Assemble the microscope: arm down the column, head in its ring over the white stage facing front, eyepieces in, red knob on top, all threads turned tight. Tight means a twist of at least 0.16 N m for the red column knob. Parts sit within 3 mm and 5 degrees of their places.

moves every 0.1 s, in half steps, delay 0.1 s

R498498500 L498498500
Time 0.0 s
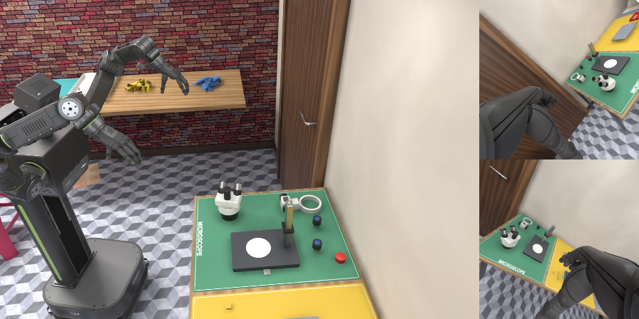C536 R412649459500600500599500485081t513490603i518589604m503590605r489590602l476588586e322634443 L431649573500600500401500515081t513510603i518411604m503410605r489410602l476412586e355636621

hold
Li501500500r500509501l500502501
Lm501500500r500536496l502520506
Li502500500m502500500r502554473l505545497
Lr502545457l506552474
Lr502522461l504534460
Lr501504479l502512467
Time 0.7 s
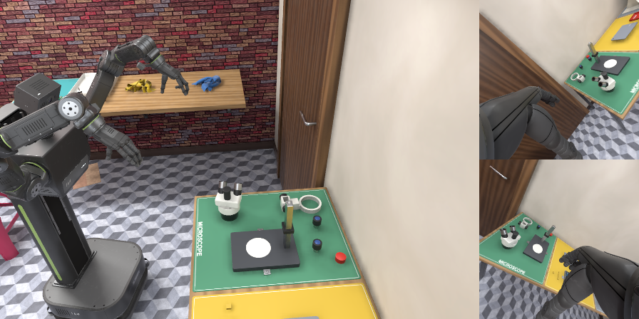C536 R412649459500600500599500485081t513490603i518589604m503590605r489590602l476588586e322634443 L431649573500600500401500515081t513510603i520411604m505410605r491466570l481464575e355636621

Ll500501487
Ll501500498
R496494501 L496494501r500499497l500500498
R496482501e502484500 L496482501e502484500
R496464501e502466500 L496464501r500500498e502466500
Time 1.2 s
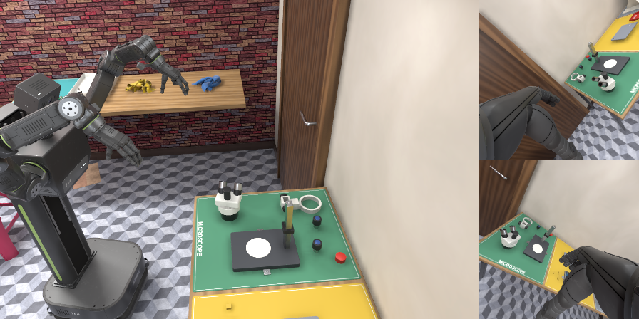C536 R412649459500600500599500485081t513490603i518589604m503590605r489590602l476588586e322634443 L431649573500600500401500515081t513511603i520411604m505410605r492466557l482468552e355636621

R498444500e504450501 L498446500r500500499e502450498
R498434500e505442505 L498434500e503442493
R498434500e505442505 L498434500e503442493
R498438502e505442503 L498438500e501442496
R498440500e502444502 L498442500e502444498
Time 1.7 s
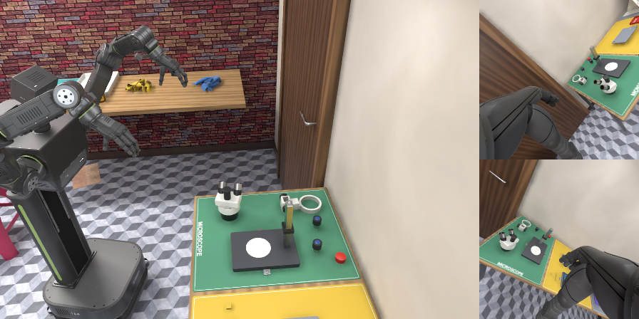C536 R412638459500600500599500485081t513490603i518589604m503590605r489590602l476588586e322623444 L431638573500600500401500515081t513511603i520411604m505410605r492466556l482468550e355625620

R496442501e502444500 L498442502e502444500
R496448501e500446498 L496448503e502446502
R496462501e499452494 L496460501e501452506
L496478501
R498490500
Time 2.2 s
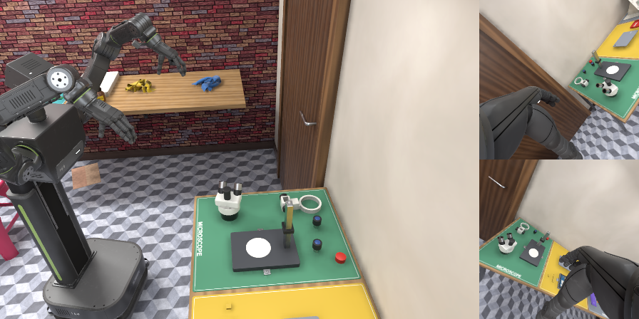C536 R412628459500600500599500485081t513490603i518589604m503590605r489590602l476588586e322613443 L431628573500600500401500515081t513511603i520411604m505410605r492466556l482468550e355614621

hold
hold
hold
hold
B501500499
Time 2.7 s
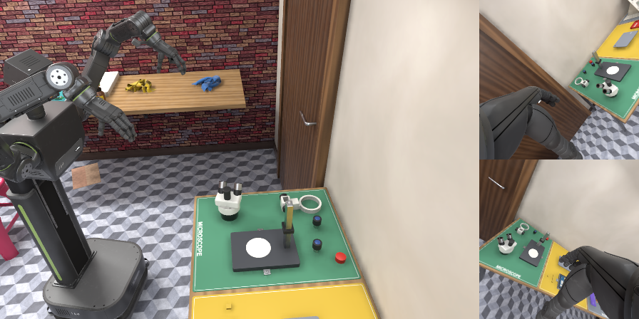C536 R412627459500600500599500485081t513490603i518589604m503590605r489590602l476588586e322612443 L431628573500600500401500515081t513511603i520411604m505410605r492466556l482468550e355614621

B505502495
B513504488
B521506480
B529508473
B536510467
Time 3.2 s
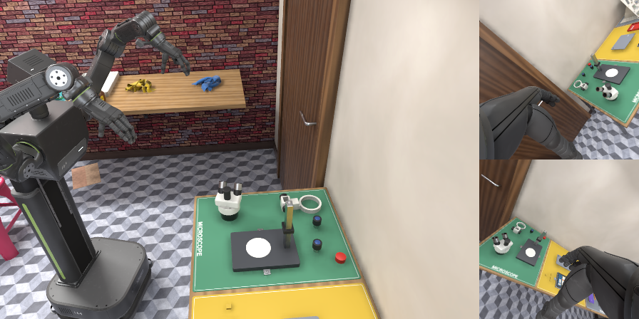C536 R415627454500600500598500479081t513490603i518589604m503590605r489590602l476588586e325612443 L440627567500600500402500520081t513511603i520411604m505410605r492466556l482468550e368614619

B542511461
B547512455
B552513451
B557514447
B560515445
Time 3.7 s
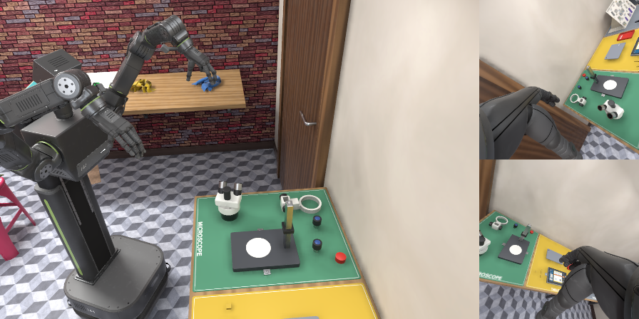C536 R426627437500600500593500464081t513490603i518589604m503590605r489590602l476588586e335612440 L469627543500600500407500536081t513511603i520411604m505410605r492466556l482468550e406614607

B561515443
B562515442
B562515442
B560515444
B557515446
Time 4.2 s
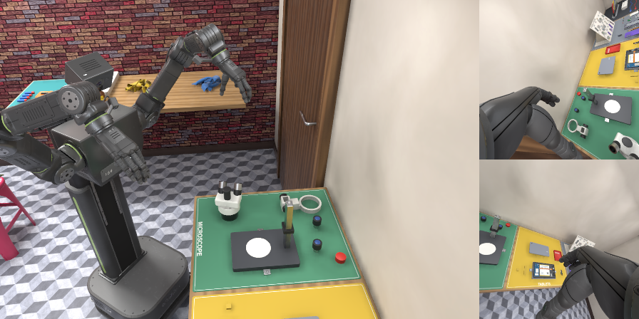C536 R435627412500600500584500445081t513490603i518589604m503590605r489590602l476588586e346612435 L499628508500600500416500555081t513511603i520411604m505410605r492466556l482468550e450614583

B555514449
B551513452
B545512457
B539510463
B533509470
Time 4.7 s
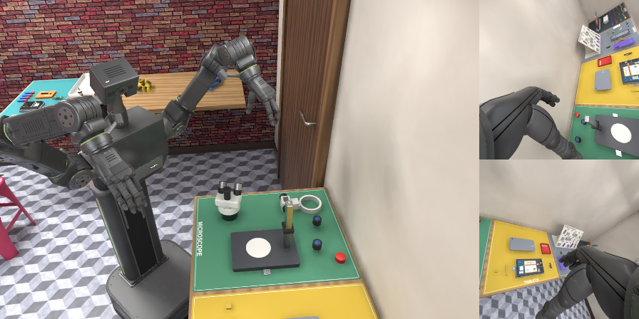C536 R438628392500600500573500432081t513490603i518589604m503590605r489590602l476588586e354612429 L518628475500600501426499568081t513511603i520411604m505410605r492466556l482468550e481614558

B526507476
B517505483
B510503490
hold
hold
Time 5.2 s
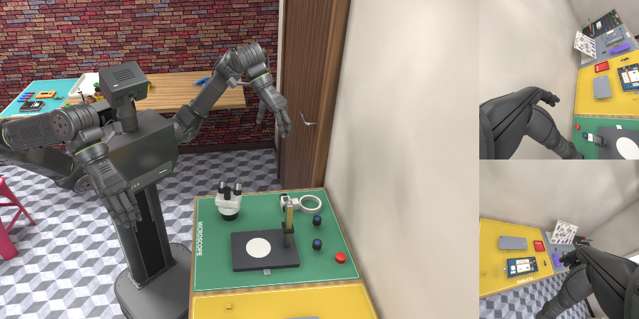C536 R438627385500600500569500428081t513490603i518589604m503590605r489590602l476588586e356612427 L522627464500600501430500572081t513511603i520411604m505410605r492466556l482468550e491614549

hold
hold
hold
hold
hold
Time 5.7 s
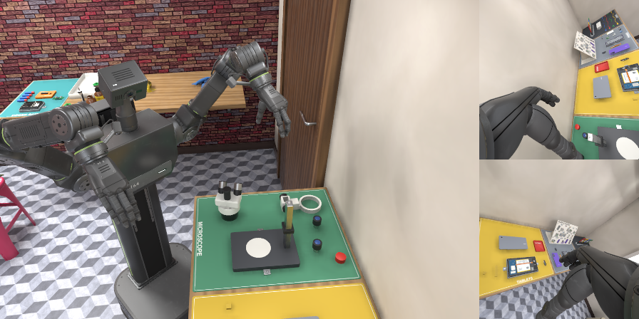C536 R438627385500600500569500428081t513490603i518589604m503590605r489590602l476588586e356612427 L522628464500600501430500572081t513511603i520411604m505410605r492466556l482468550e491614549

hold
L505518515t500498501i500505501m500502500
L512542526500502500500t500493501i500510501m500508500
L524574545499506504500t500489501i500514501m500512500
L532594560497510507500t500488501i500512500m500512500
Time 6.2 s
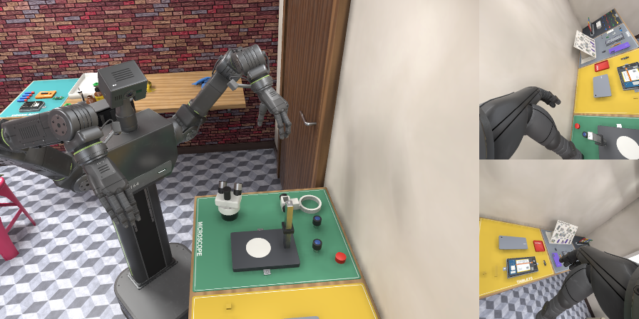C536 R438627385500600500569500428081t513490603i518589604m503590605r489590602l476588586e356612427 L523633467500600500431500572073t513504604i520421606m505417605r492466556l482468550e493616553

L538610571495516509500t500488500i500510500m500512500
L541618574494522511500t500494500i500504500m500505500e543578590
L541624574494526513500t500495500i500503500m500505500e539586587
L540624572494526515500t500496500i500502500m500502500
L538626573494526515500t500486499i500507499m500507499r500500498l500499498
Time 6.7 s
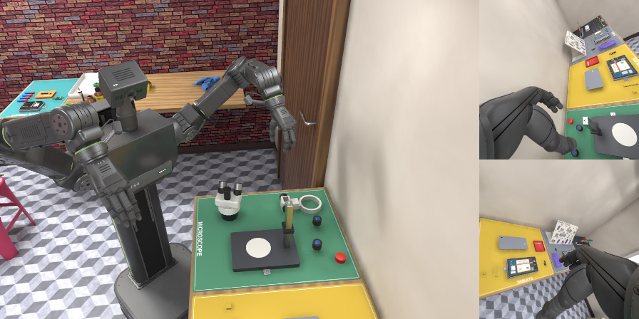C536 R438627385500600500569500428081t513490603i518589604m503590605r489590602l476588586e356612427 L532656481492600497442498581051t513493605i520430605m505429605r492466556l482468550e501632571

L540626572494526515500t500499500i500501500m500501500r500500499l500499500
L540626572492526513500t500501500i500499500m500501500r500500501
L540626572492526513500r500500501
L538628571494526513500i500498500
L538628571494526513500
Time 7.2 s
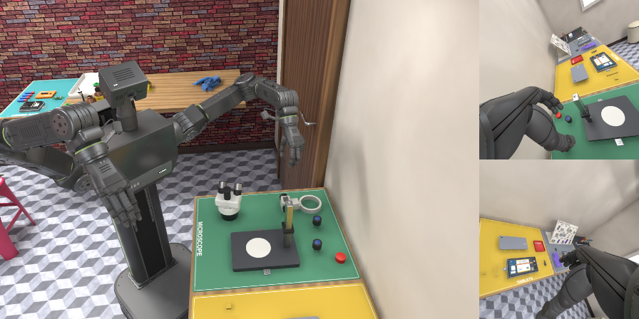C536 R438627385500600500569500428081t513490603i518589604m503590605r489590602l476588586e356612427 L540682495481598495458497591047t513491605i520431605m505431605r492466556l482467550e505653584

L538628569494526513500
L538628569494526513500
L537630567494526513500
L537630565494526513500
L535632563494526513500
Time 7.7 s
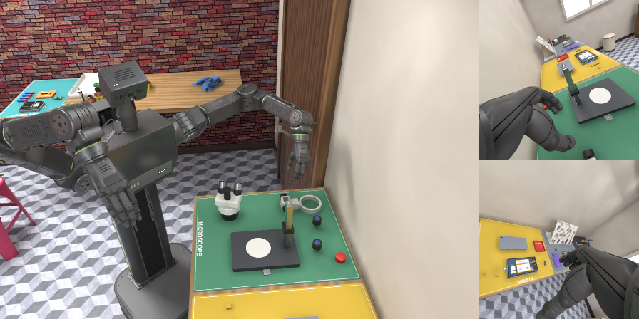C536 R438627385500600500569500428081t513490603i518589604m503590605r489590602l476588586e357612427 L547708509470595495476498597047t513491605i520431605m505431605r492466556l482467550e505665588

L534632561494524511500
L529630554495520509500
L526626546497514507500
L518608534498510502500
L510586521
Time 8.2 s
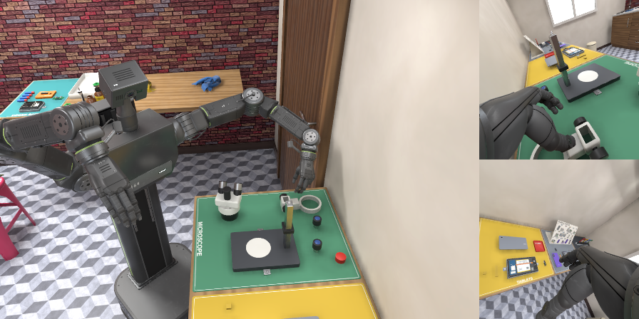C536 R438627385500600500569500428081t513490603i518589604m503590605r489590602l476588586e356612427 L553734519462593496489500599047t513491605i520431605m505431605r492466556l482467550e510668580

L502554510
hold
hold
hold
hold
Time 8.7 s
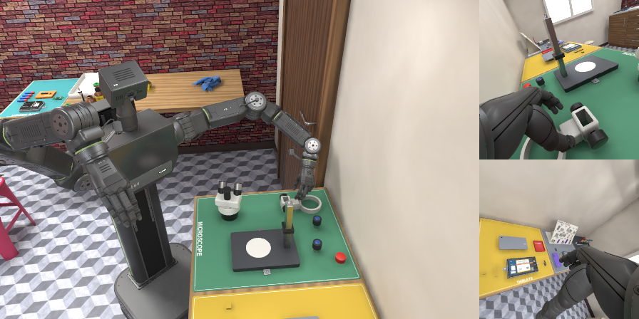C536 R438627385500600500569500428081t513490603i518589604m503590605r489590602l476588586e356612427 L554741521463593496490500600047t513491605i520430605m505431605r492466556l482467550e512669578

hold
hold
L496496499
L496494499
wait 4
L496514499
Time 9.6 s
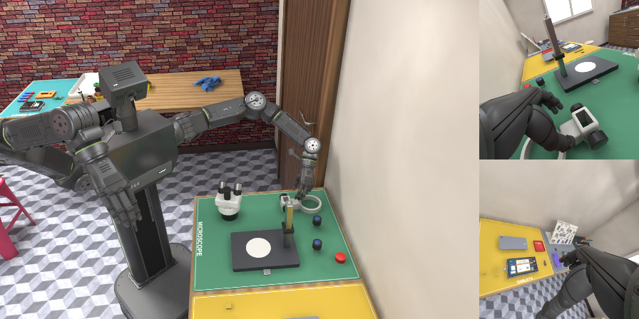C536 R438627385500600500569500428081t513490603i518589604m503590605r489590602l476588586e357612427 L553741520463593496490500600047t513491605i520430605m505431605r492466556l482467550e511669578

L491526497
L491526497
L492516499
hold
hold
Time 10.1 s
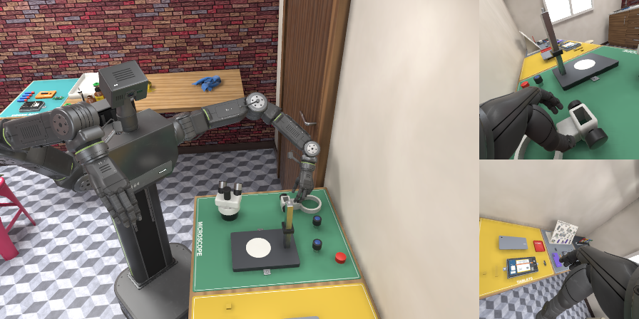C536 R438627385500600500569500428081t513490603i518589604m503590605r489590602l476588586e357612427 L553745520463593496490500600047t513491605i520430605m505431605r492466556l482467550e512669576

hold
L498496500
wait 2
L498498500
hold
L496496501
L496476501e500486500
L496454501e494480511
L498436500
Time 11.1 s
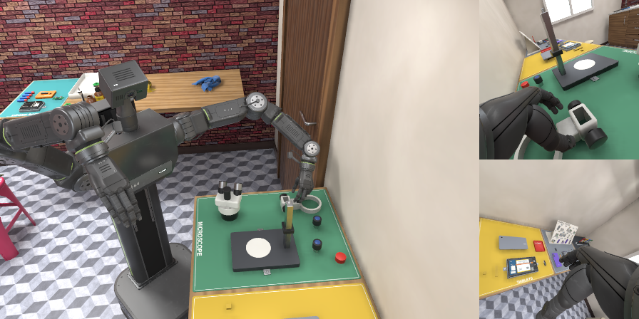C536 R438627385500600500569500428081t513490603i518589604m503590605r489590602l476588586e356612427 L553743520463593496490500599047t513491605i520431605m505431605r492466556l482467550e512667577

L496434501
L498452500
L496472501
hold
hold
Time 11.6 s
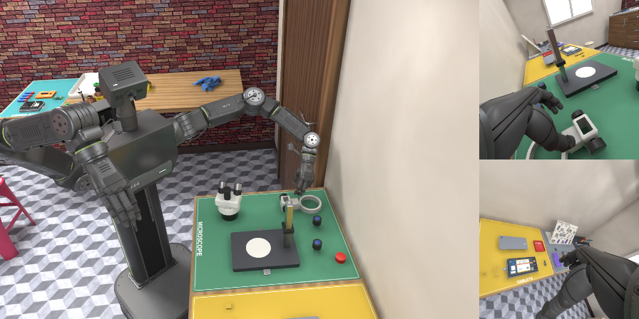C536 R438627385500600500569500428081t513490603i518589604m503590605r489590602l476588586e356612427 L553734520463593496490500599047t513491605i520430605m505431605r492466556l482467550e510665580

hold
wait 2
L497494509502500498500
L495488521503500495500
L494484536507500491500
L489482544508502487500
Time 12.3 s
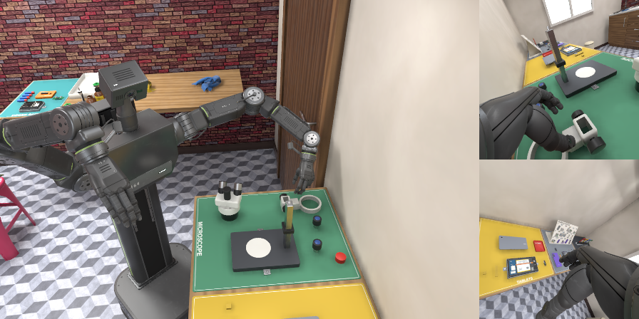C536 R438627385500600500569500428081t513490603i518589604m503590605r489590602l476588586e356612427 L553733522464593497490499599047t513491605i520430605m505431605r492466556l482467550e509665583

L487482545507502481500
L485486535506502477500
L488490516506502473500
Re502500500 L493490493503502469500e471578535
L497488472501502467500e477580520
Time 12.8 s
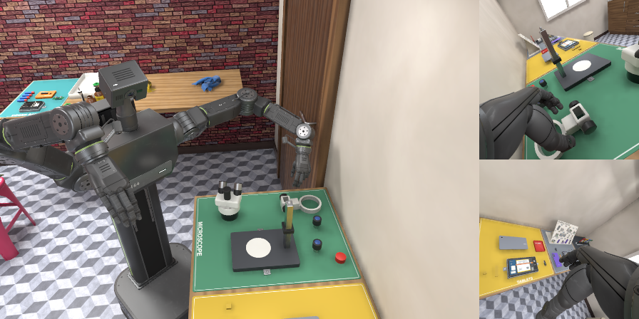C536 R438627386500600500569500428081t513490603i518589604m503590605r489590602l476588586e357612427 L551730529478598502491496599047t513491605i520430605m505431605r492466556l482467550e501676595

L499484458497500468500e487580504
L502482451497500470500e496568490
L503480457496500476500e498554488
L501484469e502534488
L499490484497500492500
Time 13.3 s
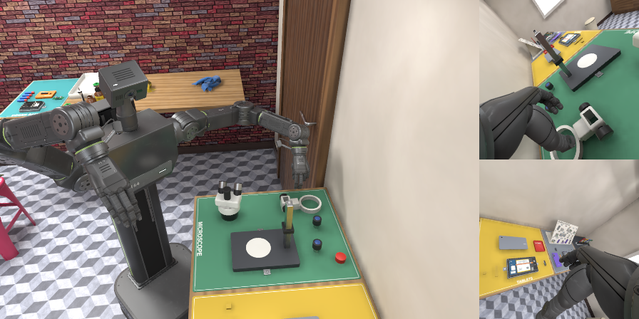C536 R438627385500600500569500428081t513490603i518589604m503590605r489590602l476588586e357612427 L553728521498600501490499600047t513491605i520430605m505431605r492466556l482467550e500689594

hold
hold
hold
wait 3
L496500503
hold
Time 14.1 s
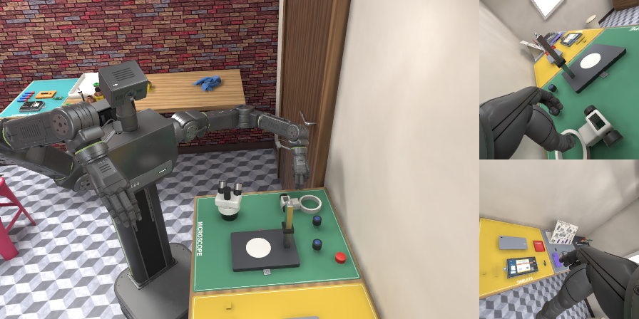C536 R438627385500600500569500428081t513490603i518589604m503590605r489590602l476588586e357612427 L553727520500600500490500600047t513491605i520430605m505431605r492466556l482467550e500690594

hold
hold
L496512503
L496530503
L498550502
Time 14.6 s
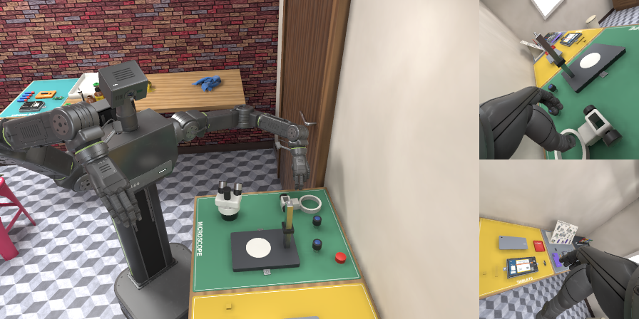C536 R438627385500600500569500428081t513490603i518589604m503590605r489590602l476588586e357612427 L553729520500600500490500600047t513491605i520430605m505431605r492466556l482467550e499691594

L498562502
L498560500
L496550501
L496532501502500498500
hold
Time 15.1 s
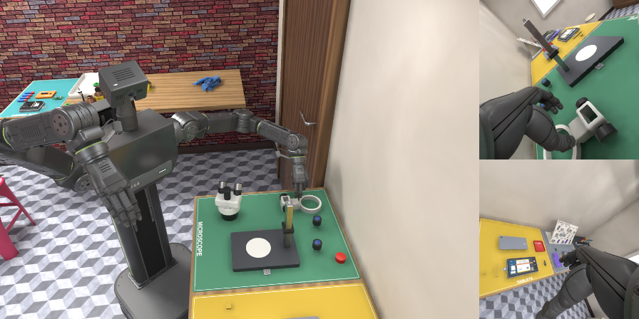C536 R438627385500600500569500428081t513490603i518589604m503590605r489590602l476588586e357612427 L553740520500600500490500600047t513491605i520430605m505431605r492466556l482467550e498696593

hold
hold
hold
L498516500
L500536498
L500552498
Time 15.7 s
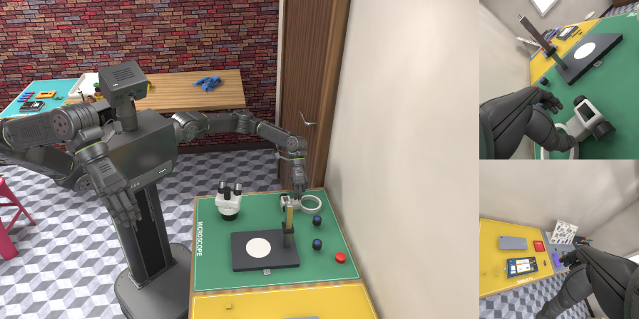C536 R438627385500600500569500428081t513490603i518589604m503590605r489590602l476588586e357612427 L553742520500600500490500600047t513491605i520430605m505431605r492466556l482467550e498698593

L498558500
L498558500
L496552501
L496536501
hold
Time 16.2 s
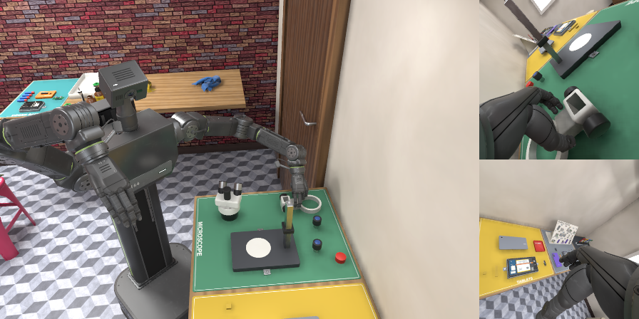C536 R438627385500600500569500428081t513490603i518589604m503590605r489590602l476588586e357612427 L553753520500600500490500600047t513491605i520430605m505431605r492466556l482467550e497704591

hold
hold
hold
L498498500t500497500i500503500m500503500
Lt500495500i500505500m500505500
Lt500495500
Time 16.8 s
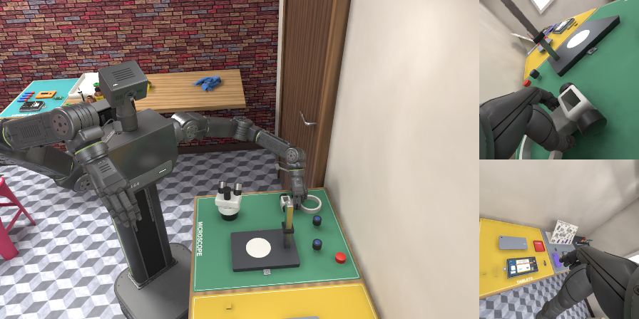C536 R438627385500600500569500428081t513490603i518589604m503590605r489590602l476588586e357612427 L553755520500600500490500600043t513489605i520433605m505433605r492466556l482467550e496704590

Lt500496500i500505500m500505500
Lt500496500i500505500m500505500
Lt500496500i500505500m501500500
Lt500496500i500499500m500499500
Lt500495500i500499500
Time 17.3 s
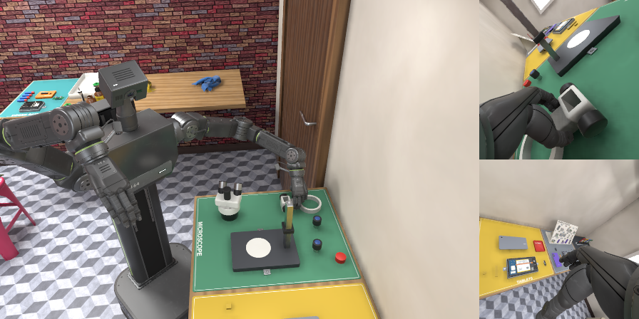C536 R438627385500600500569500428081t513490603i518589604m503590605r489590602l476588586e356612427 L553755520500600500490500600034t513483605i520437606m506436605r492466556l482467550e496704590

Lt500496499i500504499m500503499
Lt501489497i499510498m500508498r500500498l501500498
Lt501481494i499514497m500512496
Lt502479494i499514497m499512497r500500497
L498494502l500500498
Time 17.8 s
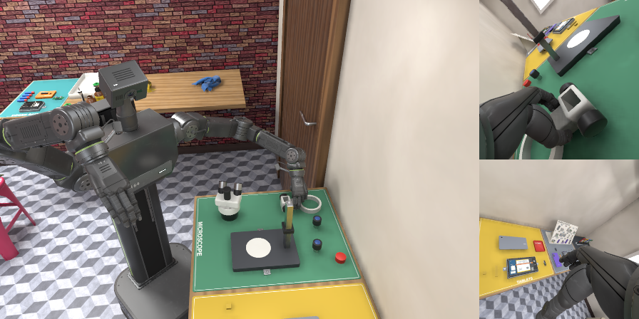C536 R438627385500600500569500428081t513490603i518589604m503590605r489590602l476588586e357612427 L553755520500600500490500600031t513481604i520438605m506438605r492466554l482467549e496704590

L498478502r500500498
L498458502r500500498l500500498
L498430500r500500498l501500498
L496408499
L496388499r500500498l500500498
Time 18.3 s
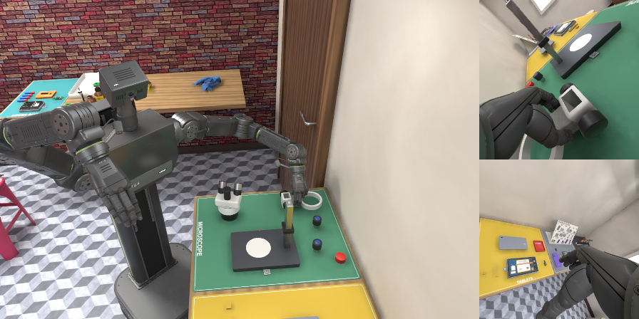C536 R438627385500600500569500428081t513490603i518589604m503590605r489590602l476588586e356612427 L553747520500600500490500600031t513482604i520439605m505438605r492466551l483467546e497700592

L496382501e514440512
L496394501e513446508
L496418501r500499498l500499498e507460507
L496446501e506476501
Le504488499
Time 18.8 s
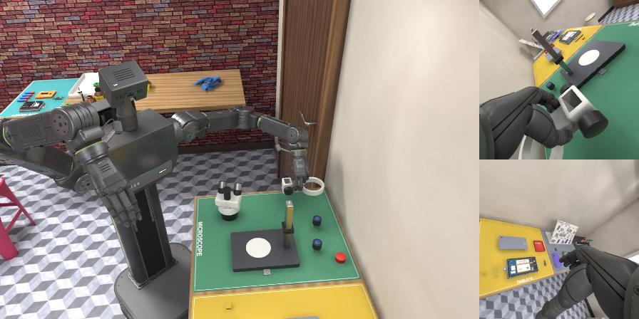C536 R438627385500600500569500428081t513490603i518589604m503590605r489590602l476588586e356612427 L553728520501600501490500600031t513482604i520439605m505438605r492466548l482466543e499691594

L496486501
Lr499499499l500499500
hold
hold
B500499502
B502497510
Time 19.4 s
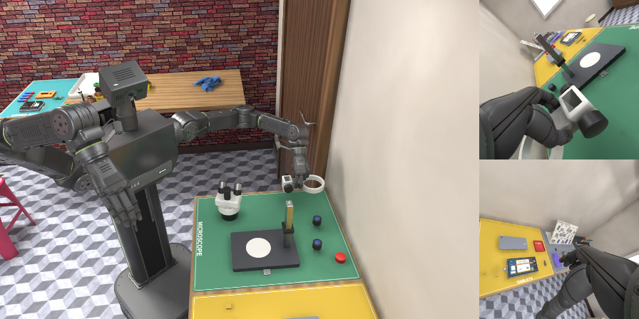C536 R439627385500600500570500428081t513490603i518589604m503590605r489590602l476588586e356612427 L553727520500600500490500600031t513482604i520439605m505438605r491465547l482465543e499690594

B505493521
B508489532
B510486542
B513483552
L496496501 B515480560
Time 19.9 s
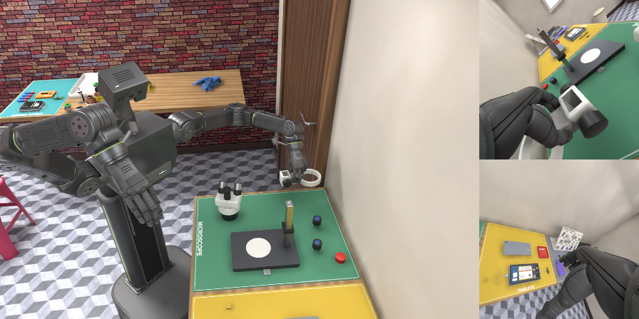C536 R454627385500600500578500437081t513490603i518589604m503590605r489590602l476588586e368612416 L551727533500600501478500598031t513482604i520439605m505438605r491465547l482465543e488690600

B517478567
B519477573
B520475578
B521474581
B521473583
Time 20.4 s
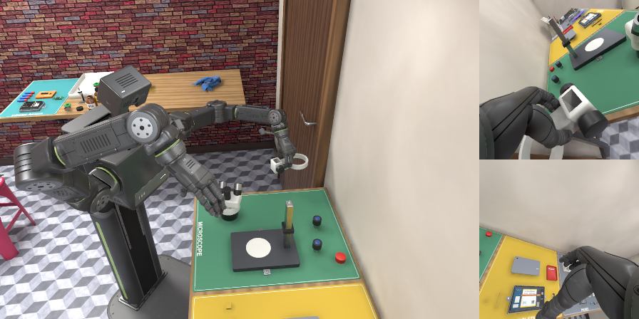C536 R487627391500600500592500460081t513490603i518589604m503590605r489590602l476588586e396612397 L541727559500600500453500588031t513482604i520439605m505438605r491465547l482465543e463690607

B521474582
B520474581
B520475577
B518477573
B517479566
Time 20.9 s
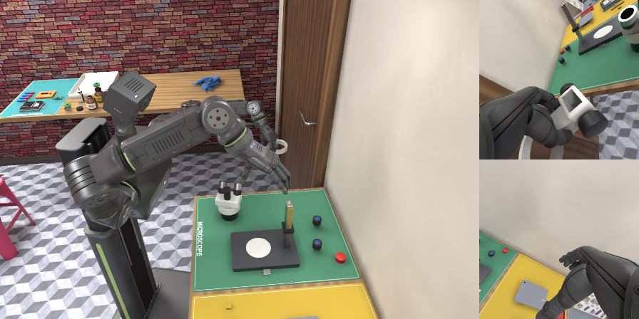C536 R519627406500600500599500488081t513490603i518589604m503590605r489590602l476588586e430612387 L523727583500600501430500571031t513482604i520439605m505438605r491465547l482465543e435690607

B515481558
B512483550
B509487540
B507490530
B505494519
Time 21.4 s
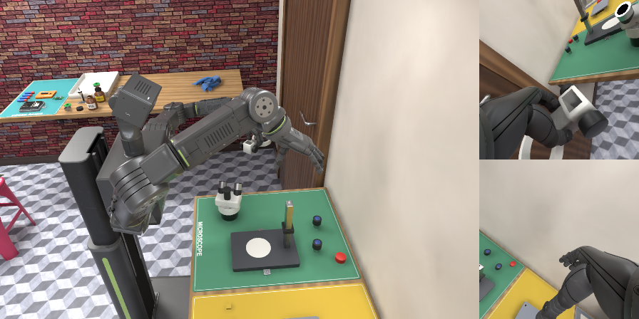C536 R536627420500600500600500505081t513490603i518589604m503590605r489590602l476588586e451612385 L510727595500600501419500558031t513482604i520439605m505438605r491465547l482465543e419690603

hold
hold
hold
hold
hold
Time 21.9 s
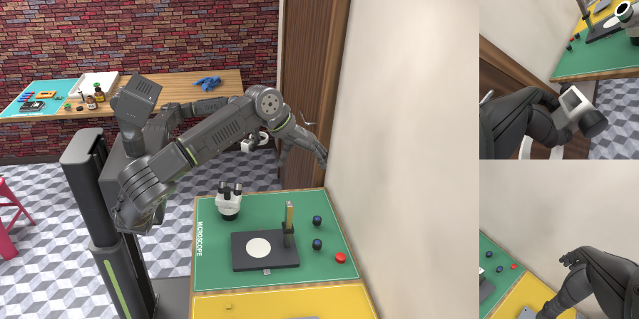C536 R537627421500600500600500507081t513490603i518589604m503590605r489590602l476588586e453612385 L508727596500600501418500557031t513482604i520439605m505438605r491465547l482465543e417690602

hold
L510482486500498500500
L522468472500494500500
L542460450500484500500
L560462431500472500500
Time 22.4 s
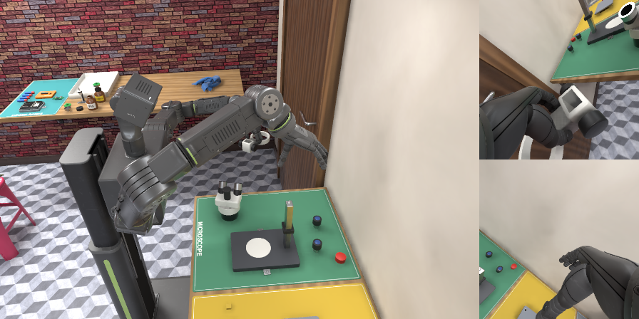C536 R537627421500600500600500507081t513490603i518589604m503590605r489590602l476588586e453612385 L512724593500600501416499554031t513482604i520439605m505438605r491465547l482465543e420688603

L568470420500462500500
L569478416500454498500
L565482414500452498500
L559486413500450498500e571538474
L552490408500450498500e571520476
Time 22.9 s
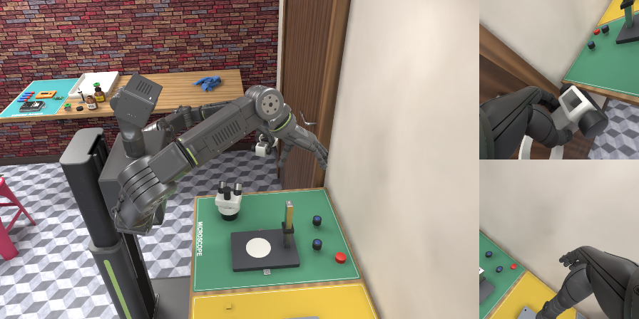C536 R537627421500600500600500507081t513490603i518589604m503590605r489590602l476588586e453612385 L525721577498600501404498527031t513482604i520439605m505438605r491465547l482465543e433695599

L545494405500450498500e571510476
L539498402500450498500e573504474
L532502401500450498500e574504470
L526506398500450498500e576492469
L519510395500450498500e581460472
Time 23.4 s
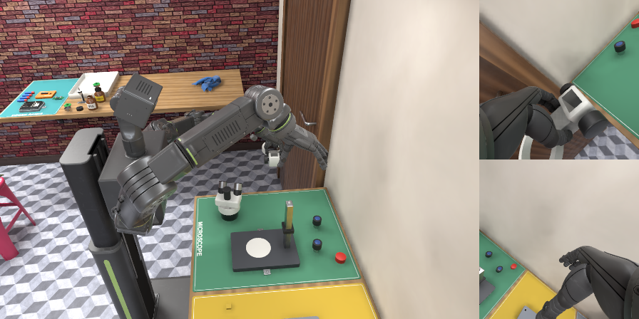C536 R537627421500600500600500507081t513490603i518589604m503590605r489590602l476588586e453612385 L533722558499600501400499493031t513482604i520439605m505438605r491465547l482465543e447697594

L511514395500450498500t501478493i498512497m500509497r500499500e583422476
L503516396500450498500e587384473
L494522402500450500500e594362458
L489526407500448500500e597358435
L484532414500448500500e595368415
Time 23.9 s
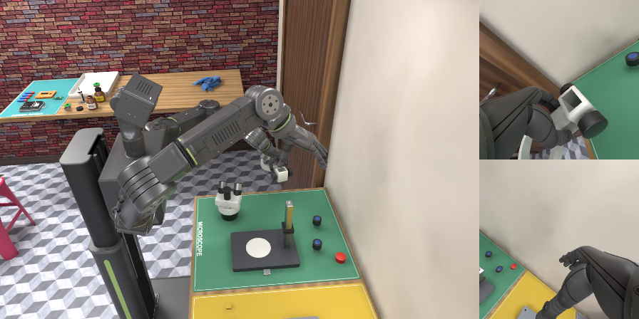C536 R537627421500600500600500507081t513490603i518589604m503590605r489590602l476588586e453612385 L535727537499600500408499460031t512482604i519438605m505438605r491464547l482465543e466677587

L480536418500448500500e591382398
L477544421502448500500e587404378
L477554425502448500500e580434371
L476570431502454500500e572460369
L480584440500464500500e560484374
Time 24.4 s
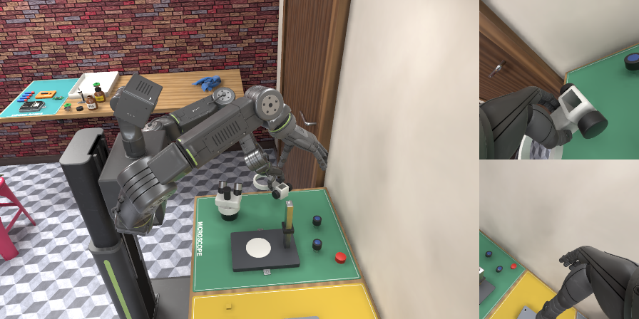C536 R537627421500600500600500507081t513490603i518589604m503590605r489590602l476588586e453612385 L531737521499600500428500431031t512482604i519438605m505438605r491464547l482465543e483659564

L483584460500476500500e544498399
L490572479e529512430
L495546493
hold
hold
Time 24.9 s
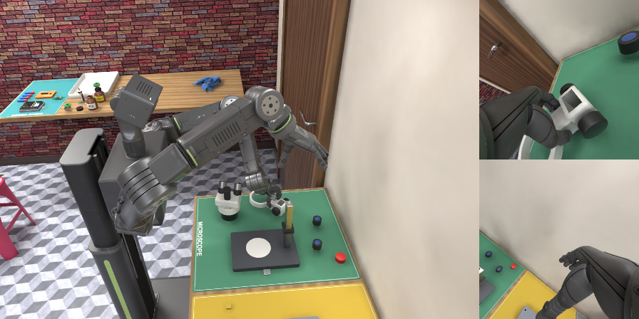C536 R537627421500600500600500507081t513490603i518589604m503590605r489590602l476588586e453612385 L530751515499600500435500424031t512482604i519438605m505438605r491464547l482465543e489660551

hold
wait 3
L498496502
L499494504
hold
hold
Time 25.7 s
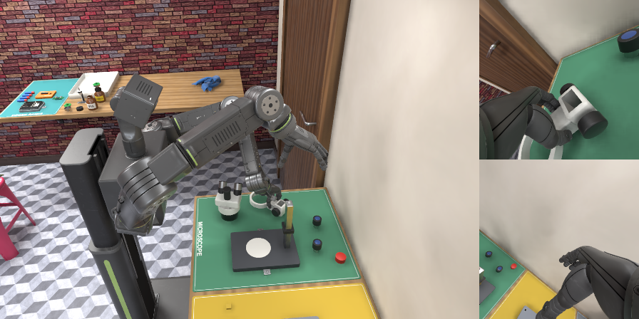C536 R537627421500600500600500507081t513490603i518589604m503590605r489590602l476588586e453612385 L530751516499600500435500424031t512482604i519438605m505438605r491464547l482465543e489660551

L498496500
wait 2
L496500501500500498500
L496504503499498496500
L494508503
L496510503497498496500
L498510502
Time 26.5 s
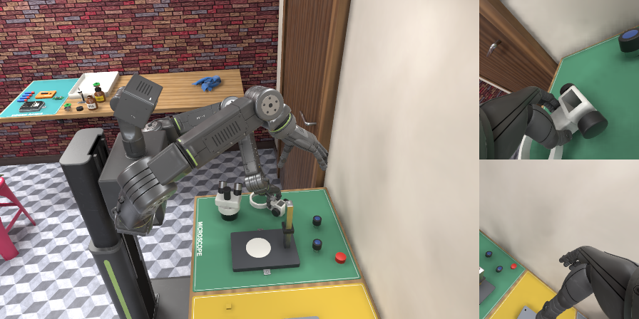C536 R537627421500600500600500507081t513490603i518589604m503590605r489590602l476588586e453612385 L529752516501600500436500423031t512482604i519438605m505438605r491464547l482465543e489661551

L498512500
L498512500
L498512500
L498510500
L498496500t503478494i499512498
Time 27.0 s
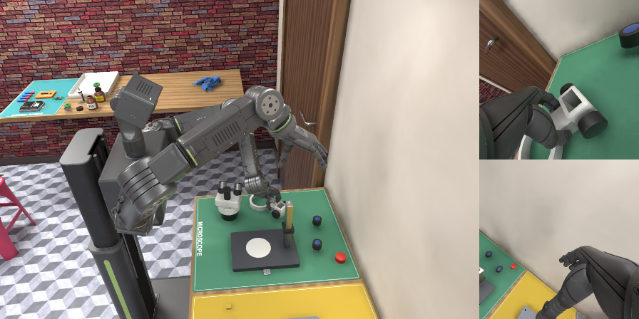C536 R537627421500600500600500507081t513490603i518589604m503590605r489590602l476588586e453612385 L530755516501600499436500423031t512482604i519439605m505438605r491464547l482465543e490663551

hold
hold
hold
hold
hold
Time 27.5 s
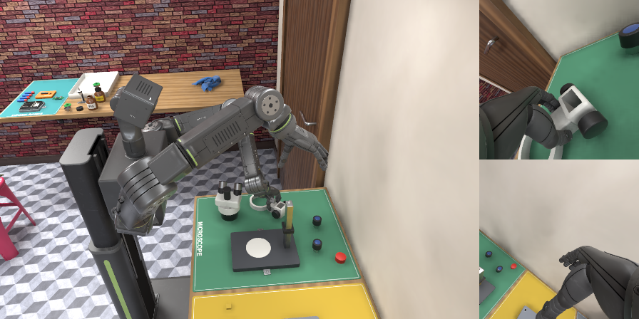C536 R537627421500600500600500507081t513490603i518589604m503590605r489590602l476588586e453612385 L530755516501600499436500423031t513482604i519438606m505438605r491464547l482465543e489663551

Lt503479494i499511497
L498498500t501490498i500506499m500504499
Lt499500500i500499500m500499500
Lt500501500
L498500500t500501500i500498500m500498500
Lt500502500i500498500m500498500
L498496502t500503500i500497500m500497500
L496476503t500508500i500494500m500493500r500500502l500500502
L496454501502502500500t500507500m500496500r500500503l500502504
L496438501504512497500t500504500m500497500r500503504l501503504
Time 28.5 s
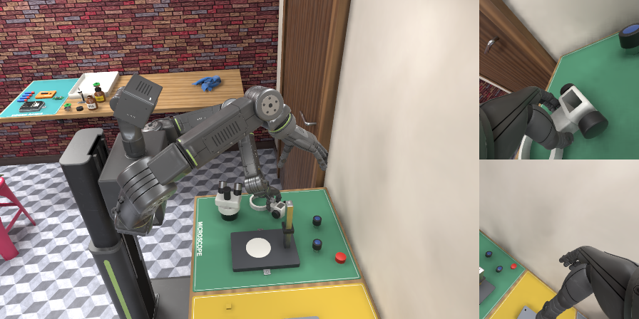C536 R537627421500600500600500507081t513490603i518589604m503590605r489590602l476588586e453612385 L530753516501600499436500423044t512488605i520432606m505432605r491464548l481465544e489661552

L496434501505522495500r500502505l501502504
L498444500507534493500r500500503l500500502e484454513
L498456498509542492500r500499503l500500502
L498468500511546492500r500500502
L496474501513548490500r500501502
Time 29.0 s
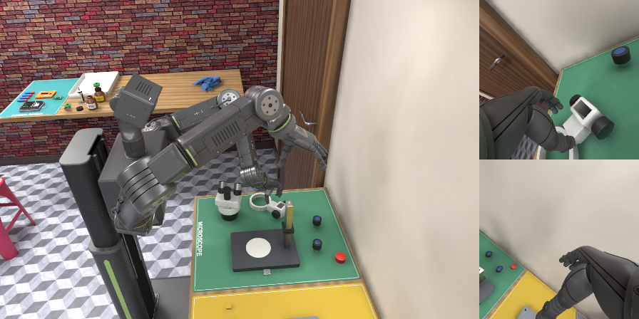C536 R537627421500600500600500507081t513490603i518589604m503590605r489590602l476588586e453612385 L529742516505600503423506437048t512491605i520430606m505430605r491465554l482467549e486652555

L496478501513550490500l501500501
L496478499513550490500
L496480499511550490500e482494535
L496480499511550490500e478512550
L496480501511548490500e474528565
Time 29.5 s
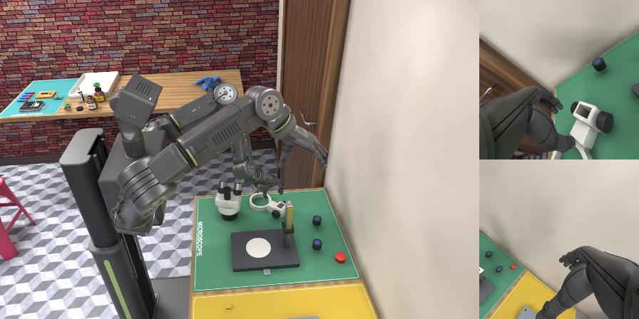C536 R537627421500600500600500507081t513490603i518589604m503590605r489590602l476588586e453612385 L530738516514599508407516468048t512491605i520430606m505430605r492466555l482467550e482650561

L496480501511548490500e471536570
L496478503511548490500e465540573
L496480503511550490500e463542569
L496478501511550490500e457544572
L496478501511550490500e456544566
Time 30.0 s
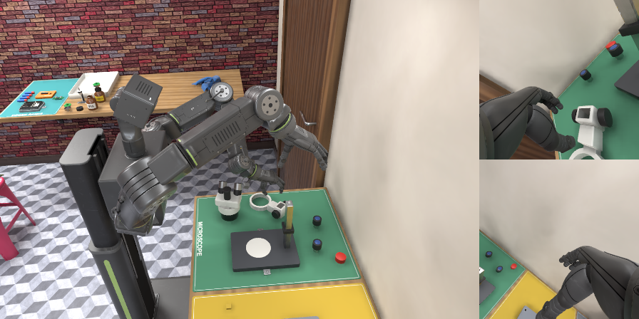C536 R537627421500600500600500507081t513490603i518589604m503590605r489590602l476588586e453612385 L529734516523597509403523502048t512491605i520430606m505430605r492466555l482467550e475657575

L496478501510550488500e454544562
L496480503512550488500e456530552
L496480503512550488500e457520546
L496480503511548490500e458514541
L496480503511548490500
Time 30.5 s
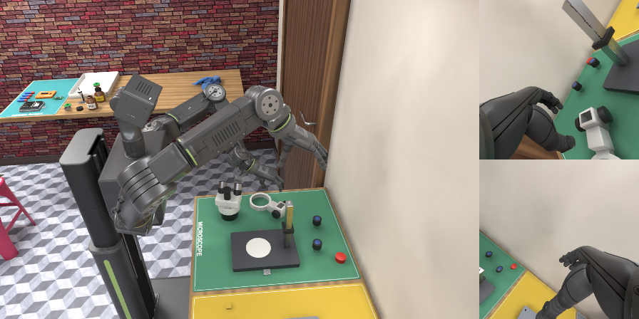C536 R537627421500600500600500507081t513490603i518589604m503590605r489590602l476588586e453612385 L529730516533594508411528537048t512491605i520430606m505430605r492466555l482467550e466663585

L496480501511548490500
L496480501511550490500e467498524
L496478501511550490500e469494521
L496480503511550490500e472490517
L498478502511550490500e478486512
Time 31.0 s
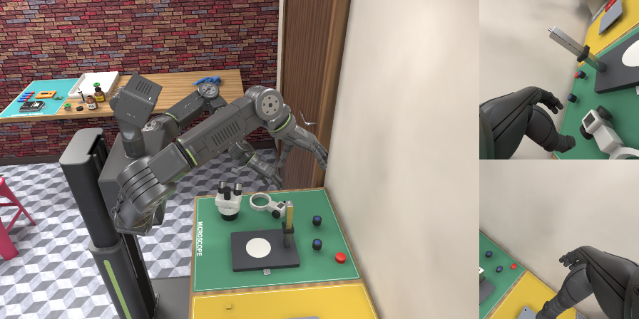C536 R537627421500600500600500507081t513490603i518589604m503590605r489590602l476588586e453612385 L529726516540591502431529567048t512491605i520430606m505430605r492466555l482467550e460662590

L498480502511550490500e486468502
L498482500511550490500
L498490500511548490500
L496500501511548490500
L496510503511548490500
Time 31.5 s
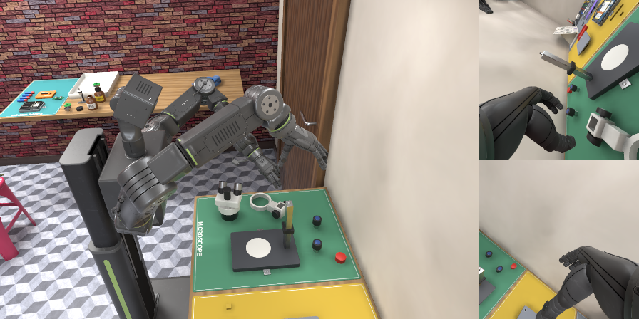C536 R537627421500600500600500507081t513490603i518589604m503590605r489590602l476588586e453612386 L529723516546589494460526588048t512491605i520430606m505430605r492466555l482467550e458654589

L498514502513548490500e522464472
L498518502513550490500e524480476
L496520503513550492500e523494480
L494522503513550492500
L496520503513550492500
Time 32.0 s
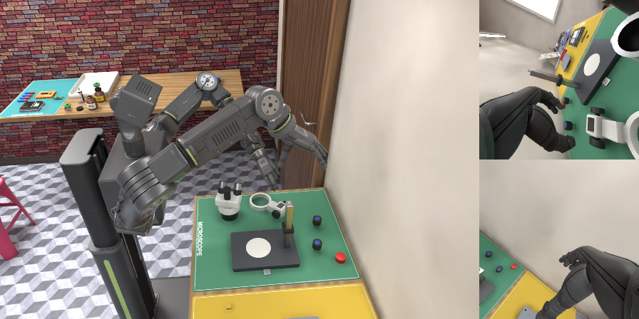C536 R537627421500600500600500507081t513490603i518589604m503590605r489590602l476588586e453612385 L529726516549586485494521598048t512491605i520430606m505430605r492466555l482467550e462650585

L498518502513550490500e522518488
L498518502511548490500e523530492
L498520502511548490500e520536497
L498520502511548490500e520540497
L498520502513550490500e521544494
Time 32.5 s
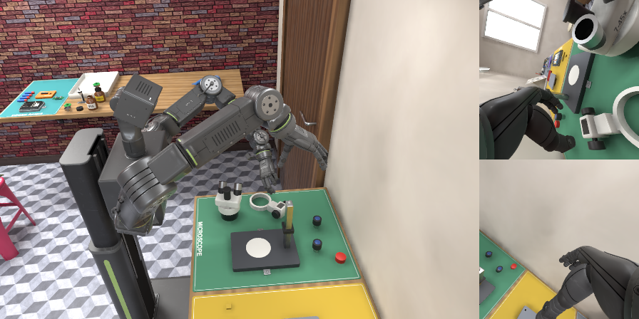C536 R537627421500600500600500507081t513490603i518589604m503590605r489590602l476588586e453612385 L529730516547584475528512595048t512491605i520430606m505430605r492466555l482467550e466655583

L498522502513550490500e523546492
L498526502513548490500e523546490
L500530502511544492500e524542486
L500538502509534492500e526542484
L498544500505524495500
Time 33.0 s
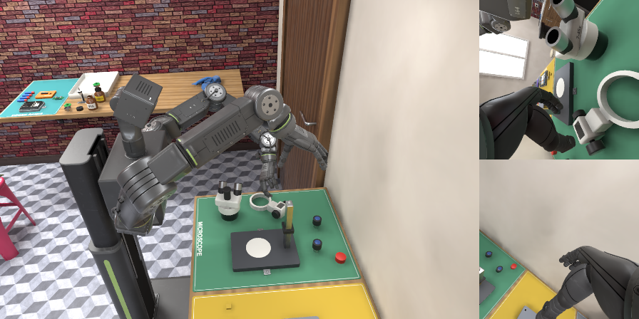C536 R537627421500600500600500507081t513490603i518589604m503590605r489590602l476588586e453612385 L529735516543584467559502581048t512491605i520430606m505430605r492466555l482467550e471663582

L498536500
hold
hold
hold
hold
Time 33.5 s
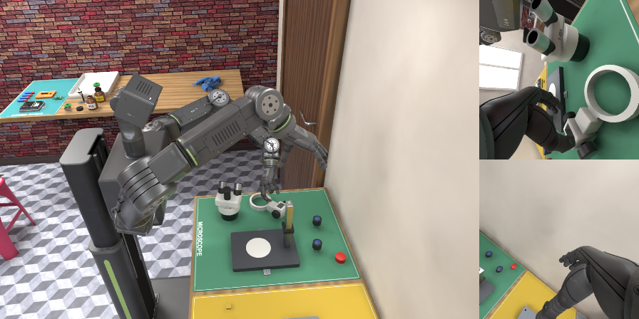C536 R537627421500600500600500507081t513490603i518589604m503590605r489590602l476588586e453612385 L529741516542584465565500576048t512491605i520430606m505430605r492466555l482467550e472667581

L500518498
L502538498500498500500
L502554500
L500560500
L498560500
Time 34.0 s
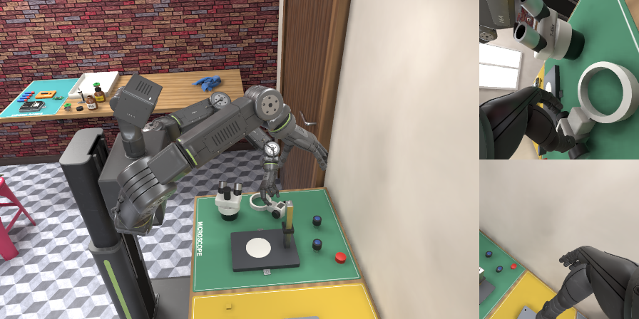C536 R537627421500600500600500507081t513490603i518589604m503590605r489590602l476588586e453612385 L530748516542584465564500577048t512491605i520430606m505430605r492466555l482467550e474671579

L496554501
L496538501
hold
L498506500
hold
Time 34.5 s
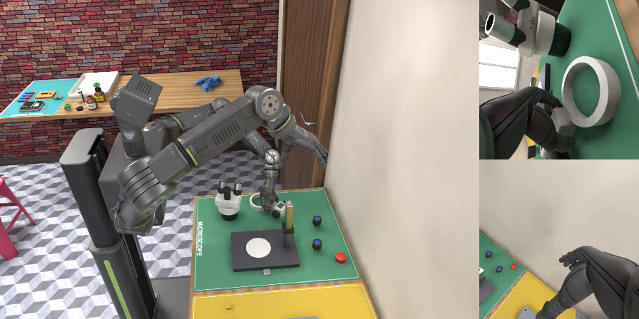C536 R537627421500600500600500507081t513490603i518589604m503590605r489590602l476588586e453612385 L529755516542584465564500577048t512491605i520430606m505430605r492466555l482467550e475676578

hold
Lt500497500i500502500m500503500
Lt500495500i500504500m500505500
Li500504500
Lt500496500i500505500m500505500
Lt500496500i500505500m500505500
Lt500496500i500506500m500505500
Lt500496500i500506500m500499500
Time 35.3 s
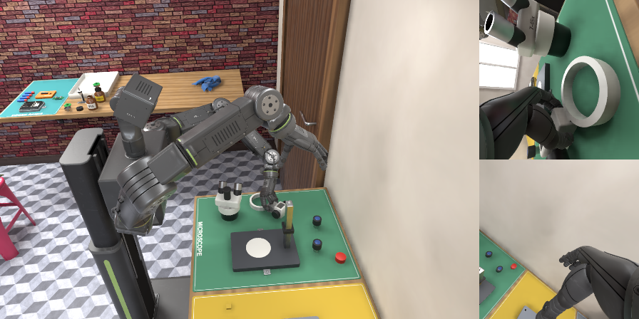C536 R537627421500600500600500507081t513490603i518589604m503590605r489590602l476588586e453612385 L529755516542584465564500577035t512485605i520436606m505437605r492466555l482467550e475676578

Lt500496500i500501500m500499500
Lt500495499i500504499m500503499
Lt501487497i499508498m500508498r500500498l500500498
Lt502480494i499513497m499512497
Lt502479494i499514497m499512497r500500497
L498496500t502479494i499514497l501500498
L498478500r500500498
L500456500r500500498l501500498
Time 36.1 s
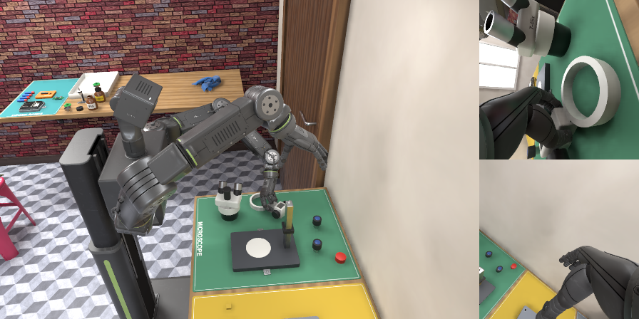C536 R537627421500600500600500507081t513490603i518589604m503590605r489590602l476588586e453612385 L529755516542584465564500577031t513482604i520439605m505438605r492466552l482467547e475676578

L501424496500498500500t501478494r500500498l500500498
L503398491500494500500
L510378484500484500500r500500498l500500498
L516366473500476500500
L526364461500470500500
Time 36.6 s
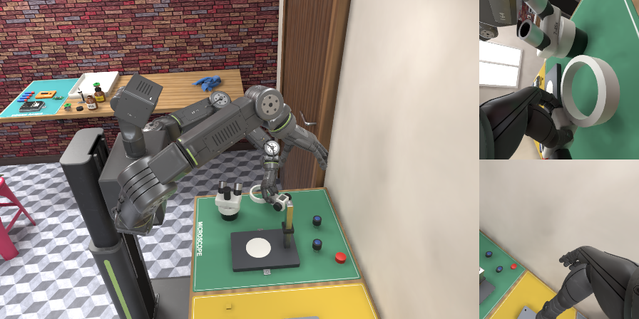C536 R537627421500600500600500507081t513490603i518589604m503590605r489590602l476588586e453612385 L531739515544584467560500580031t513482605i520439605m505439605r492467550l482467545e472664580

L535364452500466500500r500499498l500499499
L539370443500464500500
L542374432500462500500
L540378424500462498500
L535380415500462498500
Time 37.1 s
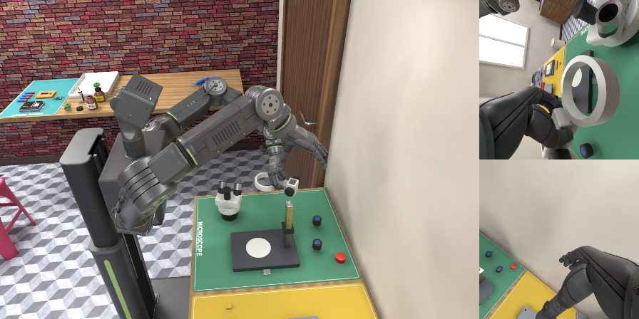C536 R537627421500600500600500507081t513490603i518589604m503590605r489590602l476588586e453612385 L539713505550584479540499592031t513482605i520439605m505439605r492466548l482466543e473647574

L525386407500462498500
L512392399498462498500
L494400391498462498500
L473408387500462498500
L451424385500464500500t499478493m500510496r500499499l500499499
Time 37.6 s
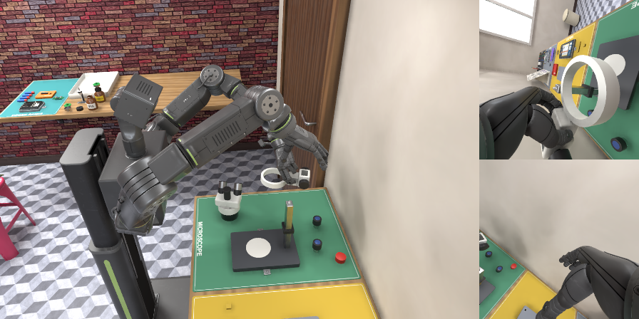C536 R537627421500600500600500507081t513490603i518589604m503590605r489590602l476588586e453612385 L543692486554584493514500599031t513482605i520439605m505439605r492466548l482466543e471626555

L433442387500466500500
L425474401500472498500
L428504421500478498500
L447532450
L469544475
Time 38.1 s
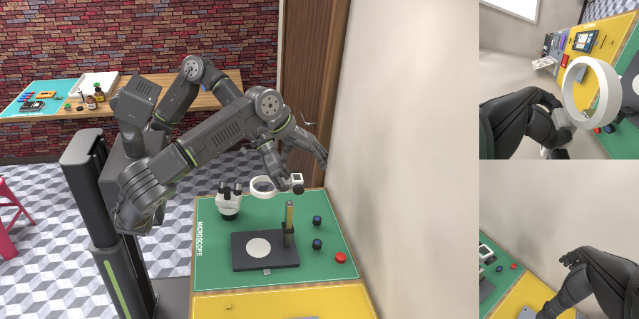C536 R537627420500600500600500507081t513490603i518589604m503590605r489590602l476588586e453612385 L531685465555584504493499600031t512482604i520439605m505439605r492465547l482465542e461610531

L487536492
hold
hold
Lt502478494r499499500
hold
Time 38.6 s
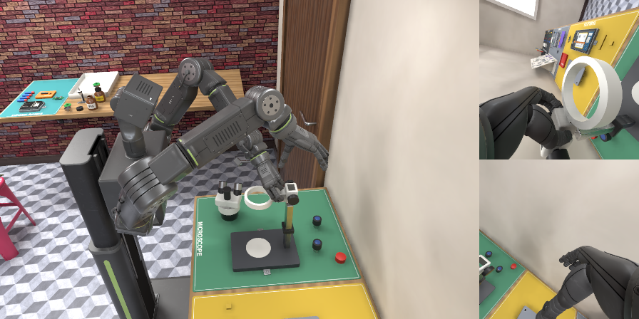C536 R537627421500600500600500507081t513490603i518589604m503590605r489590602l476588586e453612385 L529690463555584505492499600031t512482604i520439605m505439605r492465547l482465542e462611528

hold
L496508503497498496500
L495518505495494495500
L492526503
L492524503495496497500
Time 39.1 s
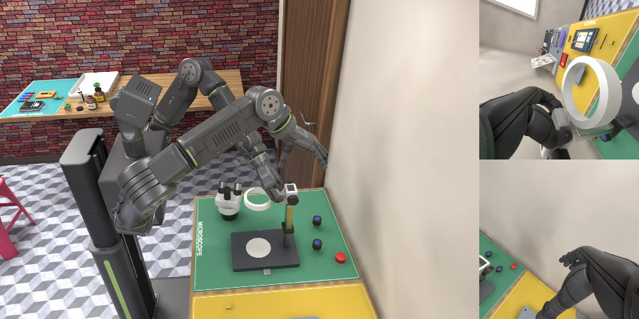C536 R537627420500600500600500507081t513490603i518589604m503590605r489590602l476588586e453612385 L529692463556583505491501600031t512482604i520439605m505439605r491464547l482465542e462611527

L494520501
L494516503
L496510503
L496506503
L496504501
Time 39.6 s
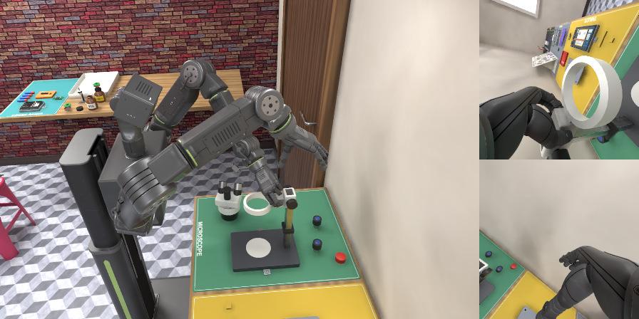C536 R537627420500600500600500507081t513490603i518589604m503590605r489590602l476588586e453612385 L528697463557582504489502599031t512482604i520439605m505439605r491464547l482465542e464612527

L494504501
L496506503
L496506503500500502500
L500508502
L500508502501500504500
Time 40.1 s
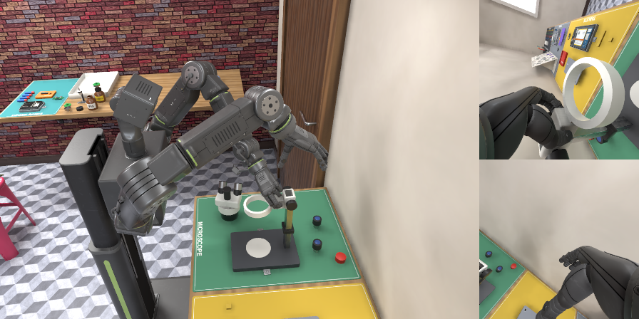C536 R537627420500600500600500507081t513490603i518589604m503590605r489590602l476588586e453612385 L528698463556583504489502599031t512482604i520439605m505439605r491464547l482465542e465613527

hold
L498500502
hold
Lt503477493i498512497m500510497
hold
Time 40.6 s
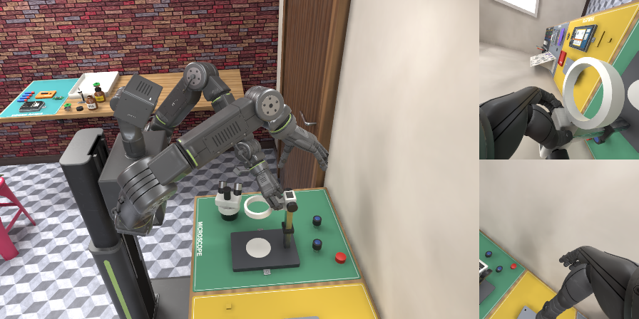C536 R537627420500600500600500507081t513490603i518589604m503590605r489590602l476588586e453612385 L529700463555583504489502599031t512482604i520439605m505439605r491464547l482465542e466614527

hold
hold
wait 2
L494496503
hold
hold
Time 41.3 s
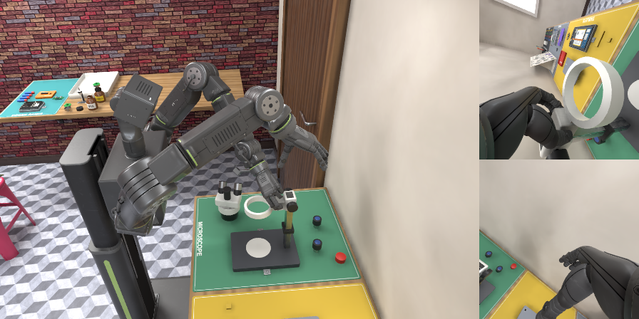C536 R537627420500600500600500507081t513490603i518589604m503590605r489590602l476588586e453612385 L529700463555583504490502599031t513482604i520439605m506439605r491464547l482465542e466614527

L498496502499502508500
L503496504500502514500
L503502504500502514500
L500510502
L498520502
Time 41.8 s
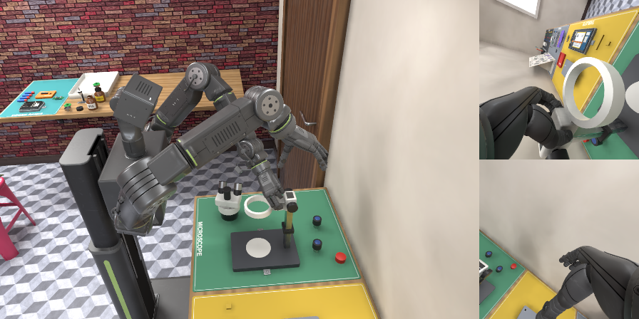C536 R537627420500600500600500507081t513490603i518589604m503590605r489590602l476588586e453612385 L529700463550587504491501600031t513482604i520439605m506439605r491464547l482465542e468616529

L498528500
L496538503
L496544503500500498500
L496550503
L496552503
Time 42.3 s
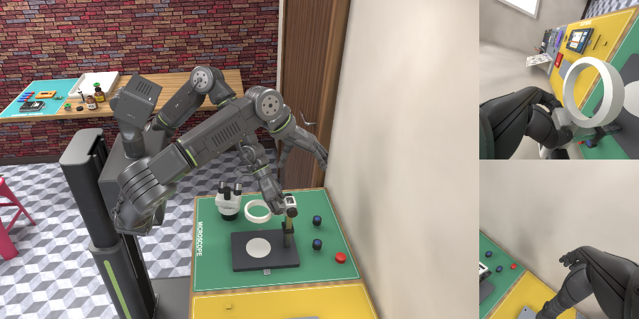C536 R537627420500600500600500507081t513490603i518589604m503590605r489590602l476588586e453612385 L529707463549587504491501600031t513482604i520439605m506439605r491464547l482465542e472620528

L494554501
L494552501502500498500
L496550501
L496546501501500496500
L494540501499500496500
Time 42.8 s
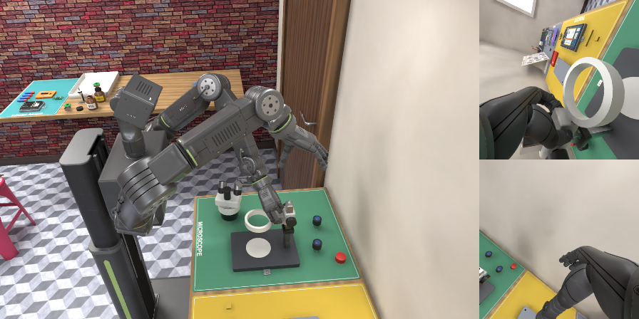C536 R537627420500600500600500507081t513490603i518589604m503590605r489590602l476588586e453612385 L529718463550586504491500600031t513482604i520439605m506439605r491464547l482465542e477625525

L494532501499500494500
L494520503
hold
hold
hold
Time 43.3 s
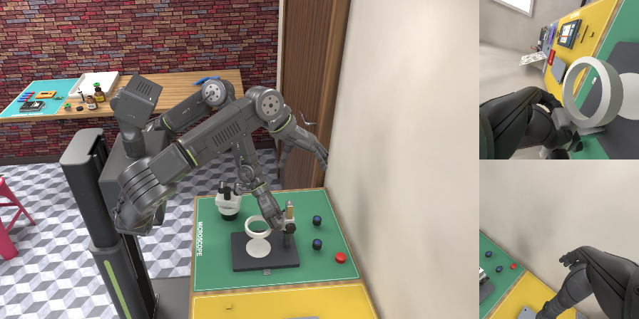C536 R537627420500600500600500507081t513490603i518589604m503590605r489590602l476588586e453612385 L529724463553585504491501600031t513482604i520439605m506439605r491464547l482465542e479628524

hold
Lt501483496i499510498m500508498
Lt500494499i500503499m500503499e503506506
Lt500501500i500499500m500499500
L498500500t500501500i500499500m500499500
Lt500502500i500498500m500498500e505506505
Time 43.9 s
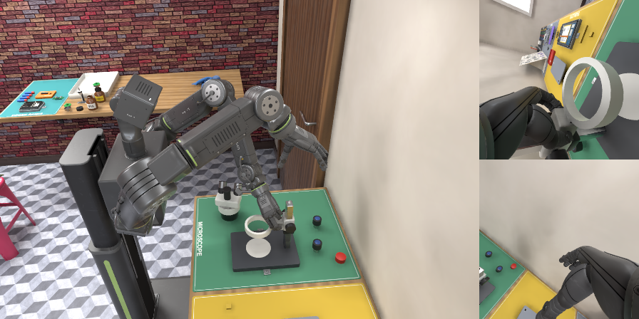C536 R537627420500600500600500507081t513490603i518589604m503590605r489590602l476588586e453612385 L529724463553585504491501600034t512484604i520438605m506437605r491464547l482465542e479628525

L498496502t501502500i500498500m500498500
L498480502t501506500i500495500m500494500r500501501l500500501
L496458503t501507500i500494500m500494500l500501503
L489442506t500505500r500502505l501502505
L476436514r500501504l500501503
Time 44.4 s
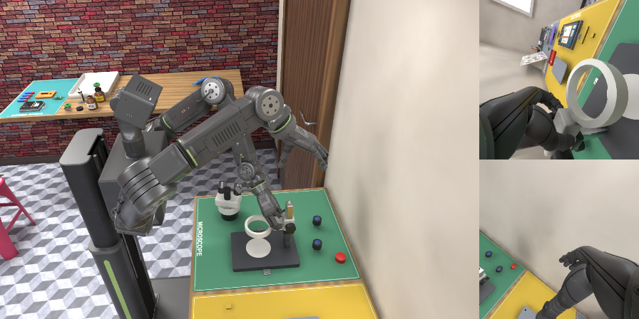C536 R537627420500600500600500507081t513490603i518589604m503590605r489590602l476588586e453612385 L529719463553585504491501600047t513491604i520432605m506431605r491465549l482466545e477625526

L448446531m499499500
L422462545r500499503l500500501
L402480557e456460554
L396494560l501500501e466474564
L407502552r500500502l501500501e478488562
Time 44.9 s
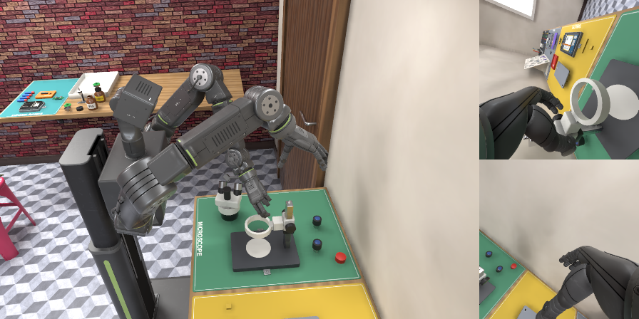C536 R537627420500600500600500507081t513490603i518589604m503590605r489590602l476588586e453612385 L514712471553585504491501600048t512491604i520431605m505430605r491465553l482467547e468616534

L426504543l501500501e487498555
L454504528l500500501e494502536
Lr500501501l500500501e499502518
Ll500500501
hold
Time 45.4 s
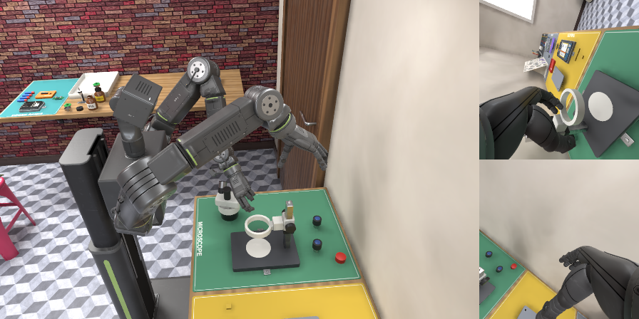C536 R537627421500600500600500507081t513490603i518589604m503590605r489590602l476588586e453612385 L505713477553585504491501600048t512491604i520431605m505430605r491466555l482467549e466616542

L496500501l500500501
hold
B499502496
B496508485
B492518469
B488527453
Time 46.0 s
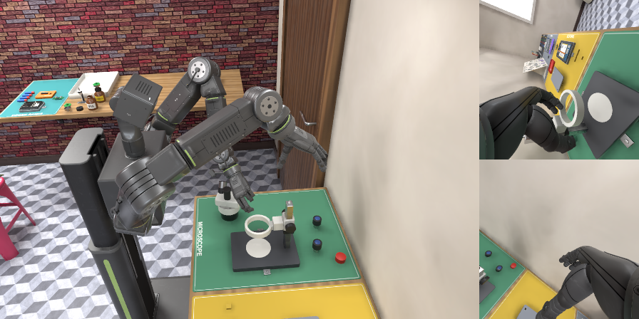C536 R535628418499600500600501504081t513490603i518589604m503590605r489590602l476588586e447612387 L504713475552585503494501600048t512491604i520431605m505430605r491466556l482467550e467616542

B485535440
B483539432
B483541428
B484541429
B485538434
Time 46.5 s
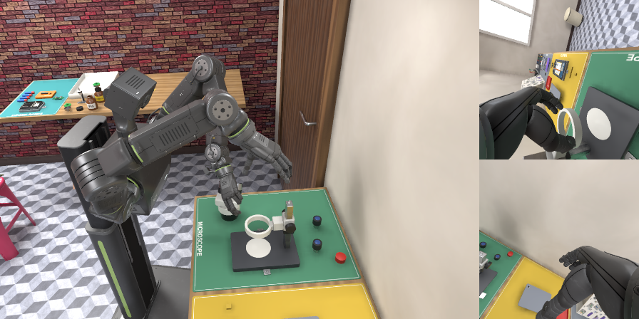C536 R510627410500600500598500481081t513490603i518589604m503590605r489590602l476588586e417612398 L493712472552585490516501599048t512491604i520431605m505430605r491466556l482467550e473616544

B486532444
B489524457
B493516472
hold
hold
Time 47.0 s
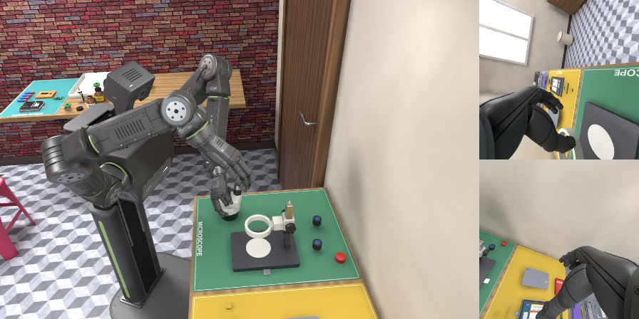C536 R492627407500600500594500465081t513490603i518589604m503590605r489590602l476588586e401612408 L486713471550585482532501595048t512491604i520431605m505430605r491466556l482467550e477616545

hold
hold
hold
hold
hold
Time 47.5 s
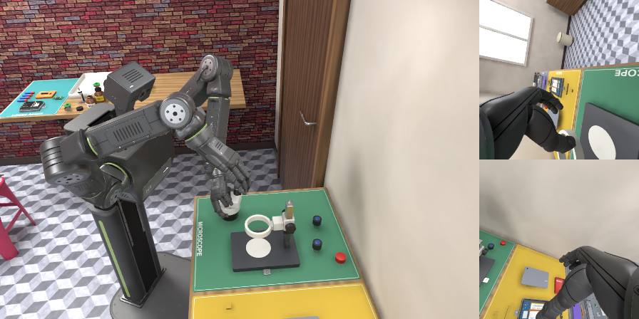C536 R492627406500600500594500465081t513490603i518589604m503590605r489590602l476588586e401612408 L486713470550585482532501595048t512491604i520431605m505430605r491466556l482467550e477616545

hold
hold
hold
hold
hold
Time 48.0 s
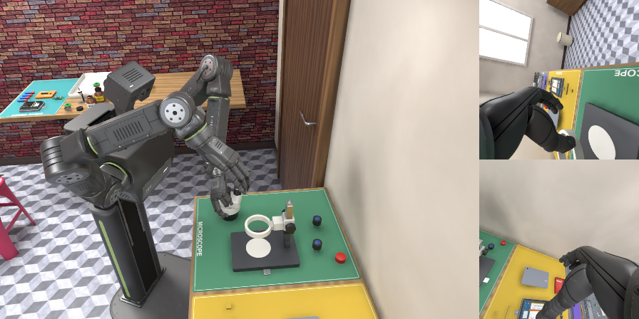C536 R493627406500600500594500465081t513490603i518589604m503590605r489590602l476588586e401612408 L486713470550585482532501595048t512491604i520431605m505430605r491466556l482467550e477616545

L498498500
L499494494496498501500e511508504
L497488484492496499500e523520514
L498478476486492500500e539534526
L503470471482488501500e551552538
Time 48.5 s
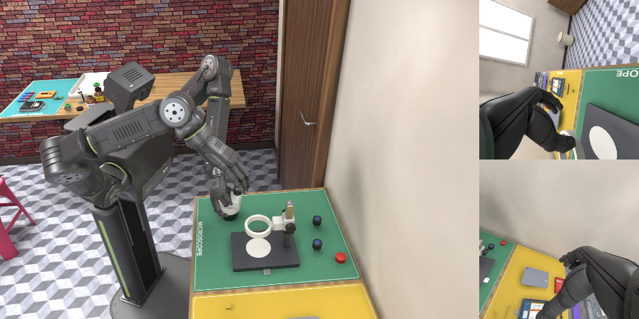C536 R493627406500600500594500465081t513490603i518589604m503590605r489590602l476588586e401612408 L486712468550585481531503595048t512491604i520431605m505430605r491466556l482467550e480618547

L512464474484482503500e563568552
L522462486488478504500e570586566
L530466507499474508500e570602578
L534472533511476514500e563614589
L532484562524480522500e554626596
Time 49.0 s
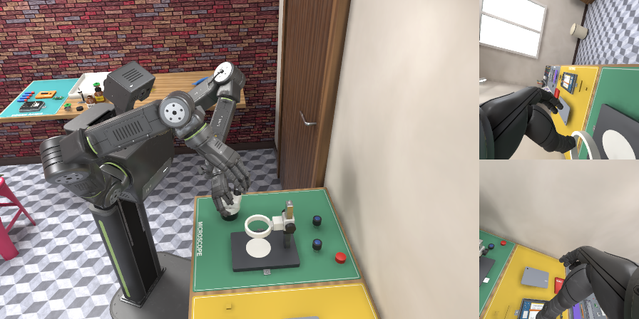C536 R493627406500600500594500465081t513490603i518589604m503590605r489590602l476588586e401612408 L489705465550585482517511598048t512491604i520431605m505430605r491466556l482467550e492634559

L525492587533492531500e537624603
L510498608539508538500e522624606
L491498619538524544500e504614609
L478492623530536548500e489604605
L467484619520546547500e478590597
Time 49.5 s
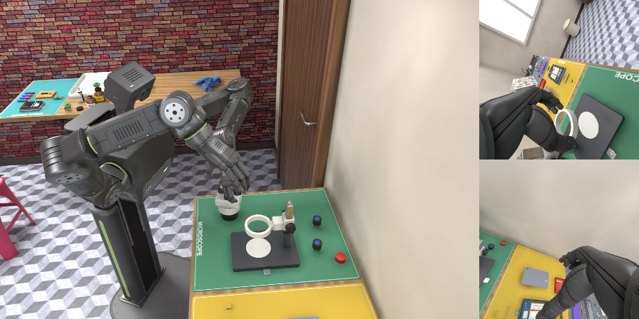C536 R493627406500600500594500465081t513490603i518589604m503590605r489590602l476588586e401612408 L492704484529596502517492598048t512491604i520431605m505430605r491466556l482467550e496658581

L463478609509550543500e471578584
L465474593500548536500e469558570
L470474574497540529500e473542555
L476478553495530521500e480526536
L483486531496518513500e487514520
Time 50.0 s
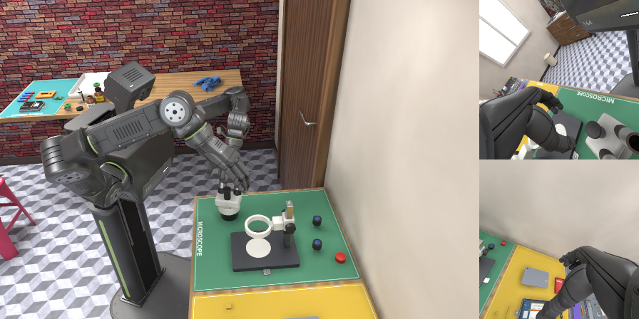C536 R493627406500600500594500465081t513490603i518589604m503590605r489590602l476588586e401612408 L485700503504600501547497588048t512491604i520431605m505430605r491466556l482467550e490670595

Le495508507
hold
L498498500500502502500
hold
hold
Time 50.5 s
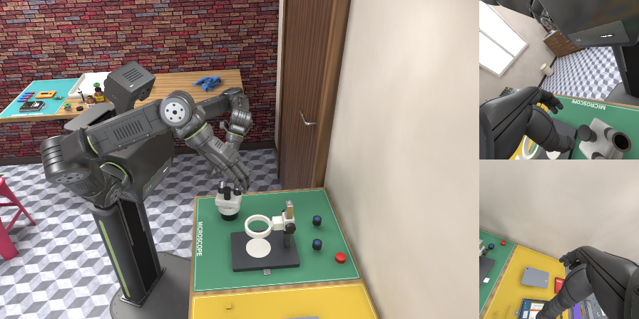C536 R493627406500600500594500465081t513490603i518589604m503590605r489590602l476588586e401612408 L483699506500600500553500585048t512491604i520431605m505430605r491466556l482467550e489671596

L498516500
L498532500
L500554500
L500564500
L500564500
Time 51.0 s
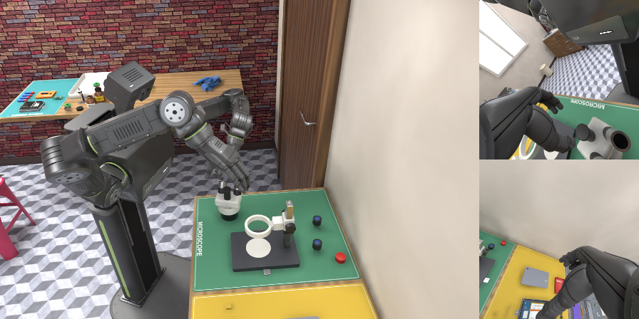C536 R493627406500600500594500465081t513490603i518589604m503590605r489590602l476588586e401612408 L483704506499600500553500585048t512491604i520431605m505430605r491466556l482467550e489674597

L498554498
L498534500
hold
L498504500
hold
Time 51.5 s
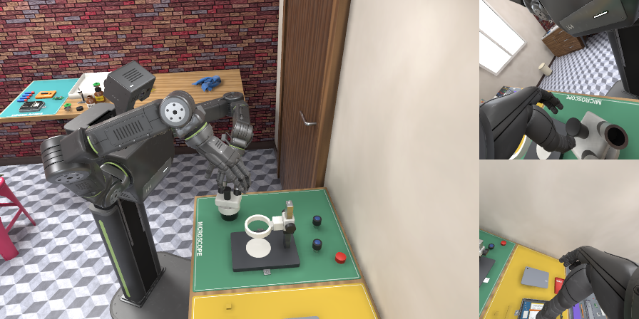C536 R493627406500600500594500465081t513490603i518589604m503590605r489590602l476588586e401612408 L484712506499600500553500585048t512491604i520431605m505430605r491466556l482467550e489677597

hold
hold
hold
L498500500
L500500498
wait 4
L498516500
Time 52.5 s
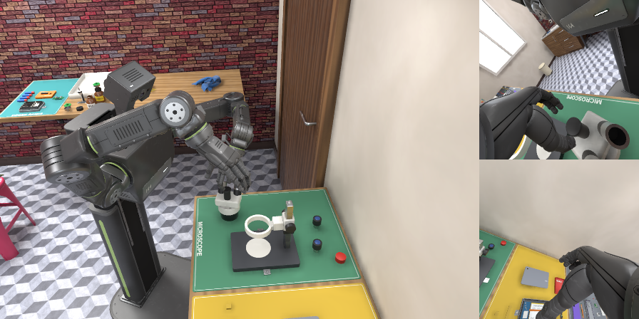C536 R493627406500600500594500465081t513490603i518589604m503590605r489590602l476588586e401612408 L484713505500600500553500585048t512491604i520431605m505430605r491466556l482467550e489677597

L498534500502500498500
L498550500
L498554500
L498552500
L498548500e498512502
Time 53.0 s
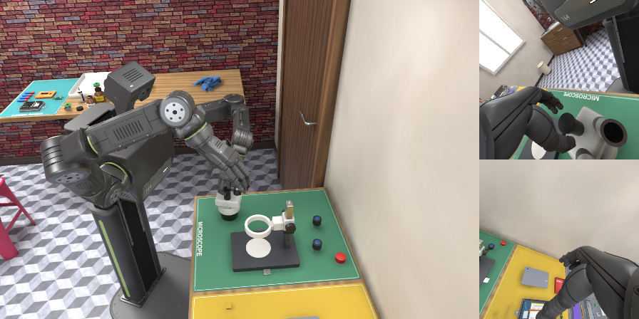C536 R493627406500600500594500465081t513490603i518589604m503590605r489590602l476588586e401612408 L484721505500600501553499585048t512491604i520431605m505430605r491466556l482467550e489680597

L498534500
hold
hold
hold
hold
Lt500497500i500503500m500503500
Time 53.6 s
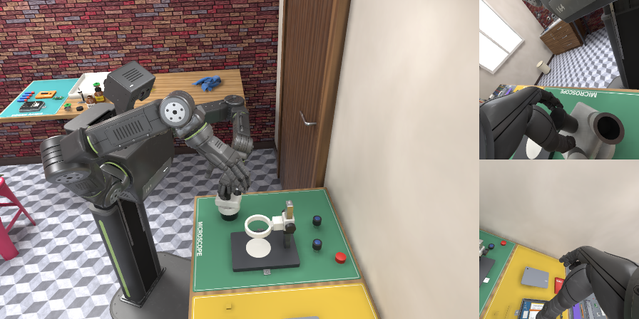C536 R493627406500600500594500465081t513490603i518589604m503590605r489590602l476588586e401612408 L484726505500600501553499585048t512491604i520431605m505430605r491466556l482467550e489681597

Lt500495500i500505500m500505500
Lt500495500
Lt500495500i500505500m500505500
Lt500496500i500505500m500505500
Lt500496500i500505500m500505500
Lt500496500i500505500m500505500
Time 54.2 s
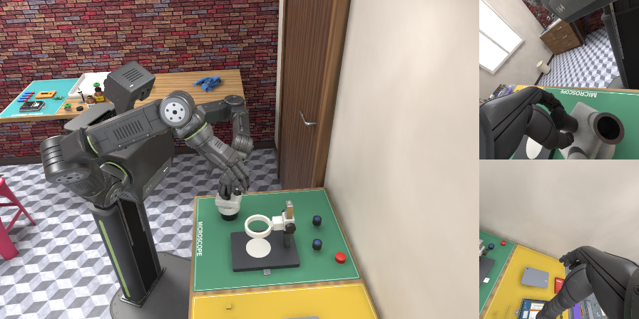C536 R493627406500600500594500465081t513490603i518589604m503590605r489590602l476588586e401612408 L484726505500600501553499585034t513485604i520438605m505438605r491466556l482467550e489681597

Lt500496500i500505500m500505500
Lt500496500i500505500m500505500
Lt500496500i500506500m500505500
Lt500496500i500501500m500505500
Lt500499500i500503499m500501500
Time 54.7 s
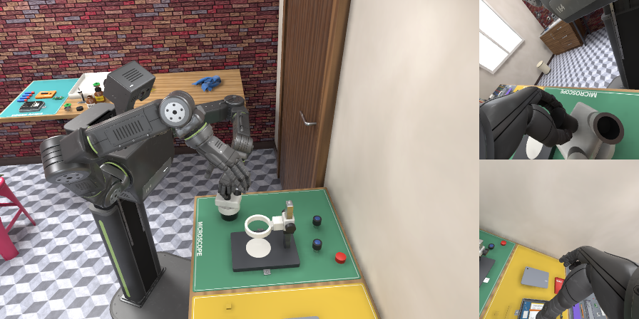C536 R493627406500600500594500465081t513490603i518589604m503590605r489590602l476588586e401612408 L484726505500600501553499585023t513480605i520443606m505445606r491466556l482467550e489681597

Lt501489498i499508498m500505498r500500499l501500499
Lt502479493i498514496m500510495r500500497l501500498
Lt503471488i497518494m500514493
L498494502l501500498
L500484502498498500500i497519494m499515494r500500498l500500498
L500470500498496500500r500500498
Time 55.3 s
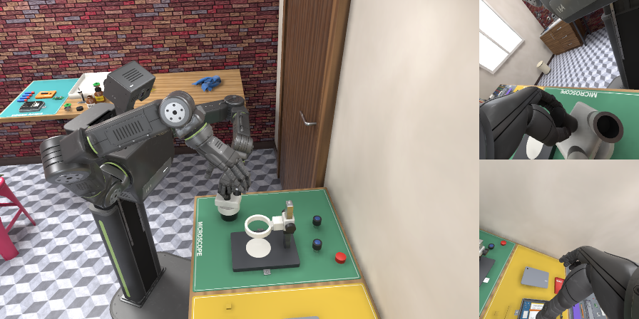C536 R493627406500600500594500465081t513490603i518589604m503590605r489590602l476588586e401612408 L484725505500600501553499585020t513477604i520444606m505445605r492466553l482467547e489681597

L501452496500492500500t503472489r500500498l500500498
L503436491500484500500
L506420487502478500500t503471488i498517494m501513494r500500498l501499498
L509416482500468500500
L513418480500462500500
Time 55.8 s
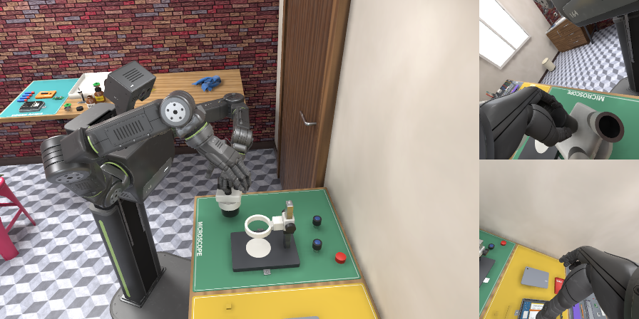C536 R493627406500600500594500465081t513490603i518589604m503590605r489590602l476588586e401612408 L485714504500600500543500590020t513478605i520445606m505447605r492467550l482466544e489677597

L514428475500456500500r500499498l500500499
L516436475500452500500
L518440473500450500500
L519444470500450500500e513466478
L519446468500450500500e514464475
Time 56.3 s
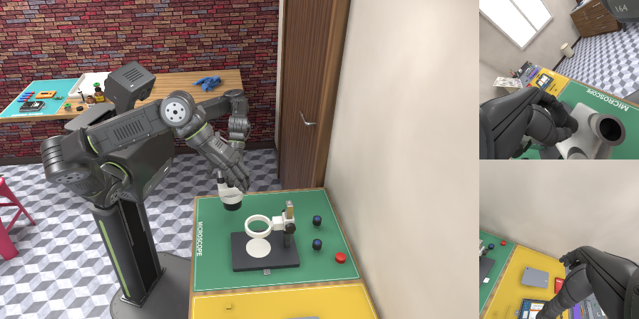C536 R493627406500600500594500465081t513490603i518589604m503590605r489590602l476588586e401612408 L489702499500600500511500599020t513478605i521445606m505447605r492466548l482466544e491671594

L521450466500450500500e515462471
L521450466500450500500e516464465
L523452466500450500500e517464459
L522452464500450500500e517462459
L522452464500450500500
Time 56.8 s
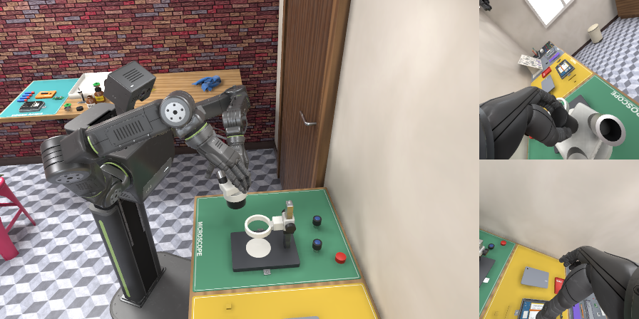C536 R493627406500600500594500465081t513490603i518589604m503590605r489590602l476588586e401612408 L494694492499600500477500597020t513478605i521445606m505447605r492466548l482466544e494664588

L524454462500450500500
L524456462502450500500e514450447
L524458462502450500500e507438446
L524458462500450500500e501430447
L526460459500450500500e495424448
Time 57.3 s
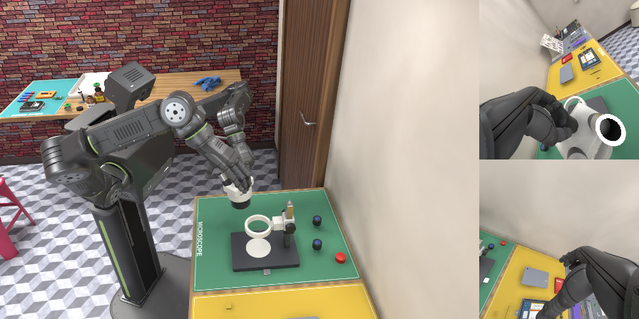C536 R493627406500600500594500465081t513490603i518589604m503590605r489590602l476588586e401612408 L500686484499600500445499584020t513478605i521445606m505447605r492466548l482466544e496654578

L528460459500450500500e493424442
L528464459500450500500e488424437
L528464459500450500500e483426434
L529468457500452500500e478428431
L529472457500452500500e475432425
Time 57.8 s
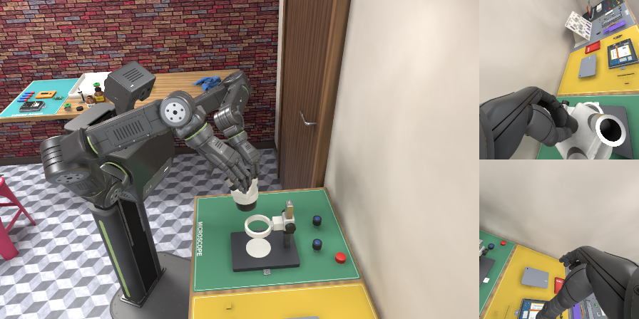C536 R493627406500600500594500465081t513490603i518589604m503590605r489590602l476588586e401612408 L506680475499600500420499560020t513478605i521445606m505447605r492466548l482466544e494639566

L531478454500452500500e473438421
L531486454500454500500e472446419
L529500457500460500500e473456421
L528510461500468500500e476466427
L521520468500476500500e478474439
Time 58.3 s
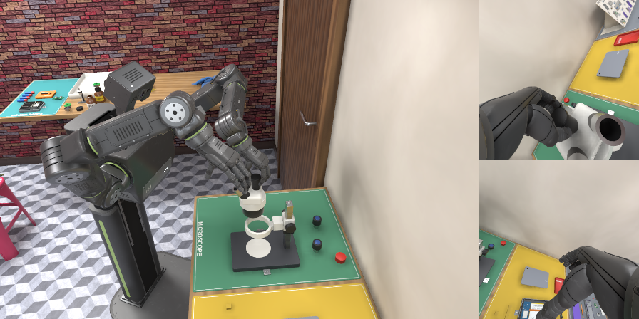C536 R493627406500600500594500465081t513490603i518589604m503590605r489590602l476588586e401612408 L513680466498600500406499534020t513478605i521445606m505447605r492466548l482466544e489628550

L516524477500484498500e486488454
L508522489500490498500e495498470
L504516497t504470488m499513494r500499499l500499499e501504484
L500508502e503504493
Le504504497
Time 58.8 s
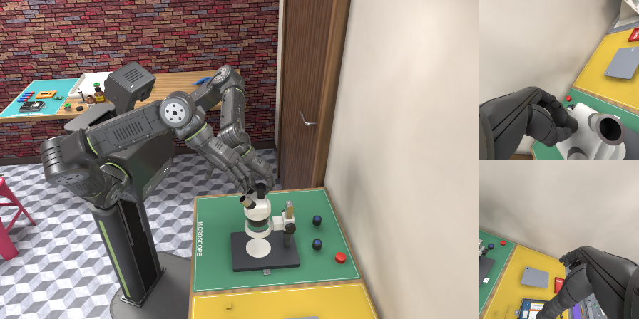C536 R493627406500600500594500465081t513490603i518589604m503590605r489590602l476588586e401612408 L515685463500600500404499526020t513478605i521445606m505447605r492465547l482465543e487627544

L496496503
hold
hold
hold
L497492505498500502500
hold
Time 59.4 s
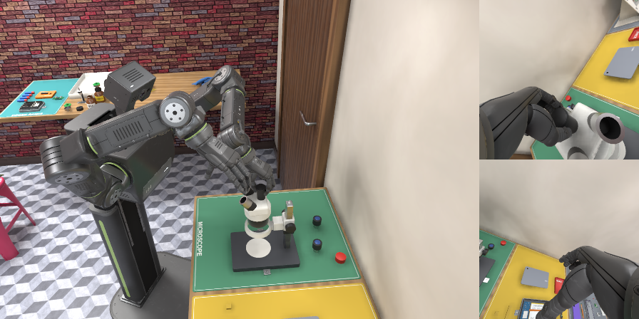C536 R493627406500600500594500465081t513490603i518589604m503590605r489590602l476588586e401612408 L515685462500600500404500526020t513478605i521445606m505447605r492465547l482465543e487627544

hold
L497492505
hold
hold
L498498500
L497506496500502500500
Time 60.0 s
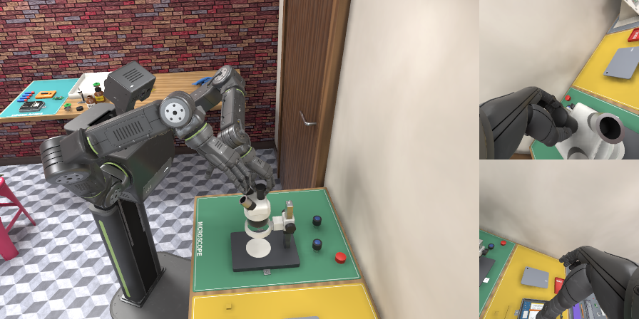C536 R493627406500600500594500465081t513490603i518589604m503590605r489590602l476588586e401612408 L515685463499600500404499526020t513478605i521445606m505447605r492465547l482465543e487627545

L499514496
L499518496
L500524500
L499528504498500502500
L501534508497500505500e511516502
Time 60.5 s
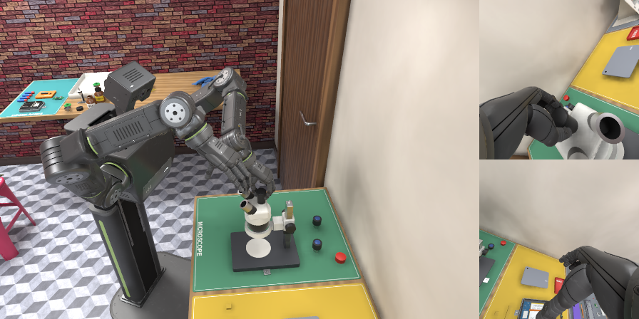C536 R493627406500600500594500465081t513490603i518589604m503590605r489590602l476588586e401612408 L515690462499600500404499527020t513478605i521445606m505447605r492465547l482465543e489629543

L502536512493500505500e513518508
L504534512493500505500e514518510
L504532512493500505500e514520510
L501528508e511518504
L499520506e508514499
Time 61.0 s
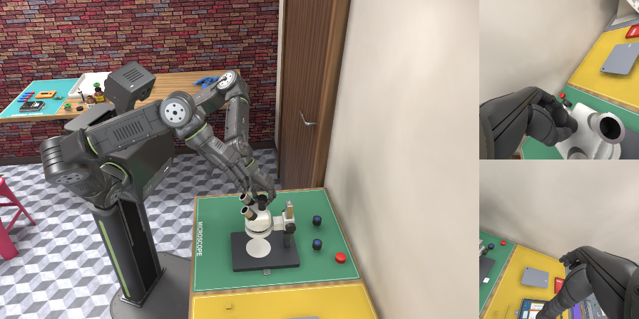C536 R493627406500600500594500465081t513490603i518589604m503590605r489590602l476588586e401612408 L516699463496600496404497527020t513478605i521445606m505447605r492465547l482465543e491633545

L497512505
hold
hold
hold
L498494502
hold
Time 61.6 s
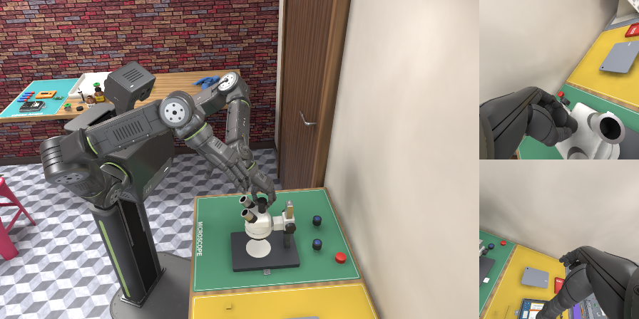C536 R493627406500600500594500465081t513490603i518589604m503590605r489590602l476588586e401612408 L516701463496600495404497527020t513478605i521445606m505447605r492465547l482465543e492634545

hold
L498498502500500500500t501484495i498509497m500506497
Lt500501500i500501500m500501500
Li500499500m500499500
L498498502t500501500i500498500m500498500
Lt500501500i500498500m500498500
L498496502t500502500i500497500m500497500
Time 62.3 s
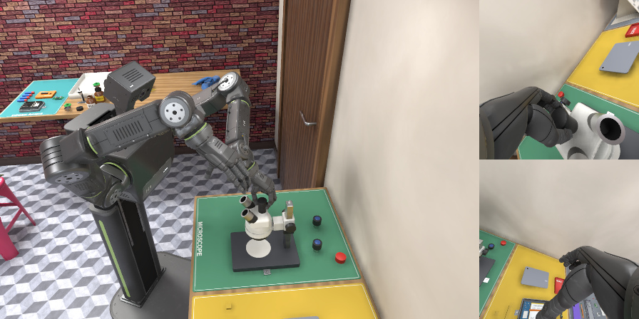C536 R493627406500600500594500465081t513490603i518589604m503590605r489590602l476588586e401612408 L516701463496600495404497527025t513481605i521442606m505444605r492465547l482465543e492634545

L498476502t500507499i500492499m500492500r500501503l500501503
L498452502t500511500i499488499m500487500
L505430505t500509500r500501506l500502505
L514422512500502500500t500505500m501493500l500501503
L545438527500508500500t500501500l500500503e497492533
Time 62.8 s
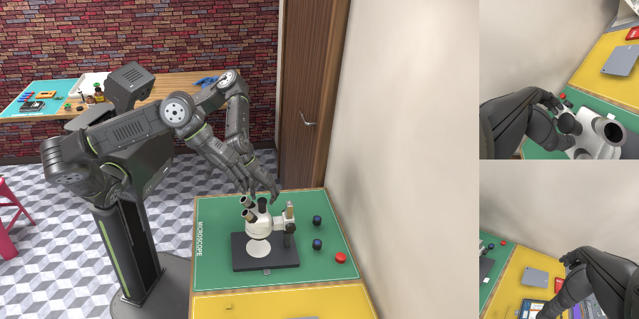C536 R493627406500600500594500465081t513490603i518589604m503590605r489590602l476588586e401612408 L517692463496600495404497527048t513491605i520430605m505431605r492466553l482467547e491631547

L576466542502514498500r500500502l500500501
L603500556502522498500r500500502l500500501
L616528562501528496500l501500501
L620552565501530496500l501500502
L618568564501532496500e532570543
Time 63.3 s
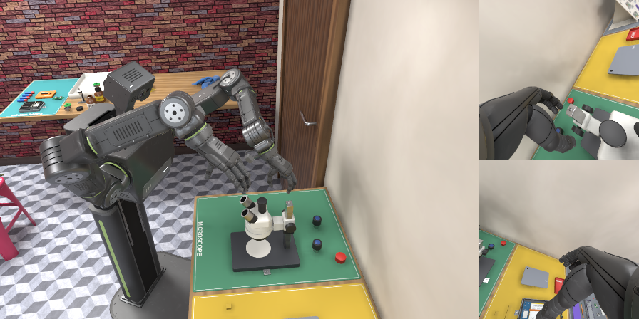C536 R493627406500600500594500465081t513490603i518589604m503590605r489590602l476588586e401612408 L536691473496600497409498541048t513491605i520430605m506431605r492466555l482467549e494638557

L612578563501532496500e530574536
L607586559501532496500e529580526
L603594556501532494500i500501500e527586518
L598602553501532494500e525590506
L589610548501532494500e522594498
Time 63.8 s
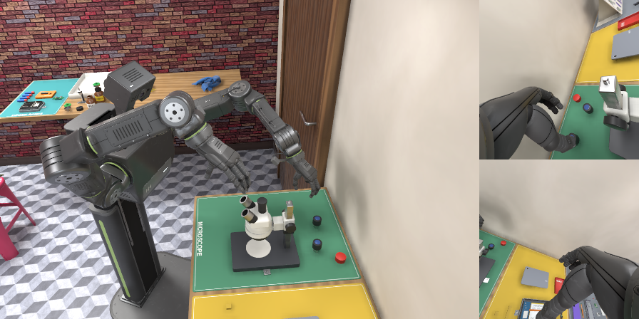C536 R493627406500600500594500465081t513490603i518589604m503590605r489590602l476588586e401612408 L558709485498600499420499561048t513491605i520430605m506431605r492466555l482467550e500653562

L578618544501532496500e520600487
L563624536501528496500e517602479
L547626527499522496500e512598474
L529612517499514496500
L513590508500508498500
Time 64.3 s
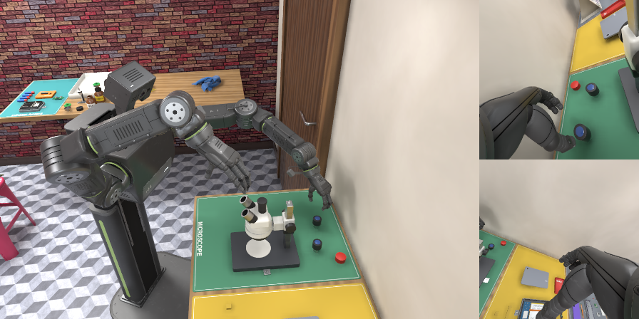C536 R493627406500600500594500465081t513490603i518589604m503590605r489590602l476588586e401612408 L571733492500600500433500574048t513491605i520431605m506431605r492466555l482467550e503672560

L503556504
hold
hold
hold
hold
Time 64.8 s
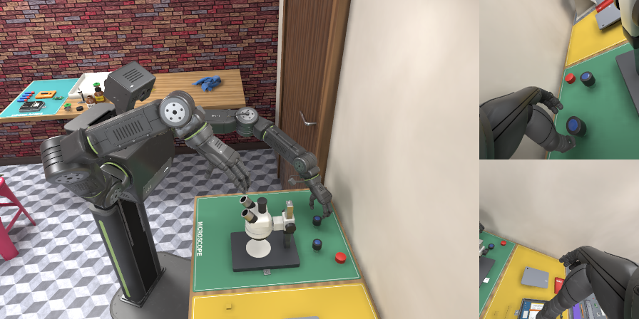C536 R493627406500600500594500465081t513490603i518589604m503590605r489590602l476588586e401612408 L572740492500600500434500575048t513491605i520431605m506431605r492466555l482467550e503677558

hold
hold
L498498498
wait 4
L496512499
L495526497
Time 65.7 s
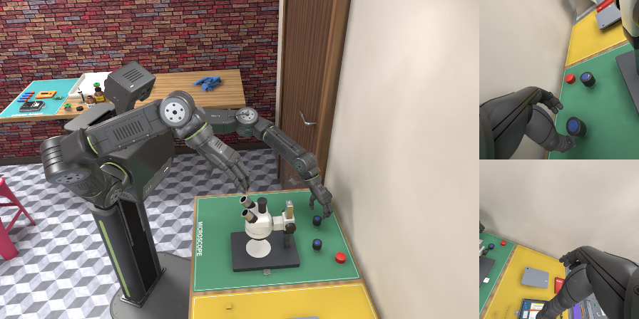C536 R493627406500600500594500465081t513490603i518589604m503590605r489590602l476588586e401612408 L572740492500600500434500575048t513491605i520431605m506431605r492466555l482467550e503677558

L497540496
L498546498
L498544500
L498540500
L498526500
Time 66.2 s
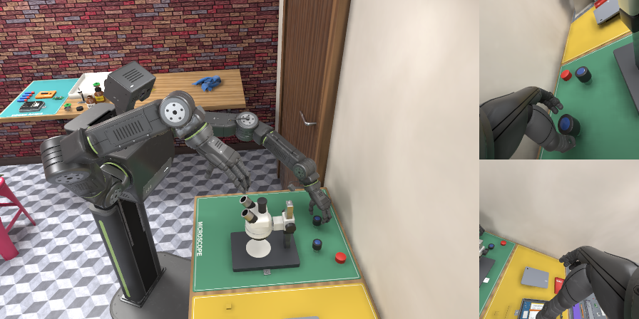C536 R493627406500600500594500465081t513490603i518589604m503590605r489590602l476588586e401612408 L572748491500600500434500575048t513491605i520431605m506431605r492466555l482467550e503682555

hold
hold
hold
L496498503
hold
hold
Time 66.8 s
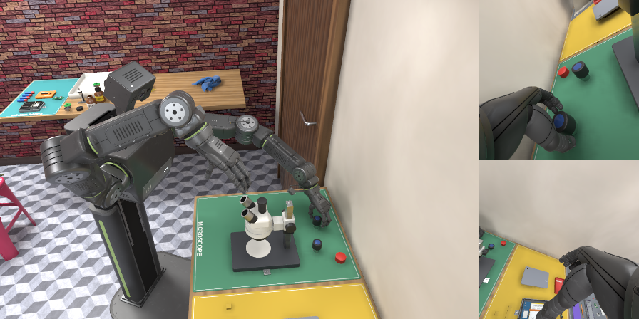C536 R493627406500600500594500465081t513490603i518589604m503590605r489590602l476588586e401612408 L572751491500600500434500575048t513491605i520431605m506431605r492466555l482467550e503684555

Lt500495500i500505500m500505500
hold
Lt500495500i500505500m500505500
Lt500496500i500505500m500505500
Lt500496500i500505500m500505500
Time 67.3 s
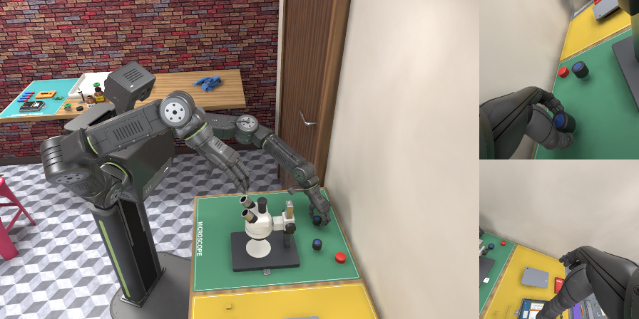C536 R493627406500600500594500465081t513490603i518589604m503590605r489590602l476588586e401612408 L572751491500600500434500575037t513486605i520437605m506436605r492466555l482467550e503684555

Lt500496500i500505500m500505500
Lt500496500i500505500m500505500
Lt500495500i500505500m500505500
Lt500497499i500501499m500501499
Lt501490498i500503499m500504498r500500499l500500499
Lt501483496i499506498m499506497r500500497l500500498
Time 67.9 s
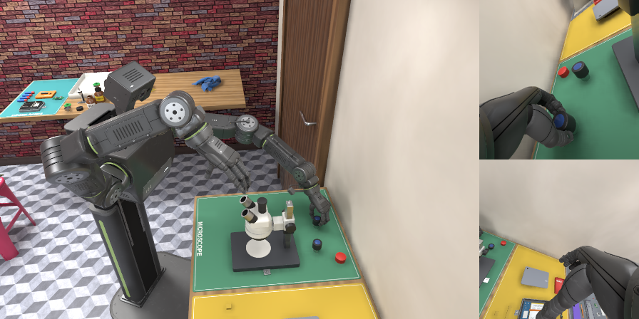C536 R493627406500600500594500465081t513490603i518589604m503590605r489590602l476588586e401612408 L571751491500600500434500575030t513484605i520441605m506441605r492466555l482467550e503684555

Lt501481495i499508498m499508497
L496486501i499510498m499509497l501500498
L496464501r500500498l501500498
L496434501500504498500r500500498e504462512
L492406499502508498500r500500498l500500498e505446515
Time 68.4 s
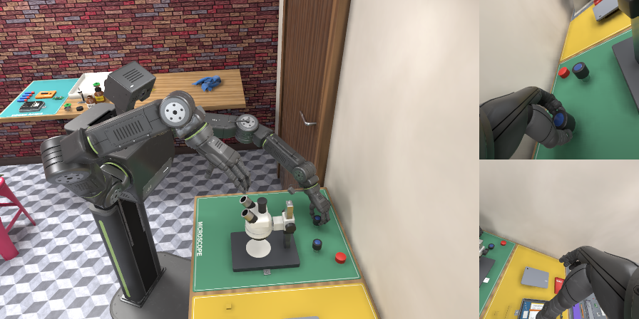C536 R493627406500600500594500465081t513490603i518589604m503590605r489590602l476588586e401612408 L571748491500600500434500575027t513481604i520441605m504442605r492466552l483467547e503681556

L484386499505516495500e504432522
L473374494511526490500r500500498l500500498
L464372492514534486500
L454374489515540483500
L443380487515544483500r499499498l500499498
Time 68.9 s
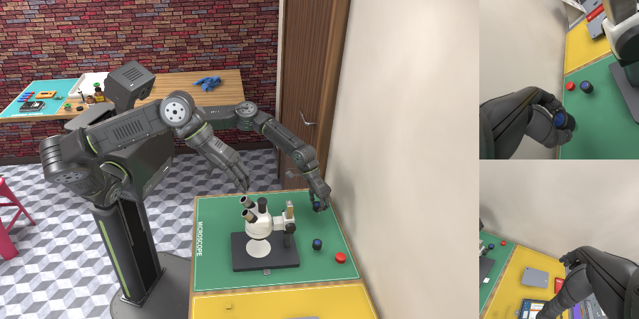C536 R493627406500600500594500465081t513490603i518589604m503590605r489590602l476588586e401612408 L568726490506600505446499584027t513481604i521442605m504442605r492466549l482467545e502667562

L433386485515546483500e489436520
L424394482515546483500
L416400479515544483500
L407408477516544485500
L401414476518546485500m501509498r500499499l500499499
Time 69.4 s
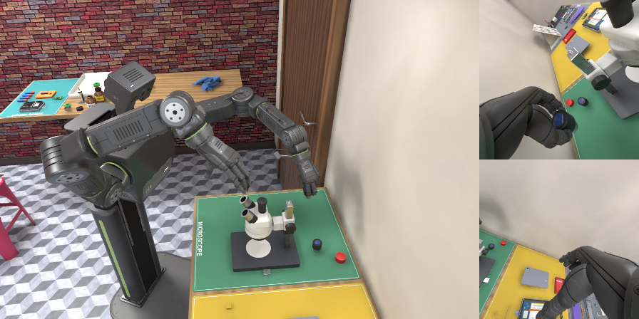C536 R493627406500600500594500465081t513490603i518589604m503590605r489590602l476588586e401612408 L555704487521597511473495596027t513481604i521442605m504442605r491466548l482466543e500655567

L394424475517546483500
L390430474517546483500e484452503
L386438472515546483500e484454499
L382446471515546483500e485456494
L380454471515546483500e486460488
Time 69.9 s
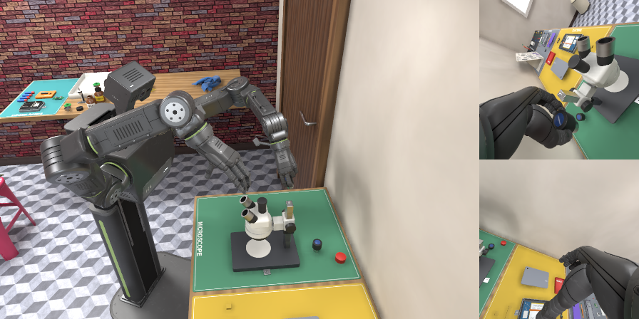C536 R493627406500600500594500465081t513490603i518589604m503590605r489590602l476588586e401612408 L535689481536592514502485599027t513481604i521442605m506442606r491465547l482465542e496645568

L377462470515544483500e487460482
L375470470516544485500e488462476
L373476470518544485500e487462470
L369486469516544485500e488464462
L367496467516542485500e486464454
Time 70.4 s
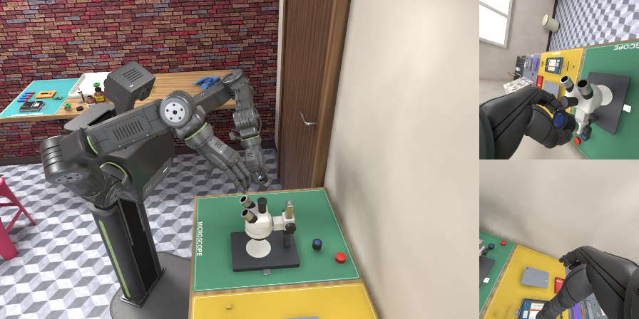C536 R493627406500600500594500465081t513490603i518589604m503590605r489590602l476588586e401612408 L511683475551586510529472591027t513481604i521442605m506442606r491465547l482465542e493637564

L377512468512536488500
L398530470509526490500
L434542479505516495500
L474548488
L500542498
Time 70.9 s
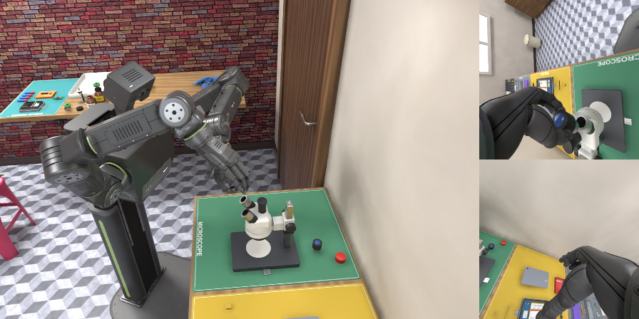C536 R492627406500600500594500465081t513490603i518589604m503590605r489590602l476588586e401612408 L491686469559581506544463582027t513481604i521442605m506442606r491465547l482465542e492634556

hold
L505512503t502483496i497510497m500509496r500499500
hold
hold
hold
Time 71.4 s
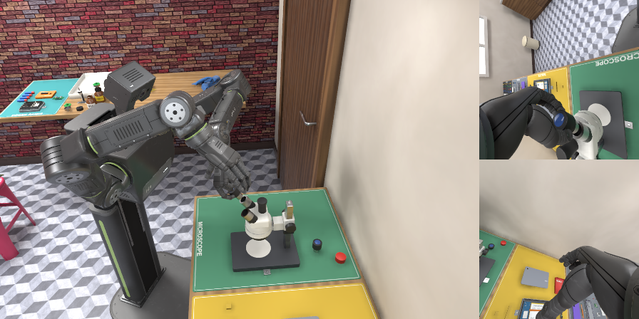C536 R493627406500600500594500465081t513490603i518589604m503590605r489590602l476588586e401612408 L492691468558581505545463581027t514482604i519442605m506443605r492464547l482465542e493636555

hold
hold
hold
L499498504i499509498m500507498
hold
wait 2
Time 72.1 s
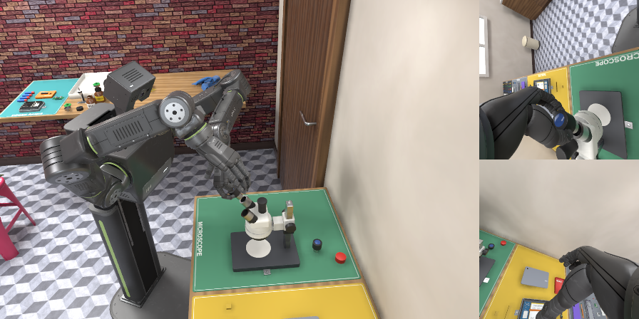C536 R493627406500600500594500465081t513490603i518589604m503590605r489590602l476588586e401612408 L492691469558581505545463581027t514482604i519442605m506442605r492464547l482465542e493636556

L504504501
L510510500502500500500t500482495
L514514502
L514514502
L512516502
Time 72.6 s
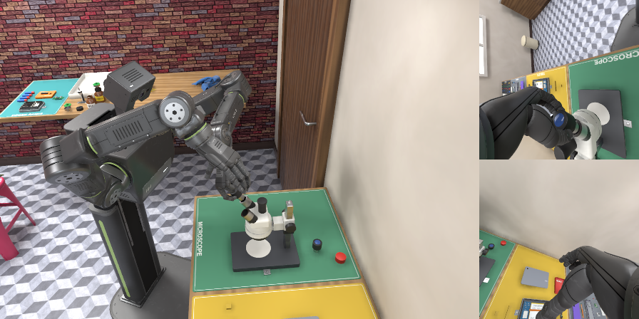C536 R493627406500600500594500465081t513490603i518589604m503590605r489590602l476588586e401612408 L494693469558581506545462581027t513481604i520441605m506442605r492464547l482465542e494637555

L513518504
L513518504
L511518504
L509514503
L507512503
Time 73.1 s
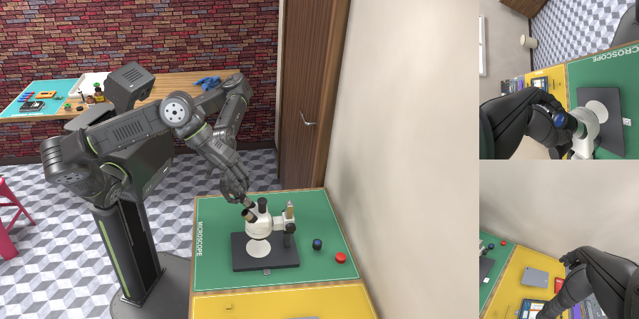C536 R493627406500600500594500465081t513490603i518589604m503590605r489590602l476588586e401612408 L497697469558581506545462581027t513481604i520441605m506442605r492464547l482465542e495639556

hold
hold
hold
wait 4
Lt500491499i499505499m500504499
Lt500501500i500501500m500501500
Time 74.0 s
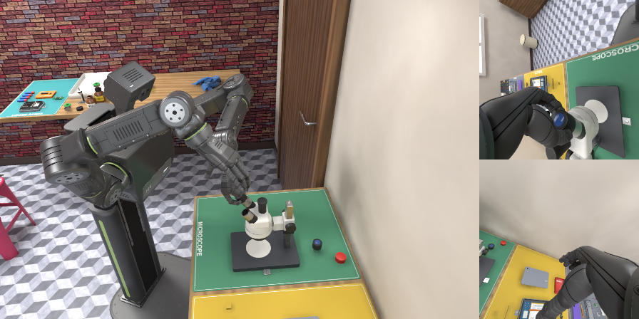C536 R493627406500600500594500465081t513490603i518589604m503590605r489590602l476588586e401612408 L498698469558581506545462581027t513482604i520441605m506442605r492464547l482465542e496640556

L498498502i500499500m500499500
Lt500501500i500498500m500498500
Lt500501500i500497500m500497500
L496496503t500502500i500497500m500497500
L486480500t500507500i500492500m500491500r500501503l500501503e491484497
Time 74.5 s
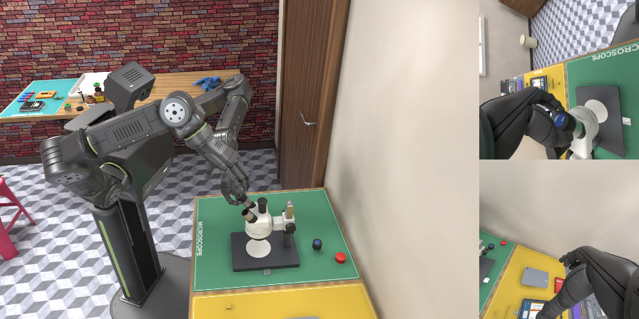C536 R493627406500600500594500465081t513490603i518589604m503590605r489590602l476588586e401612408 L498697469558581506545462581033t513484605i520438605m506439606r492464547l482465542e496640556

L474460500i500492500
L469436499i500494500r500502506l501502505
L471420499r500500504l500501502
L484418501r500500502l501502503
L496426503r500500502
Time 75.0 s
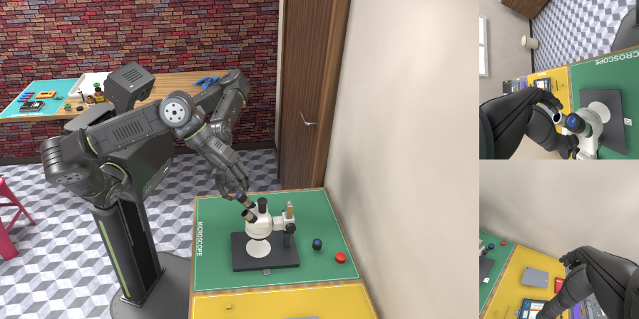C536 R492627406500600500594500465081t513490603i518589604m503590605r489590602l476588586e401612408 L493686468559581506545462581047t513491605i520431605m506431606r492465552l482467547e492634556

L503448504l501501502
hold
Lr500500502
Ll500499501
hold
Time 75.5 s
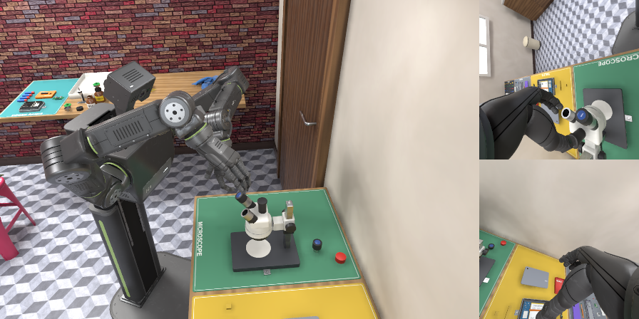C536 R493627406500600500594500465081t513490603i518589604m503590605r489590602l476588586e401612408 L494680469558581506545462581048t513491605i520431605m506431606r492466555l482467549e491633556

hold
B501499496
B504495485
B507490469
L497500494 B511485453
B514480441
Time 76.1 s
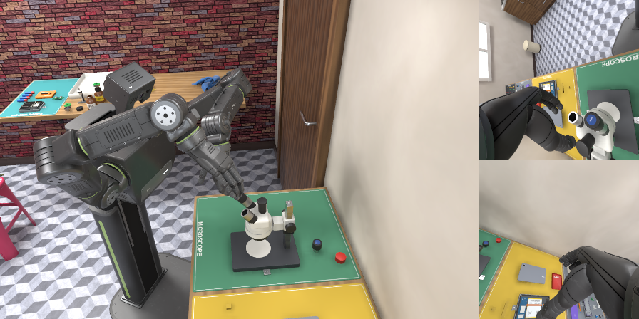C536 R486627395500600500591500458081t513490603i518589604m503590605r489590602l476588586e394612403 L492680457559581501551462577048t513491605i520431605m506431606r492466555l482467550e496633544

B516477432
B516476428
B516476428
B515478433
B513481442
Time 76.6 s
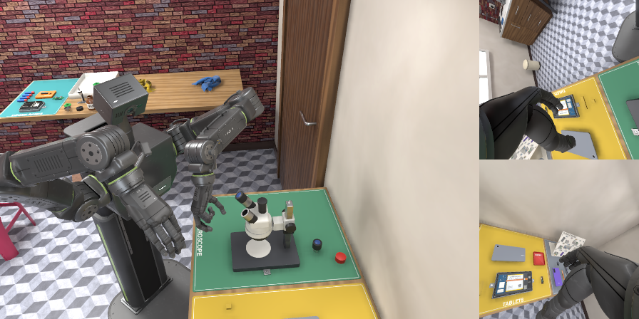C536 R456627359500600501577500437081t513490603i518589604m503590605r489590602l476588586e370612392 L477680418557581487569462562048t513491605i520431605m506431606r492466555l482467550e504633502

B510485454
B507490469
B503496486
hold
hold
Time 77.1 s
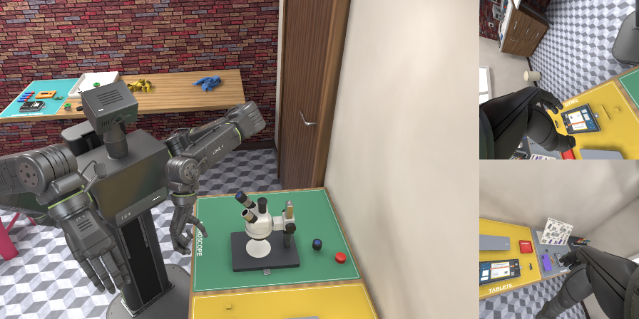C536 R443627349500600501571500429081t513490603i518589604m503590605r489590602l476588586e360612389 L469680405556581481574462555048t513491605i520431605m506431606r492466555l482467550e504633486

L505498503 B500500499
L525500492501496506500
L572502484501488518500
L644510486502476534500
L724532506502464550500
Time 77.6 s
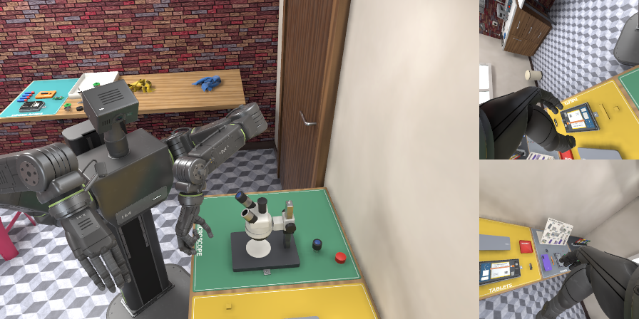C536 R442628348500600501571500429081t513490603i518589604m503590605r489590602l476588586e360612389 L478680403550585484574467558048t513491605i520431605m506431606r492466555l482467550e508637488

L793572543504452560500
L837622598503444564500
L848666666502438561500
L823690726501436553500
L771688763503438540500
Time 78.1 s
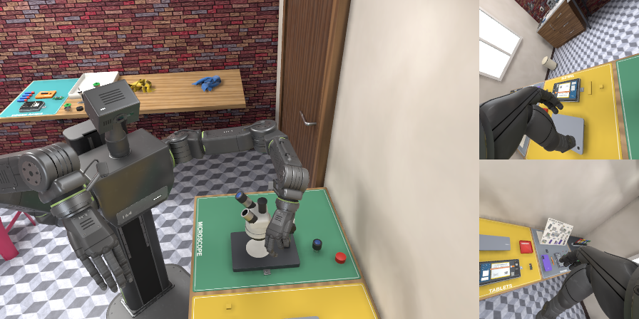C536 R443627349500600500571500429081t513490603i518589604m503590605r489590602l476588586e360612389 L539703424512599497556495583048t513491605i520431605m506431606r492466555l482467550e520666510

L701660761502446526500
L630616712503460516500
L569566633503474506500e492524550
L529530564e497502521
Le501496504
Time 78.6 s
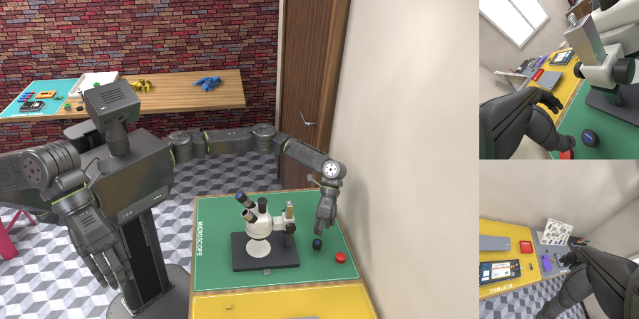C536 R443627349500600500571500429081t513490603i518589604m503590605r489590602l476588586e360612389 L566726462499600499533501595048t513491605i520431605m506431606r492466555l482467550e518677527

hold
hold
hold
hold
hold
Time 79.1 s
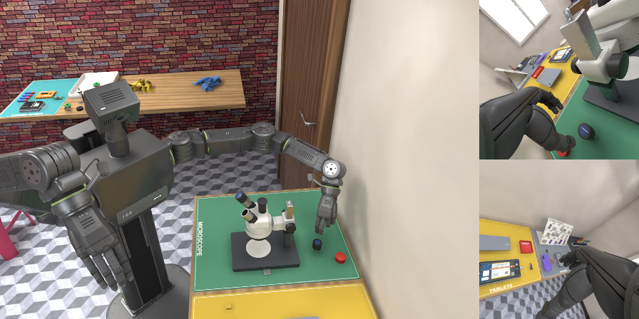C536 R443627349500600500571500429081t513490603i518589604m503590605r489590602l476588586e360612389 L567727462500600500532500595048t513491605i520431605m506431606r492466555l482467550e518677528

L496496499
hold
L496496499
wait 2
L496514499
L496530499
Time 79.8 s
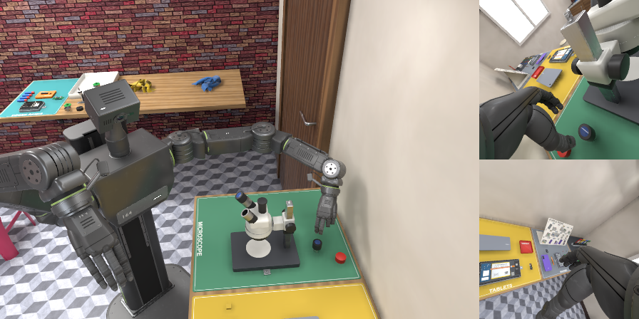C536 R443627349500600500571500429081t513490603i518589604m503590605r489590602l476588586e360612389 L567727462500600500532500595048t513491605i520431605m506431606r492466555l482467550e518677528

L496552499
L496562501500500502500
L496562501
L496552501
L496532499
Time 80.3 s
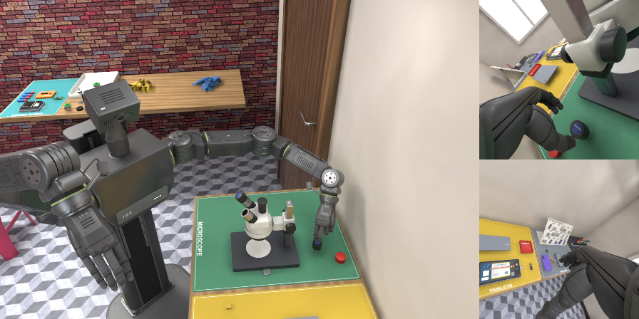C536 R443627349500600500571500429081t513490603i518589604m503590605r489590602l476588586e360612389 L566738462499600500532500595048t513491605i520431605m506431606r492466555l482467550e518681526

hold
hold
L498500500
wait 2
L498512502
L498526502500500498500
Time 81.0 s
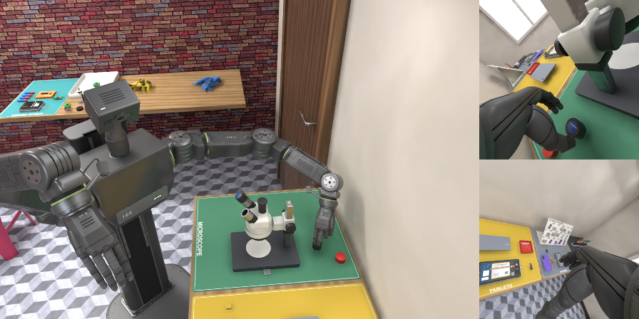C536 R443627349500600500571500429081t513490603i518589604m503590605r489590602l476588586e360612389 L566740462499600500532500595048t513491605i520431605m506431606r492466555l482467550e518682525

L498540502
L498544500
L498544498
L496540501
L496526501
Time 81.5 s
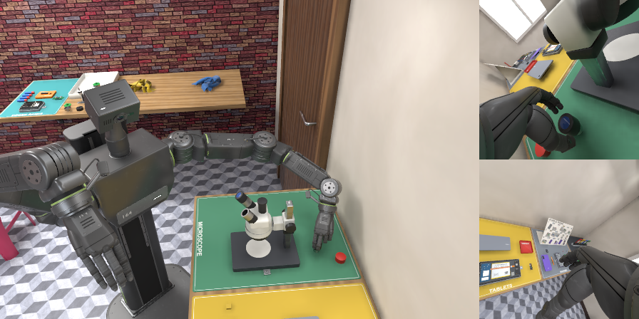C536 R443627349500600500571500429081t513490603i518589604m503590605r489590602l476588586e360612389 L566748462500600500532500595048t513491605i520431605m506431606r492466555l482467550e518686524

hold
hold
hold
hold
Lt500495500i500505500m500506500
hold
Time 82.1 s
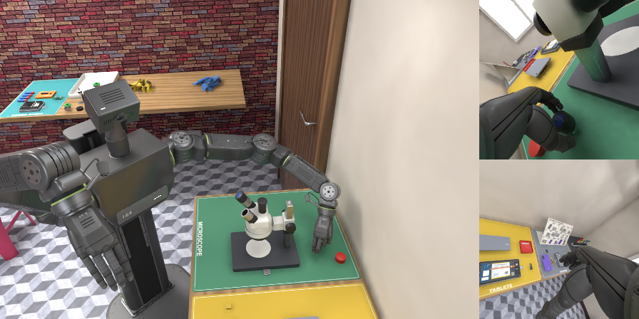C536 R443627349500600500571500429081t513490603i518589604m503590605r489590602l476588586e360612389 L566751462500600500532500595046t513490605i520431606m506432606r492466555l482467550e518687523

Lt500495500i500505500
Lt500496500i500505500m500506500
Lt500496500i500505500m500506500
Lt500496500i500506500m500506500
Lt500496500i500506500m500506500
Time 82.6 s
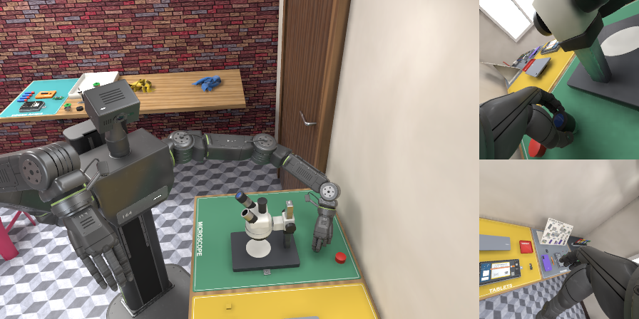C536 R443627349500600500571500429081t513490603i518589604m503590605r489590602l476588586e360612389 L566751462500600500532500595031t513484605i520440606m506441606r492466555l482467550e518687523

Lt500500499i500506500m500501500
Lt500498499i500501499m500502499
Lt500490498i500503499m499504498r500500499
Lt501483497i499505498m499507497r500500497l500500498
Lt502479496i499508498m499509497
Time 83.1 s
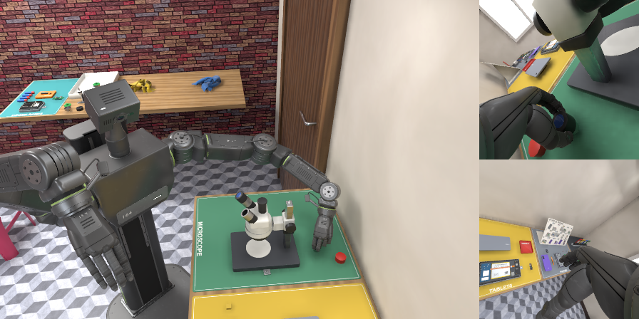C536 R443627349500600500571500429081t513490603i518589604m503590605r489590602l476588586e360612389 L566751462500600500532500595028t513483604i520442605m505443605r492466554l482467549e518687523

L496486501t502481496i499509498l501500498
L496464501m500510497r500500498l501500498
L493432497502504498500r500500498e502466512
L491402493503508495500t501482495m500510496r500500498l500500498e502454514
L480380487505516491500e504448513
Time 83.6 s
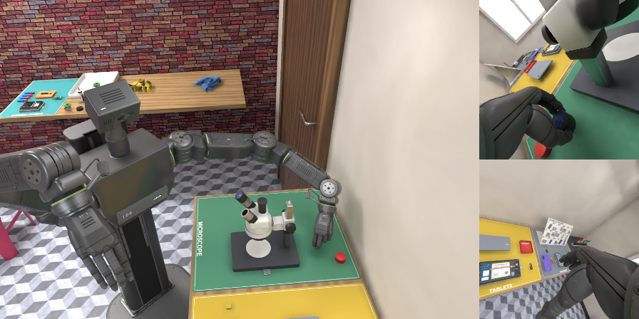C536 R443627349500600500571500429081t513490603i518589604m503590605r489590602l476588586e360612389 L566743461501600501534499594027t513482604i520443605m505443606r492466551l483467546e518683525

L468368477508524487500r500500498l500500498e504442510
L452366467511532482500
L439368459515538479500
L425374454514540477500r500499498l500499499e502440488
L415382449514542477500e499426482
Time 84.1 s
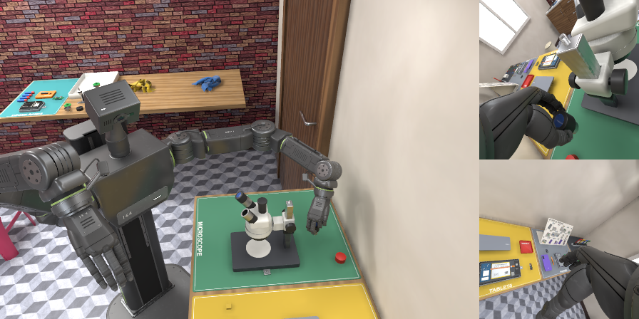C536 R443627349500600500571500429081t513490603i518589604m503590605r489590602l476588586e361613389 L558717455514599507552487585027t513482604i520443605m505443605r492466549l482467544e518672527

L404390447514542477500e498416474
L394400447516542477500e491406471
L385408452516542477500e487402468
L377416457516542477500m500509497r499499499l500499499e479398471
L369424469514542477500e471396474
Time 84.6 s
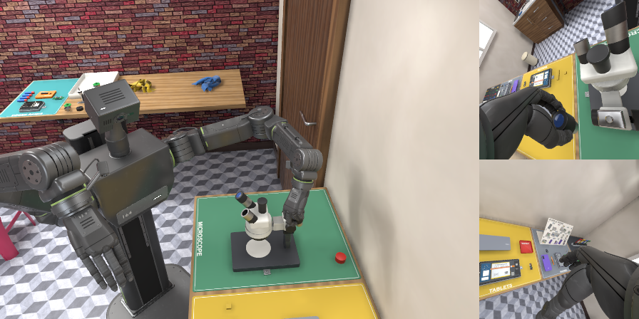C536 R443627349500600500571500429081t513490603i518589604m503590605r489590602l476588586e360612389 L538697445533594510570469564027t513482604i520443605m505443605r492465548l482466543e517653522

L363432480514542477500e464394478
L358442497514540477500e463408484
L354452510516540477500e460414490
L354464526514540477500e457424499
L355476542515538479500e460436505
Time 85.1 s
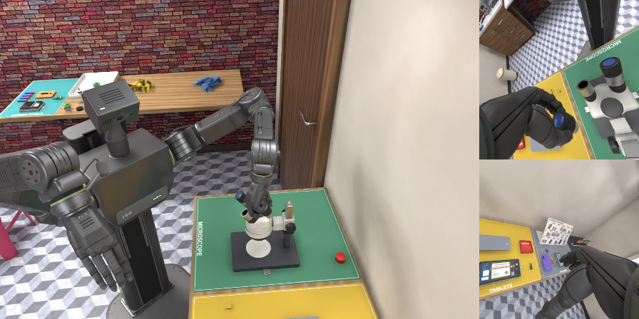C536 R443627349500600500571500429081t513490603i518589604m503590605r489590602l476588586e360612389 L511685443551586508578451539027t513482604i520443605m506443606r491464547l482465543e509635520

L371494552512532484500e468456513
L394514556508524489500
L433530548505514495500
L473542533504508499500
L501540518
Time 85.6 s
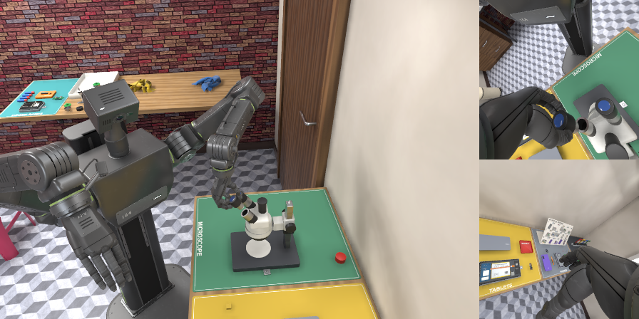C536 R442627349500600500571500429081t513490603i518589604m503590605r489590602l476588586e361612389 L492687452559581504578442524027t513482604i520443605m506443606r491464547l482465543e505630524

hold
hold
hold
hold
hold
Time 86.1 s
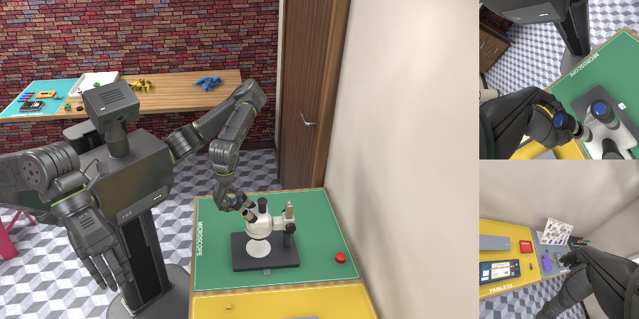C536 R443627349500600500571500429081t513490603i518589604m503590605r489590602l476588586e360612389 L493691453558581504578442523027t513482604i520443605m506443606r491464547l482465543e507632524

L498500500
hold
L502502500
L506508501i498510497
L510512500
L511516502
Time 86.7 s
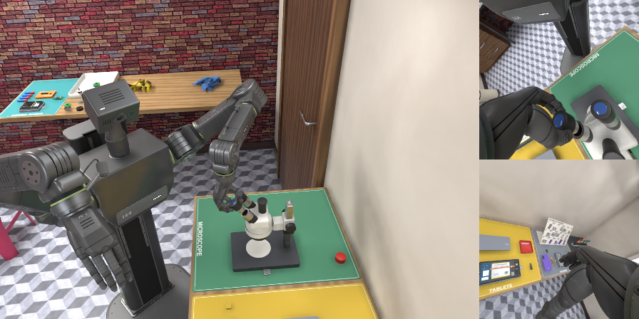C536 R443627349500600500571500429081t513490603i518589604m503590605r489590602l476588586e360612389 L494692453558581504579442523027t513482604i520443605m506443606r491464547l482465543e507633524

L512516502
L512518502
L512518502e502504502
L511516502
L511514502
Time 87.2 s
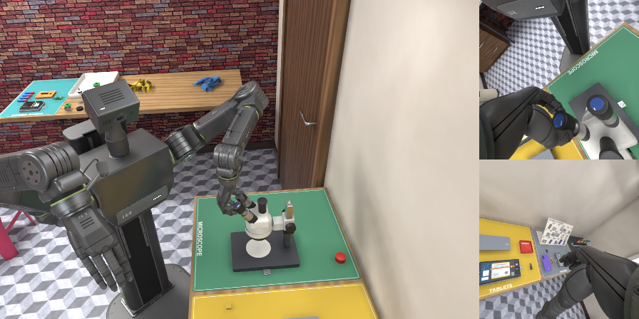C536 R443627349500600500571500429081t513490603i518589604m503590605r489590602l476588586e360612389 L497696453558581504579443523027t513482604i520443605m506443606r491464547l482465543e508634524

L507512503
L504508501
L502504502
hold
hold
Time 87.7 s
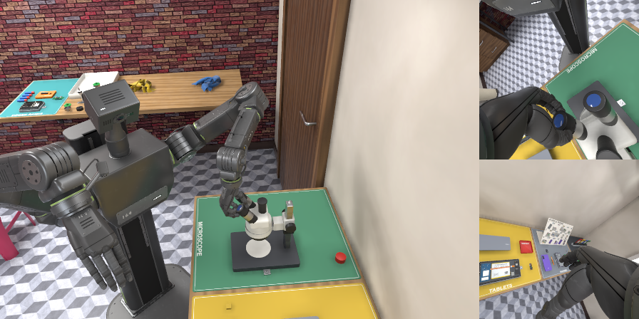C536 R443627349500600500571500429081t513490603i518589604m503590605r489590602l476588586e361612389 L498698453558581504579442523027t513482604i520443605m506443606r491464547l482465543e508635524

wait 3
L498500502
hold
hold
Lt500491498i499505499m500505498
L498498502t501500500i500501500m500501500
Lt500501500i500499500m500499500
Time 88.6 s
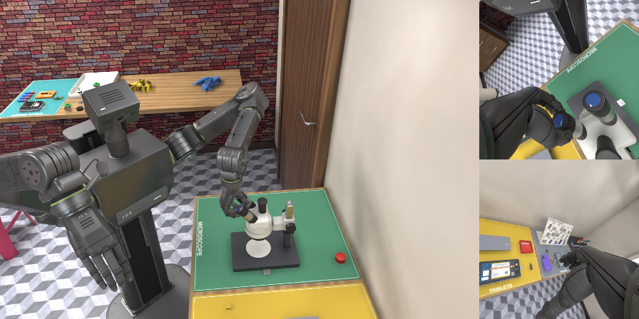C536 R443627349500600500571500429081t513490603i518589604m503590605r489590602l476588586e361612389 L498698453558581504579442523028t513483604i520443605m506443606r491464547l482465543e508635524

Lt500501500i500498500m500498500
L500500502t500501500i500497500m500497500
L498496502t500502500i500497500m500497500
L486482500t500507500i500492500m500490500r500500502l500501503
L473464498i500491500r500501503
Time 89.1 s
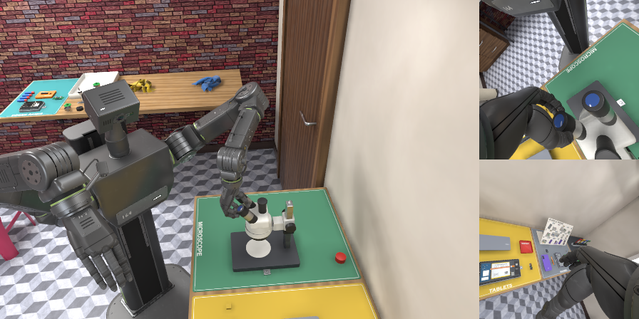C536 R443627349500600500571500429081t513490603i518589604m503590605r489590602l476588586e361612389 L498698453558581504579442523034t513486604i520439605m506439606r491464547l482465543e508635524

L473454482498498500500m500493499r500501506l500502505
L486454464496494501500t500502500r500501505
L514472437494484501500r500500503l500500502e493476448
L541490418490472504500r500500502l501500501e500484437
L559506413488462504500r500500502l501500501e504494437
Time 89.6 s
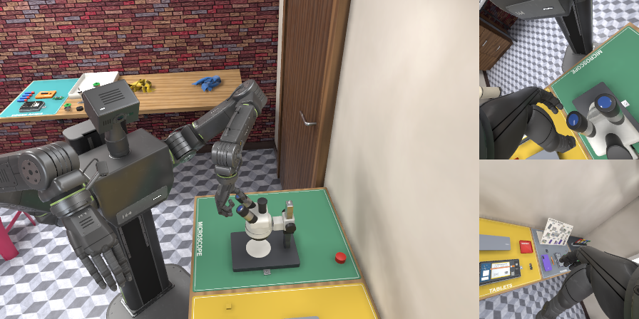C536 R442627349500600500571500429081t513490603i518589604m503590605r489590602l476588586e361612389 L497690447558581505578443528048t513492604i520431605m506431605r491466553l481467548e507630518

L564516421485456505500l501500502e507504444
L562520431483452505500e507510454
L561520439483450505500r500501501l500500501
L562522445483450505500e517528467
L565524449483450505500e521534470
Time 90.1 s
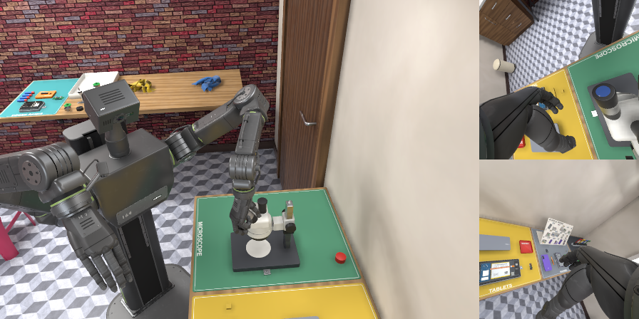C536 R443627349500600500571500429081t513490603i518589604m503590605r489590602l476588586e360612389 L509693432551585515567450555048t513492604i520431605m506430605r491466555l482467550e508632508

L567528452482450503500e522538474
L570530458482450503500e523542478
L571532464482450503500
L572532470483450505500
L573534476483450505500
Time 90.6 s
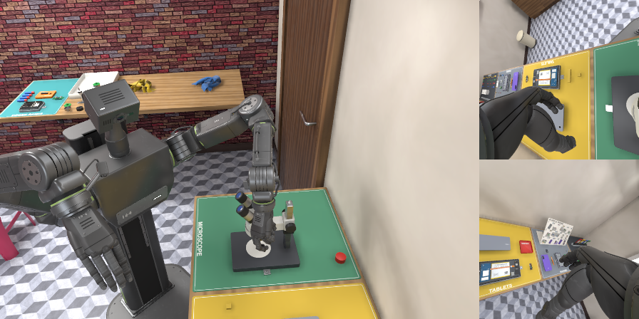C536 R443627349500600500571500429081t513490603i518589604m503590605r489590602l476588586e360612389 L522699423542588521544459580048t513492604i520431605m506430605r491467556l482467550e512639504

L576536481483450505500
L577536489482450503500e518542497
L578538495482450503500
L578538503482450503500
L577540510483450505500
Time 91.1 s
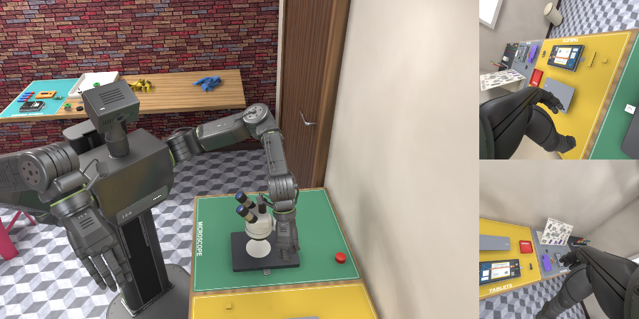C536 R443627349500600500571500429081t513490603i518589604m503590605r489590602l476588586e360612389 L537706419531592524515471594048t513492604i520431605m506430605r491467556l482467550e515646503

L576540516483450505500e514542514
L573540522483450505500e515542516
L572540529482450503500
L570538533482450503500
L569538537483450505500e510536523
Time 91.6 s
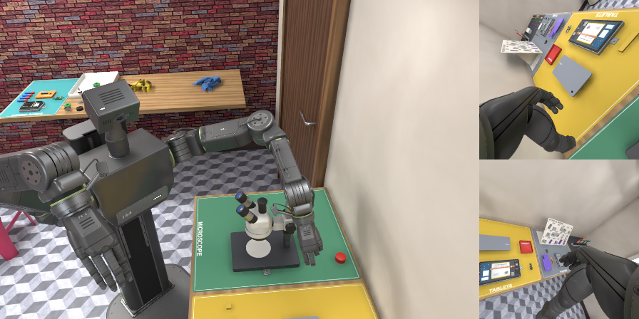C536 R443627349500600500571500429081t513490603i518589604m503590605r489590602l476588586e360612389 L552715423520596521482482597048t513492604i520431605m506430605r491467556l482467550e518654506

L565538540483452505500e510538523
L564538542485452505500e508536523
L562538544485452505500e506530521
L561538549485450505500e505524517
L559538551485450505500
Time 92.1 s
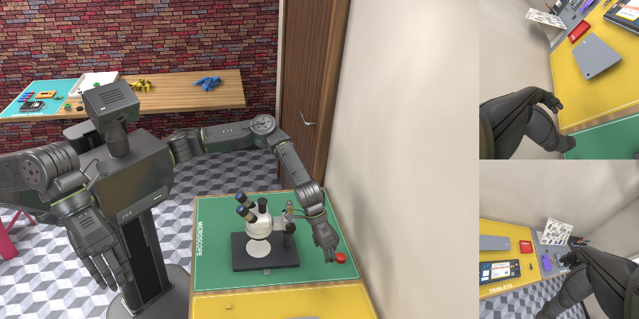C536 R443627349500600500571500429081t513490603i518589604m503590605r489590602l476588586e360612389 L565723431510598516451491587048t513492604i520431605m506430605r491467556l482467550e519660511

L557538551483450505500
L555540554483450505500e505536519
L556542556483450505500e504538522
L559548561485452505500
L562560567486456502500
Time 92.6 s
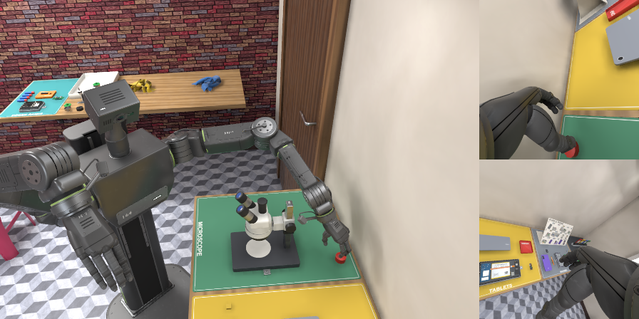C536 R443627349500600500571500429081t513490603i518589604m503590605r489590602l476588586e360612389 L576731441502600506425498566048t513492604i520431605m506430605r491467556l482467550e520666516

L562570569488462502500
L548574555492474501500
L531568538
L513548518
hold
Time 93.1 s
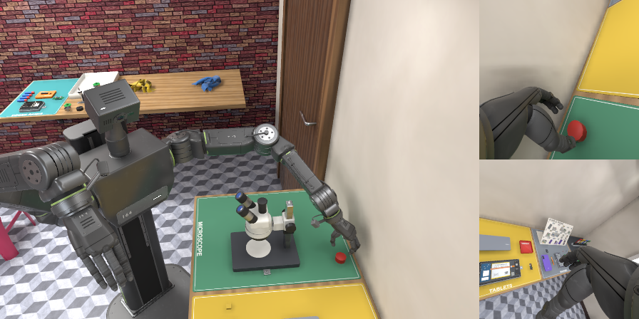C536 R443627349500600500571500429081t513490603i518589604m503590605r489590602l476588586e360612389 L586745451499600500413500549048t513492604i520431605m506430605r491467556l482467550e520674516

hold
hold
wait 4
L496496501
hold
hold
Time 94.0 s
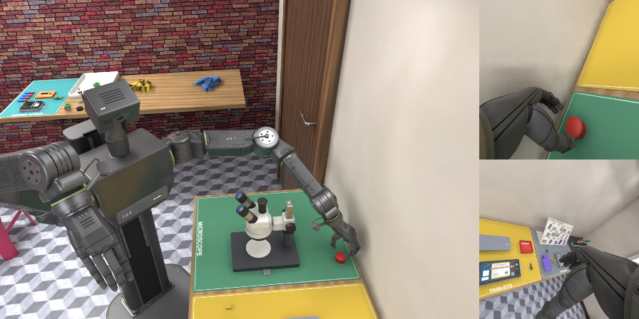C536 R443627349500600500571500429081t513490603i518589604m503590605r489590602l476588586e360612389 L587747452500600500413500549048t513492604i520431605m506430605r491467556l482467550e520674516

hold
L498510498
L496524499500498500500
L496538499
L496544501
L498542500
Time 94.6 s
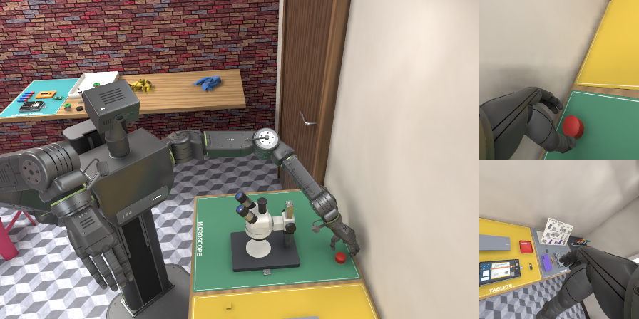C536 R443627349500600500571500429081t513490603i518589604m503590605r489590602l476588586e360612389 L586751452500600500412500548048t513492604i520431605m506430605r491467556l482467550e520677514

L498536502e499516482
L498522500
hold
L496502501
hold
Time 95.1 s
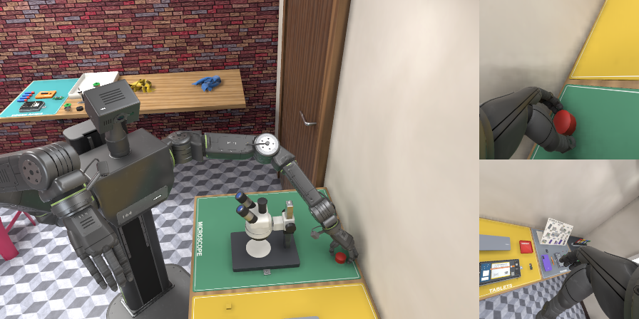C536 R443627349500600500571500429081t513490603i518589604m503590605r489590602l476588586e360612389 L587757452500600500412500548048t513492604i520431605m506430605r491467556l482467550e520679512

hold
hold
Lt500495500i500505500m500505500
hold
Lt500495500i500505500
Lt500496500i500505500m500505500
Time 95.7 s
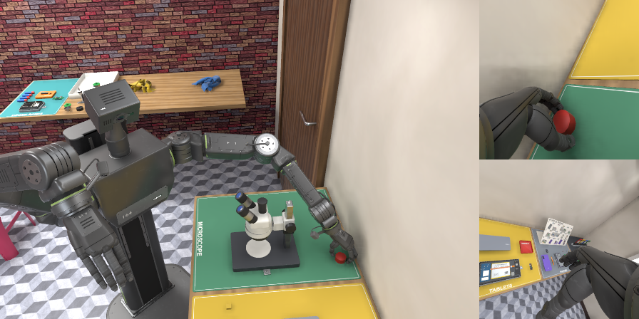C536 R443627349500600500571500429081t513490603i518589604m503590605r489590602l476588586e360612389 L586757452500600500412500548041t513488605i520435605m506435605r491467556l482467550e520679512

Lt500496500i500505500m500505500
Lt500496500i500505500
Lt500501500i500506500m500505500
Lt500496499i500502499m500501499
Lt501488498i499504499m499504499r500500498l500500498
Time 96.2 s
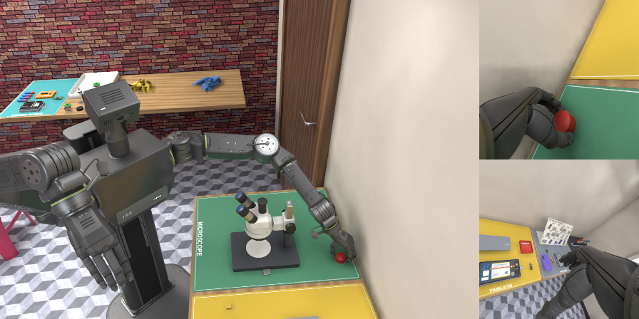C536 R443627349500600500571500429081t513490603i518589604m503590605r489590602l476588586e360612389 L586757452500600500412500548034t513487605i520440606m506440605r491467556l482467550e520679512

Lt502479496i499506498m499505498l501500498
L498492500i499508498m499507498r500500497
L498482500t501482496i499510498m500509498l501499498
L498470500r500500498
L496466501r500500498l500500498
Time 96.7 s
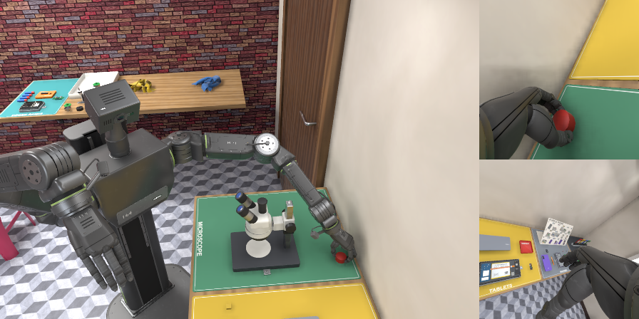C536 R443627349500600500571500429081t513490603i518589604m503590605r489590602l476588586e360612389 L586756452500600500412500548031t513483604i520440605m505439605r492467553l482467547e520678513

L496468501m500509497r500500498l500500498
hold
Lr500500498l500500498
hold
Lr500499498l500499498
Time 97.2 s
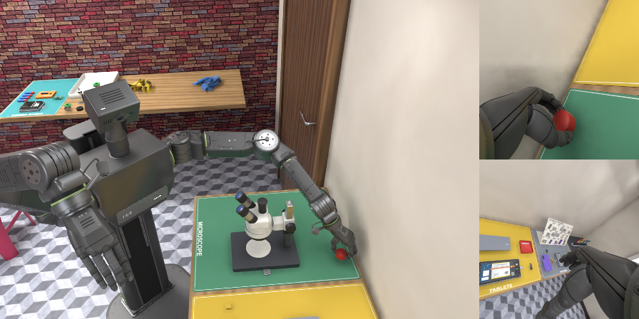C536 R443627349500600500571500429081t513490603i518589604m503590605r489590602l476588586e360612389 L586751452500600500412500548031t513483604i520440605m505440605r492467550l482466545e520676514

hold
hold
R496494501 L498492500
R496486501e504488497 L498484500r500499499e501486494
R496476501e504476497 L498474500e501474494
R496464501e502462498 L498462500e501462494
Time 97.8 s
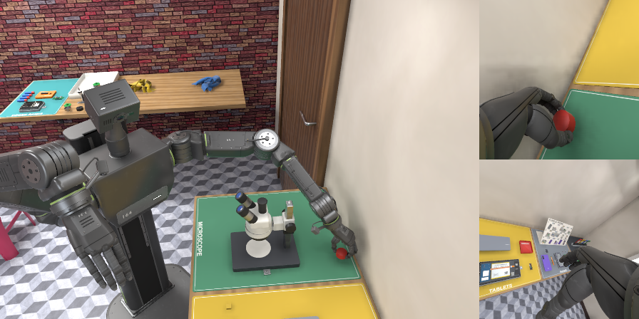C536 R443626349500600500571500429081t513490603i518589604m503590605r489590602l476588586e360611389 L586750451500600500412500548031t513483604i520440605m505440605r492465548l482465543e520674514

R496452501e504452497 L496452503e499454496
R496442501e506446499 L496440503e500446498
R498432502e510442500 L496430503e500440500
R498432502e510442500 L498430500e500440500
R498436502e508442499 L498436500e500444498
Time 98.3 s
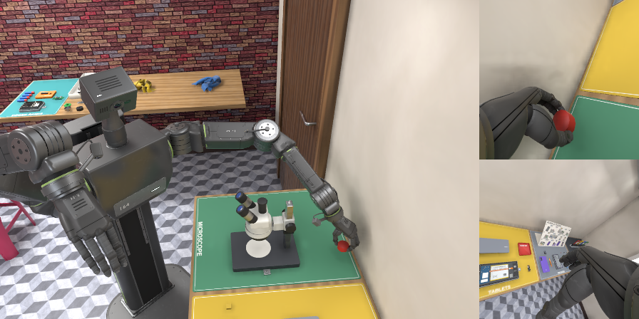C536 R443614349500600500571500429081t513490603i518589604m503590605r489590602l476588586e361600389 L586738452500600500412500548031t513483604i520440605m505440605r492465548l482465543e520663515

R496440501e504444499 L498440500e499444496
R496442501e504444499 L498442500e499446496
R496446501e502446498 L496444501e501446496
R496444501e504444497 L496442501e499446496
R496442501e504444497 L496440501e499444496
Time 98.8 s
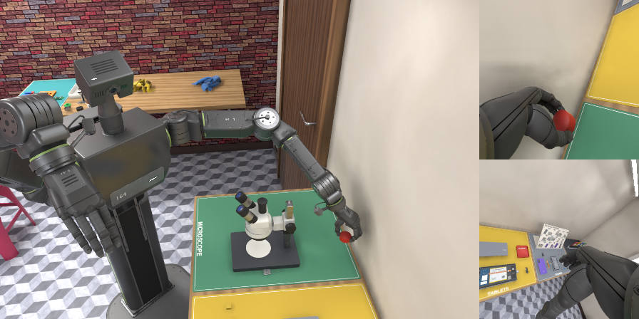C536 R443603349500600500571500429081t513490603i518589604m503590605r489590602l476588586e361589389 L586727452500600500412500548031t513483604i520440605m505440605r492465548l482465543e520652515

R496442501e504444499 L496442501e501444496
R496444501e504444499 L498444500e501446494
R496444501e504444499 L498442500e501446496
R496444501e504444497 L498442500e499446496
R496442503e504444497 L496440501e499446496
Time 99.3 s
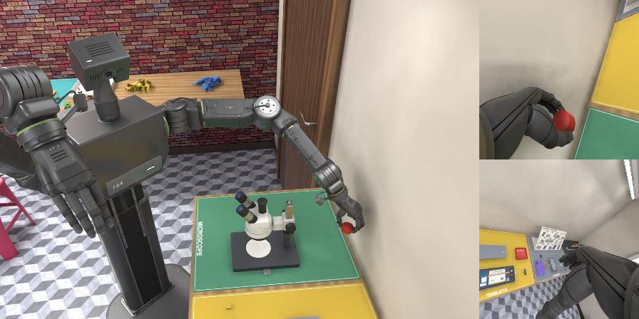C536 R443591349500600500571500429081t513490603i518589604m503590605r489590602l476588586e361578389 L587715451500600500412500548031t513483604i520440605m505440605r492465548l482465543e520641515

R496442503e504444497 L496440501e499444496
R496442503e506444499 L496440501e499444496
R496444501e504446499 L496442501e499446496
R496446501e504446499 L496444501e499448496
R498446500e504446497 L498444500e499448496
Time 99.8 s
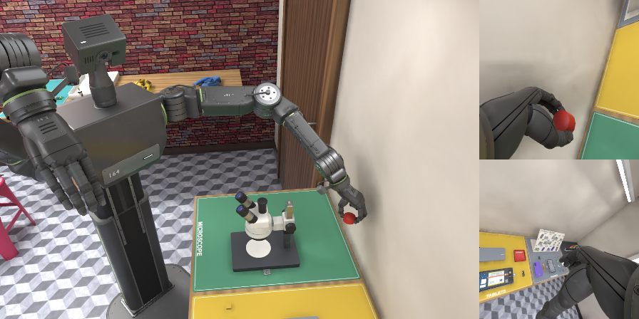C536 R443580349500600500571500429081t513490603i518589604m503590605r489590602l476588586e361567389 L586704451500600500412500548031t513483604i520440605m505440605r492465548l482465543e520630515

R498444500e504444497 L498444500e501446494
R496442501e504442497 L498440500e501444496
R496440501e504442499 L496438501e499442496
R496440501e504442499 L496438503e499444496
R496444503e504444497 L496442503e501444496
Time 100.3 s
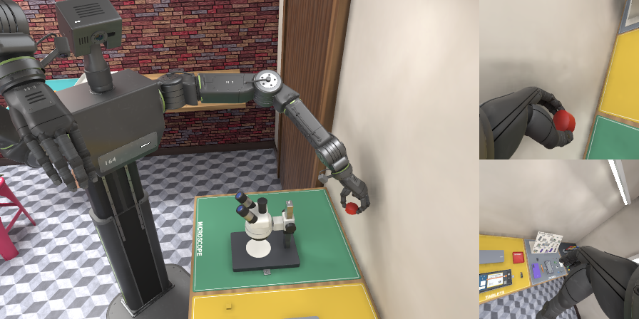C536 R443569349500600500571500429081t513490603i518589604m503590605r489590602l476588586e361555389 L587693451500600500412500548031t513483604i520440605m505440605r492465548l482465543e520618515

R496450503e500446498 L496450501e501448492
R496462501e497452496 L496460501e500456490
R496472501e500464498 L496472501e501470492
hold
hold
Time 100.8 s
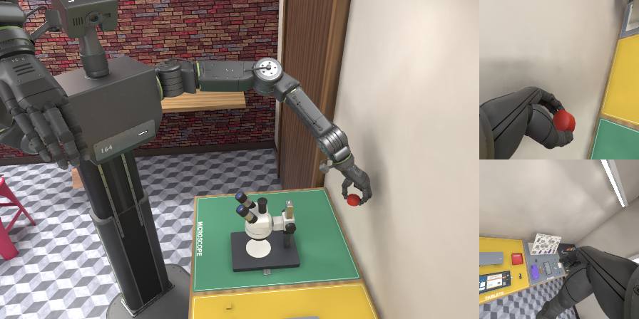C536 R443561349500600500571500429081t513490603i518589604m503590605r489590602l476588586e360546389 L586686452500600500412500548031t513483604i520440605m505440605r492465548l482465543e520610514

L498494500t500482496r500499499
hold
hold
hold
L477492506500498500500
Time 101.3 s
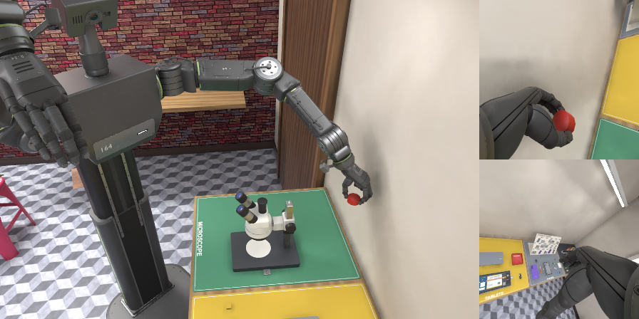C536 R443561349500600500571500429081t513490603i518589604m503590605r489590602l476588586e360546389 L587685451500600500412500548031t512483604i520440605m505440605r492464547l482465543e520610514

R496498501 L455490511500492500500
Re504500499 L432488519500482500500e495492554
L419486524500470500500
L411484525500460500500
L407484526500456500500
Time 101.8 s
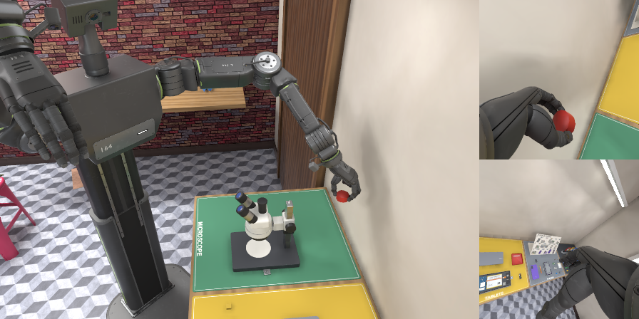C536 R443561349500600500571500429081t513490603i518589604m503590605r489590602l476588586e360546389 L575684455500600500407500536031t512483604i520440605m505440605r492464547l482465543e519608524

L407486526500454500500
L405490526500454500500
L405494526500452500500
L405498526500452500500e501498504
L405504526500452500500e505496491
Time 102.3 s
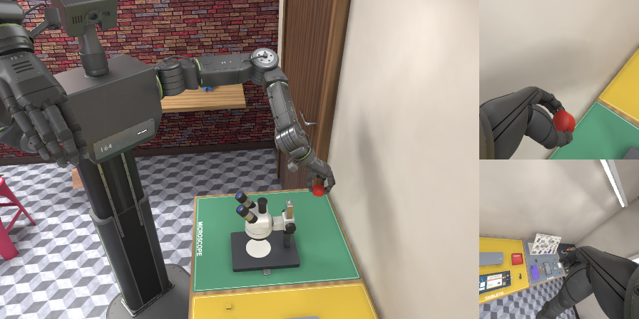C536 R443561349500600500571500429081t513490603i518589604m503590605r489590602l476588586e360546389 L557682460501600499400501504031t512483604i520440605m505440605r492464547l482465543e518608530

L407512526502454502500t502482496l500499500e505496483
L411526525502458502500e506504475
L421540523502464502500e507508470
L444550517502476502500e507510468
L467552509e507510466
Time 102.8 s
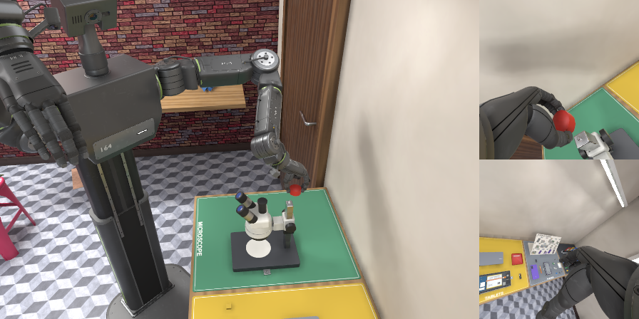C536 R443561349500600500571500429081t513490603i518589604m503590605r489590602l476588586e360546389 L540688464501600499403501477031t512483605i520440605m505440605r492464547l482465543e519608526

L485538507e504510475
L492520503500498500500e502506488
L496506503
hold
hold
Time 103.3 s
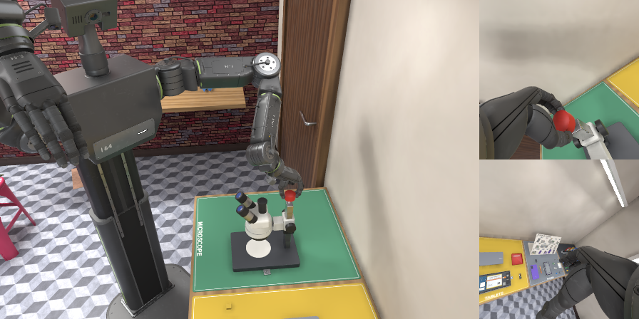C536 R443561349500600500571500429081t513490603i518589604m503590605r489590602l476588586e360546389 L539693464501600500403501475031t512483605i520440605m505440605r492464547l482465543e519610524

hold
L498500500
L500506498500500502500
L499510496t503482496
L499512496
L498510498
L496510501
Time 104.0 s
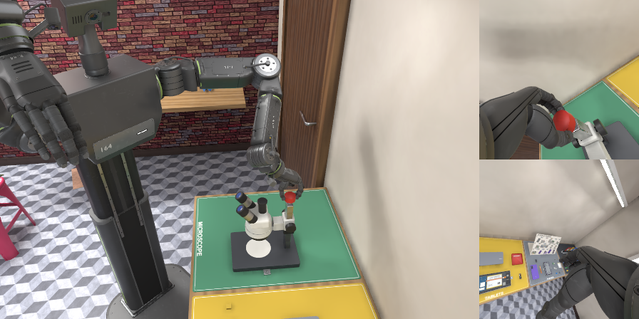C536 R443561349500600500571500429081t513490603i518589604m503590605r489590602l476588586e360546389 L539694464500600500403500475031t513484605i520440605m505440605r492464547l482465543e519610522

L496510501
L498510502
L498510500
L498498502
hold
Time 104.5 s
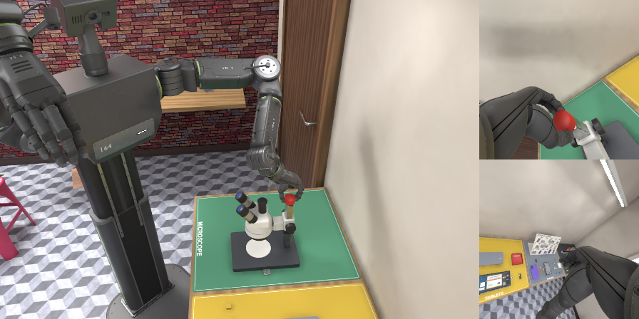C536 R442561349500600500571500429081t513490603i518589604m503590605r489590602l476588586e360546389 L539696464500600500403500475031t514484605i520440605m505440605r492464547l482465543e519611522

Lt500481496
hold
hold
hold
hold
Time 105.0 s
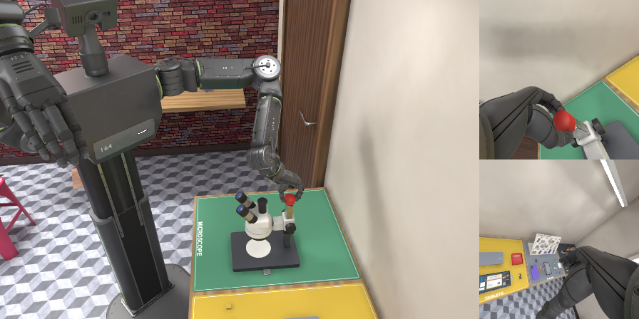C536 R443561349500600500571500429081t513490603i518589604m503590605r489590602l476588586e360546389 L539695464500600500403500475031t513484605i520441605m505440605r492464547l482465543e519611522

L498496502502498498500
L501494504
hold
L498498502
L498502502
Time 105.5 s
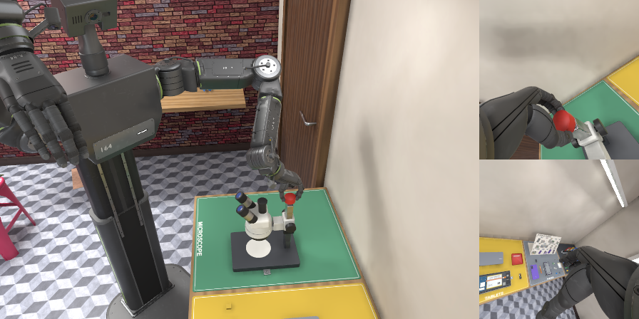C536 R443561349500600500571500429081t513490603i518589604m503590605r489590602l476588586e360546389 L539695464501600500404501474031t513484605i520440605m505440605r492464547l482465543e519611522

L498508500
L498510500
L498512500
L498510502
L498508502
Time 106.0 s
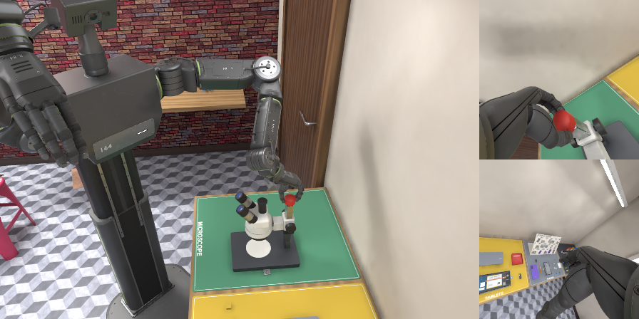C536 R443561349500600500571500429081t513490603i518589604m503590605r489590602l476588586e360546389 L539697464501600500404501474031t513484605i520441605m505440605r492464547l482465543e519612521

hold
L498498502
hold
hold
hold
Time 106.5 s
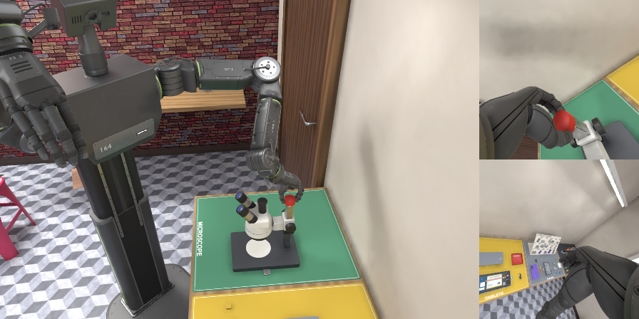C536 R443561349500600500571500429081t513490603i518589604m503590605r489590602l476588586e360546389 L539697464501600500404501474031t513484605i520441605m505440605r492464547l482465543e519612521

hold
hold
L498500502500542500500
L498500500500584500500
L496500501500618500500e474508602
L496498503500630500500
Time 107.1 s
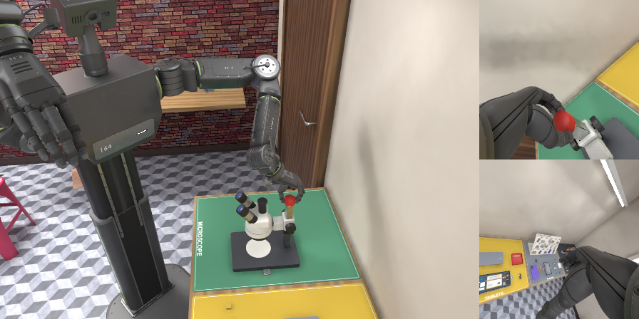C536 R443561349500600500571500429081t513490603i518589604m503590605r489590602l476588586e360546389 L539697464500600501400500507031t512484605i520441605m505440605r492464547l482465543e518612529

L496498503500636500500e464510599
L496498503500634498500
L496498503498622498500
L496498503498608498500
L496498503496594501500e501478504
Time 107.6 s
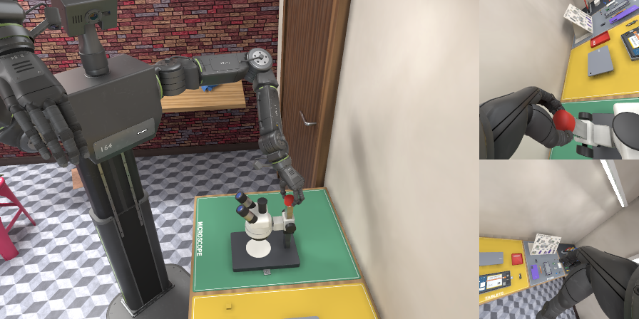C536 R443561349500600500571500429081t513490603i518589604m503590605r489590602l476588586e360546389 L539697464500600502441498581031t513483605i520440605m505439605r492464547l482465543e512611544

L498498502496566499500
hold
hold
L498498500
hold
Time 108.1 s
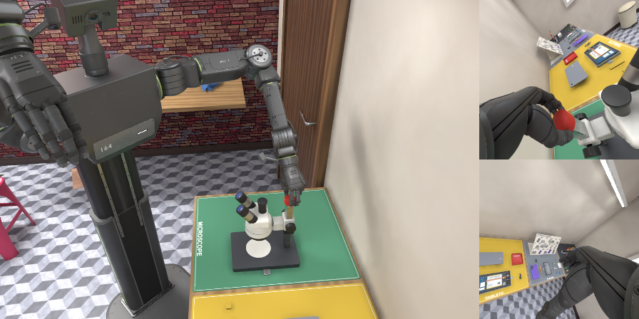C536 R443561349500600500571500429081t513490603i518589604m503590605r489590602l476588586e360546389 L539697464500600500467500594031t513482605i520439605m505439605r492464547l482465543e513609543

hold
L498498500500496500500t500490498i499506499m500506499
L498498500500486500500t500499500i500501500m500501500
L496500501502458500500t500501500i500499500m500499500e490528514
L496500503500430500500t500501500i500498500m500498500
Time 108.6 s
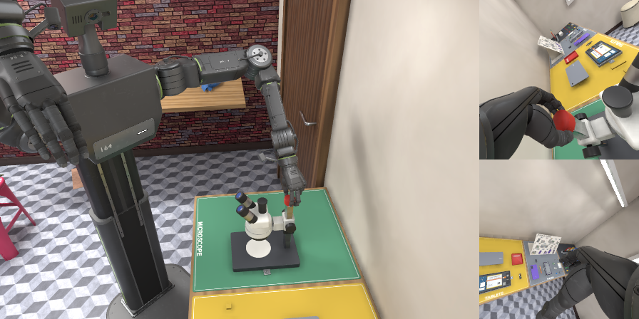C536 R443561349500600500571500429081t513490603i518589604m503590605r489590602l476588586e360546389 L539697464500600501460499592033t512484605i520439606m505438606r492464547l482465543e512610544

L500498502500404498500t501502500i500498500m500498500
L504496501497382496500t500503500i500497500m500498500
L504496499497366496500t500505500i500496500m500497500r500500501l500500501
L502496498497356496500t500503500r500502505l501502504e529526420
L500496498497356496500i500498500m500499500r500501504l500501503
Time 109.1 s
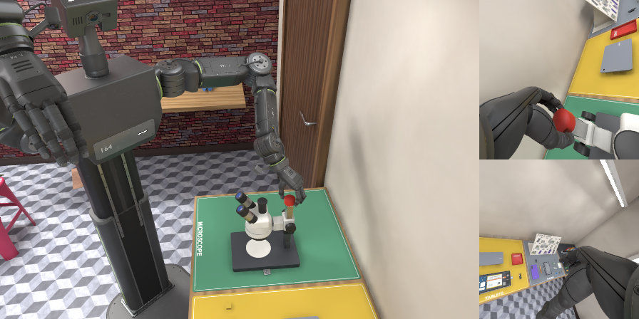C536 R443561349500600500571500429081t513490603i518589604m503590605r489590602l476588586e361546389 L539698465499600501407499537042t513488605i520434606m505433606r492465548l482465544e514617540

L495498497500364498500l501502504e536496385
L492502499500372500500i500501500r500502503l500500502e537454356
L496498501502372500500r500502503e533416330
Re504500499 L503494506504364497500t500499500l500500501e518406325
L505488507506356497500r500500502l500500501e500422340
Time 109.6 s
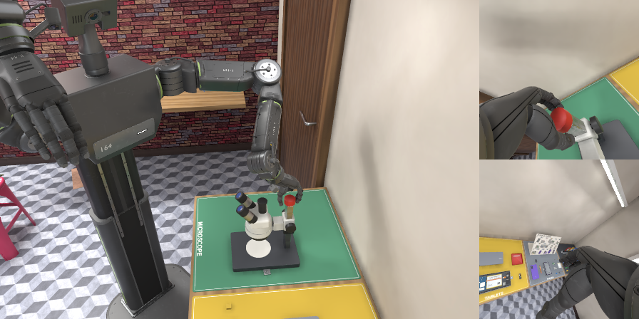C536 R443561349500600500571500429081t513490603i518589604m503590605r489590602l476588586e360546389 L538699464499600499414498449042t513488605i520434606m505433606r492467554l482466548e520610513

Re504502499 L505488507504352497500l500500501e490450364
L502490502502382498500l500500501e488474403
L500492500502426498500r500499501l501501502
hold
hold
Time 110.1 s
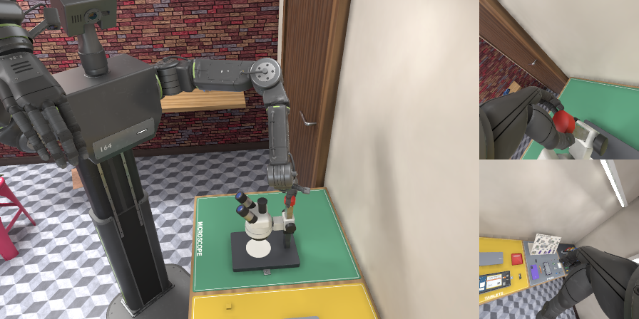C536 R443561349500600500571500429081t513490603i518589604m503590605r489590602l476588586e360545389 L539697464501600501469501405041t513488605i520434606m505433606r492466555l482467550e519603495

hold
hold
L498498500500504500500t500496500i500505500m500505500
L498500500500508500500t500495500i500506500m500506500
L498500500500520500500t500495500i500506500m500506500
L498500502500536502500t500500499i500507500m500506500
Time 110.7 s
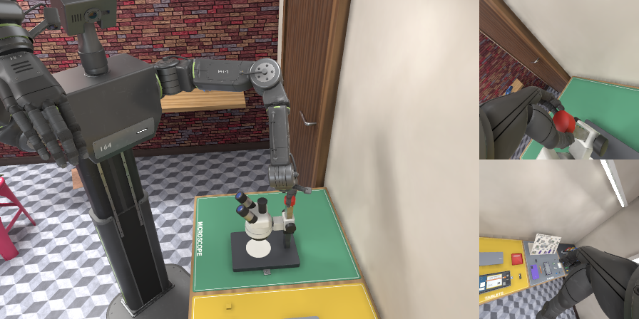C536 R443561349500600500571500429081t513490603i518589604m503590605r489590602l476588586e360545389 L539697464501600501468501405035t513485605i520438606m505438606r492466556l483467550e519603495

L498498502500568500500t499498499i499502499m500501499e500478514
L498498502500602500500t500491498i499505498m500504498r500500499l500500499
L498498500500626500500t500482497i499506498m500505498r500500497l500500498e506480562
L496498501500636502500t500479495i499508498m500508497e509498590
L496498501500640502500l501500498e507520627
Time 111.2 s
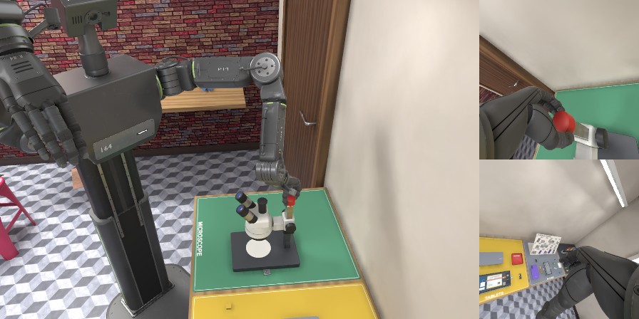C536 R443561349500600500571500429081t513490603i518589604m503590605r489590602l476588586e360546389 L539698464501600501421501439032t514485604i520441605m505440605r492466554l482467549e520599503

L496498501500640500500r500500498l501500498e498540650
L496498501498642500500t500482496r500500498e485556667
Re508502499 L496496503498642498500i499509498r500500498l500500498e469558667
L496496503498642498500m500509497r500500498l500500498e458550651
L497496505498640498500e455542623
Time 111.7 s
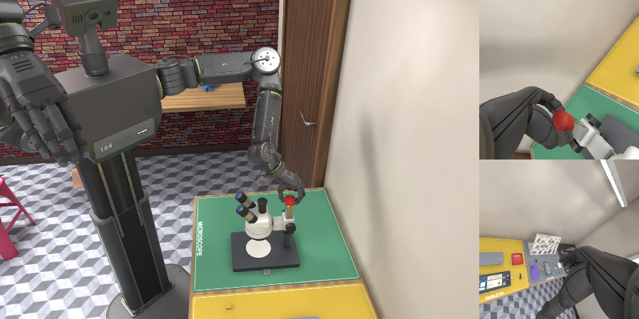C536 R443561349500600500571500429081t513490603i518589604m503590605r489590602l476588586e360546389 L539698464499600501405499530031t513483604i520440605m505439605r492466551l483467546e517608533

L499496504500626498500r500500498l500500498
L499496504498610498500e481506544
L498496502496594499500
L500494502496568499500m500510497r499499499l500499499
hold
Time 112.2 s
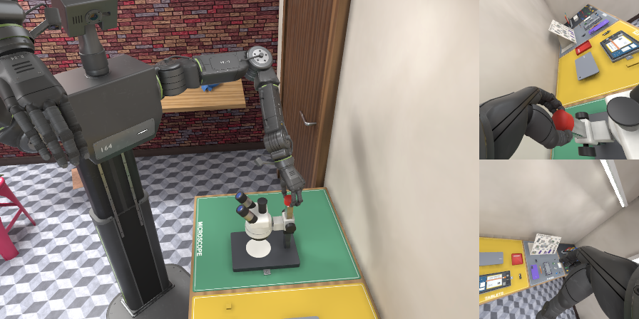C536 R443561349500600500571500429081t513490603i518589604m503590605r489590602l476588586e360546389 L538698464500600502457498590031t512482604i520440605m505438605r492467549l482467544e513609543

hold
Lt500485497m500509498r500499499l500499499
Lt499483496i498510498m500510498
Lr500499499
L498496502500498500500t499490498i499506499m500506498
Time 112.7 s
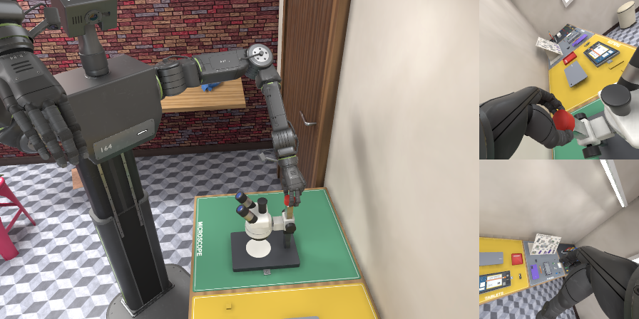C536 R443561349500600500571500429081t513490603i518589604m503590605r489590602l476588586e360546389 L539698464501600501467500594031t514483604i520440605m505439605r492465547l482465543e513608542

L498496502500492500500t500498500i500501500m500501500r500500501
Re502500500 L496498501500478500500t500501500i500499500m500499500r500501501e494520511
L496498503500448500500t500501500i500498500m500498500
L498498502500420500500t500502500i500498500m500498500
L502498502500392498500t500502500i500498500m500498500
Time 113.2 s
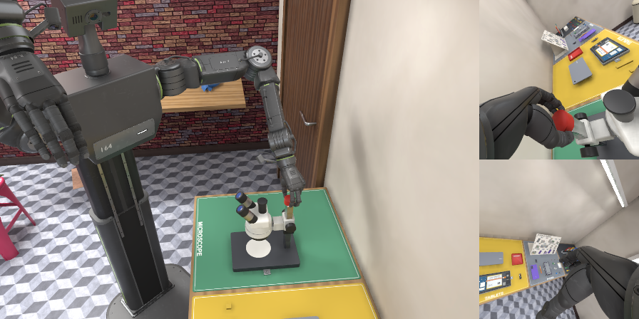C536 R443561349500600500571500429081t513490603i518589604m503590605r489590602l476588586e360546389 L538698464500600502447498585036t514485605i521437605m505435606r492466548l482465543e512612545

L504496499497372496500t500504500i500497500m500498499
L504496497497360496500m500498499
L502496498497354496500m500499499e529530418
L498498498498358498500r500500503l500501503e532522397
L494500499500366498500t499500500e536484374
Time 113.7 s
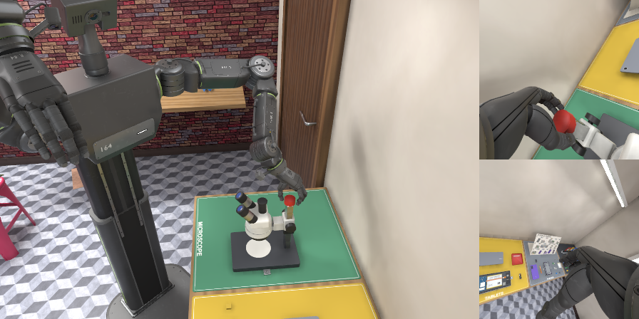C536 R443561349500600500571500429081t513490603i518589604m503590605r489590602l476588586e360546389 L539698464499600500400499509042t514488605i521434605m505434605r492466549l482466543e516618534

L494500499502372500500i499500500l500501505e535440346
Re500500500 L499496504504368499500r500500502e526410327
L503492508506360497500e509414332
L505488507506354497500r500500502e495436349
L503488504504362497500l500500501e488462376
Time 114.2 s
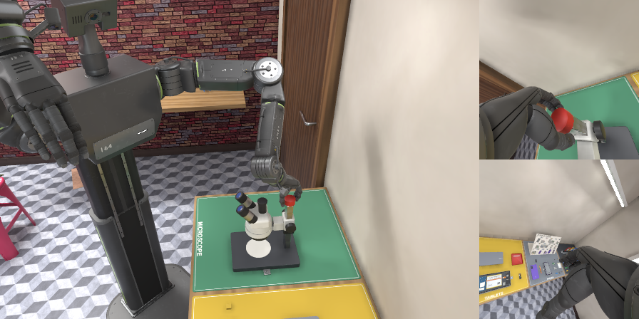C536 R443561349500600500571500429081t513490603i518589604m503590605r489590602l476588586e360546390 L539698464500600500432500426042t513488605i520434605m505433605r492466552l482467548e520606505

L500490500502400498500r500500502e488480417
Ll500500501
L498496500500478500500r500500502
hold
L498498502l501500501
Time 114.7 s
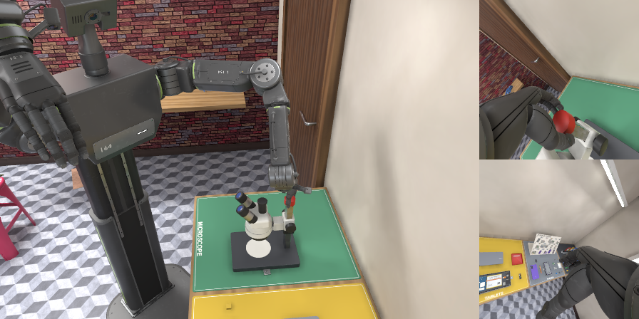C536 R443561349500600500571500429081t513490603i518589604m503590605r489590602l476588586e360546390 L539697464501600500470501405042t513488605i520434605m505433605r492466555l482467549e519603495

Lt500499500i500501500
L500498502500502500500t500495500i500505500m500504501
L498500502500506500500
L498500502500514500500t500495500i500505500m500504500
L498500502500526500500t500501500i500505500m500506500
L498498502500554500500t500501500i500506500
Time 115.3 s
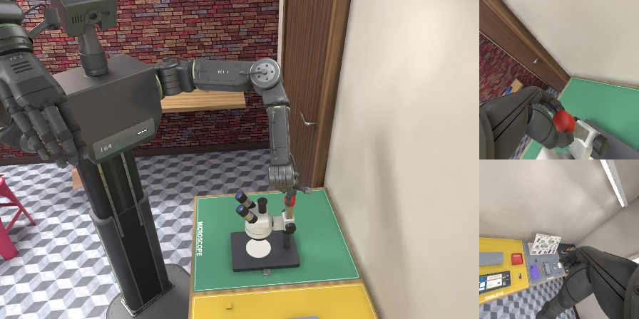C536 R443561349500600500571500429081t513490603i518589604m503590605r489590602l476588586e360546390 L539698464501600500466501406034t513485605i520439606m505438605r492466555l482467550e519603495

L498498502500588500500i500501500m500505500
L498498500500618500500t500492499i500502499m500501499
L498498498500634500500t500484497i500504498m500503498r500500498l500500498e506486576
L496500499500640500500t500477495i499509498m500505498e507506604
L494500501500642500500t500479495m500506498r500500497e501534644
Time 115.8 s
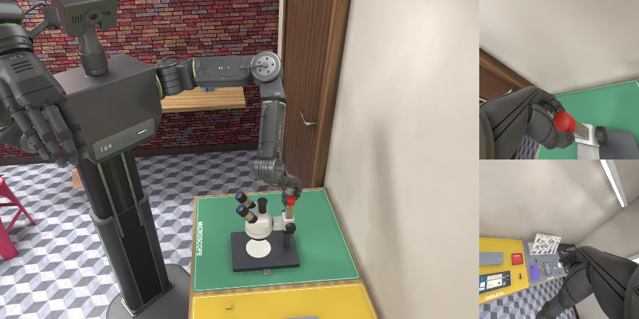C536 R443561349500600500571500429081t513490603i518589604m503590605r489590602l476588586e360546390 L539698464500600500415501448032t514485605i520441605m505440605r492466555l482467549e520600506

L494498501500642500500i499510498m500508497l500500498e491550664
Re506502499 L496498503500642500500t500482496r500500498e475558668
L496498503500642498500r500500498l501500498e461554656
L497498505498642498500r500500498l501499498e455546635
L499496504498632498500e463530595
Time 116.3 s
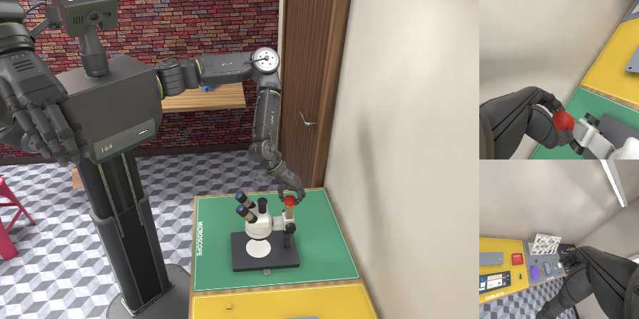C536 R443561349500600500571500429081t513490603i518589604m503590605r489590602l476588586e360546390 L539698464499600501409499541030t513483604i520440605m505439605r492466551l482467546e516609536

L499496504498616498500r500500498l500500498e474514561
L499496504498600498500
L501496504496578499500
L502496502496550499500m500510497r500499498l500499499
hold
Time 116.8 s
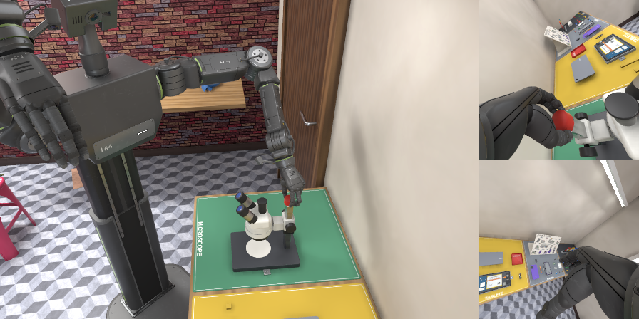C536 R443561349500600500571500429081t513490603i518589604m503590605r489590602l476588586e360546390 L538698464500600501461499592030t513483604i521440605m505439605r492466549l482466544e513609543

L500496502
hold
Li498511497r499499499l500500499
hold
Lt500486497i498509498m500507498
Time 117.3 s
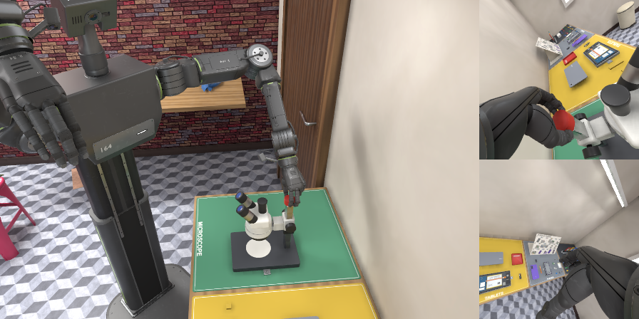C536 R443561349500600500571500429081t513490603i518589604m503590605r489590602l476588586e360546390 L539698464501600500467500595030t514483605i520440605m505439605r491465547l482465543e513609543

L498496502500494500500t500495499i500503499m500503499r501500500
L498496502500486500500t500501500i501500500m500499500r501501501l500500501
Re502500500 L496498503500460502500t500501500i500499500m500499500e492528515
L498498502500430500500t500502500i500498500m500498500
L500498502500402500500t500502500i500498500m500498500
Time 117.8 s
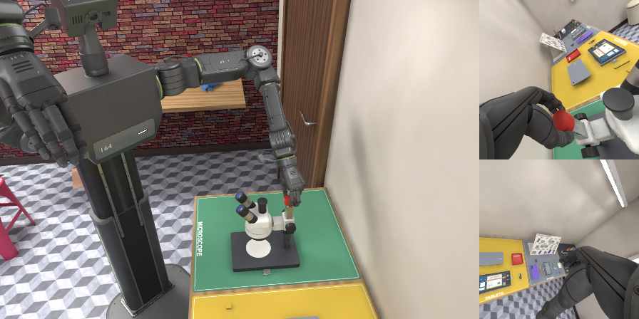C536 R443561349500600500571500429081t513490603i518589604m503590605r489590602l476588586e360546390 L538698464499600501452499588035t514484605i521438605m506436605r492465548l482465544e512612544

L504496501499378496500t500504500i500495500m500497500
L504496499497364496500i499495500m499497500r500500502l500500501
L502496498497356496500t499502500r499501505l501502503e528528424
L502498498497356496500i499499500m499500500r499500504l500501503
L498500498500362498500m500501500r500500502l501502503e535500383
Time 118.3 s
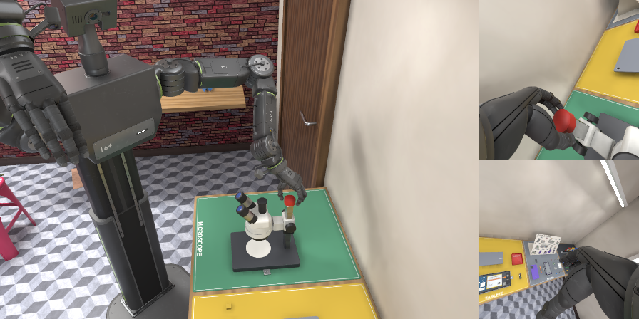C536 R443561349500600500571500429081t513490603i518589604m503590605r489590602l476588586e360546390 L539698464499600500401499517043t513488605i520432605m505432605r492466552l482467546e515618536

L494500499502370500500i500501500r500500502l500501502e537456356
L494498501502370500500l501501502e533416330
Re504500499 L501492506504364497500e516408327
L505490507506356497500r500500502l500500501e500426340
L505488507506354497500l500500501e490452364
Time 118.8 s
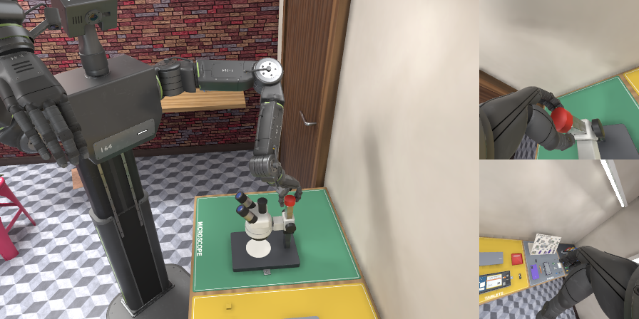C536 R443561349500600500571500429081t513490603i518589604m503590605r489590602l476588586e360546390 L539699464499600499427499432042t513488605i520433605m505433605r492466554l482468549e520607507

Re503504495 L502490502504382497500e488474403
Le490488441
L498496500500466500500l500499501
hold
hold
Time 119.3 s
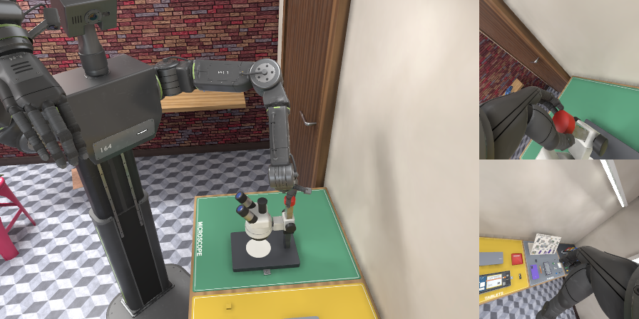C536 R443561349500600500571500429081t513490603i518589604m503590605r489590602l476588586e360546389 L539698464501600501470501404042t513488605i520433605m505433605r492466555l482467550e519603495

hold
L498498500500504500500t500496500i500504500m500504500
L498500500500510500500t500495500i500505500m500505500
L498500500500520500500t500495500i500505500m500505500
L498500502500536500500t500495500i500506500m500505500
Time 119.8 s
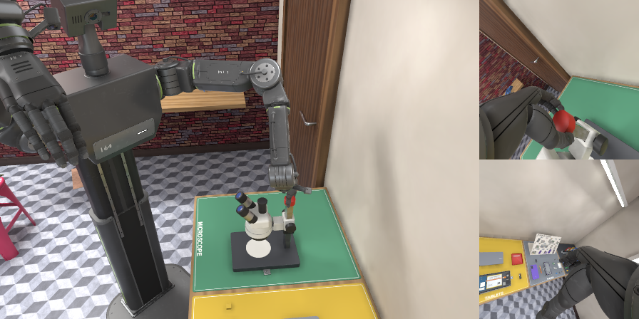C536 R443561349500600500571500429081t513490603i518589604m503590605r489590602l476588586e360546389 L539698464501600500467501406035t513485605i520438606m505438605r492466555l482467550e519603495

L498498502500568500500t500501500i500506500m500505500
L498498502500602500500t500497499i500502499m500502499
L498498502500626500500t500489498i499503499m500504498r500500499l500500498e506480558
L498500500500636500500t500481496i499505499m500506498r500500497
L496498499500640500500t500479495i499507499m500507498l501500498e506518621
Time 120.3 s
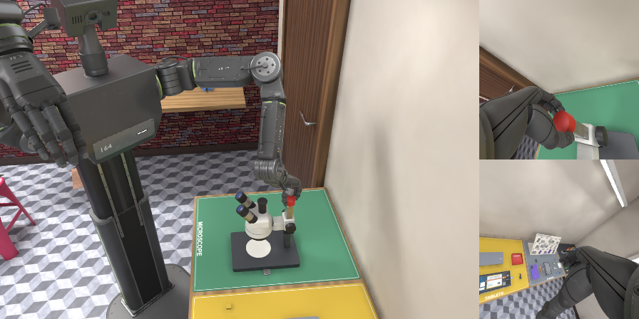C536 R443561349500600500571500429081t513490603i518589604m503590605r489590602l476588586e360546389 L539698464500600500416501446032t514485605i520440605m505440605r492466554l482467549e520599503

L496498501500642500500i499508498m500508498l501500498e498538650
L496498501500642500500m500509497r500500498e486556671
Re506502499 L496498503498642500500i499509498r500500498l500500498e469558667
L496498503498642498500r500500498l500500498e458552651
L497496505498640498500e457540621
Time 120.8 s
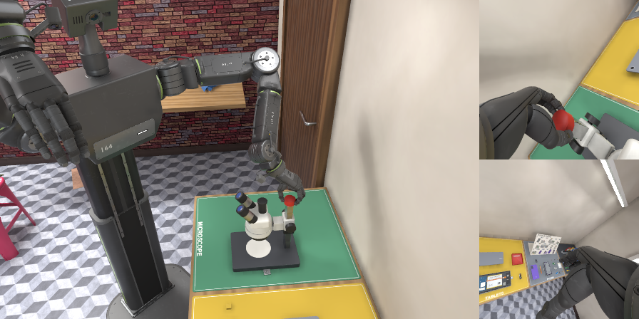C536 R443561349500600500571500429081t513490603i518589604m503590605r489590602l476588586e360546389 L539698464499600501408499539030t513482604i520440605m504439605r492466551l482467546e517608533

L499496504498626498500t500483496r500500498l500500498e467524581
L499496504498610498500
L498496502498596498500e497488509
L500496502496568499500r500499498l500499499
L500496502496538499500
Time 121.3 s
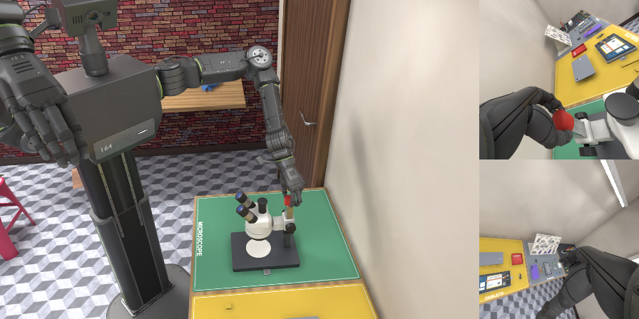C536 R443561349500600500571500429081t513490603i518589604m503590605r489590602l476588586e360546389 L538698464500600502461499592030t513482604i520440605m504439605r492466549l482467544e513609543

hold
hold
L500496500r499499499l500499499
hold
hold
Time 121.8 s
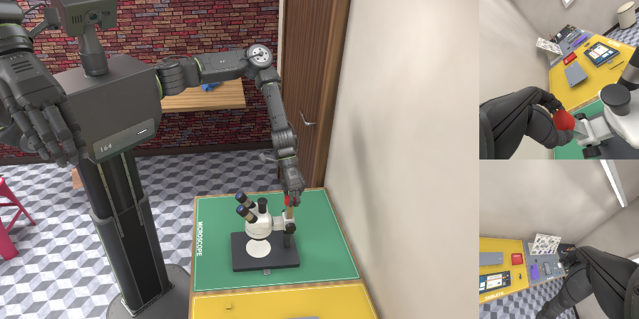C536 R443561349500600500571500429081t513490603i518589604m503590605r489590602l476588586e360546389 L539698464501600500467500594031t514483604i521440605m505439605r491465547l482465543e513609542

hold
L498496500500494500500t499489498i499506499m500506499
L498496500500484500500t500498500i500501500m500501500
Re504500501 L496498503502458502500t500501500i500499500m500499500e490528516
L498498502502428500500t500501500i500498500m500498500
L500498502500400500500t501502500i500498500m500498500
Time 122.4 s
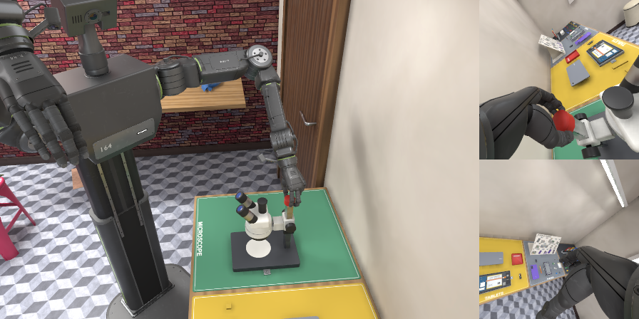C536 R443561349500600500571500429081t513490603i518589604m503590605r489590602l476588586e360546390 L538698464500600501456499590034t513484605i521439606m505437606r491465547l482465543e512612544

L504496501497378496500t501503500i500498500m500498500
L504496499497362496500t500504500i499497500m500497500
L502496500497354496500i499497500e529528418
L500496498499356496500i499497500m500499500r500500501l500500501
L495498497500366498500i500499500r500501503e535498381
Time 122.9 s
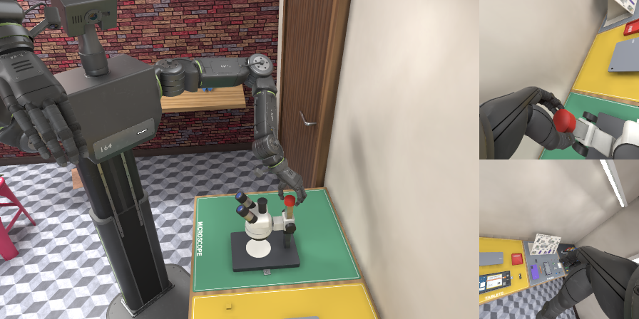C536 R443561349500600500571500429081t513490603i518589604m503590605r489590602l476588586e360546390 L539698464499600500403499525042t514488605i520434606m505433606r491465547l482465543e515618535

L494500499502376500500t499500500r500501506l501502504e536454360
L496498503502374500500l501503504e531418335
Re504500499 L501494506504366497500l501502504e517410331
L505490507506358497500r500500502l500500503e500428342
L505488505504354497500r500500502e490454366
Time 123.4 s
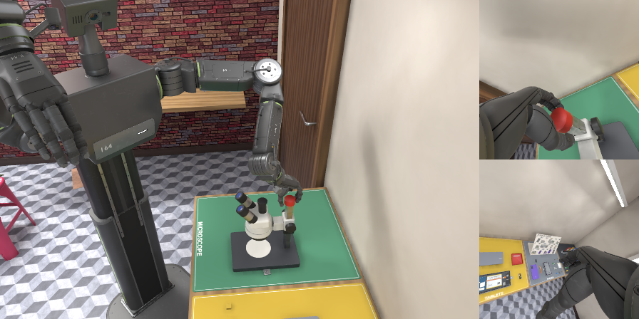C536 R443561349500600500571500429081t513490603i518589604m503590605r489590602l476588586e360546390 L539699464499600499420499440042t513488605i520433606m505433606r491466553l482467548e520607507

L500490502502382498500l500500502e488474401
Lr500500502
L498496500500466500500
hold
hold
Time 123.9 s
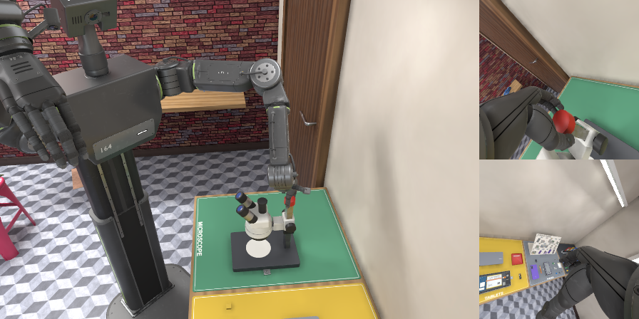C536 R443561349500600500571500429081t513490603i518589604m503590605r489590602l476588586e360546390 L539698464501600500469500405042t513488605i520433606m505433606r491466555l482467550e519603495

hold
L498498502500504500500t500496500i500504500m501505500
L498498502500510500500t500495500i500505500m501506500
L498498502500520500500t500495500i500506500m500506500
L498500502502536500500t499500500i500506500m500506500
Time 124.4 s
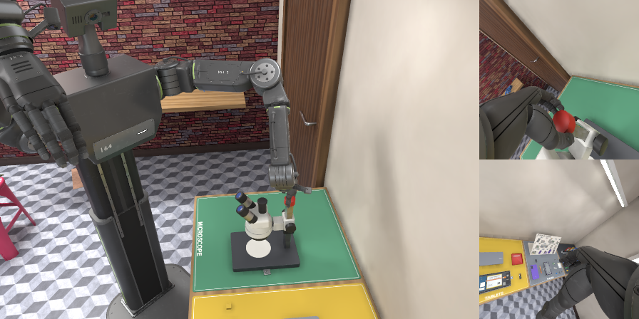C536 R443561349500600500571500429081t513490603i518589604m503590605r489590602l476588586e360546390 L539698464501600500468500405035t513486605i520437606m506438606r491466555l482467550e519603495

L500500502502568500500t500501500i500506500m500501500
L498500502500600500500i500507500
L498498500500626500500t500492499i499503499m500504498e506480560
L496498499500636500500t500483497i499505498m500508497r500500497l501500498
L494498499500640500500t500477495i498507498m499510497e505516619
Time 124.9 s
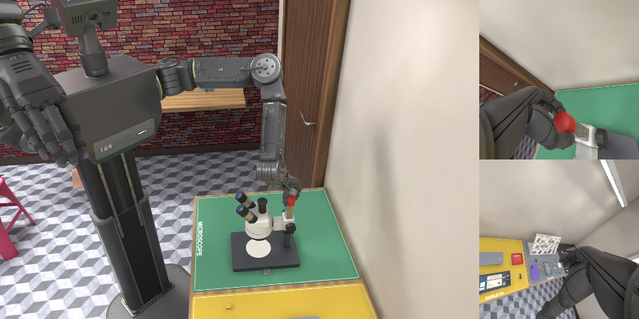C536 R443561349500600500571500429081t513490603i518589604m503590605r489590602l476588586e360546390 L540698464501600500421501438033t514487605i520442606m505441605r491466555l482467550e520600503

L494498499500642500500t500479495m500508497e498540648
L494498501500642500500i499510498m500510497r500500498l501500498e486556671
Re506502499 L496498503498642500500t499482496i499511497r500500498e469558667
Re506500499 L496498503498642498500t499483496r500500498l500500498e460552649
L497496505498640498500e458540616
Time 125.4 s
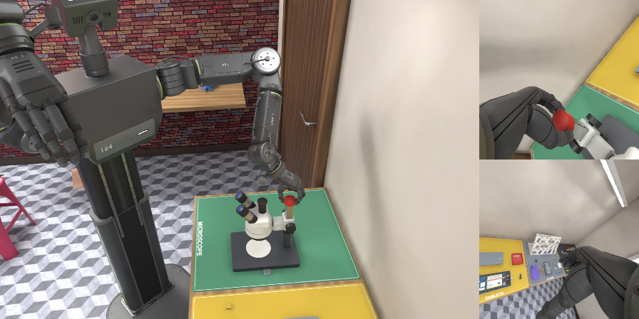C536 R443561349500600500571500429081t513490603i518589604m503590605r489590602l476588586e360546390 L539698464499600501405499530031t513483604i520441606m506440605r492466552l483467547e517608533

L497496507500626498500r500500498l500500498e467524581
L497496507498610498500
L497496505496596499500
L501496504496568499500t501483496m499512496r500499498l500499499e503482493
hold
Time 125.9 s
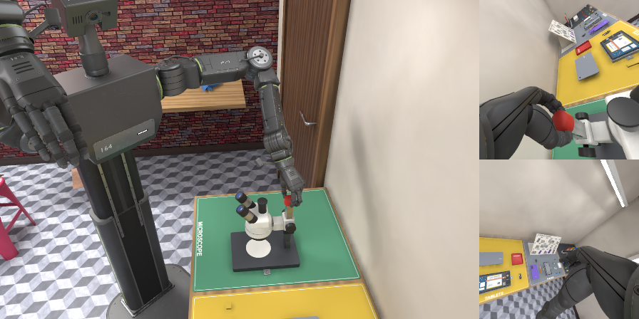C536 R443561349500600500571500429081t513490603i518589604m503590605r489590602l476588586e360545390 L538698464500600502457498590031t512483604i520441605m506439606r492466550l482467545e513609543

L501496504498514498500
hold
Lr500499499l500499499
hold
Lt499489498i499507499m500507498
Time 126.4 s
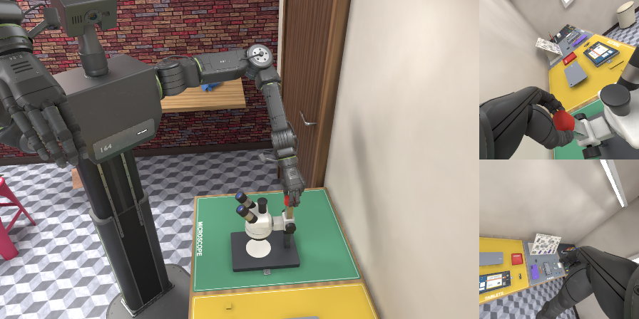C536 R443561349500600500571500429081t513490603i518589604m503590605r489590602l476588586e360545390 L539698464501600500468500595031t514484604i520441606m505440605r492465548l482466543e513609543

L498496502500492502500t500498500i500501500m500501500r500501500l500501501
L498498502500476502500t500501500i500499500m500499500r500501501l500501501
L498498502500446502500t500502500i500499500m500499500e488534516
L501498504500418500500t500502500i500498500m500498500
L503498504500392498500t500503500i500498500m500498500
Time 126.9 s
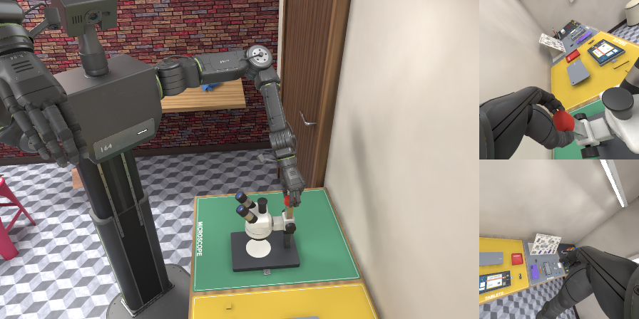C536 R443561349500600500571500429081t513490603i518589604m503590605r489590602l476588586e360546390 L538698464499600501453499588035t514485605i520438606m505437606r492466548l482466544e512612544

L504496501499372496500t500503500i500494499m500497499r500500502l500500501
L504496499497360496500t499502500i499495499m500498499r500501503l500500503
L502496498497354496500i499497499e530526414
L500498498497358496500t499500500i499500500e532520399
L496500499500368498500i500501500r500500502l500500501e537480370
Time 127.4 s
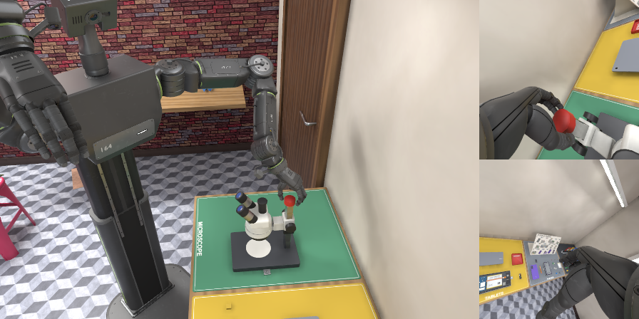C536 R443561349500600500571500429081t513490603i518589604m503590605r489590602l476588586e360546390 L539698464499600500402499519043t513488605i520432605m505433605r492466551l481466547e516618534

L494500499502376500500m500501500l500500501e536440348
Re502500500 L498496502504372499500e527414331
Re502500500 L503492508506362497500r500500503l501501503e511416334
L505490507506354497500e496436353
L503490506504358497500e488458376
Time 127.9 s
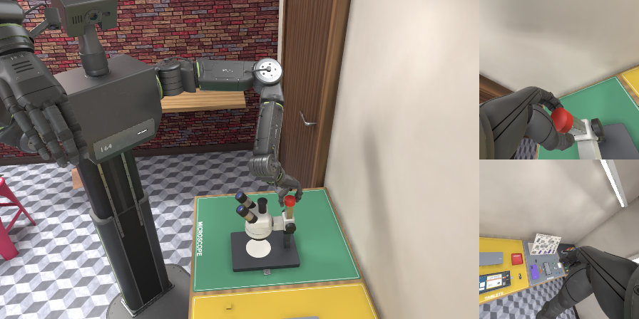C536 R443561349500600500571500429081t513490603i518589604m503590605r489590602l476588586e360545390 L539699464499600499424499435042t513488605i520433605m505434605r492467554l482467549e520606505

L500490500502396498500e488478415
L500492498500440500500e492490451
hold
hold
L498498502500498500500
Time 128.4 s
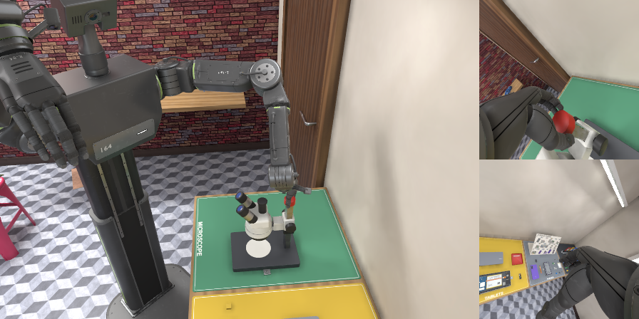C536 R443561349500600500571500429081t513490603i518589604m503590605r489590602l476588586e360545390 L539698464500600500470500405042t513488605i520433605m505434605r492466555l482467550e519603495

hold
hold
hold
hold
hold
L499500504
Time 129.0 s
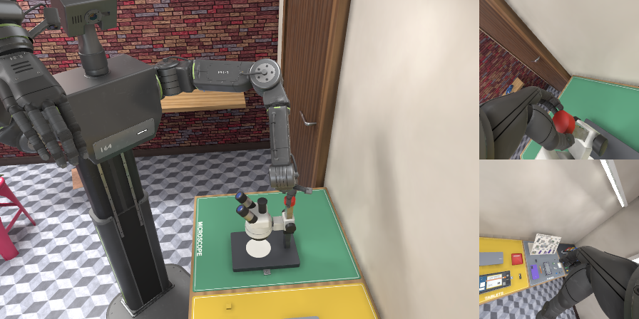C536 R443561349500600500571500429081t513490603i518589604m503590605r489590602l476588586e360545390 L539698464501600500470501404042t513488605i520433605m505434605r492466555l482467550e519603495

hold
hold
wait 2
L498500502500504500500t500495500i500505500m500505500
L498500502500508500500
L498500502500520500500t500495500m500505500
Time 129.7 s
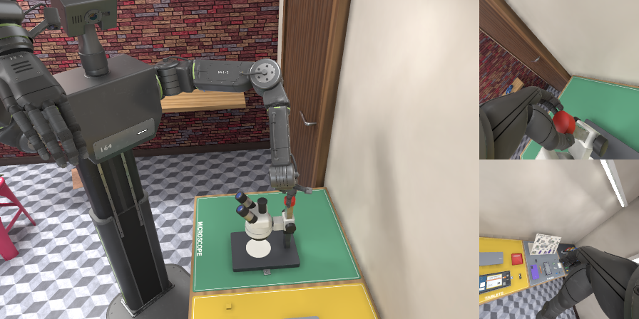C536 R443561349500600500571500429081t513490603i518589604m503590605r489590602l476588586e360545390 L539698465500600500470501405038t513487605i520435605m505436605r492466555l482467550e519603495

L498498502500534500500t500501500i500504500m500505500
L498498502500568500500i500504500m500505500
L498498502500602500500i500504500m501500500
L496500501500626500500i500504501m500499500e506480560
L496498501500636500500i500504501
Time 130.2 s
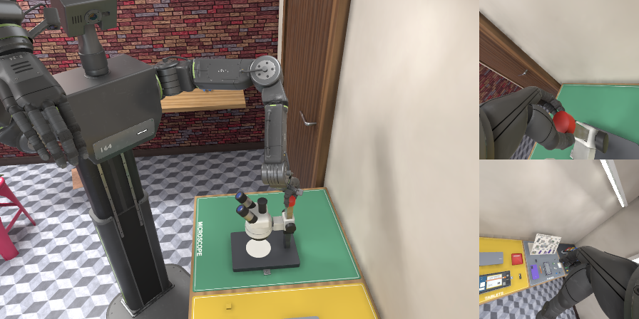C536 R443561349500600500571500429081t513490603i518589604m503590605r489590602l476588586e360545390 L540698465501600500434501424035t513488605i520441605m505441606r492466555l482467550e520600500

L494500499500640500500t499498500i500501500m500501500e505520619
L494498499500642500500t500491499i499503499m500505499r500500499l500500499e498538648
Re503502491 L494498499500642500500t500484497i499507497m500508497r500500498l500500498e485556667
Re503504493 L494498501498642498500t501481496i499511497m500510497r500500497l501500498e469558665
L496496501498642498500t501484497l501500498e459550647
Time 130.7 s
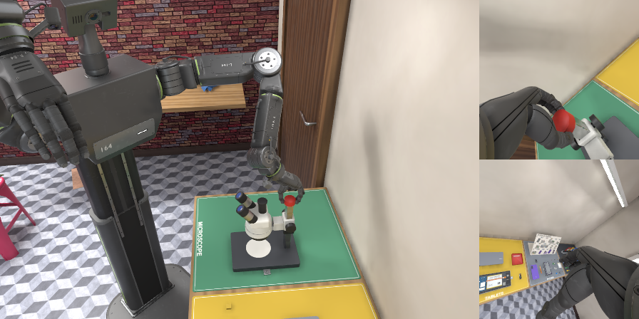C536 R443561349500600500571500429081t513490603i518589604m503590605r489590602l476588586e360546389 L539699464499600501401499511031t513484604i520440606m505440605r492466554l482467549e518606527

L496496503498640498500r500500498l501500498e457540621
L496494503498626498500m499510497r500500498e467526581
L494496503498610498500r500500498l500500498
L494496503496596499500i499512497r500500498l500500498
L496494503496568499500
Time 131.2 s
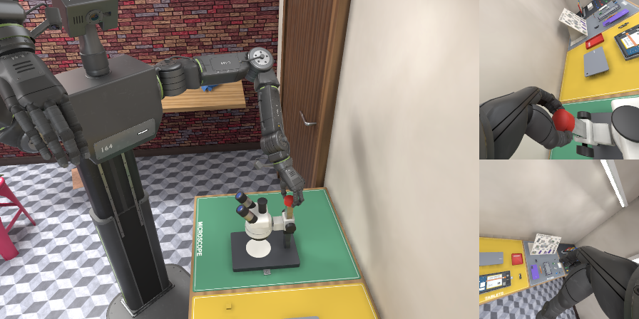C536 R443561349500600500571500429081t513490603i518589604m503590605r489590602l476588586e360546389 L539699464500600502446498584031t512483604i520440606m505440605r492467551l483467546e513610543

L498494502496538499500t503486497r500500498l500500498
hold
hold
hold
L496496503500500500500i498512497r499499499l500499499
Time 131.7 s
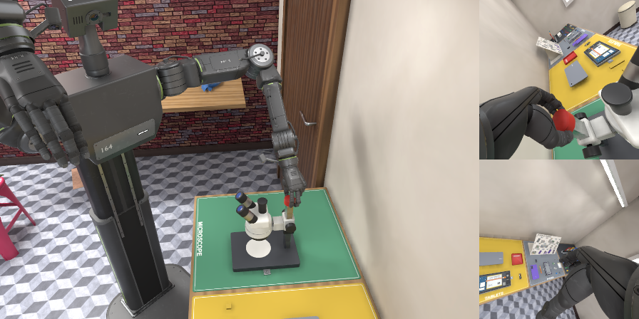C536 R443561349500600500571500429081t513490603i518589604m503590605r489590602l476588586e360546389 L539698464501600500467500594031t513483604i520440606m505441605r492467549l482467544e513608542

hold
hold
hold
L496498501500500500500t500485497r500499499l500499500
hold
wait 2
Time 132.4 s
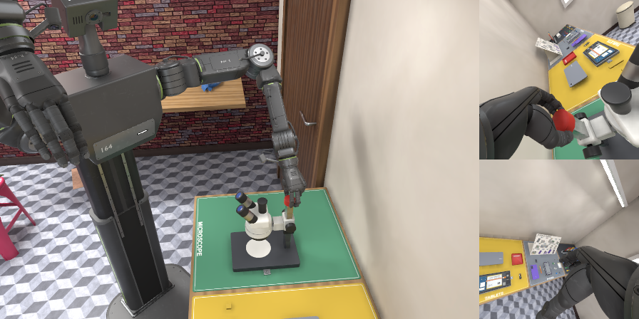C536 R443561349500600500571500429081t513490603i518589604m503590605r489590602l476588586e360546389 L539699464501600500468500595031t513483604i519440606m504441605r491465547l482465543e514608541

L496496503500492502500t500490498i499509498m500507498r500499500
L496496503500482502500t500497500i500502500m500502500r500499500
Re504500499 L494496503500454502500t500501500i500499500m500499500r500501500e487534522
L497496505500424502500t500501500i500499500m500499500r500501500
L501496504500394500500t501502500i500498500m500499500
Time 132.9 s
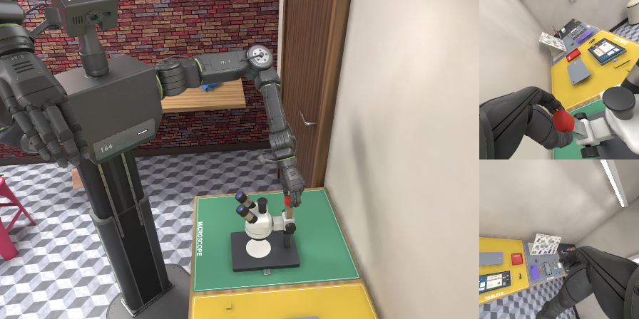C536 R443561349500600500571500429081t513490603i518589604m503590605r489590602l476588586e360546389 L538698464500600501451499587035t512485605i520438606m504437606r492465547l482465543e512612544

L505496503498372498500t501503500i500498500m500500499
L504496501497358496500t501504500i500495500m500497499r500500501l500500501
L504498501497350496500t500502500i500496499r500501503e529526420
L502498502499352496500l500501504
L498500498500362498500i500500499m501499500r500500505l500501503e535496381
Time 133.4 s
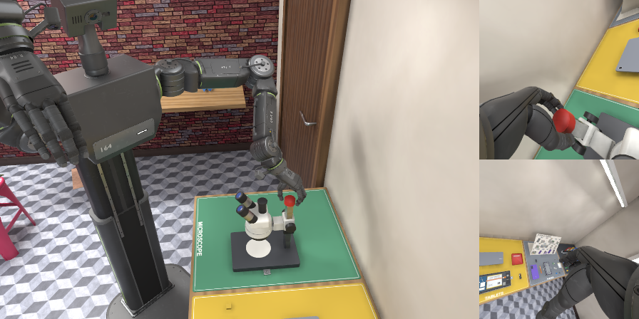C536 R443561349500600500571500429081t513490603i518589604m503590605r489590602l476588586e360546389 L539698464499600500401499514043t513488605i520433605m505433605r492466550l482466545e516618535

L494500499502370498500i500501500r500500504e536452350
L496498503502368498500l501501503e529420331
Re502500498 L503492508503360495500r500500502e512414330
L507488507505352495500r500500502e497432346
L505490505504354497500l500500502e489458370
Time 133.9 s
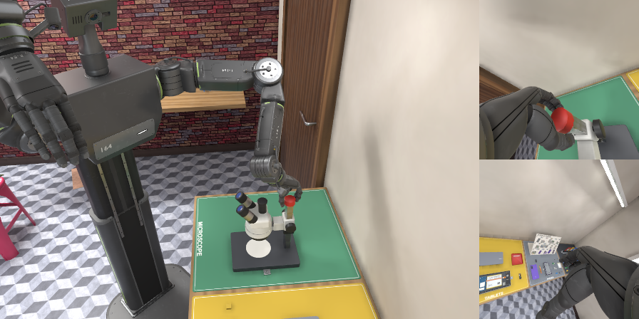C536 R443561349500600500571500429081t513490603i518589604m503590605r489590602l476588586e360546389 L539699465499600499429499430042t513488605i520433605m506433605r492466554l482467549e520606506

L500490502502390498500l500500501e488476413
L498492500502434498500
hold
hold
L498498500500496500500
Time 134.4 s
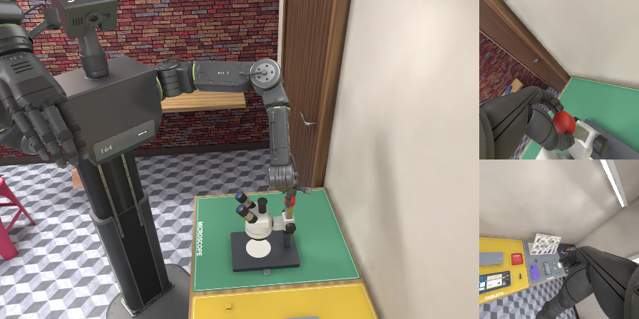C536 R443561349500600500571500429081t513490603i518589604m503590605r489590602l476588586e360547390 L539698465501600500470501405042t512488605i520433605m506433605r492466555l482467550e519603495

hold
hold
L498500500500504500500t500495500i500505500m500505500
L498500502500508500500
L498500502500520500500t500495500i500505500m500505500
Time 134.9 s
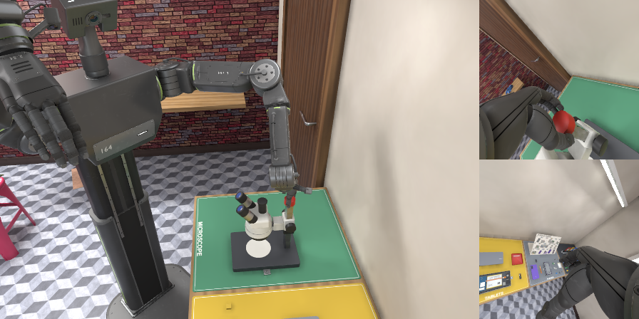C536 R443561349500600500571500429081t513490603i518589604m503590605r489590602l476588586e361547390 L539698464501600500469501405037t513486605i520437605m506437605r492466555l482467550e519603495

L499500504500536500500t500501500i500505500m500505500
L499500504500568500500t500501500i500505500m500505500
L498498502500600500500i500505500m500506500
L498498500500626500500t499494499i500501499m500501499
L496498501500636500500t500486498i499503499m500503498r500500498l500500499
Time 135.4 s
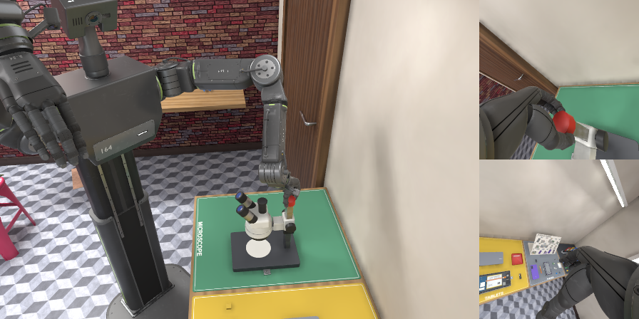C536 R443561349500600500571500429081t513490603i518589604m503590605r489590602l476588586e361547390 L540698465501600500428501431033t513488605i520442605m505442606r492466555l482467550e519600500

L494500499500640502500t501479496i499506498m500505497l501500498e506520621
L494498499500642500500t500479495i499508498m500507497r500500497e499538652
L496498501500642500500t500481496i499510498m500509497l501500498e485556669
Re506500499 L496498503498642498500t500483496i499511498m500511497r500500498l500500498e471558665
L496496503498642498500r500500498l500500498e459550647
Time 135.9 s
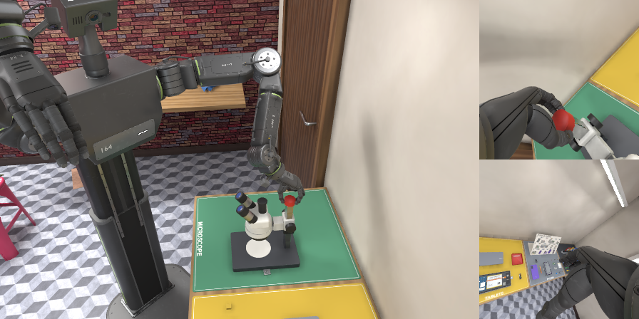C536 R443561349500600500571500429081t513490603i518589604m503590605r489590602l476588586e360547389 L539699464499600501402499521031t513483604i520440605m505440605r492466552l483467547e518607527

L497496505500640498500r500500498l500500498e458536616
L497496505500626498500e467524581
L497496505498612498500r500500498l500499498
L497496505496596499500e496488513
L498496502496566499500
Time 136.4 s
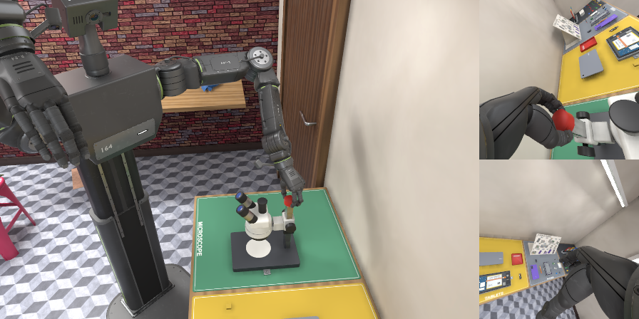C536 R443561349500600500571500429081t513490603i518589604m503590605r489590602l476588586e360546389 L539699464500600502452498588031t513483604i521440606m505439606r492467549l482466544e513610543

L500496502496536499500i498512497r500499498l500499499
hold
hold
L498496502
hold
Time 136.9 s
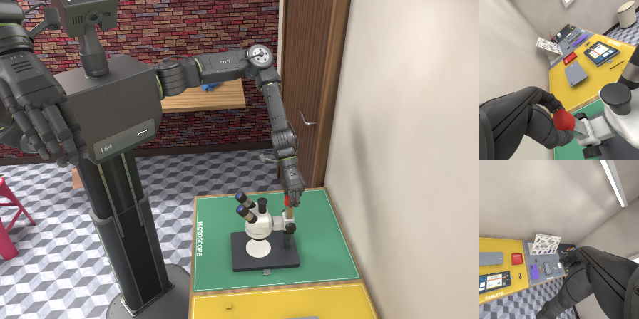C536 R443561349500600500571500429081t513490603i518589604m503590605r489590602l476588586e360546389 L539698464501600500467500595031t514483604i520440605m505440606r492466548l482465543e513609542

Lr500499499l500499499
L496496503500496502500t500491498i499507498m500506498r500499500
L496496503500490502500t500499500i500501500m500501500r500501500l500500501
L496498503500474502500t500501500i500499500m500499500r500501500l500501501
L496498503502444502500t500502500i500499500m500499500e488536516
L499500504502416500500t500502500i500498500m500498500
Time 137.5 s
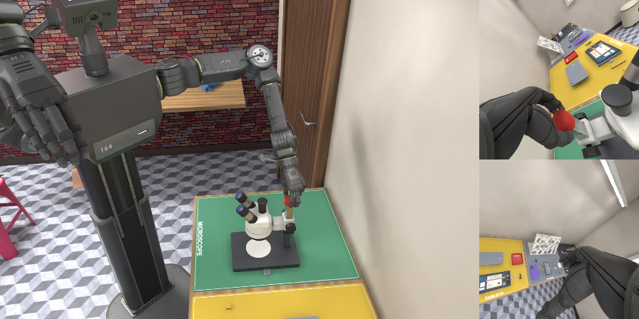C536 R443561349500600500571500429081t513490603i518589604m503590605r489590602l476588586e360546389 L539698464500600500461500592034t513484605i521438606m505438606r492466548l482465544e512611544

L503498504500388498500t500503500i500498500m500498500
L506496501497368496500t500503500i499495500m500497499r500500502l500500501
L506496499497356496500r500500504l500500503
L504496499497352496500t499501500l500501503e531526408
L500498500498358498500i500500499e533514393
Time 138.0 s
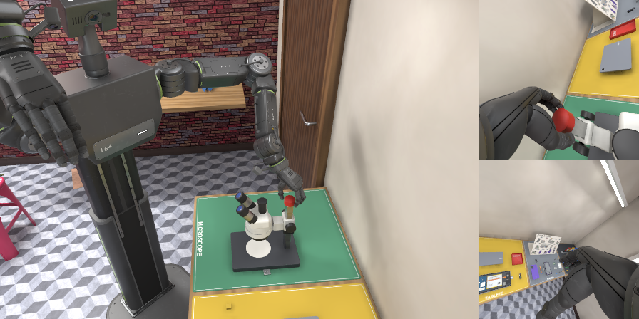C536 R443561349500600500571500429081t513490603i518589604m503590605r489590602l476588586e361546389 L539698464499600501407499537042t513488604i520433606m506433605r492466550l481466545e514618538

L496500499500368498500i500501500m500501500r499499503l501502503e536480374
L494500501502374500500m500501500e534442350
Re502500500 L497496505504370497500r500499503e525416332
Re504500499 L503492508504360497500r500500502l500500501e509416332
L505490507503352495500e495436349
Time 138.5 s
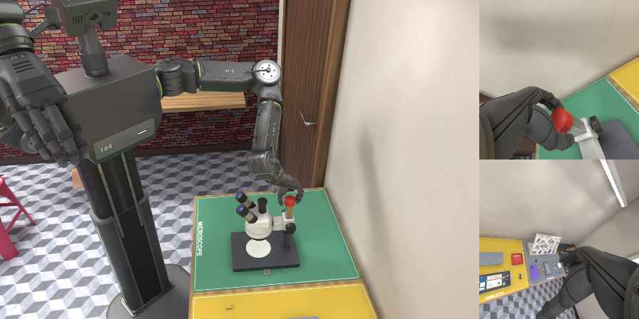C536 R443561349500600500571500429081t513490603i518589604m503590605r489590602l476588586e360546390 L538699464498600499413498450042t513488604i520433606m506434605r492465554l482468549e520609510

L505490503504358497500l500499501e488464378
L500492502502398498500r500501501e489482421
L498494500502442500500
hold
L498496502
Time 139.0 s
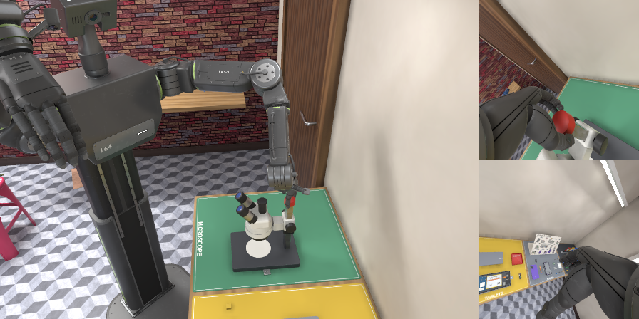C536 R443561349500600500571500429081t513490603i518589604m503590605r489590602l476588586e360546390 L539698465501600500469500405042t512488604i520433606m506434605r492466556l482467550e519604495

hold
Li500501500
L498500500500502500500t500495500i500505500m500505500
L498500500500506500500
L498500502500514500500t500495500i500506500m500505500
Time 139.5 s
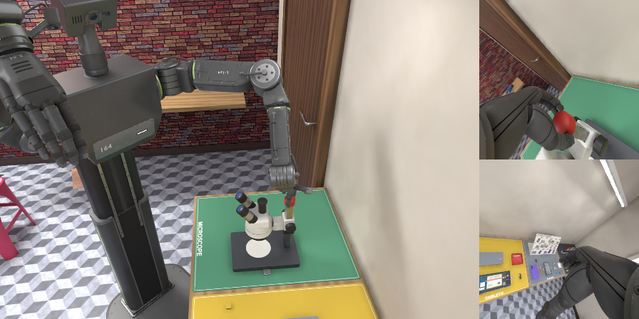C536 R443561349500600500571500429081t513490603i518589604m503590605r489590602l476588586e360546389 L539698465500600500470500405038t512487605i520436606m506436605r492466556l482467550e519604495

L498498502500526500500t500501500i500506500m500505500
L498498502500554500500i500506500m500505500
L498498502500590498500m500501500
L498500500500618500500t500486498i499505499m500503499r500500499l500500499
L498500500500634500500t501474494i499509497m500508497r500500497l500500498e506486574
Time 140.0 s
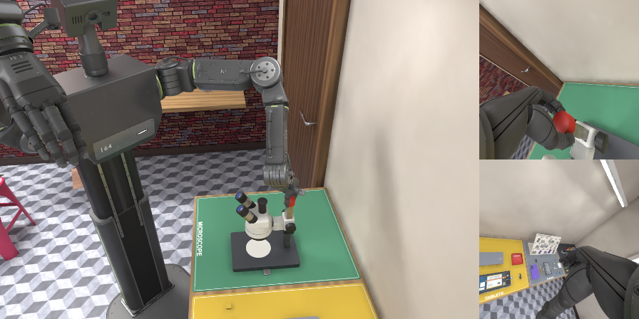C536 R443561349500600500571500429081t513490603i518589604m503590605r489590602l476588586e360546390 L540698465501600500440501420034t513488605i520442606m505441605r492466556l482467550e519601499

L494500499500640502500t502466489i498513495m499513494l501500498e507506602
L494500501500642500500t501469490m499512495l501500498e501534644
L494498503498642500500t501469490i498516495m499514495r500500498l501499498e491550664
Re504500497 L496498503498642498500m500515494r500500498e475558668
L497496505498642498500t501471490r500500498l500500498e463552654
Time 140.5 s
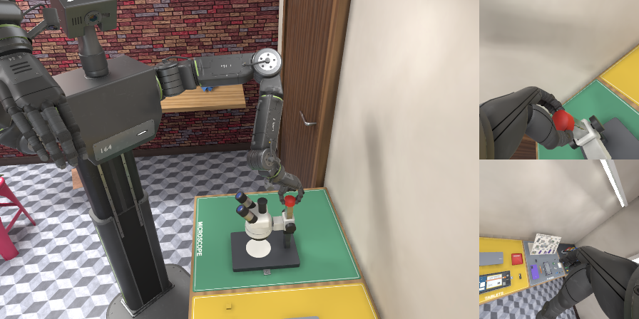C536 R443561349500600500571500429081t513490603i518589604m503590605r489590602l476588586e360546390 L539699464499600501400499503030t514483604i520441605m505440605r492466552l482466547e519606525

L497498505500642498500r500500498l500500498e457544631
L497498507500632498500e461534598
L497496507498618498500t501471490r500500498l500500498
L497498507498604498500
L499496504496580499500e502480500
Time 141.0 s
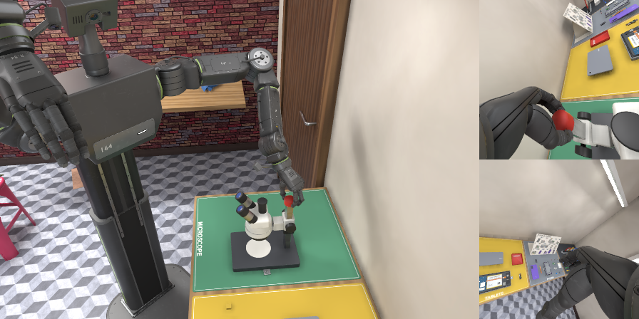C536 R443561349500600500571500429081t513490603i518589604m503590605r489590602l476588586e360546389 L539699464499600502442498581030t513482604i520441605m505440605r492466549l482466544e513611543

L501496504496548499500t502472491i498518495m499517494r500499499l500499499
hold
L501496504
L501496504500502500500
Lt500472491r500499499
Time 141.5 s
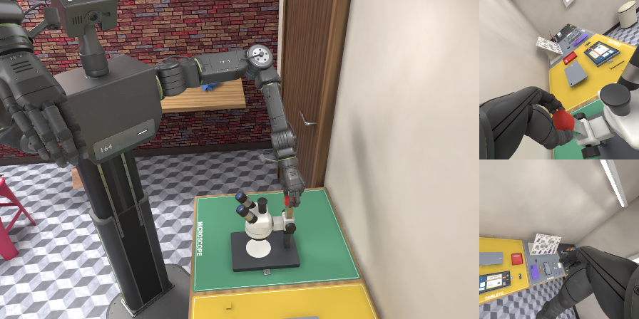C536 R443561349500600500571500429081t513490603i518589604m503590605r489590602l476588586e360546389 L539699464500600500467500594030t514482604i520440606m504440605r492466548l482465543e513609542

hold
hold
L498498502500500500500
hold
hold
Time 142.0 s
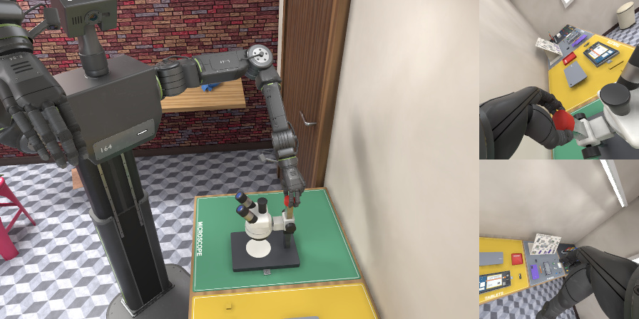C536 R443561349500600500571500429081t513490603i518589604m503590605r489590602l476588586e360546389 L539699464501600500468500595030t513483604i520441606m504440605r492465547l482465543e513609542

hold
L499498504500492500500t500475492i498515495m500514495r500499499
L499498504500482500500t500489498i499506499m500506499r500499500
Re504500499 L499498504502454502500t500501500i500499500m500499500r500501500e491532518
L501498506502426502500r500501500
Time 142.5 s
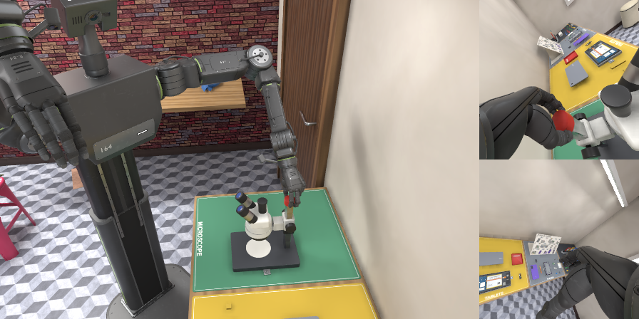C536 R443561349500600500571500429081t513490603i518589604m503590605r489590602l476588586e360546389 L538699464500600500460500592032t512484604i520440606m504439606r492464547l482465543e513611543

L503498506500398500500t501502500i500498500m500499500
L505498503500376498500t501503500i500498500m500500499
L504498501497360496500t500505500i500496500m500498500r500500501
L504498501497352496500i499495499m500496499r500501503l500501503e529526420
L502496502497354496500t500502500
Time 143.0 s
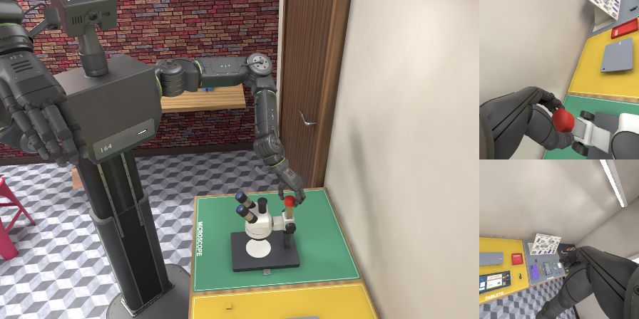C536 R443561349500600500571500429081t513490603i518589604m503590605r489590602l476588586e360546390 L539699464499600501406499535041t513488604i521434606m505435605r492465548l482466544e514617539

L498498498500364498500i499499500m501499500r500501505l501502503e535496383
L496500499502374498500l501501504e536458360
L498498502504372497500i500501500e531420335
Re504502497 L503494506504364497500r500500502e517412331
L505490507503354495500t500499500e500428342
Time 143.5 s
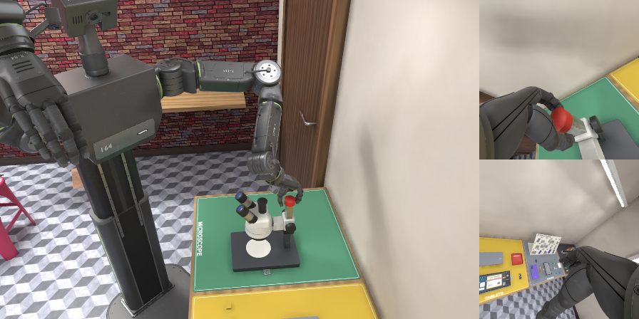C536 R443561349500600500571500429081t513490603i518589604m503590605r489590602l476588586e360546390 L538700464498600499414498448042t513488604i520433605m506433605r492466553l482467549e520610513

L505488507503352495500r500500502l500500501e490452364
L501490504504382497500e488476403
L500492500502426498500e491490445
Le495500470
hold
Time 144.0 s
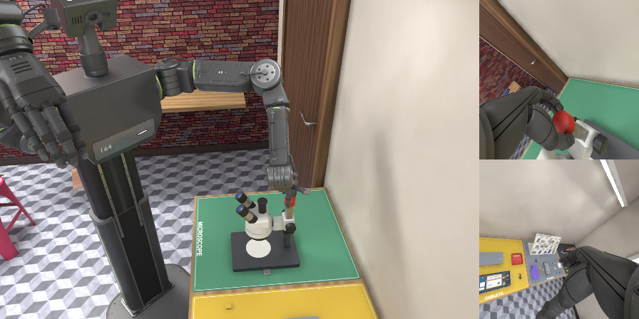C536 R443561349500600500571500429081t513490603i518589604m503590605r489590602l476588586e360546389 L539698465501600500469500405042t513488604i520433605m506434605r492466555l482467550e519604495

L498498502500496500500
hold
hold
L498498500500504500500t500496500i500504500m500504500
L498500502500508500500t500495500i500505500m500505500
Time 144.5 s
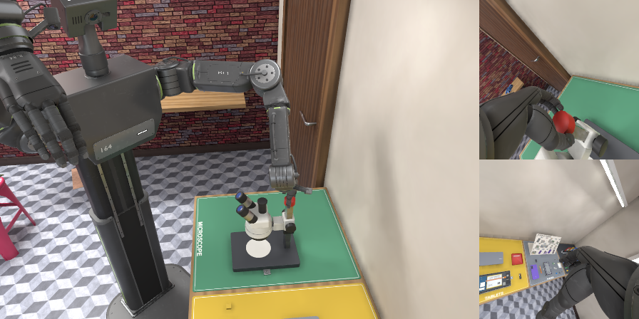C536 R443561349500600500571500429081t513490603i518589604m503590605r489590602l476588586e360546389 L539698465501600500470500405041t513487604i520434605m506434605r492466555l482467550e519604495

L498500502500520500500i500505500m500505500
L496500503500532500500t500501500i500505500m500505500
L498498502500558500500i500505500m500505500
L498498502500580500500i500505500m500505500e501474516
L498498502500596500500t499498500i500500499m500501500e503478532
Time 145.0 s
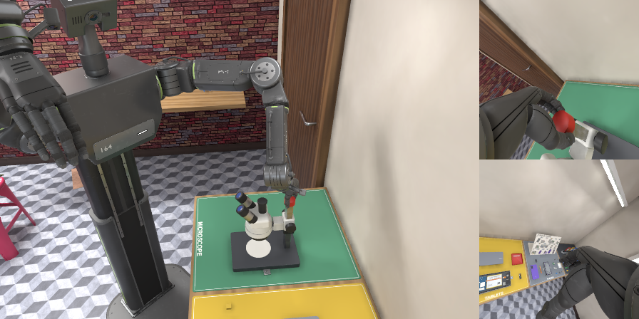C536 R443561349500600500571500429081t513490603i518589604m503590605r489590602l476588586e360546389 L539698465501600500445501416034t514488605i520441605m505441606r492466555l482467550e519602497

L498498500500602500500t500485498i499504499m500504498r500500499l500500499e506490548
L496498499502604500500t501474494i499509498m499509496r500500498l500500498e507504568
L496500499500606500500t502468490i499513496m499513494r500500497e506518596
L496500501500606500500i499514496m500514494l501500498e501536619
L496498501500606500500t501470490i498516495m500516494r500500498l501499498e495548631
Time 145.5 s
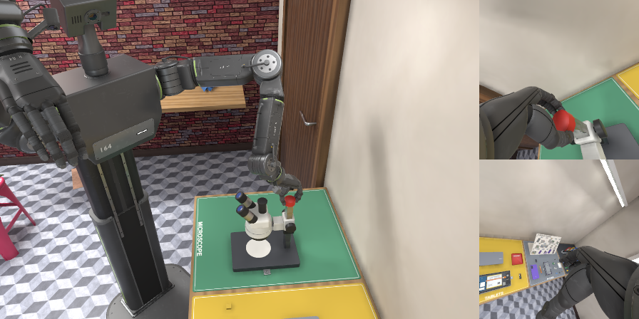C536 R443561349500600500571500429081t513490603i518589604m503590605r489590602l476588586e360546389 L539699464500600501404500473030t514483604i520441605m504441605r492466553l482467548e520602512

L498498502500606500500t501471491r500500498e486548634
Re506502499 L496498501500606500500r500500498l500500498e475548630
L496498503498606500500r499500498l500500498e465546621
L496498503498606498500e463538607
L497498505498606498500r500500498l500500498e467522582
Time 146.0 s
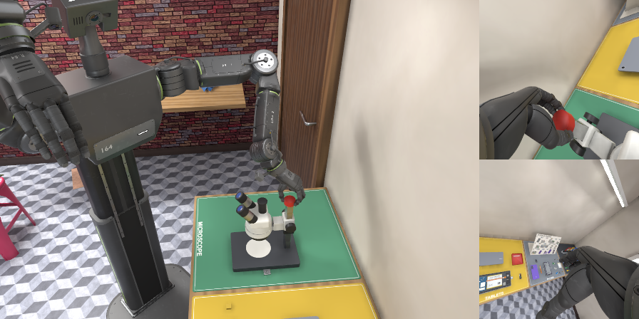C536 R443561349500600500571500429081t513490603i518589604m503590605r489590602l476588586e360546389 L539699464500600501411499545029t514483604i520441605m504441605r492467550l482467545e515611537

L497498505500606498500e475512557
L497498505500600500500
L494498503498594500500e496490511
L497496505498572500500r499499499l500499499
L498496502496544501500
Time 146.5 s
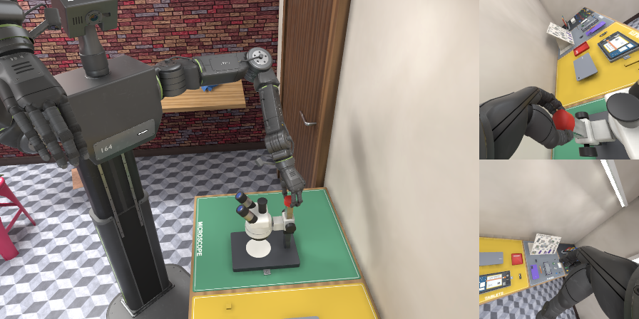C536 R443561349500600500571500429081t513490603i518589604m503590605r489590602l476588586e360546389 L539699464501600501459499591029t513482604i520441605m504441606r492466548l482467544e512611544

hold
hold
Li498517495r500499499l500499500
hold
hold
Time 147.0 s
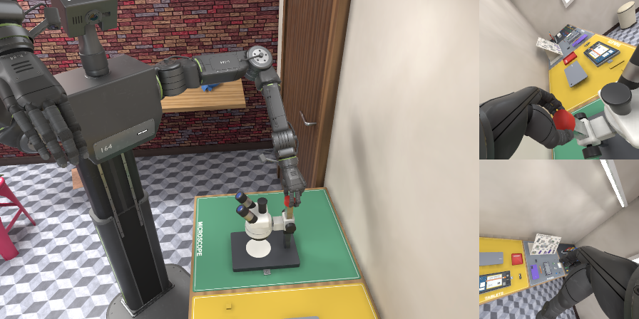C536 R443561349500600500571500429081t513490603i518589604m503590605r489590602l476588586e360546389 L539699464501600500467500594029t515483604i521441605m504441606r491465547l482465543e513610543

L496498503500494500500t499480495i498512497m501512496r500499500
L496498503500484500500t500494499i499504499m500504499r500500501
L497498505502458502500t500501500i500499500m500499500r500501500
L497498505502432502500t500501500i500499500m499499500r500501500
L499498504500410502500t501502500i500499500m500499500
L502498502498386498500t501503500i500499500m500499500
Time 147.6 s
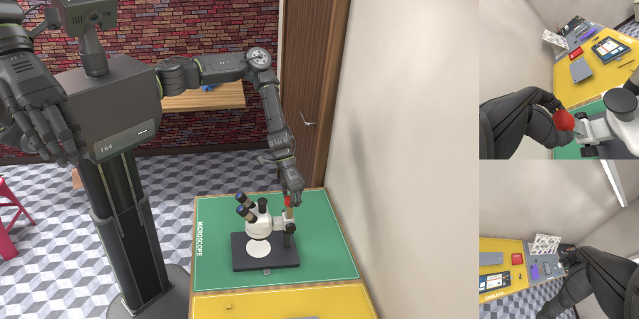C536 R443561349500600500571500429081t513490603i518589604m503590605r489590602l476588586e360546389 L538699464500600502447499585034t514484605i521438605m504437606r492466547l482465543e512613545

L504500501498368498500t500506500i499495500m500496499r500500501l500501501
L504498499497356496500t499504500m500497499r500501503l501502504
L502498500497352496500t499502500i498495500m501497499r500499504l500501503e531530406
L498500498500360498500t499500500i499500500m501499500r500500505e533516391
L493500497500370500500t499499500m501500500l501501502e537468366
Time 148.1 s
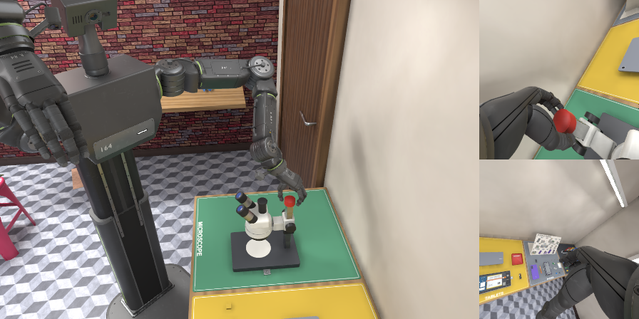C536 R443561349500600500571500429081t513490603i518589604m503590605r489590602l476588586e361546389 L539699465500600500401500512044t514489605i520432605m505433605r492466551l482466546e516619532

L494500501502374500500r500501504l501501503e534428338
Re506504501 L501494504504366497500r500500502e522410328
L506490509505356495500r500500502e505422337
Re500492498 L505488507503350495500l500500501e493444359
L501490504503370495500l500500501e488470389
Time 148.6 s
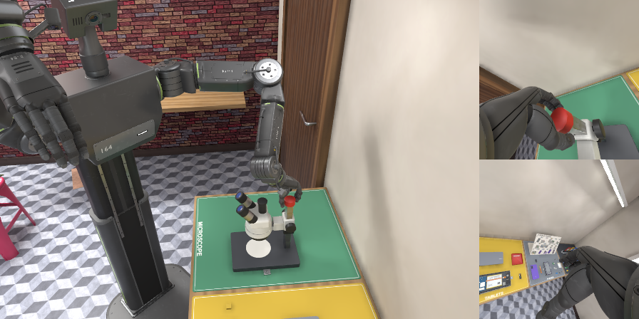C536 R443561349500600500571500429081t513490603i518589604m503590605r489590602l476588586e360546390 L539699465499600500429499429042t513488605i520433605m505433605r492466555l482467549e520606503

L498494500502412498500e489484433
hold
hold
hold
hold
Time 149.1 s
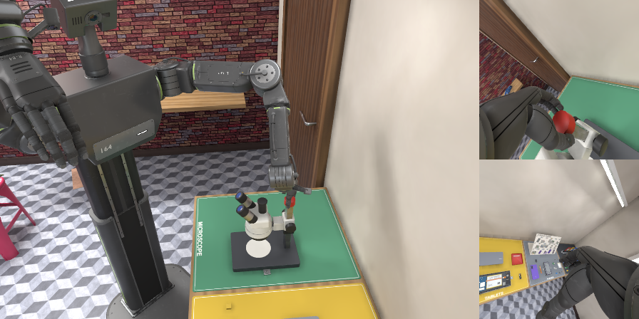C536 R443561349500600500571500429081t513490603i518589604m503590605r489590602l476588586e360546390 L539698465501600500470500405042t513488605i520433605m505433605r492466555l482467550e519604495

L498500500500502500500t500498500i500502500m500503500
L498500500500508500500t500495500i500505500m500505500
L498500500500518500500m500505500
L498498502500534500500t499500500i500505500m500505500
L498498502500558500500t500501500i500505500m500505500
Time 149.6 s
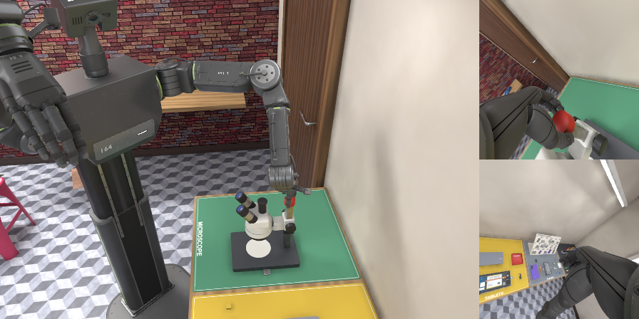C536 R443561349500600500571500429081t513490603i518589604m503590605r489590602l476588586e360546390 L539699464500600500465500406035t513486605i520438605m505438605r492466555l482467550e519603495

L498498502500580500500i500505500m500505500e501474520
L498500502500596500500i500506500m500501500
L498498500500602500500t500488498i500505499m500504498r500500499
L496500499500604500500t501476494i499509497m500509496r500500497l500500498e507502570
L494500499500606500500t501467490i499513496m499513495l501500498e507528604
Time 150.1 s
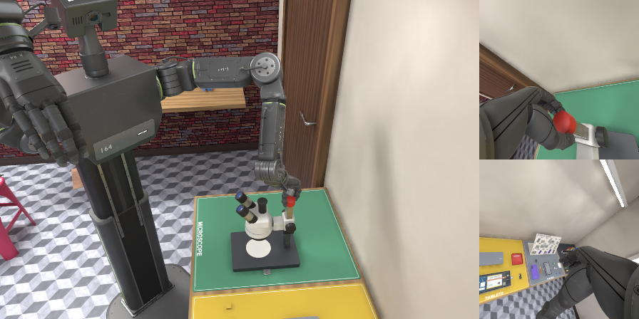C536 R443561349500600500571500429081t513490603i518589604m503590605r489590602l476588586e360546390 L540699465500600500420501440032t514486605i520442606m505442605r492466555l482467550e520600503

L496498501500606500500t500470491i498514496e502544625
L496498501500606500500t498470491i498516495m500515495r500500498l501500498e494552637
Re506498499 L498498500498606500500t496472491i498518495r500500498e484552634
Re504500499 L498498500500494500500t493472490i499518494r500500498l500500498e500498488
hold
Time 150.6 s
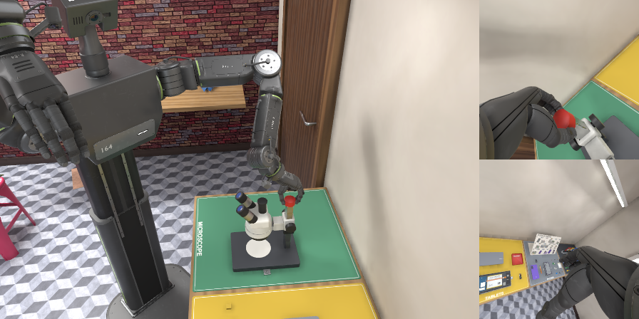C536 R443561350500600500571500429081t513490603i518589604m503590605r489590602l476588586e361546390 L539699465499600501400499507029t521483604i519440606m504443605r492466551l483467547e519607525

Lt489472490r500500498l500500498
hold
Li499516495r500500498l500499498
hold
L497498505498510500500
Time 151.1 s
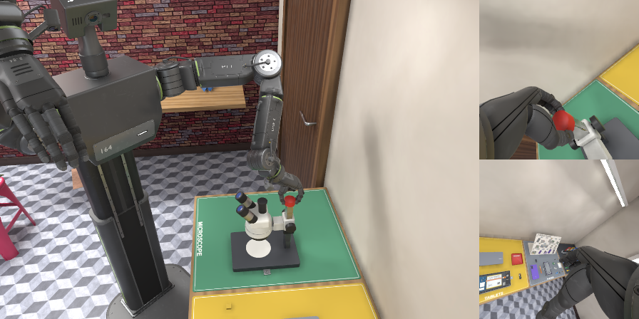C536 R443561349500600500571500429081t513490603i518589604m503590605r489590602l476588586e360546390 L539699464500600501401500485030t515484604i520442605m505442605r492466549l482467544e520604516

L496498503500524500500t495471490r500499499l500499499e497512531
Re506502497 L496498501500534500500e495520545
L496498501500540500500
L496498501500532500500e496518539
Lt493471490r499499499l500499500
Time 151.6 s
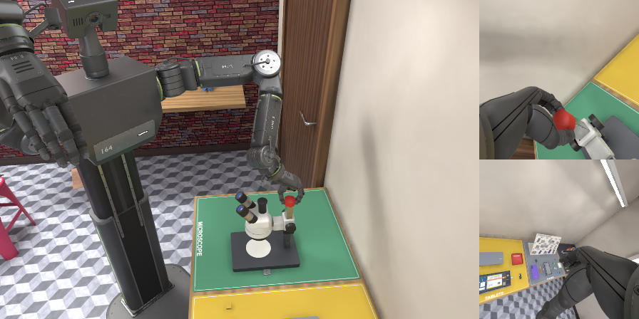C536 R443561349500600500571500429081t513490603i518589604m503590605r489590602l476588586e361546390 L539699465500600501400500502029t515484604i520441605m505443605r492465548l482466543e519607524

L496498499
hold
hold
hold
Lt496482496i499511498m500508497
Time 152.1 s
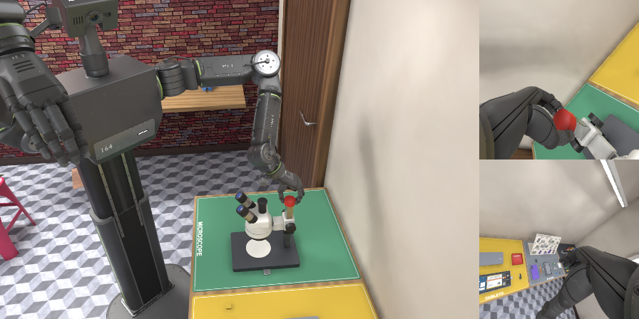C536 R443561349500600500571500429081t513490603i518589604m503590605r489590602l476588586e361546390 L539699465500600501400500507029t515484604i520440605m505443605r491465547l482465543e519608525

L495496497t499497500i500502500m500501500e497506505
Lt500501500i500499500m500499500e497510509
L495498497t500501500i500499500m500499500
Lt499502500i500499500m500498500
L498496498t500502500i500498500m500498500
L498478500t499506499i500493499m501491499r500500501l500501502e496500515
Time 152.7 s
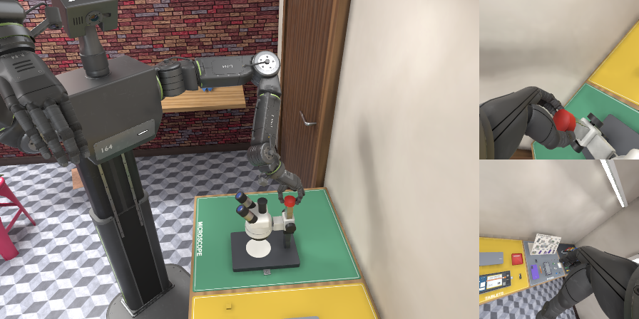C536 R443561349500600500571500429081t513490603i518589604m503590605r489590602l476588586e361546390 L539699464500600501400500508035t516486605i520438606m504440606r491465547l482465543e519609526

L498454500t498510500i500488500m501485499r500501503e493498530
L498424502t498508500i500490500m501486499l501502505
L499402504i500495500m501493500r500501505l500501503
L499386504t499501500m500499500l500500503
L498382502t499500500r500500504l500500501
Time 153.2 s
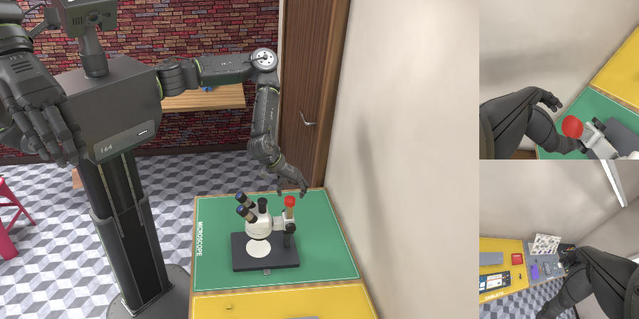C536 R443561349500600500571500429081t513490603i518589604m503590605r489590602l476588586e360546390 L539687464500600501400500508057t514495605i520426606m505425605r491466552l482467547e516606534

L498396502m500501500r500501502l501500501
L498418500r500500502l501500501
L498448500
Ll500500501
hold
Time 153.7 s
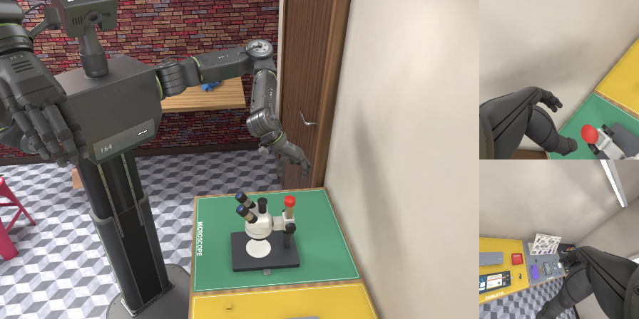C536 R443561349500600500571500429081t513490603i518589604m503590605r489590602l476588586e361546390 L539669464500600501400500508056t513495605i520427605m505426605r491466555l482466549e514603539

hold
L496498503
hold
hold
hold
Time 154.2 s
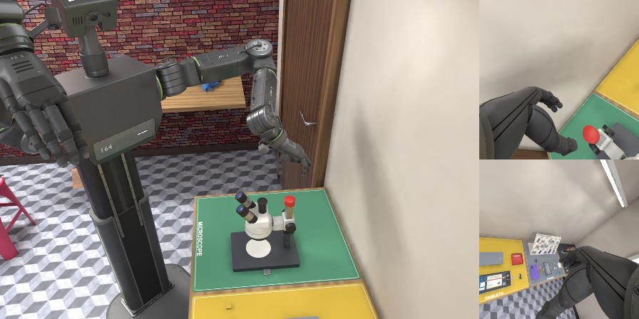C536 R443561349500600500571500429081t513490603i518589604m503590605r489590602l476588586e361546390 L539669465500600501400500508056t513495605i520427605m505426605r491466555l482466549e514603539

hold
hold
hold
hold
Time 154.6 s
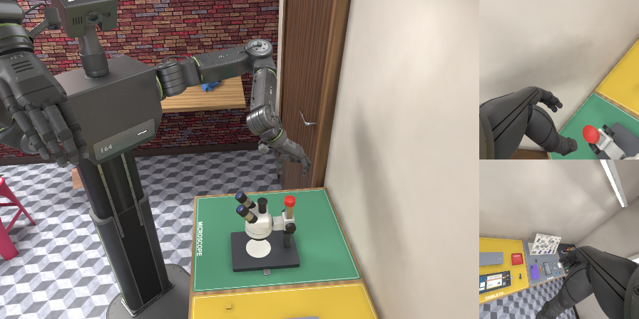C536 R443561349500600500571500429081t513490603i518589604m503590605r489590602l476588586e361546390 L539669465500600501400500508056t513495605i520427605m505426605r491466555l482466549e514603539

hold
L498498500
done
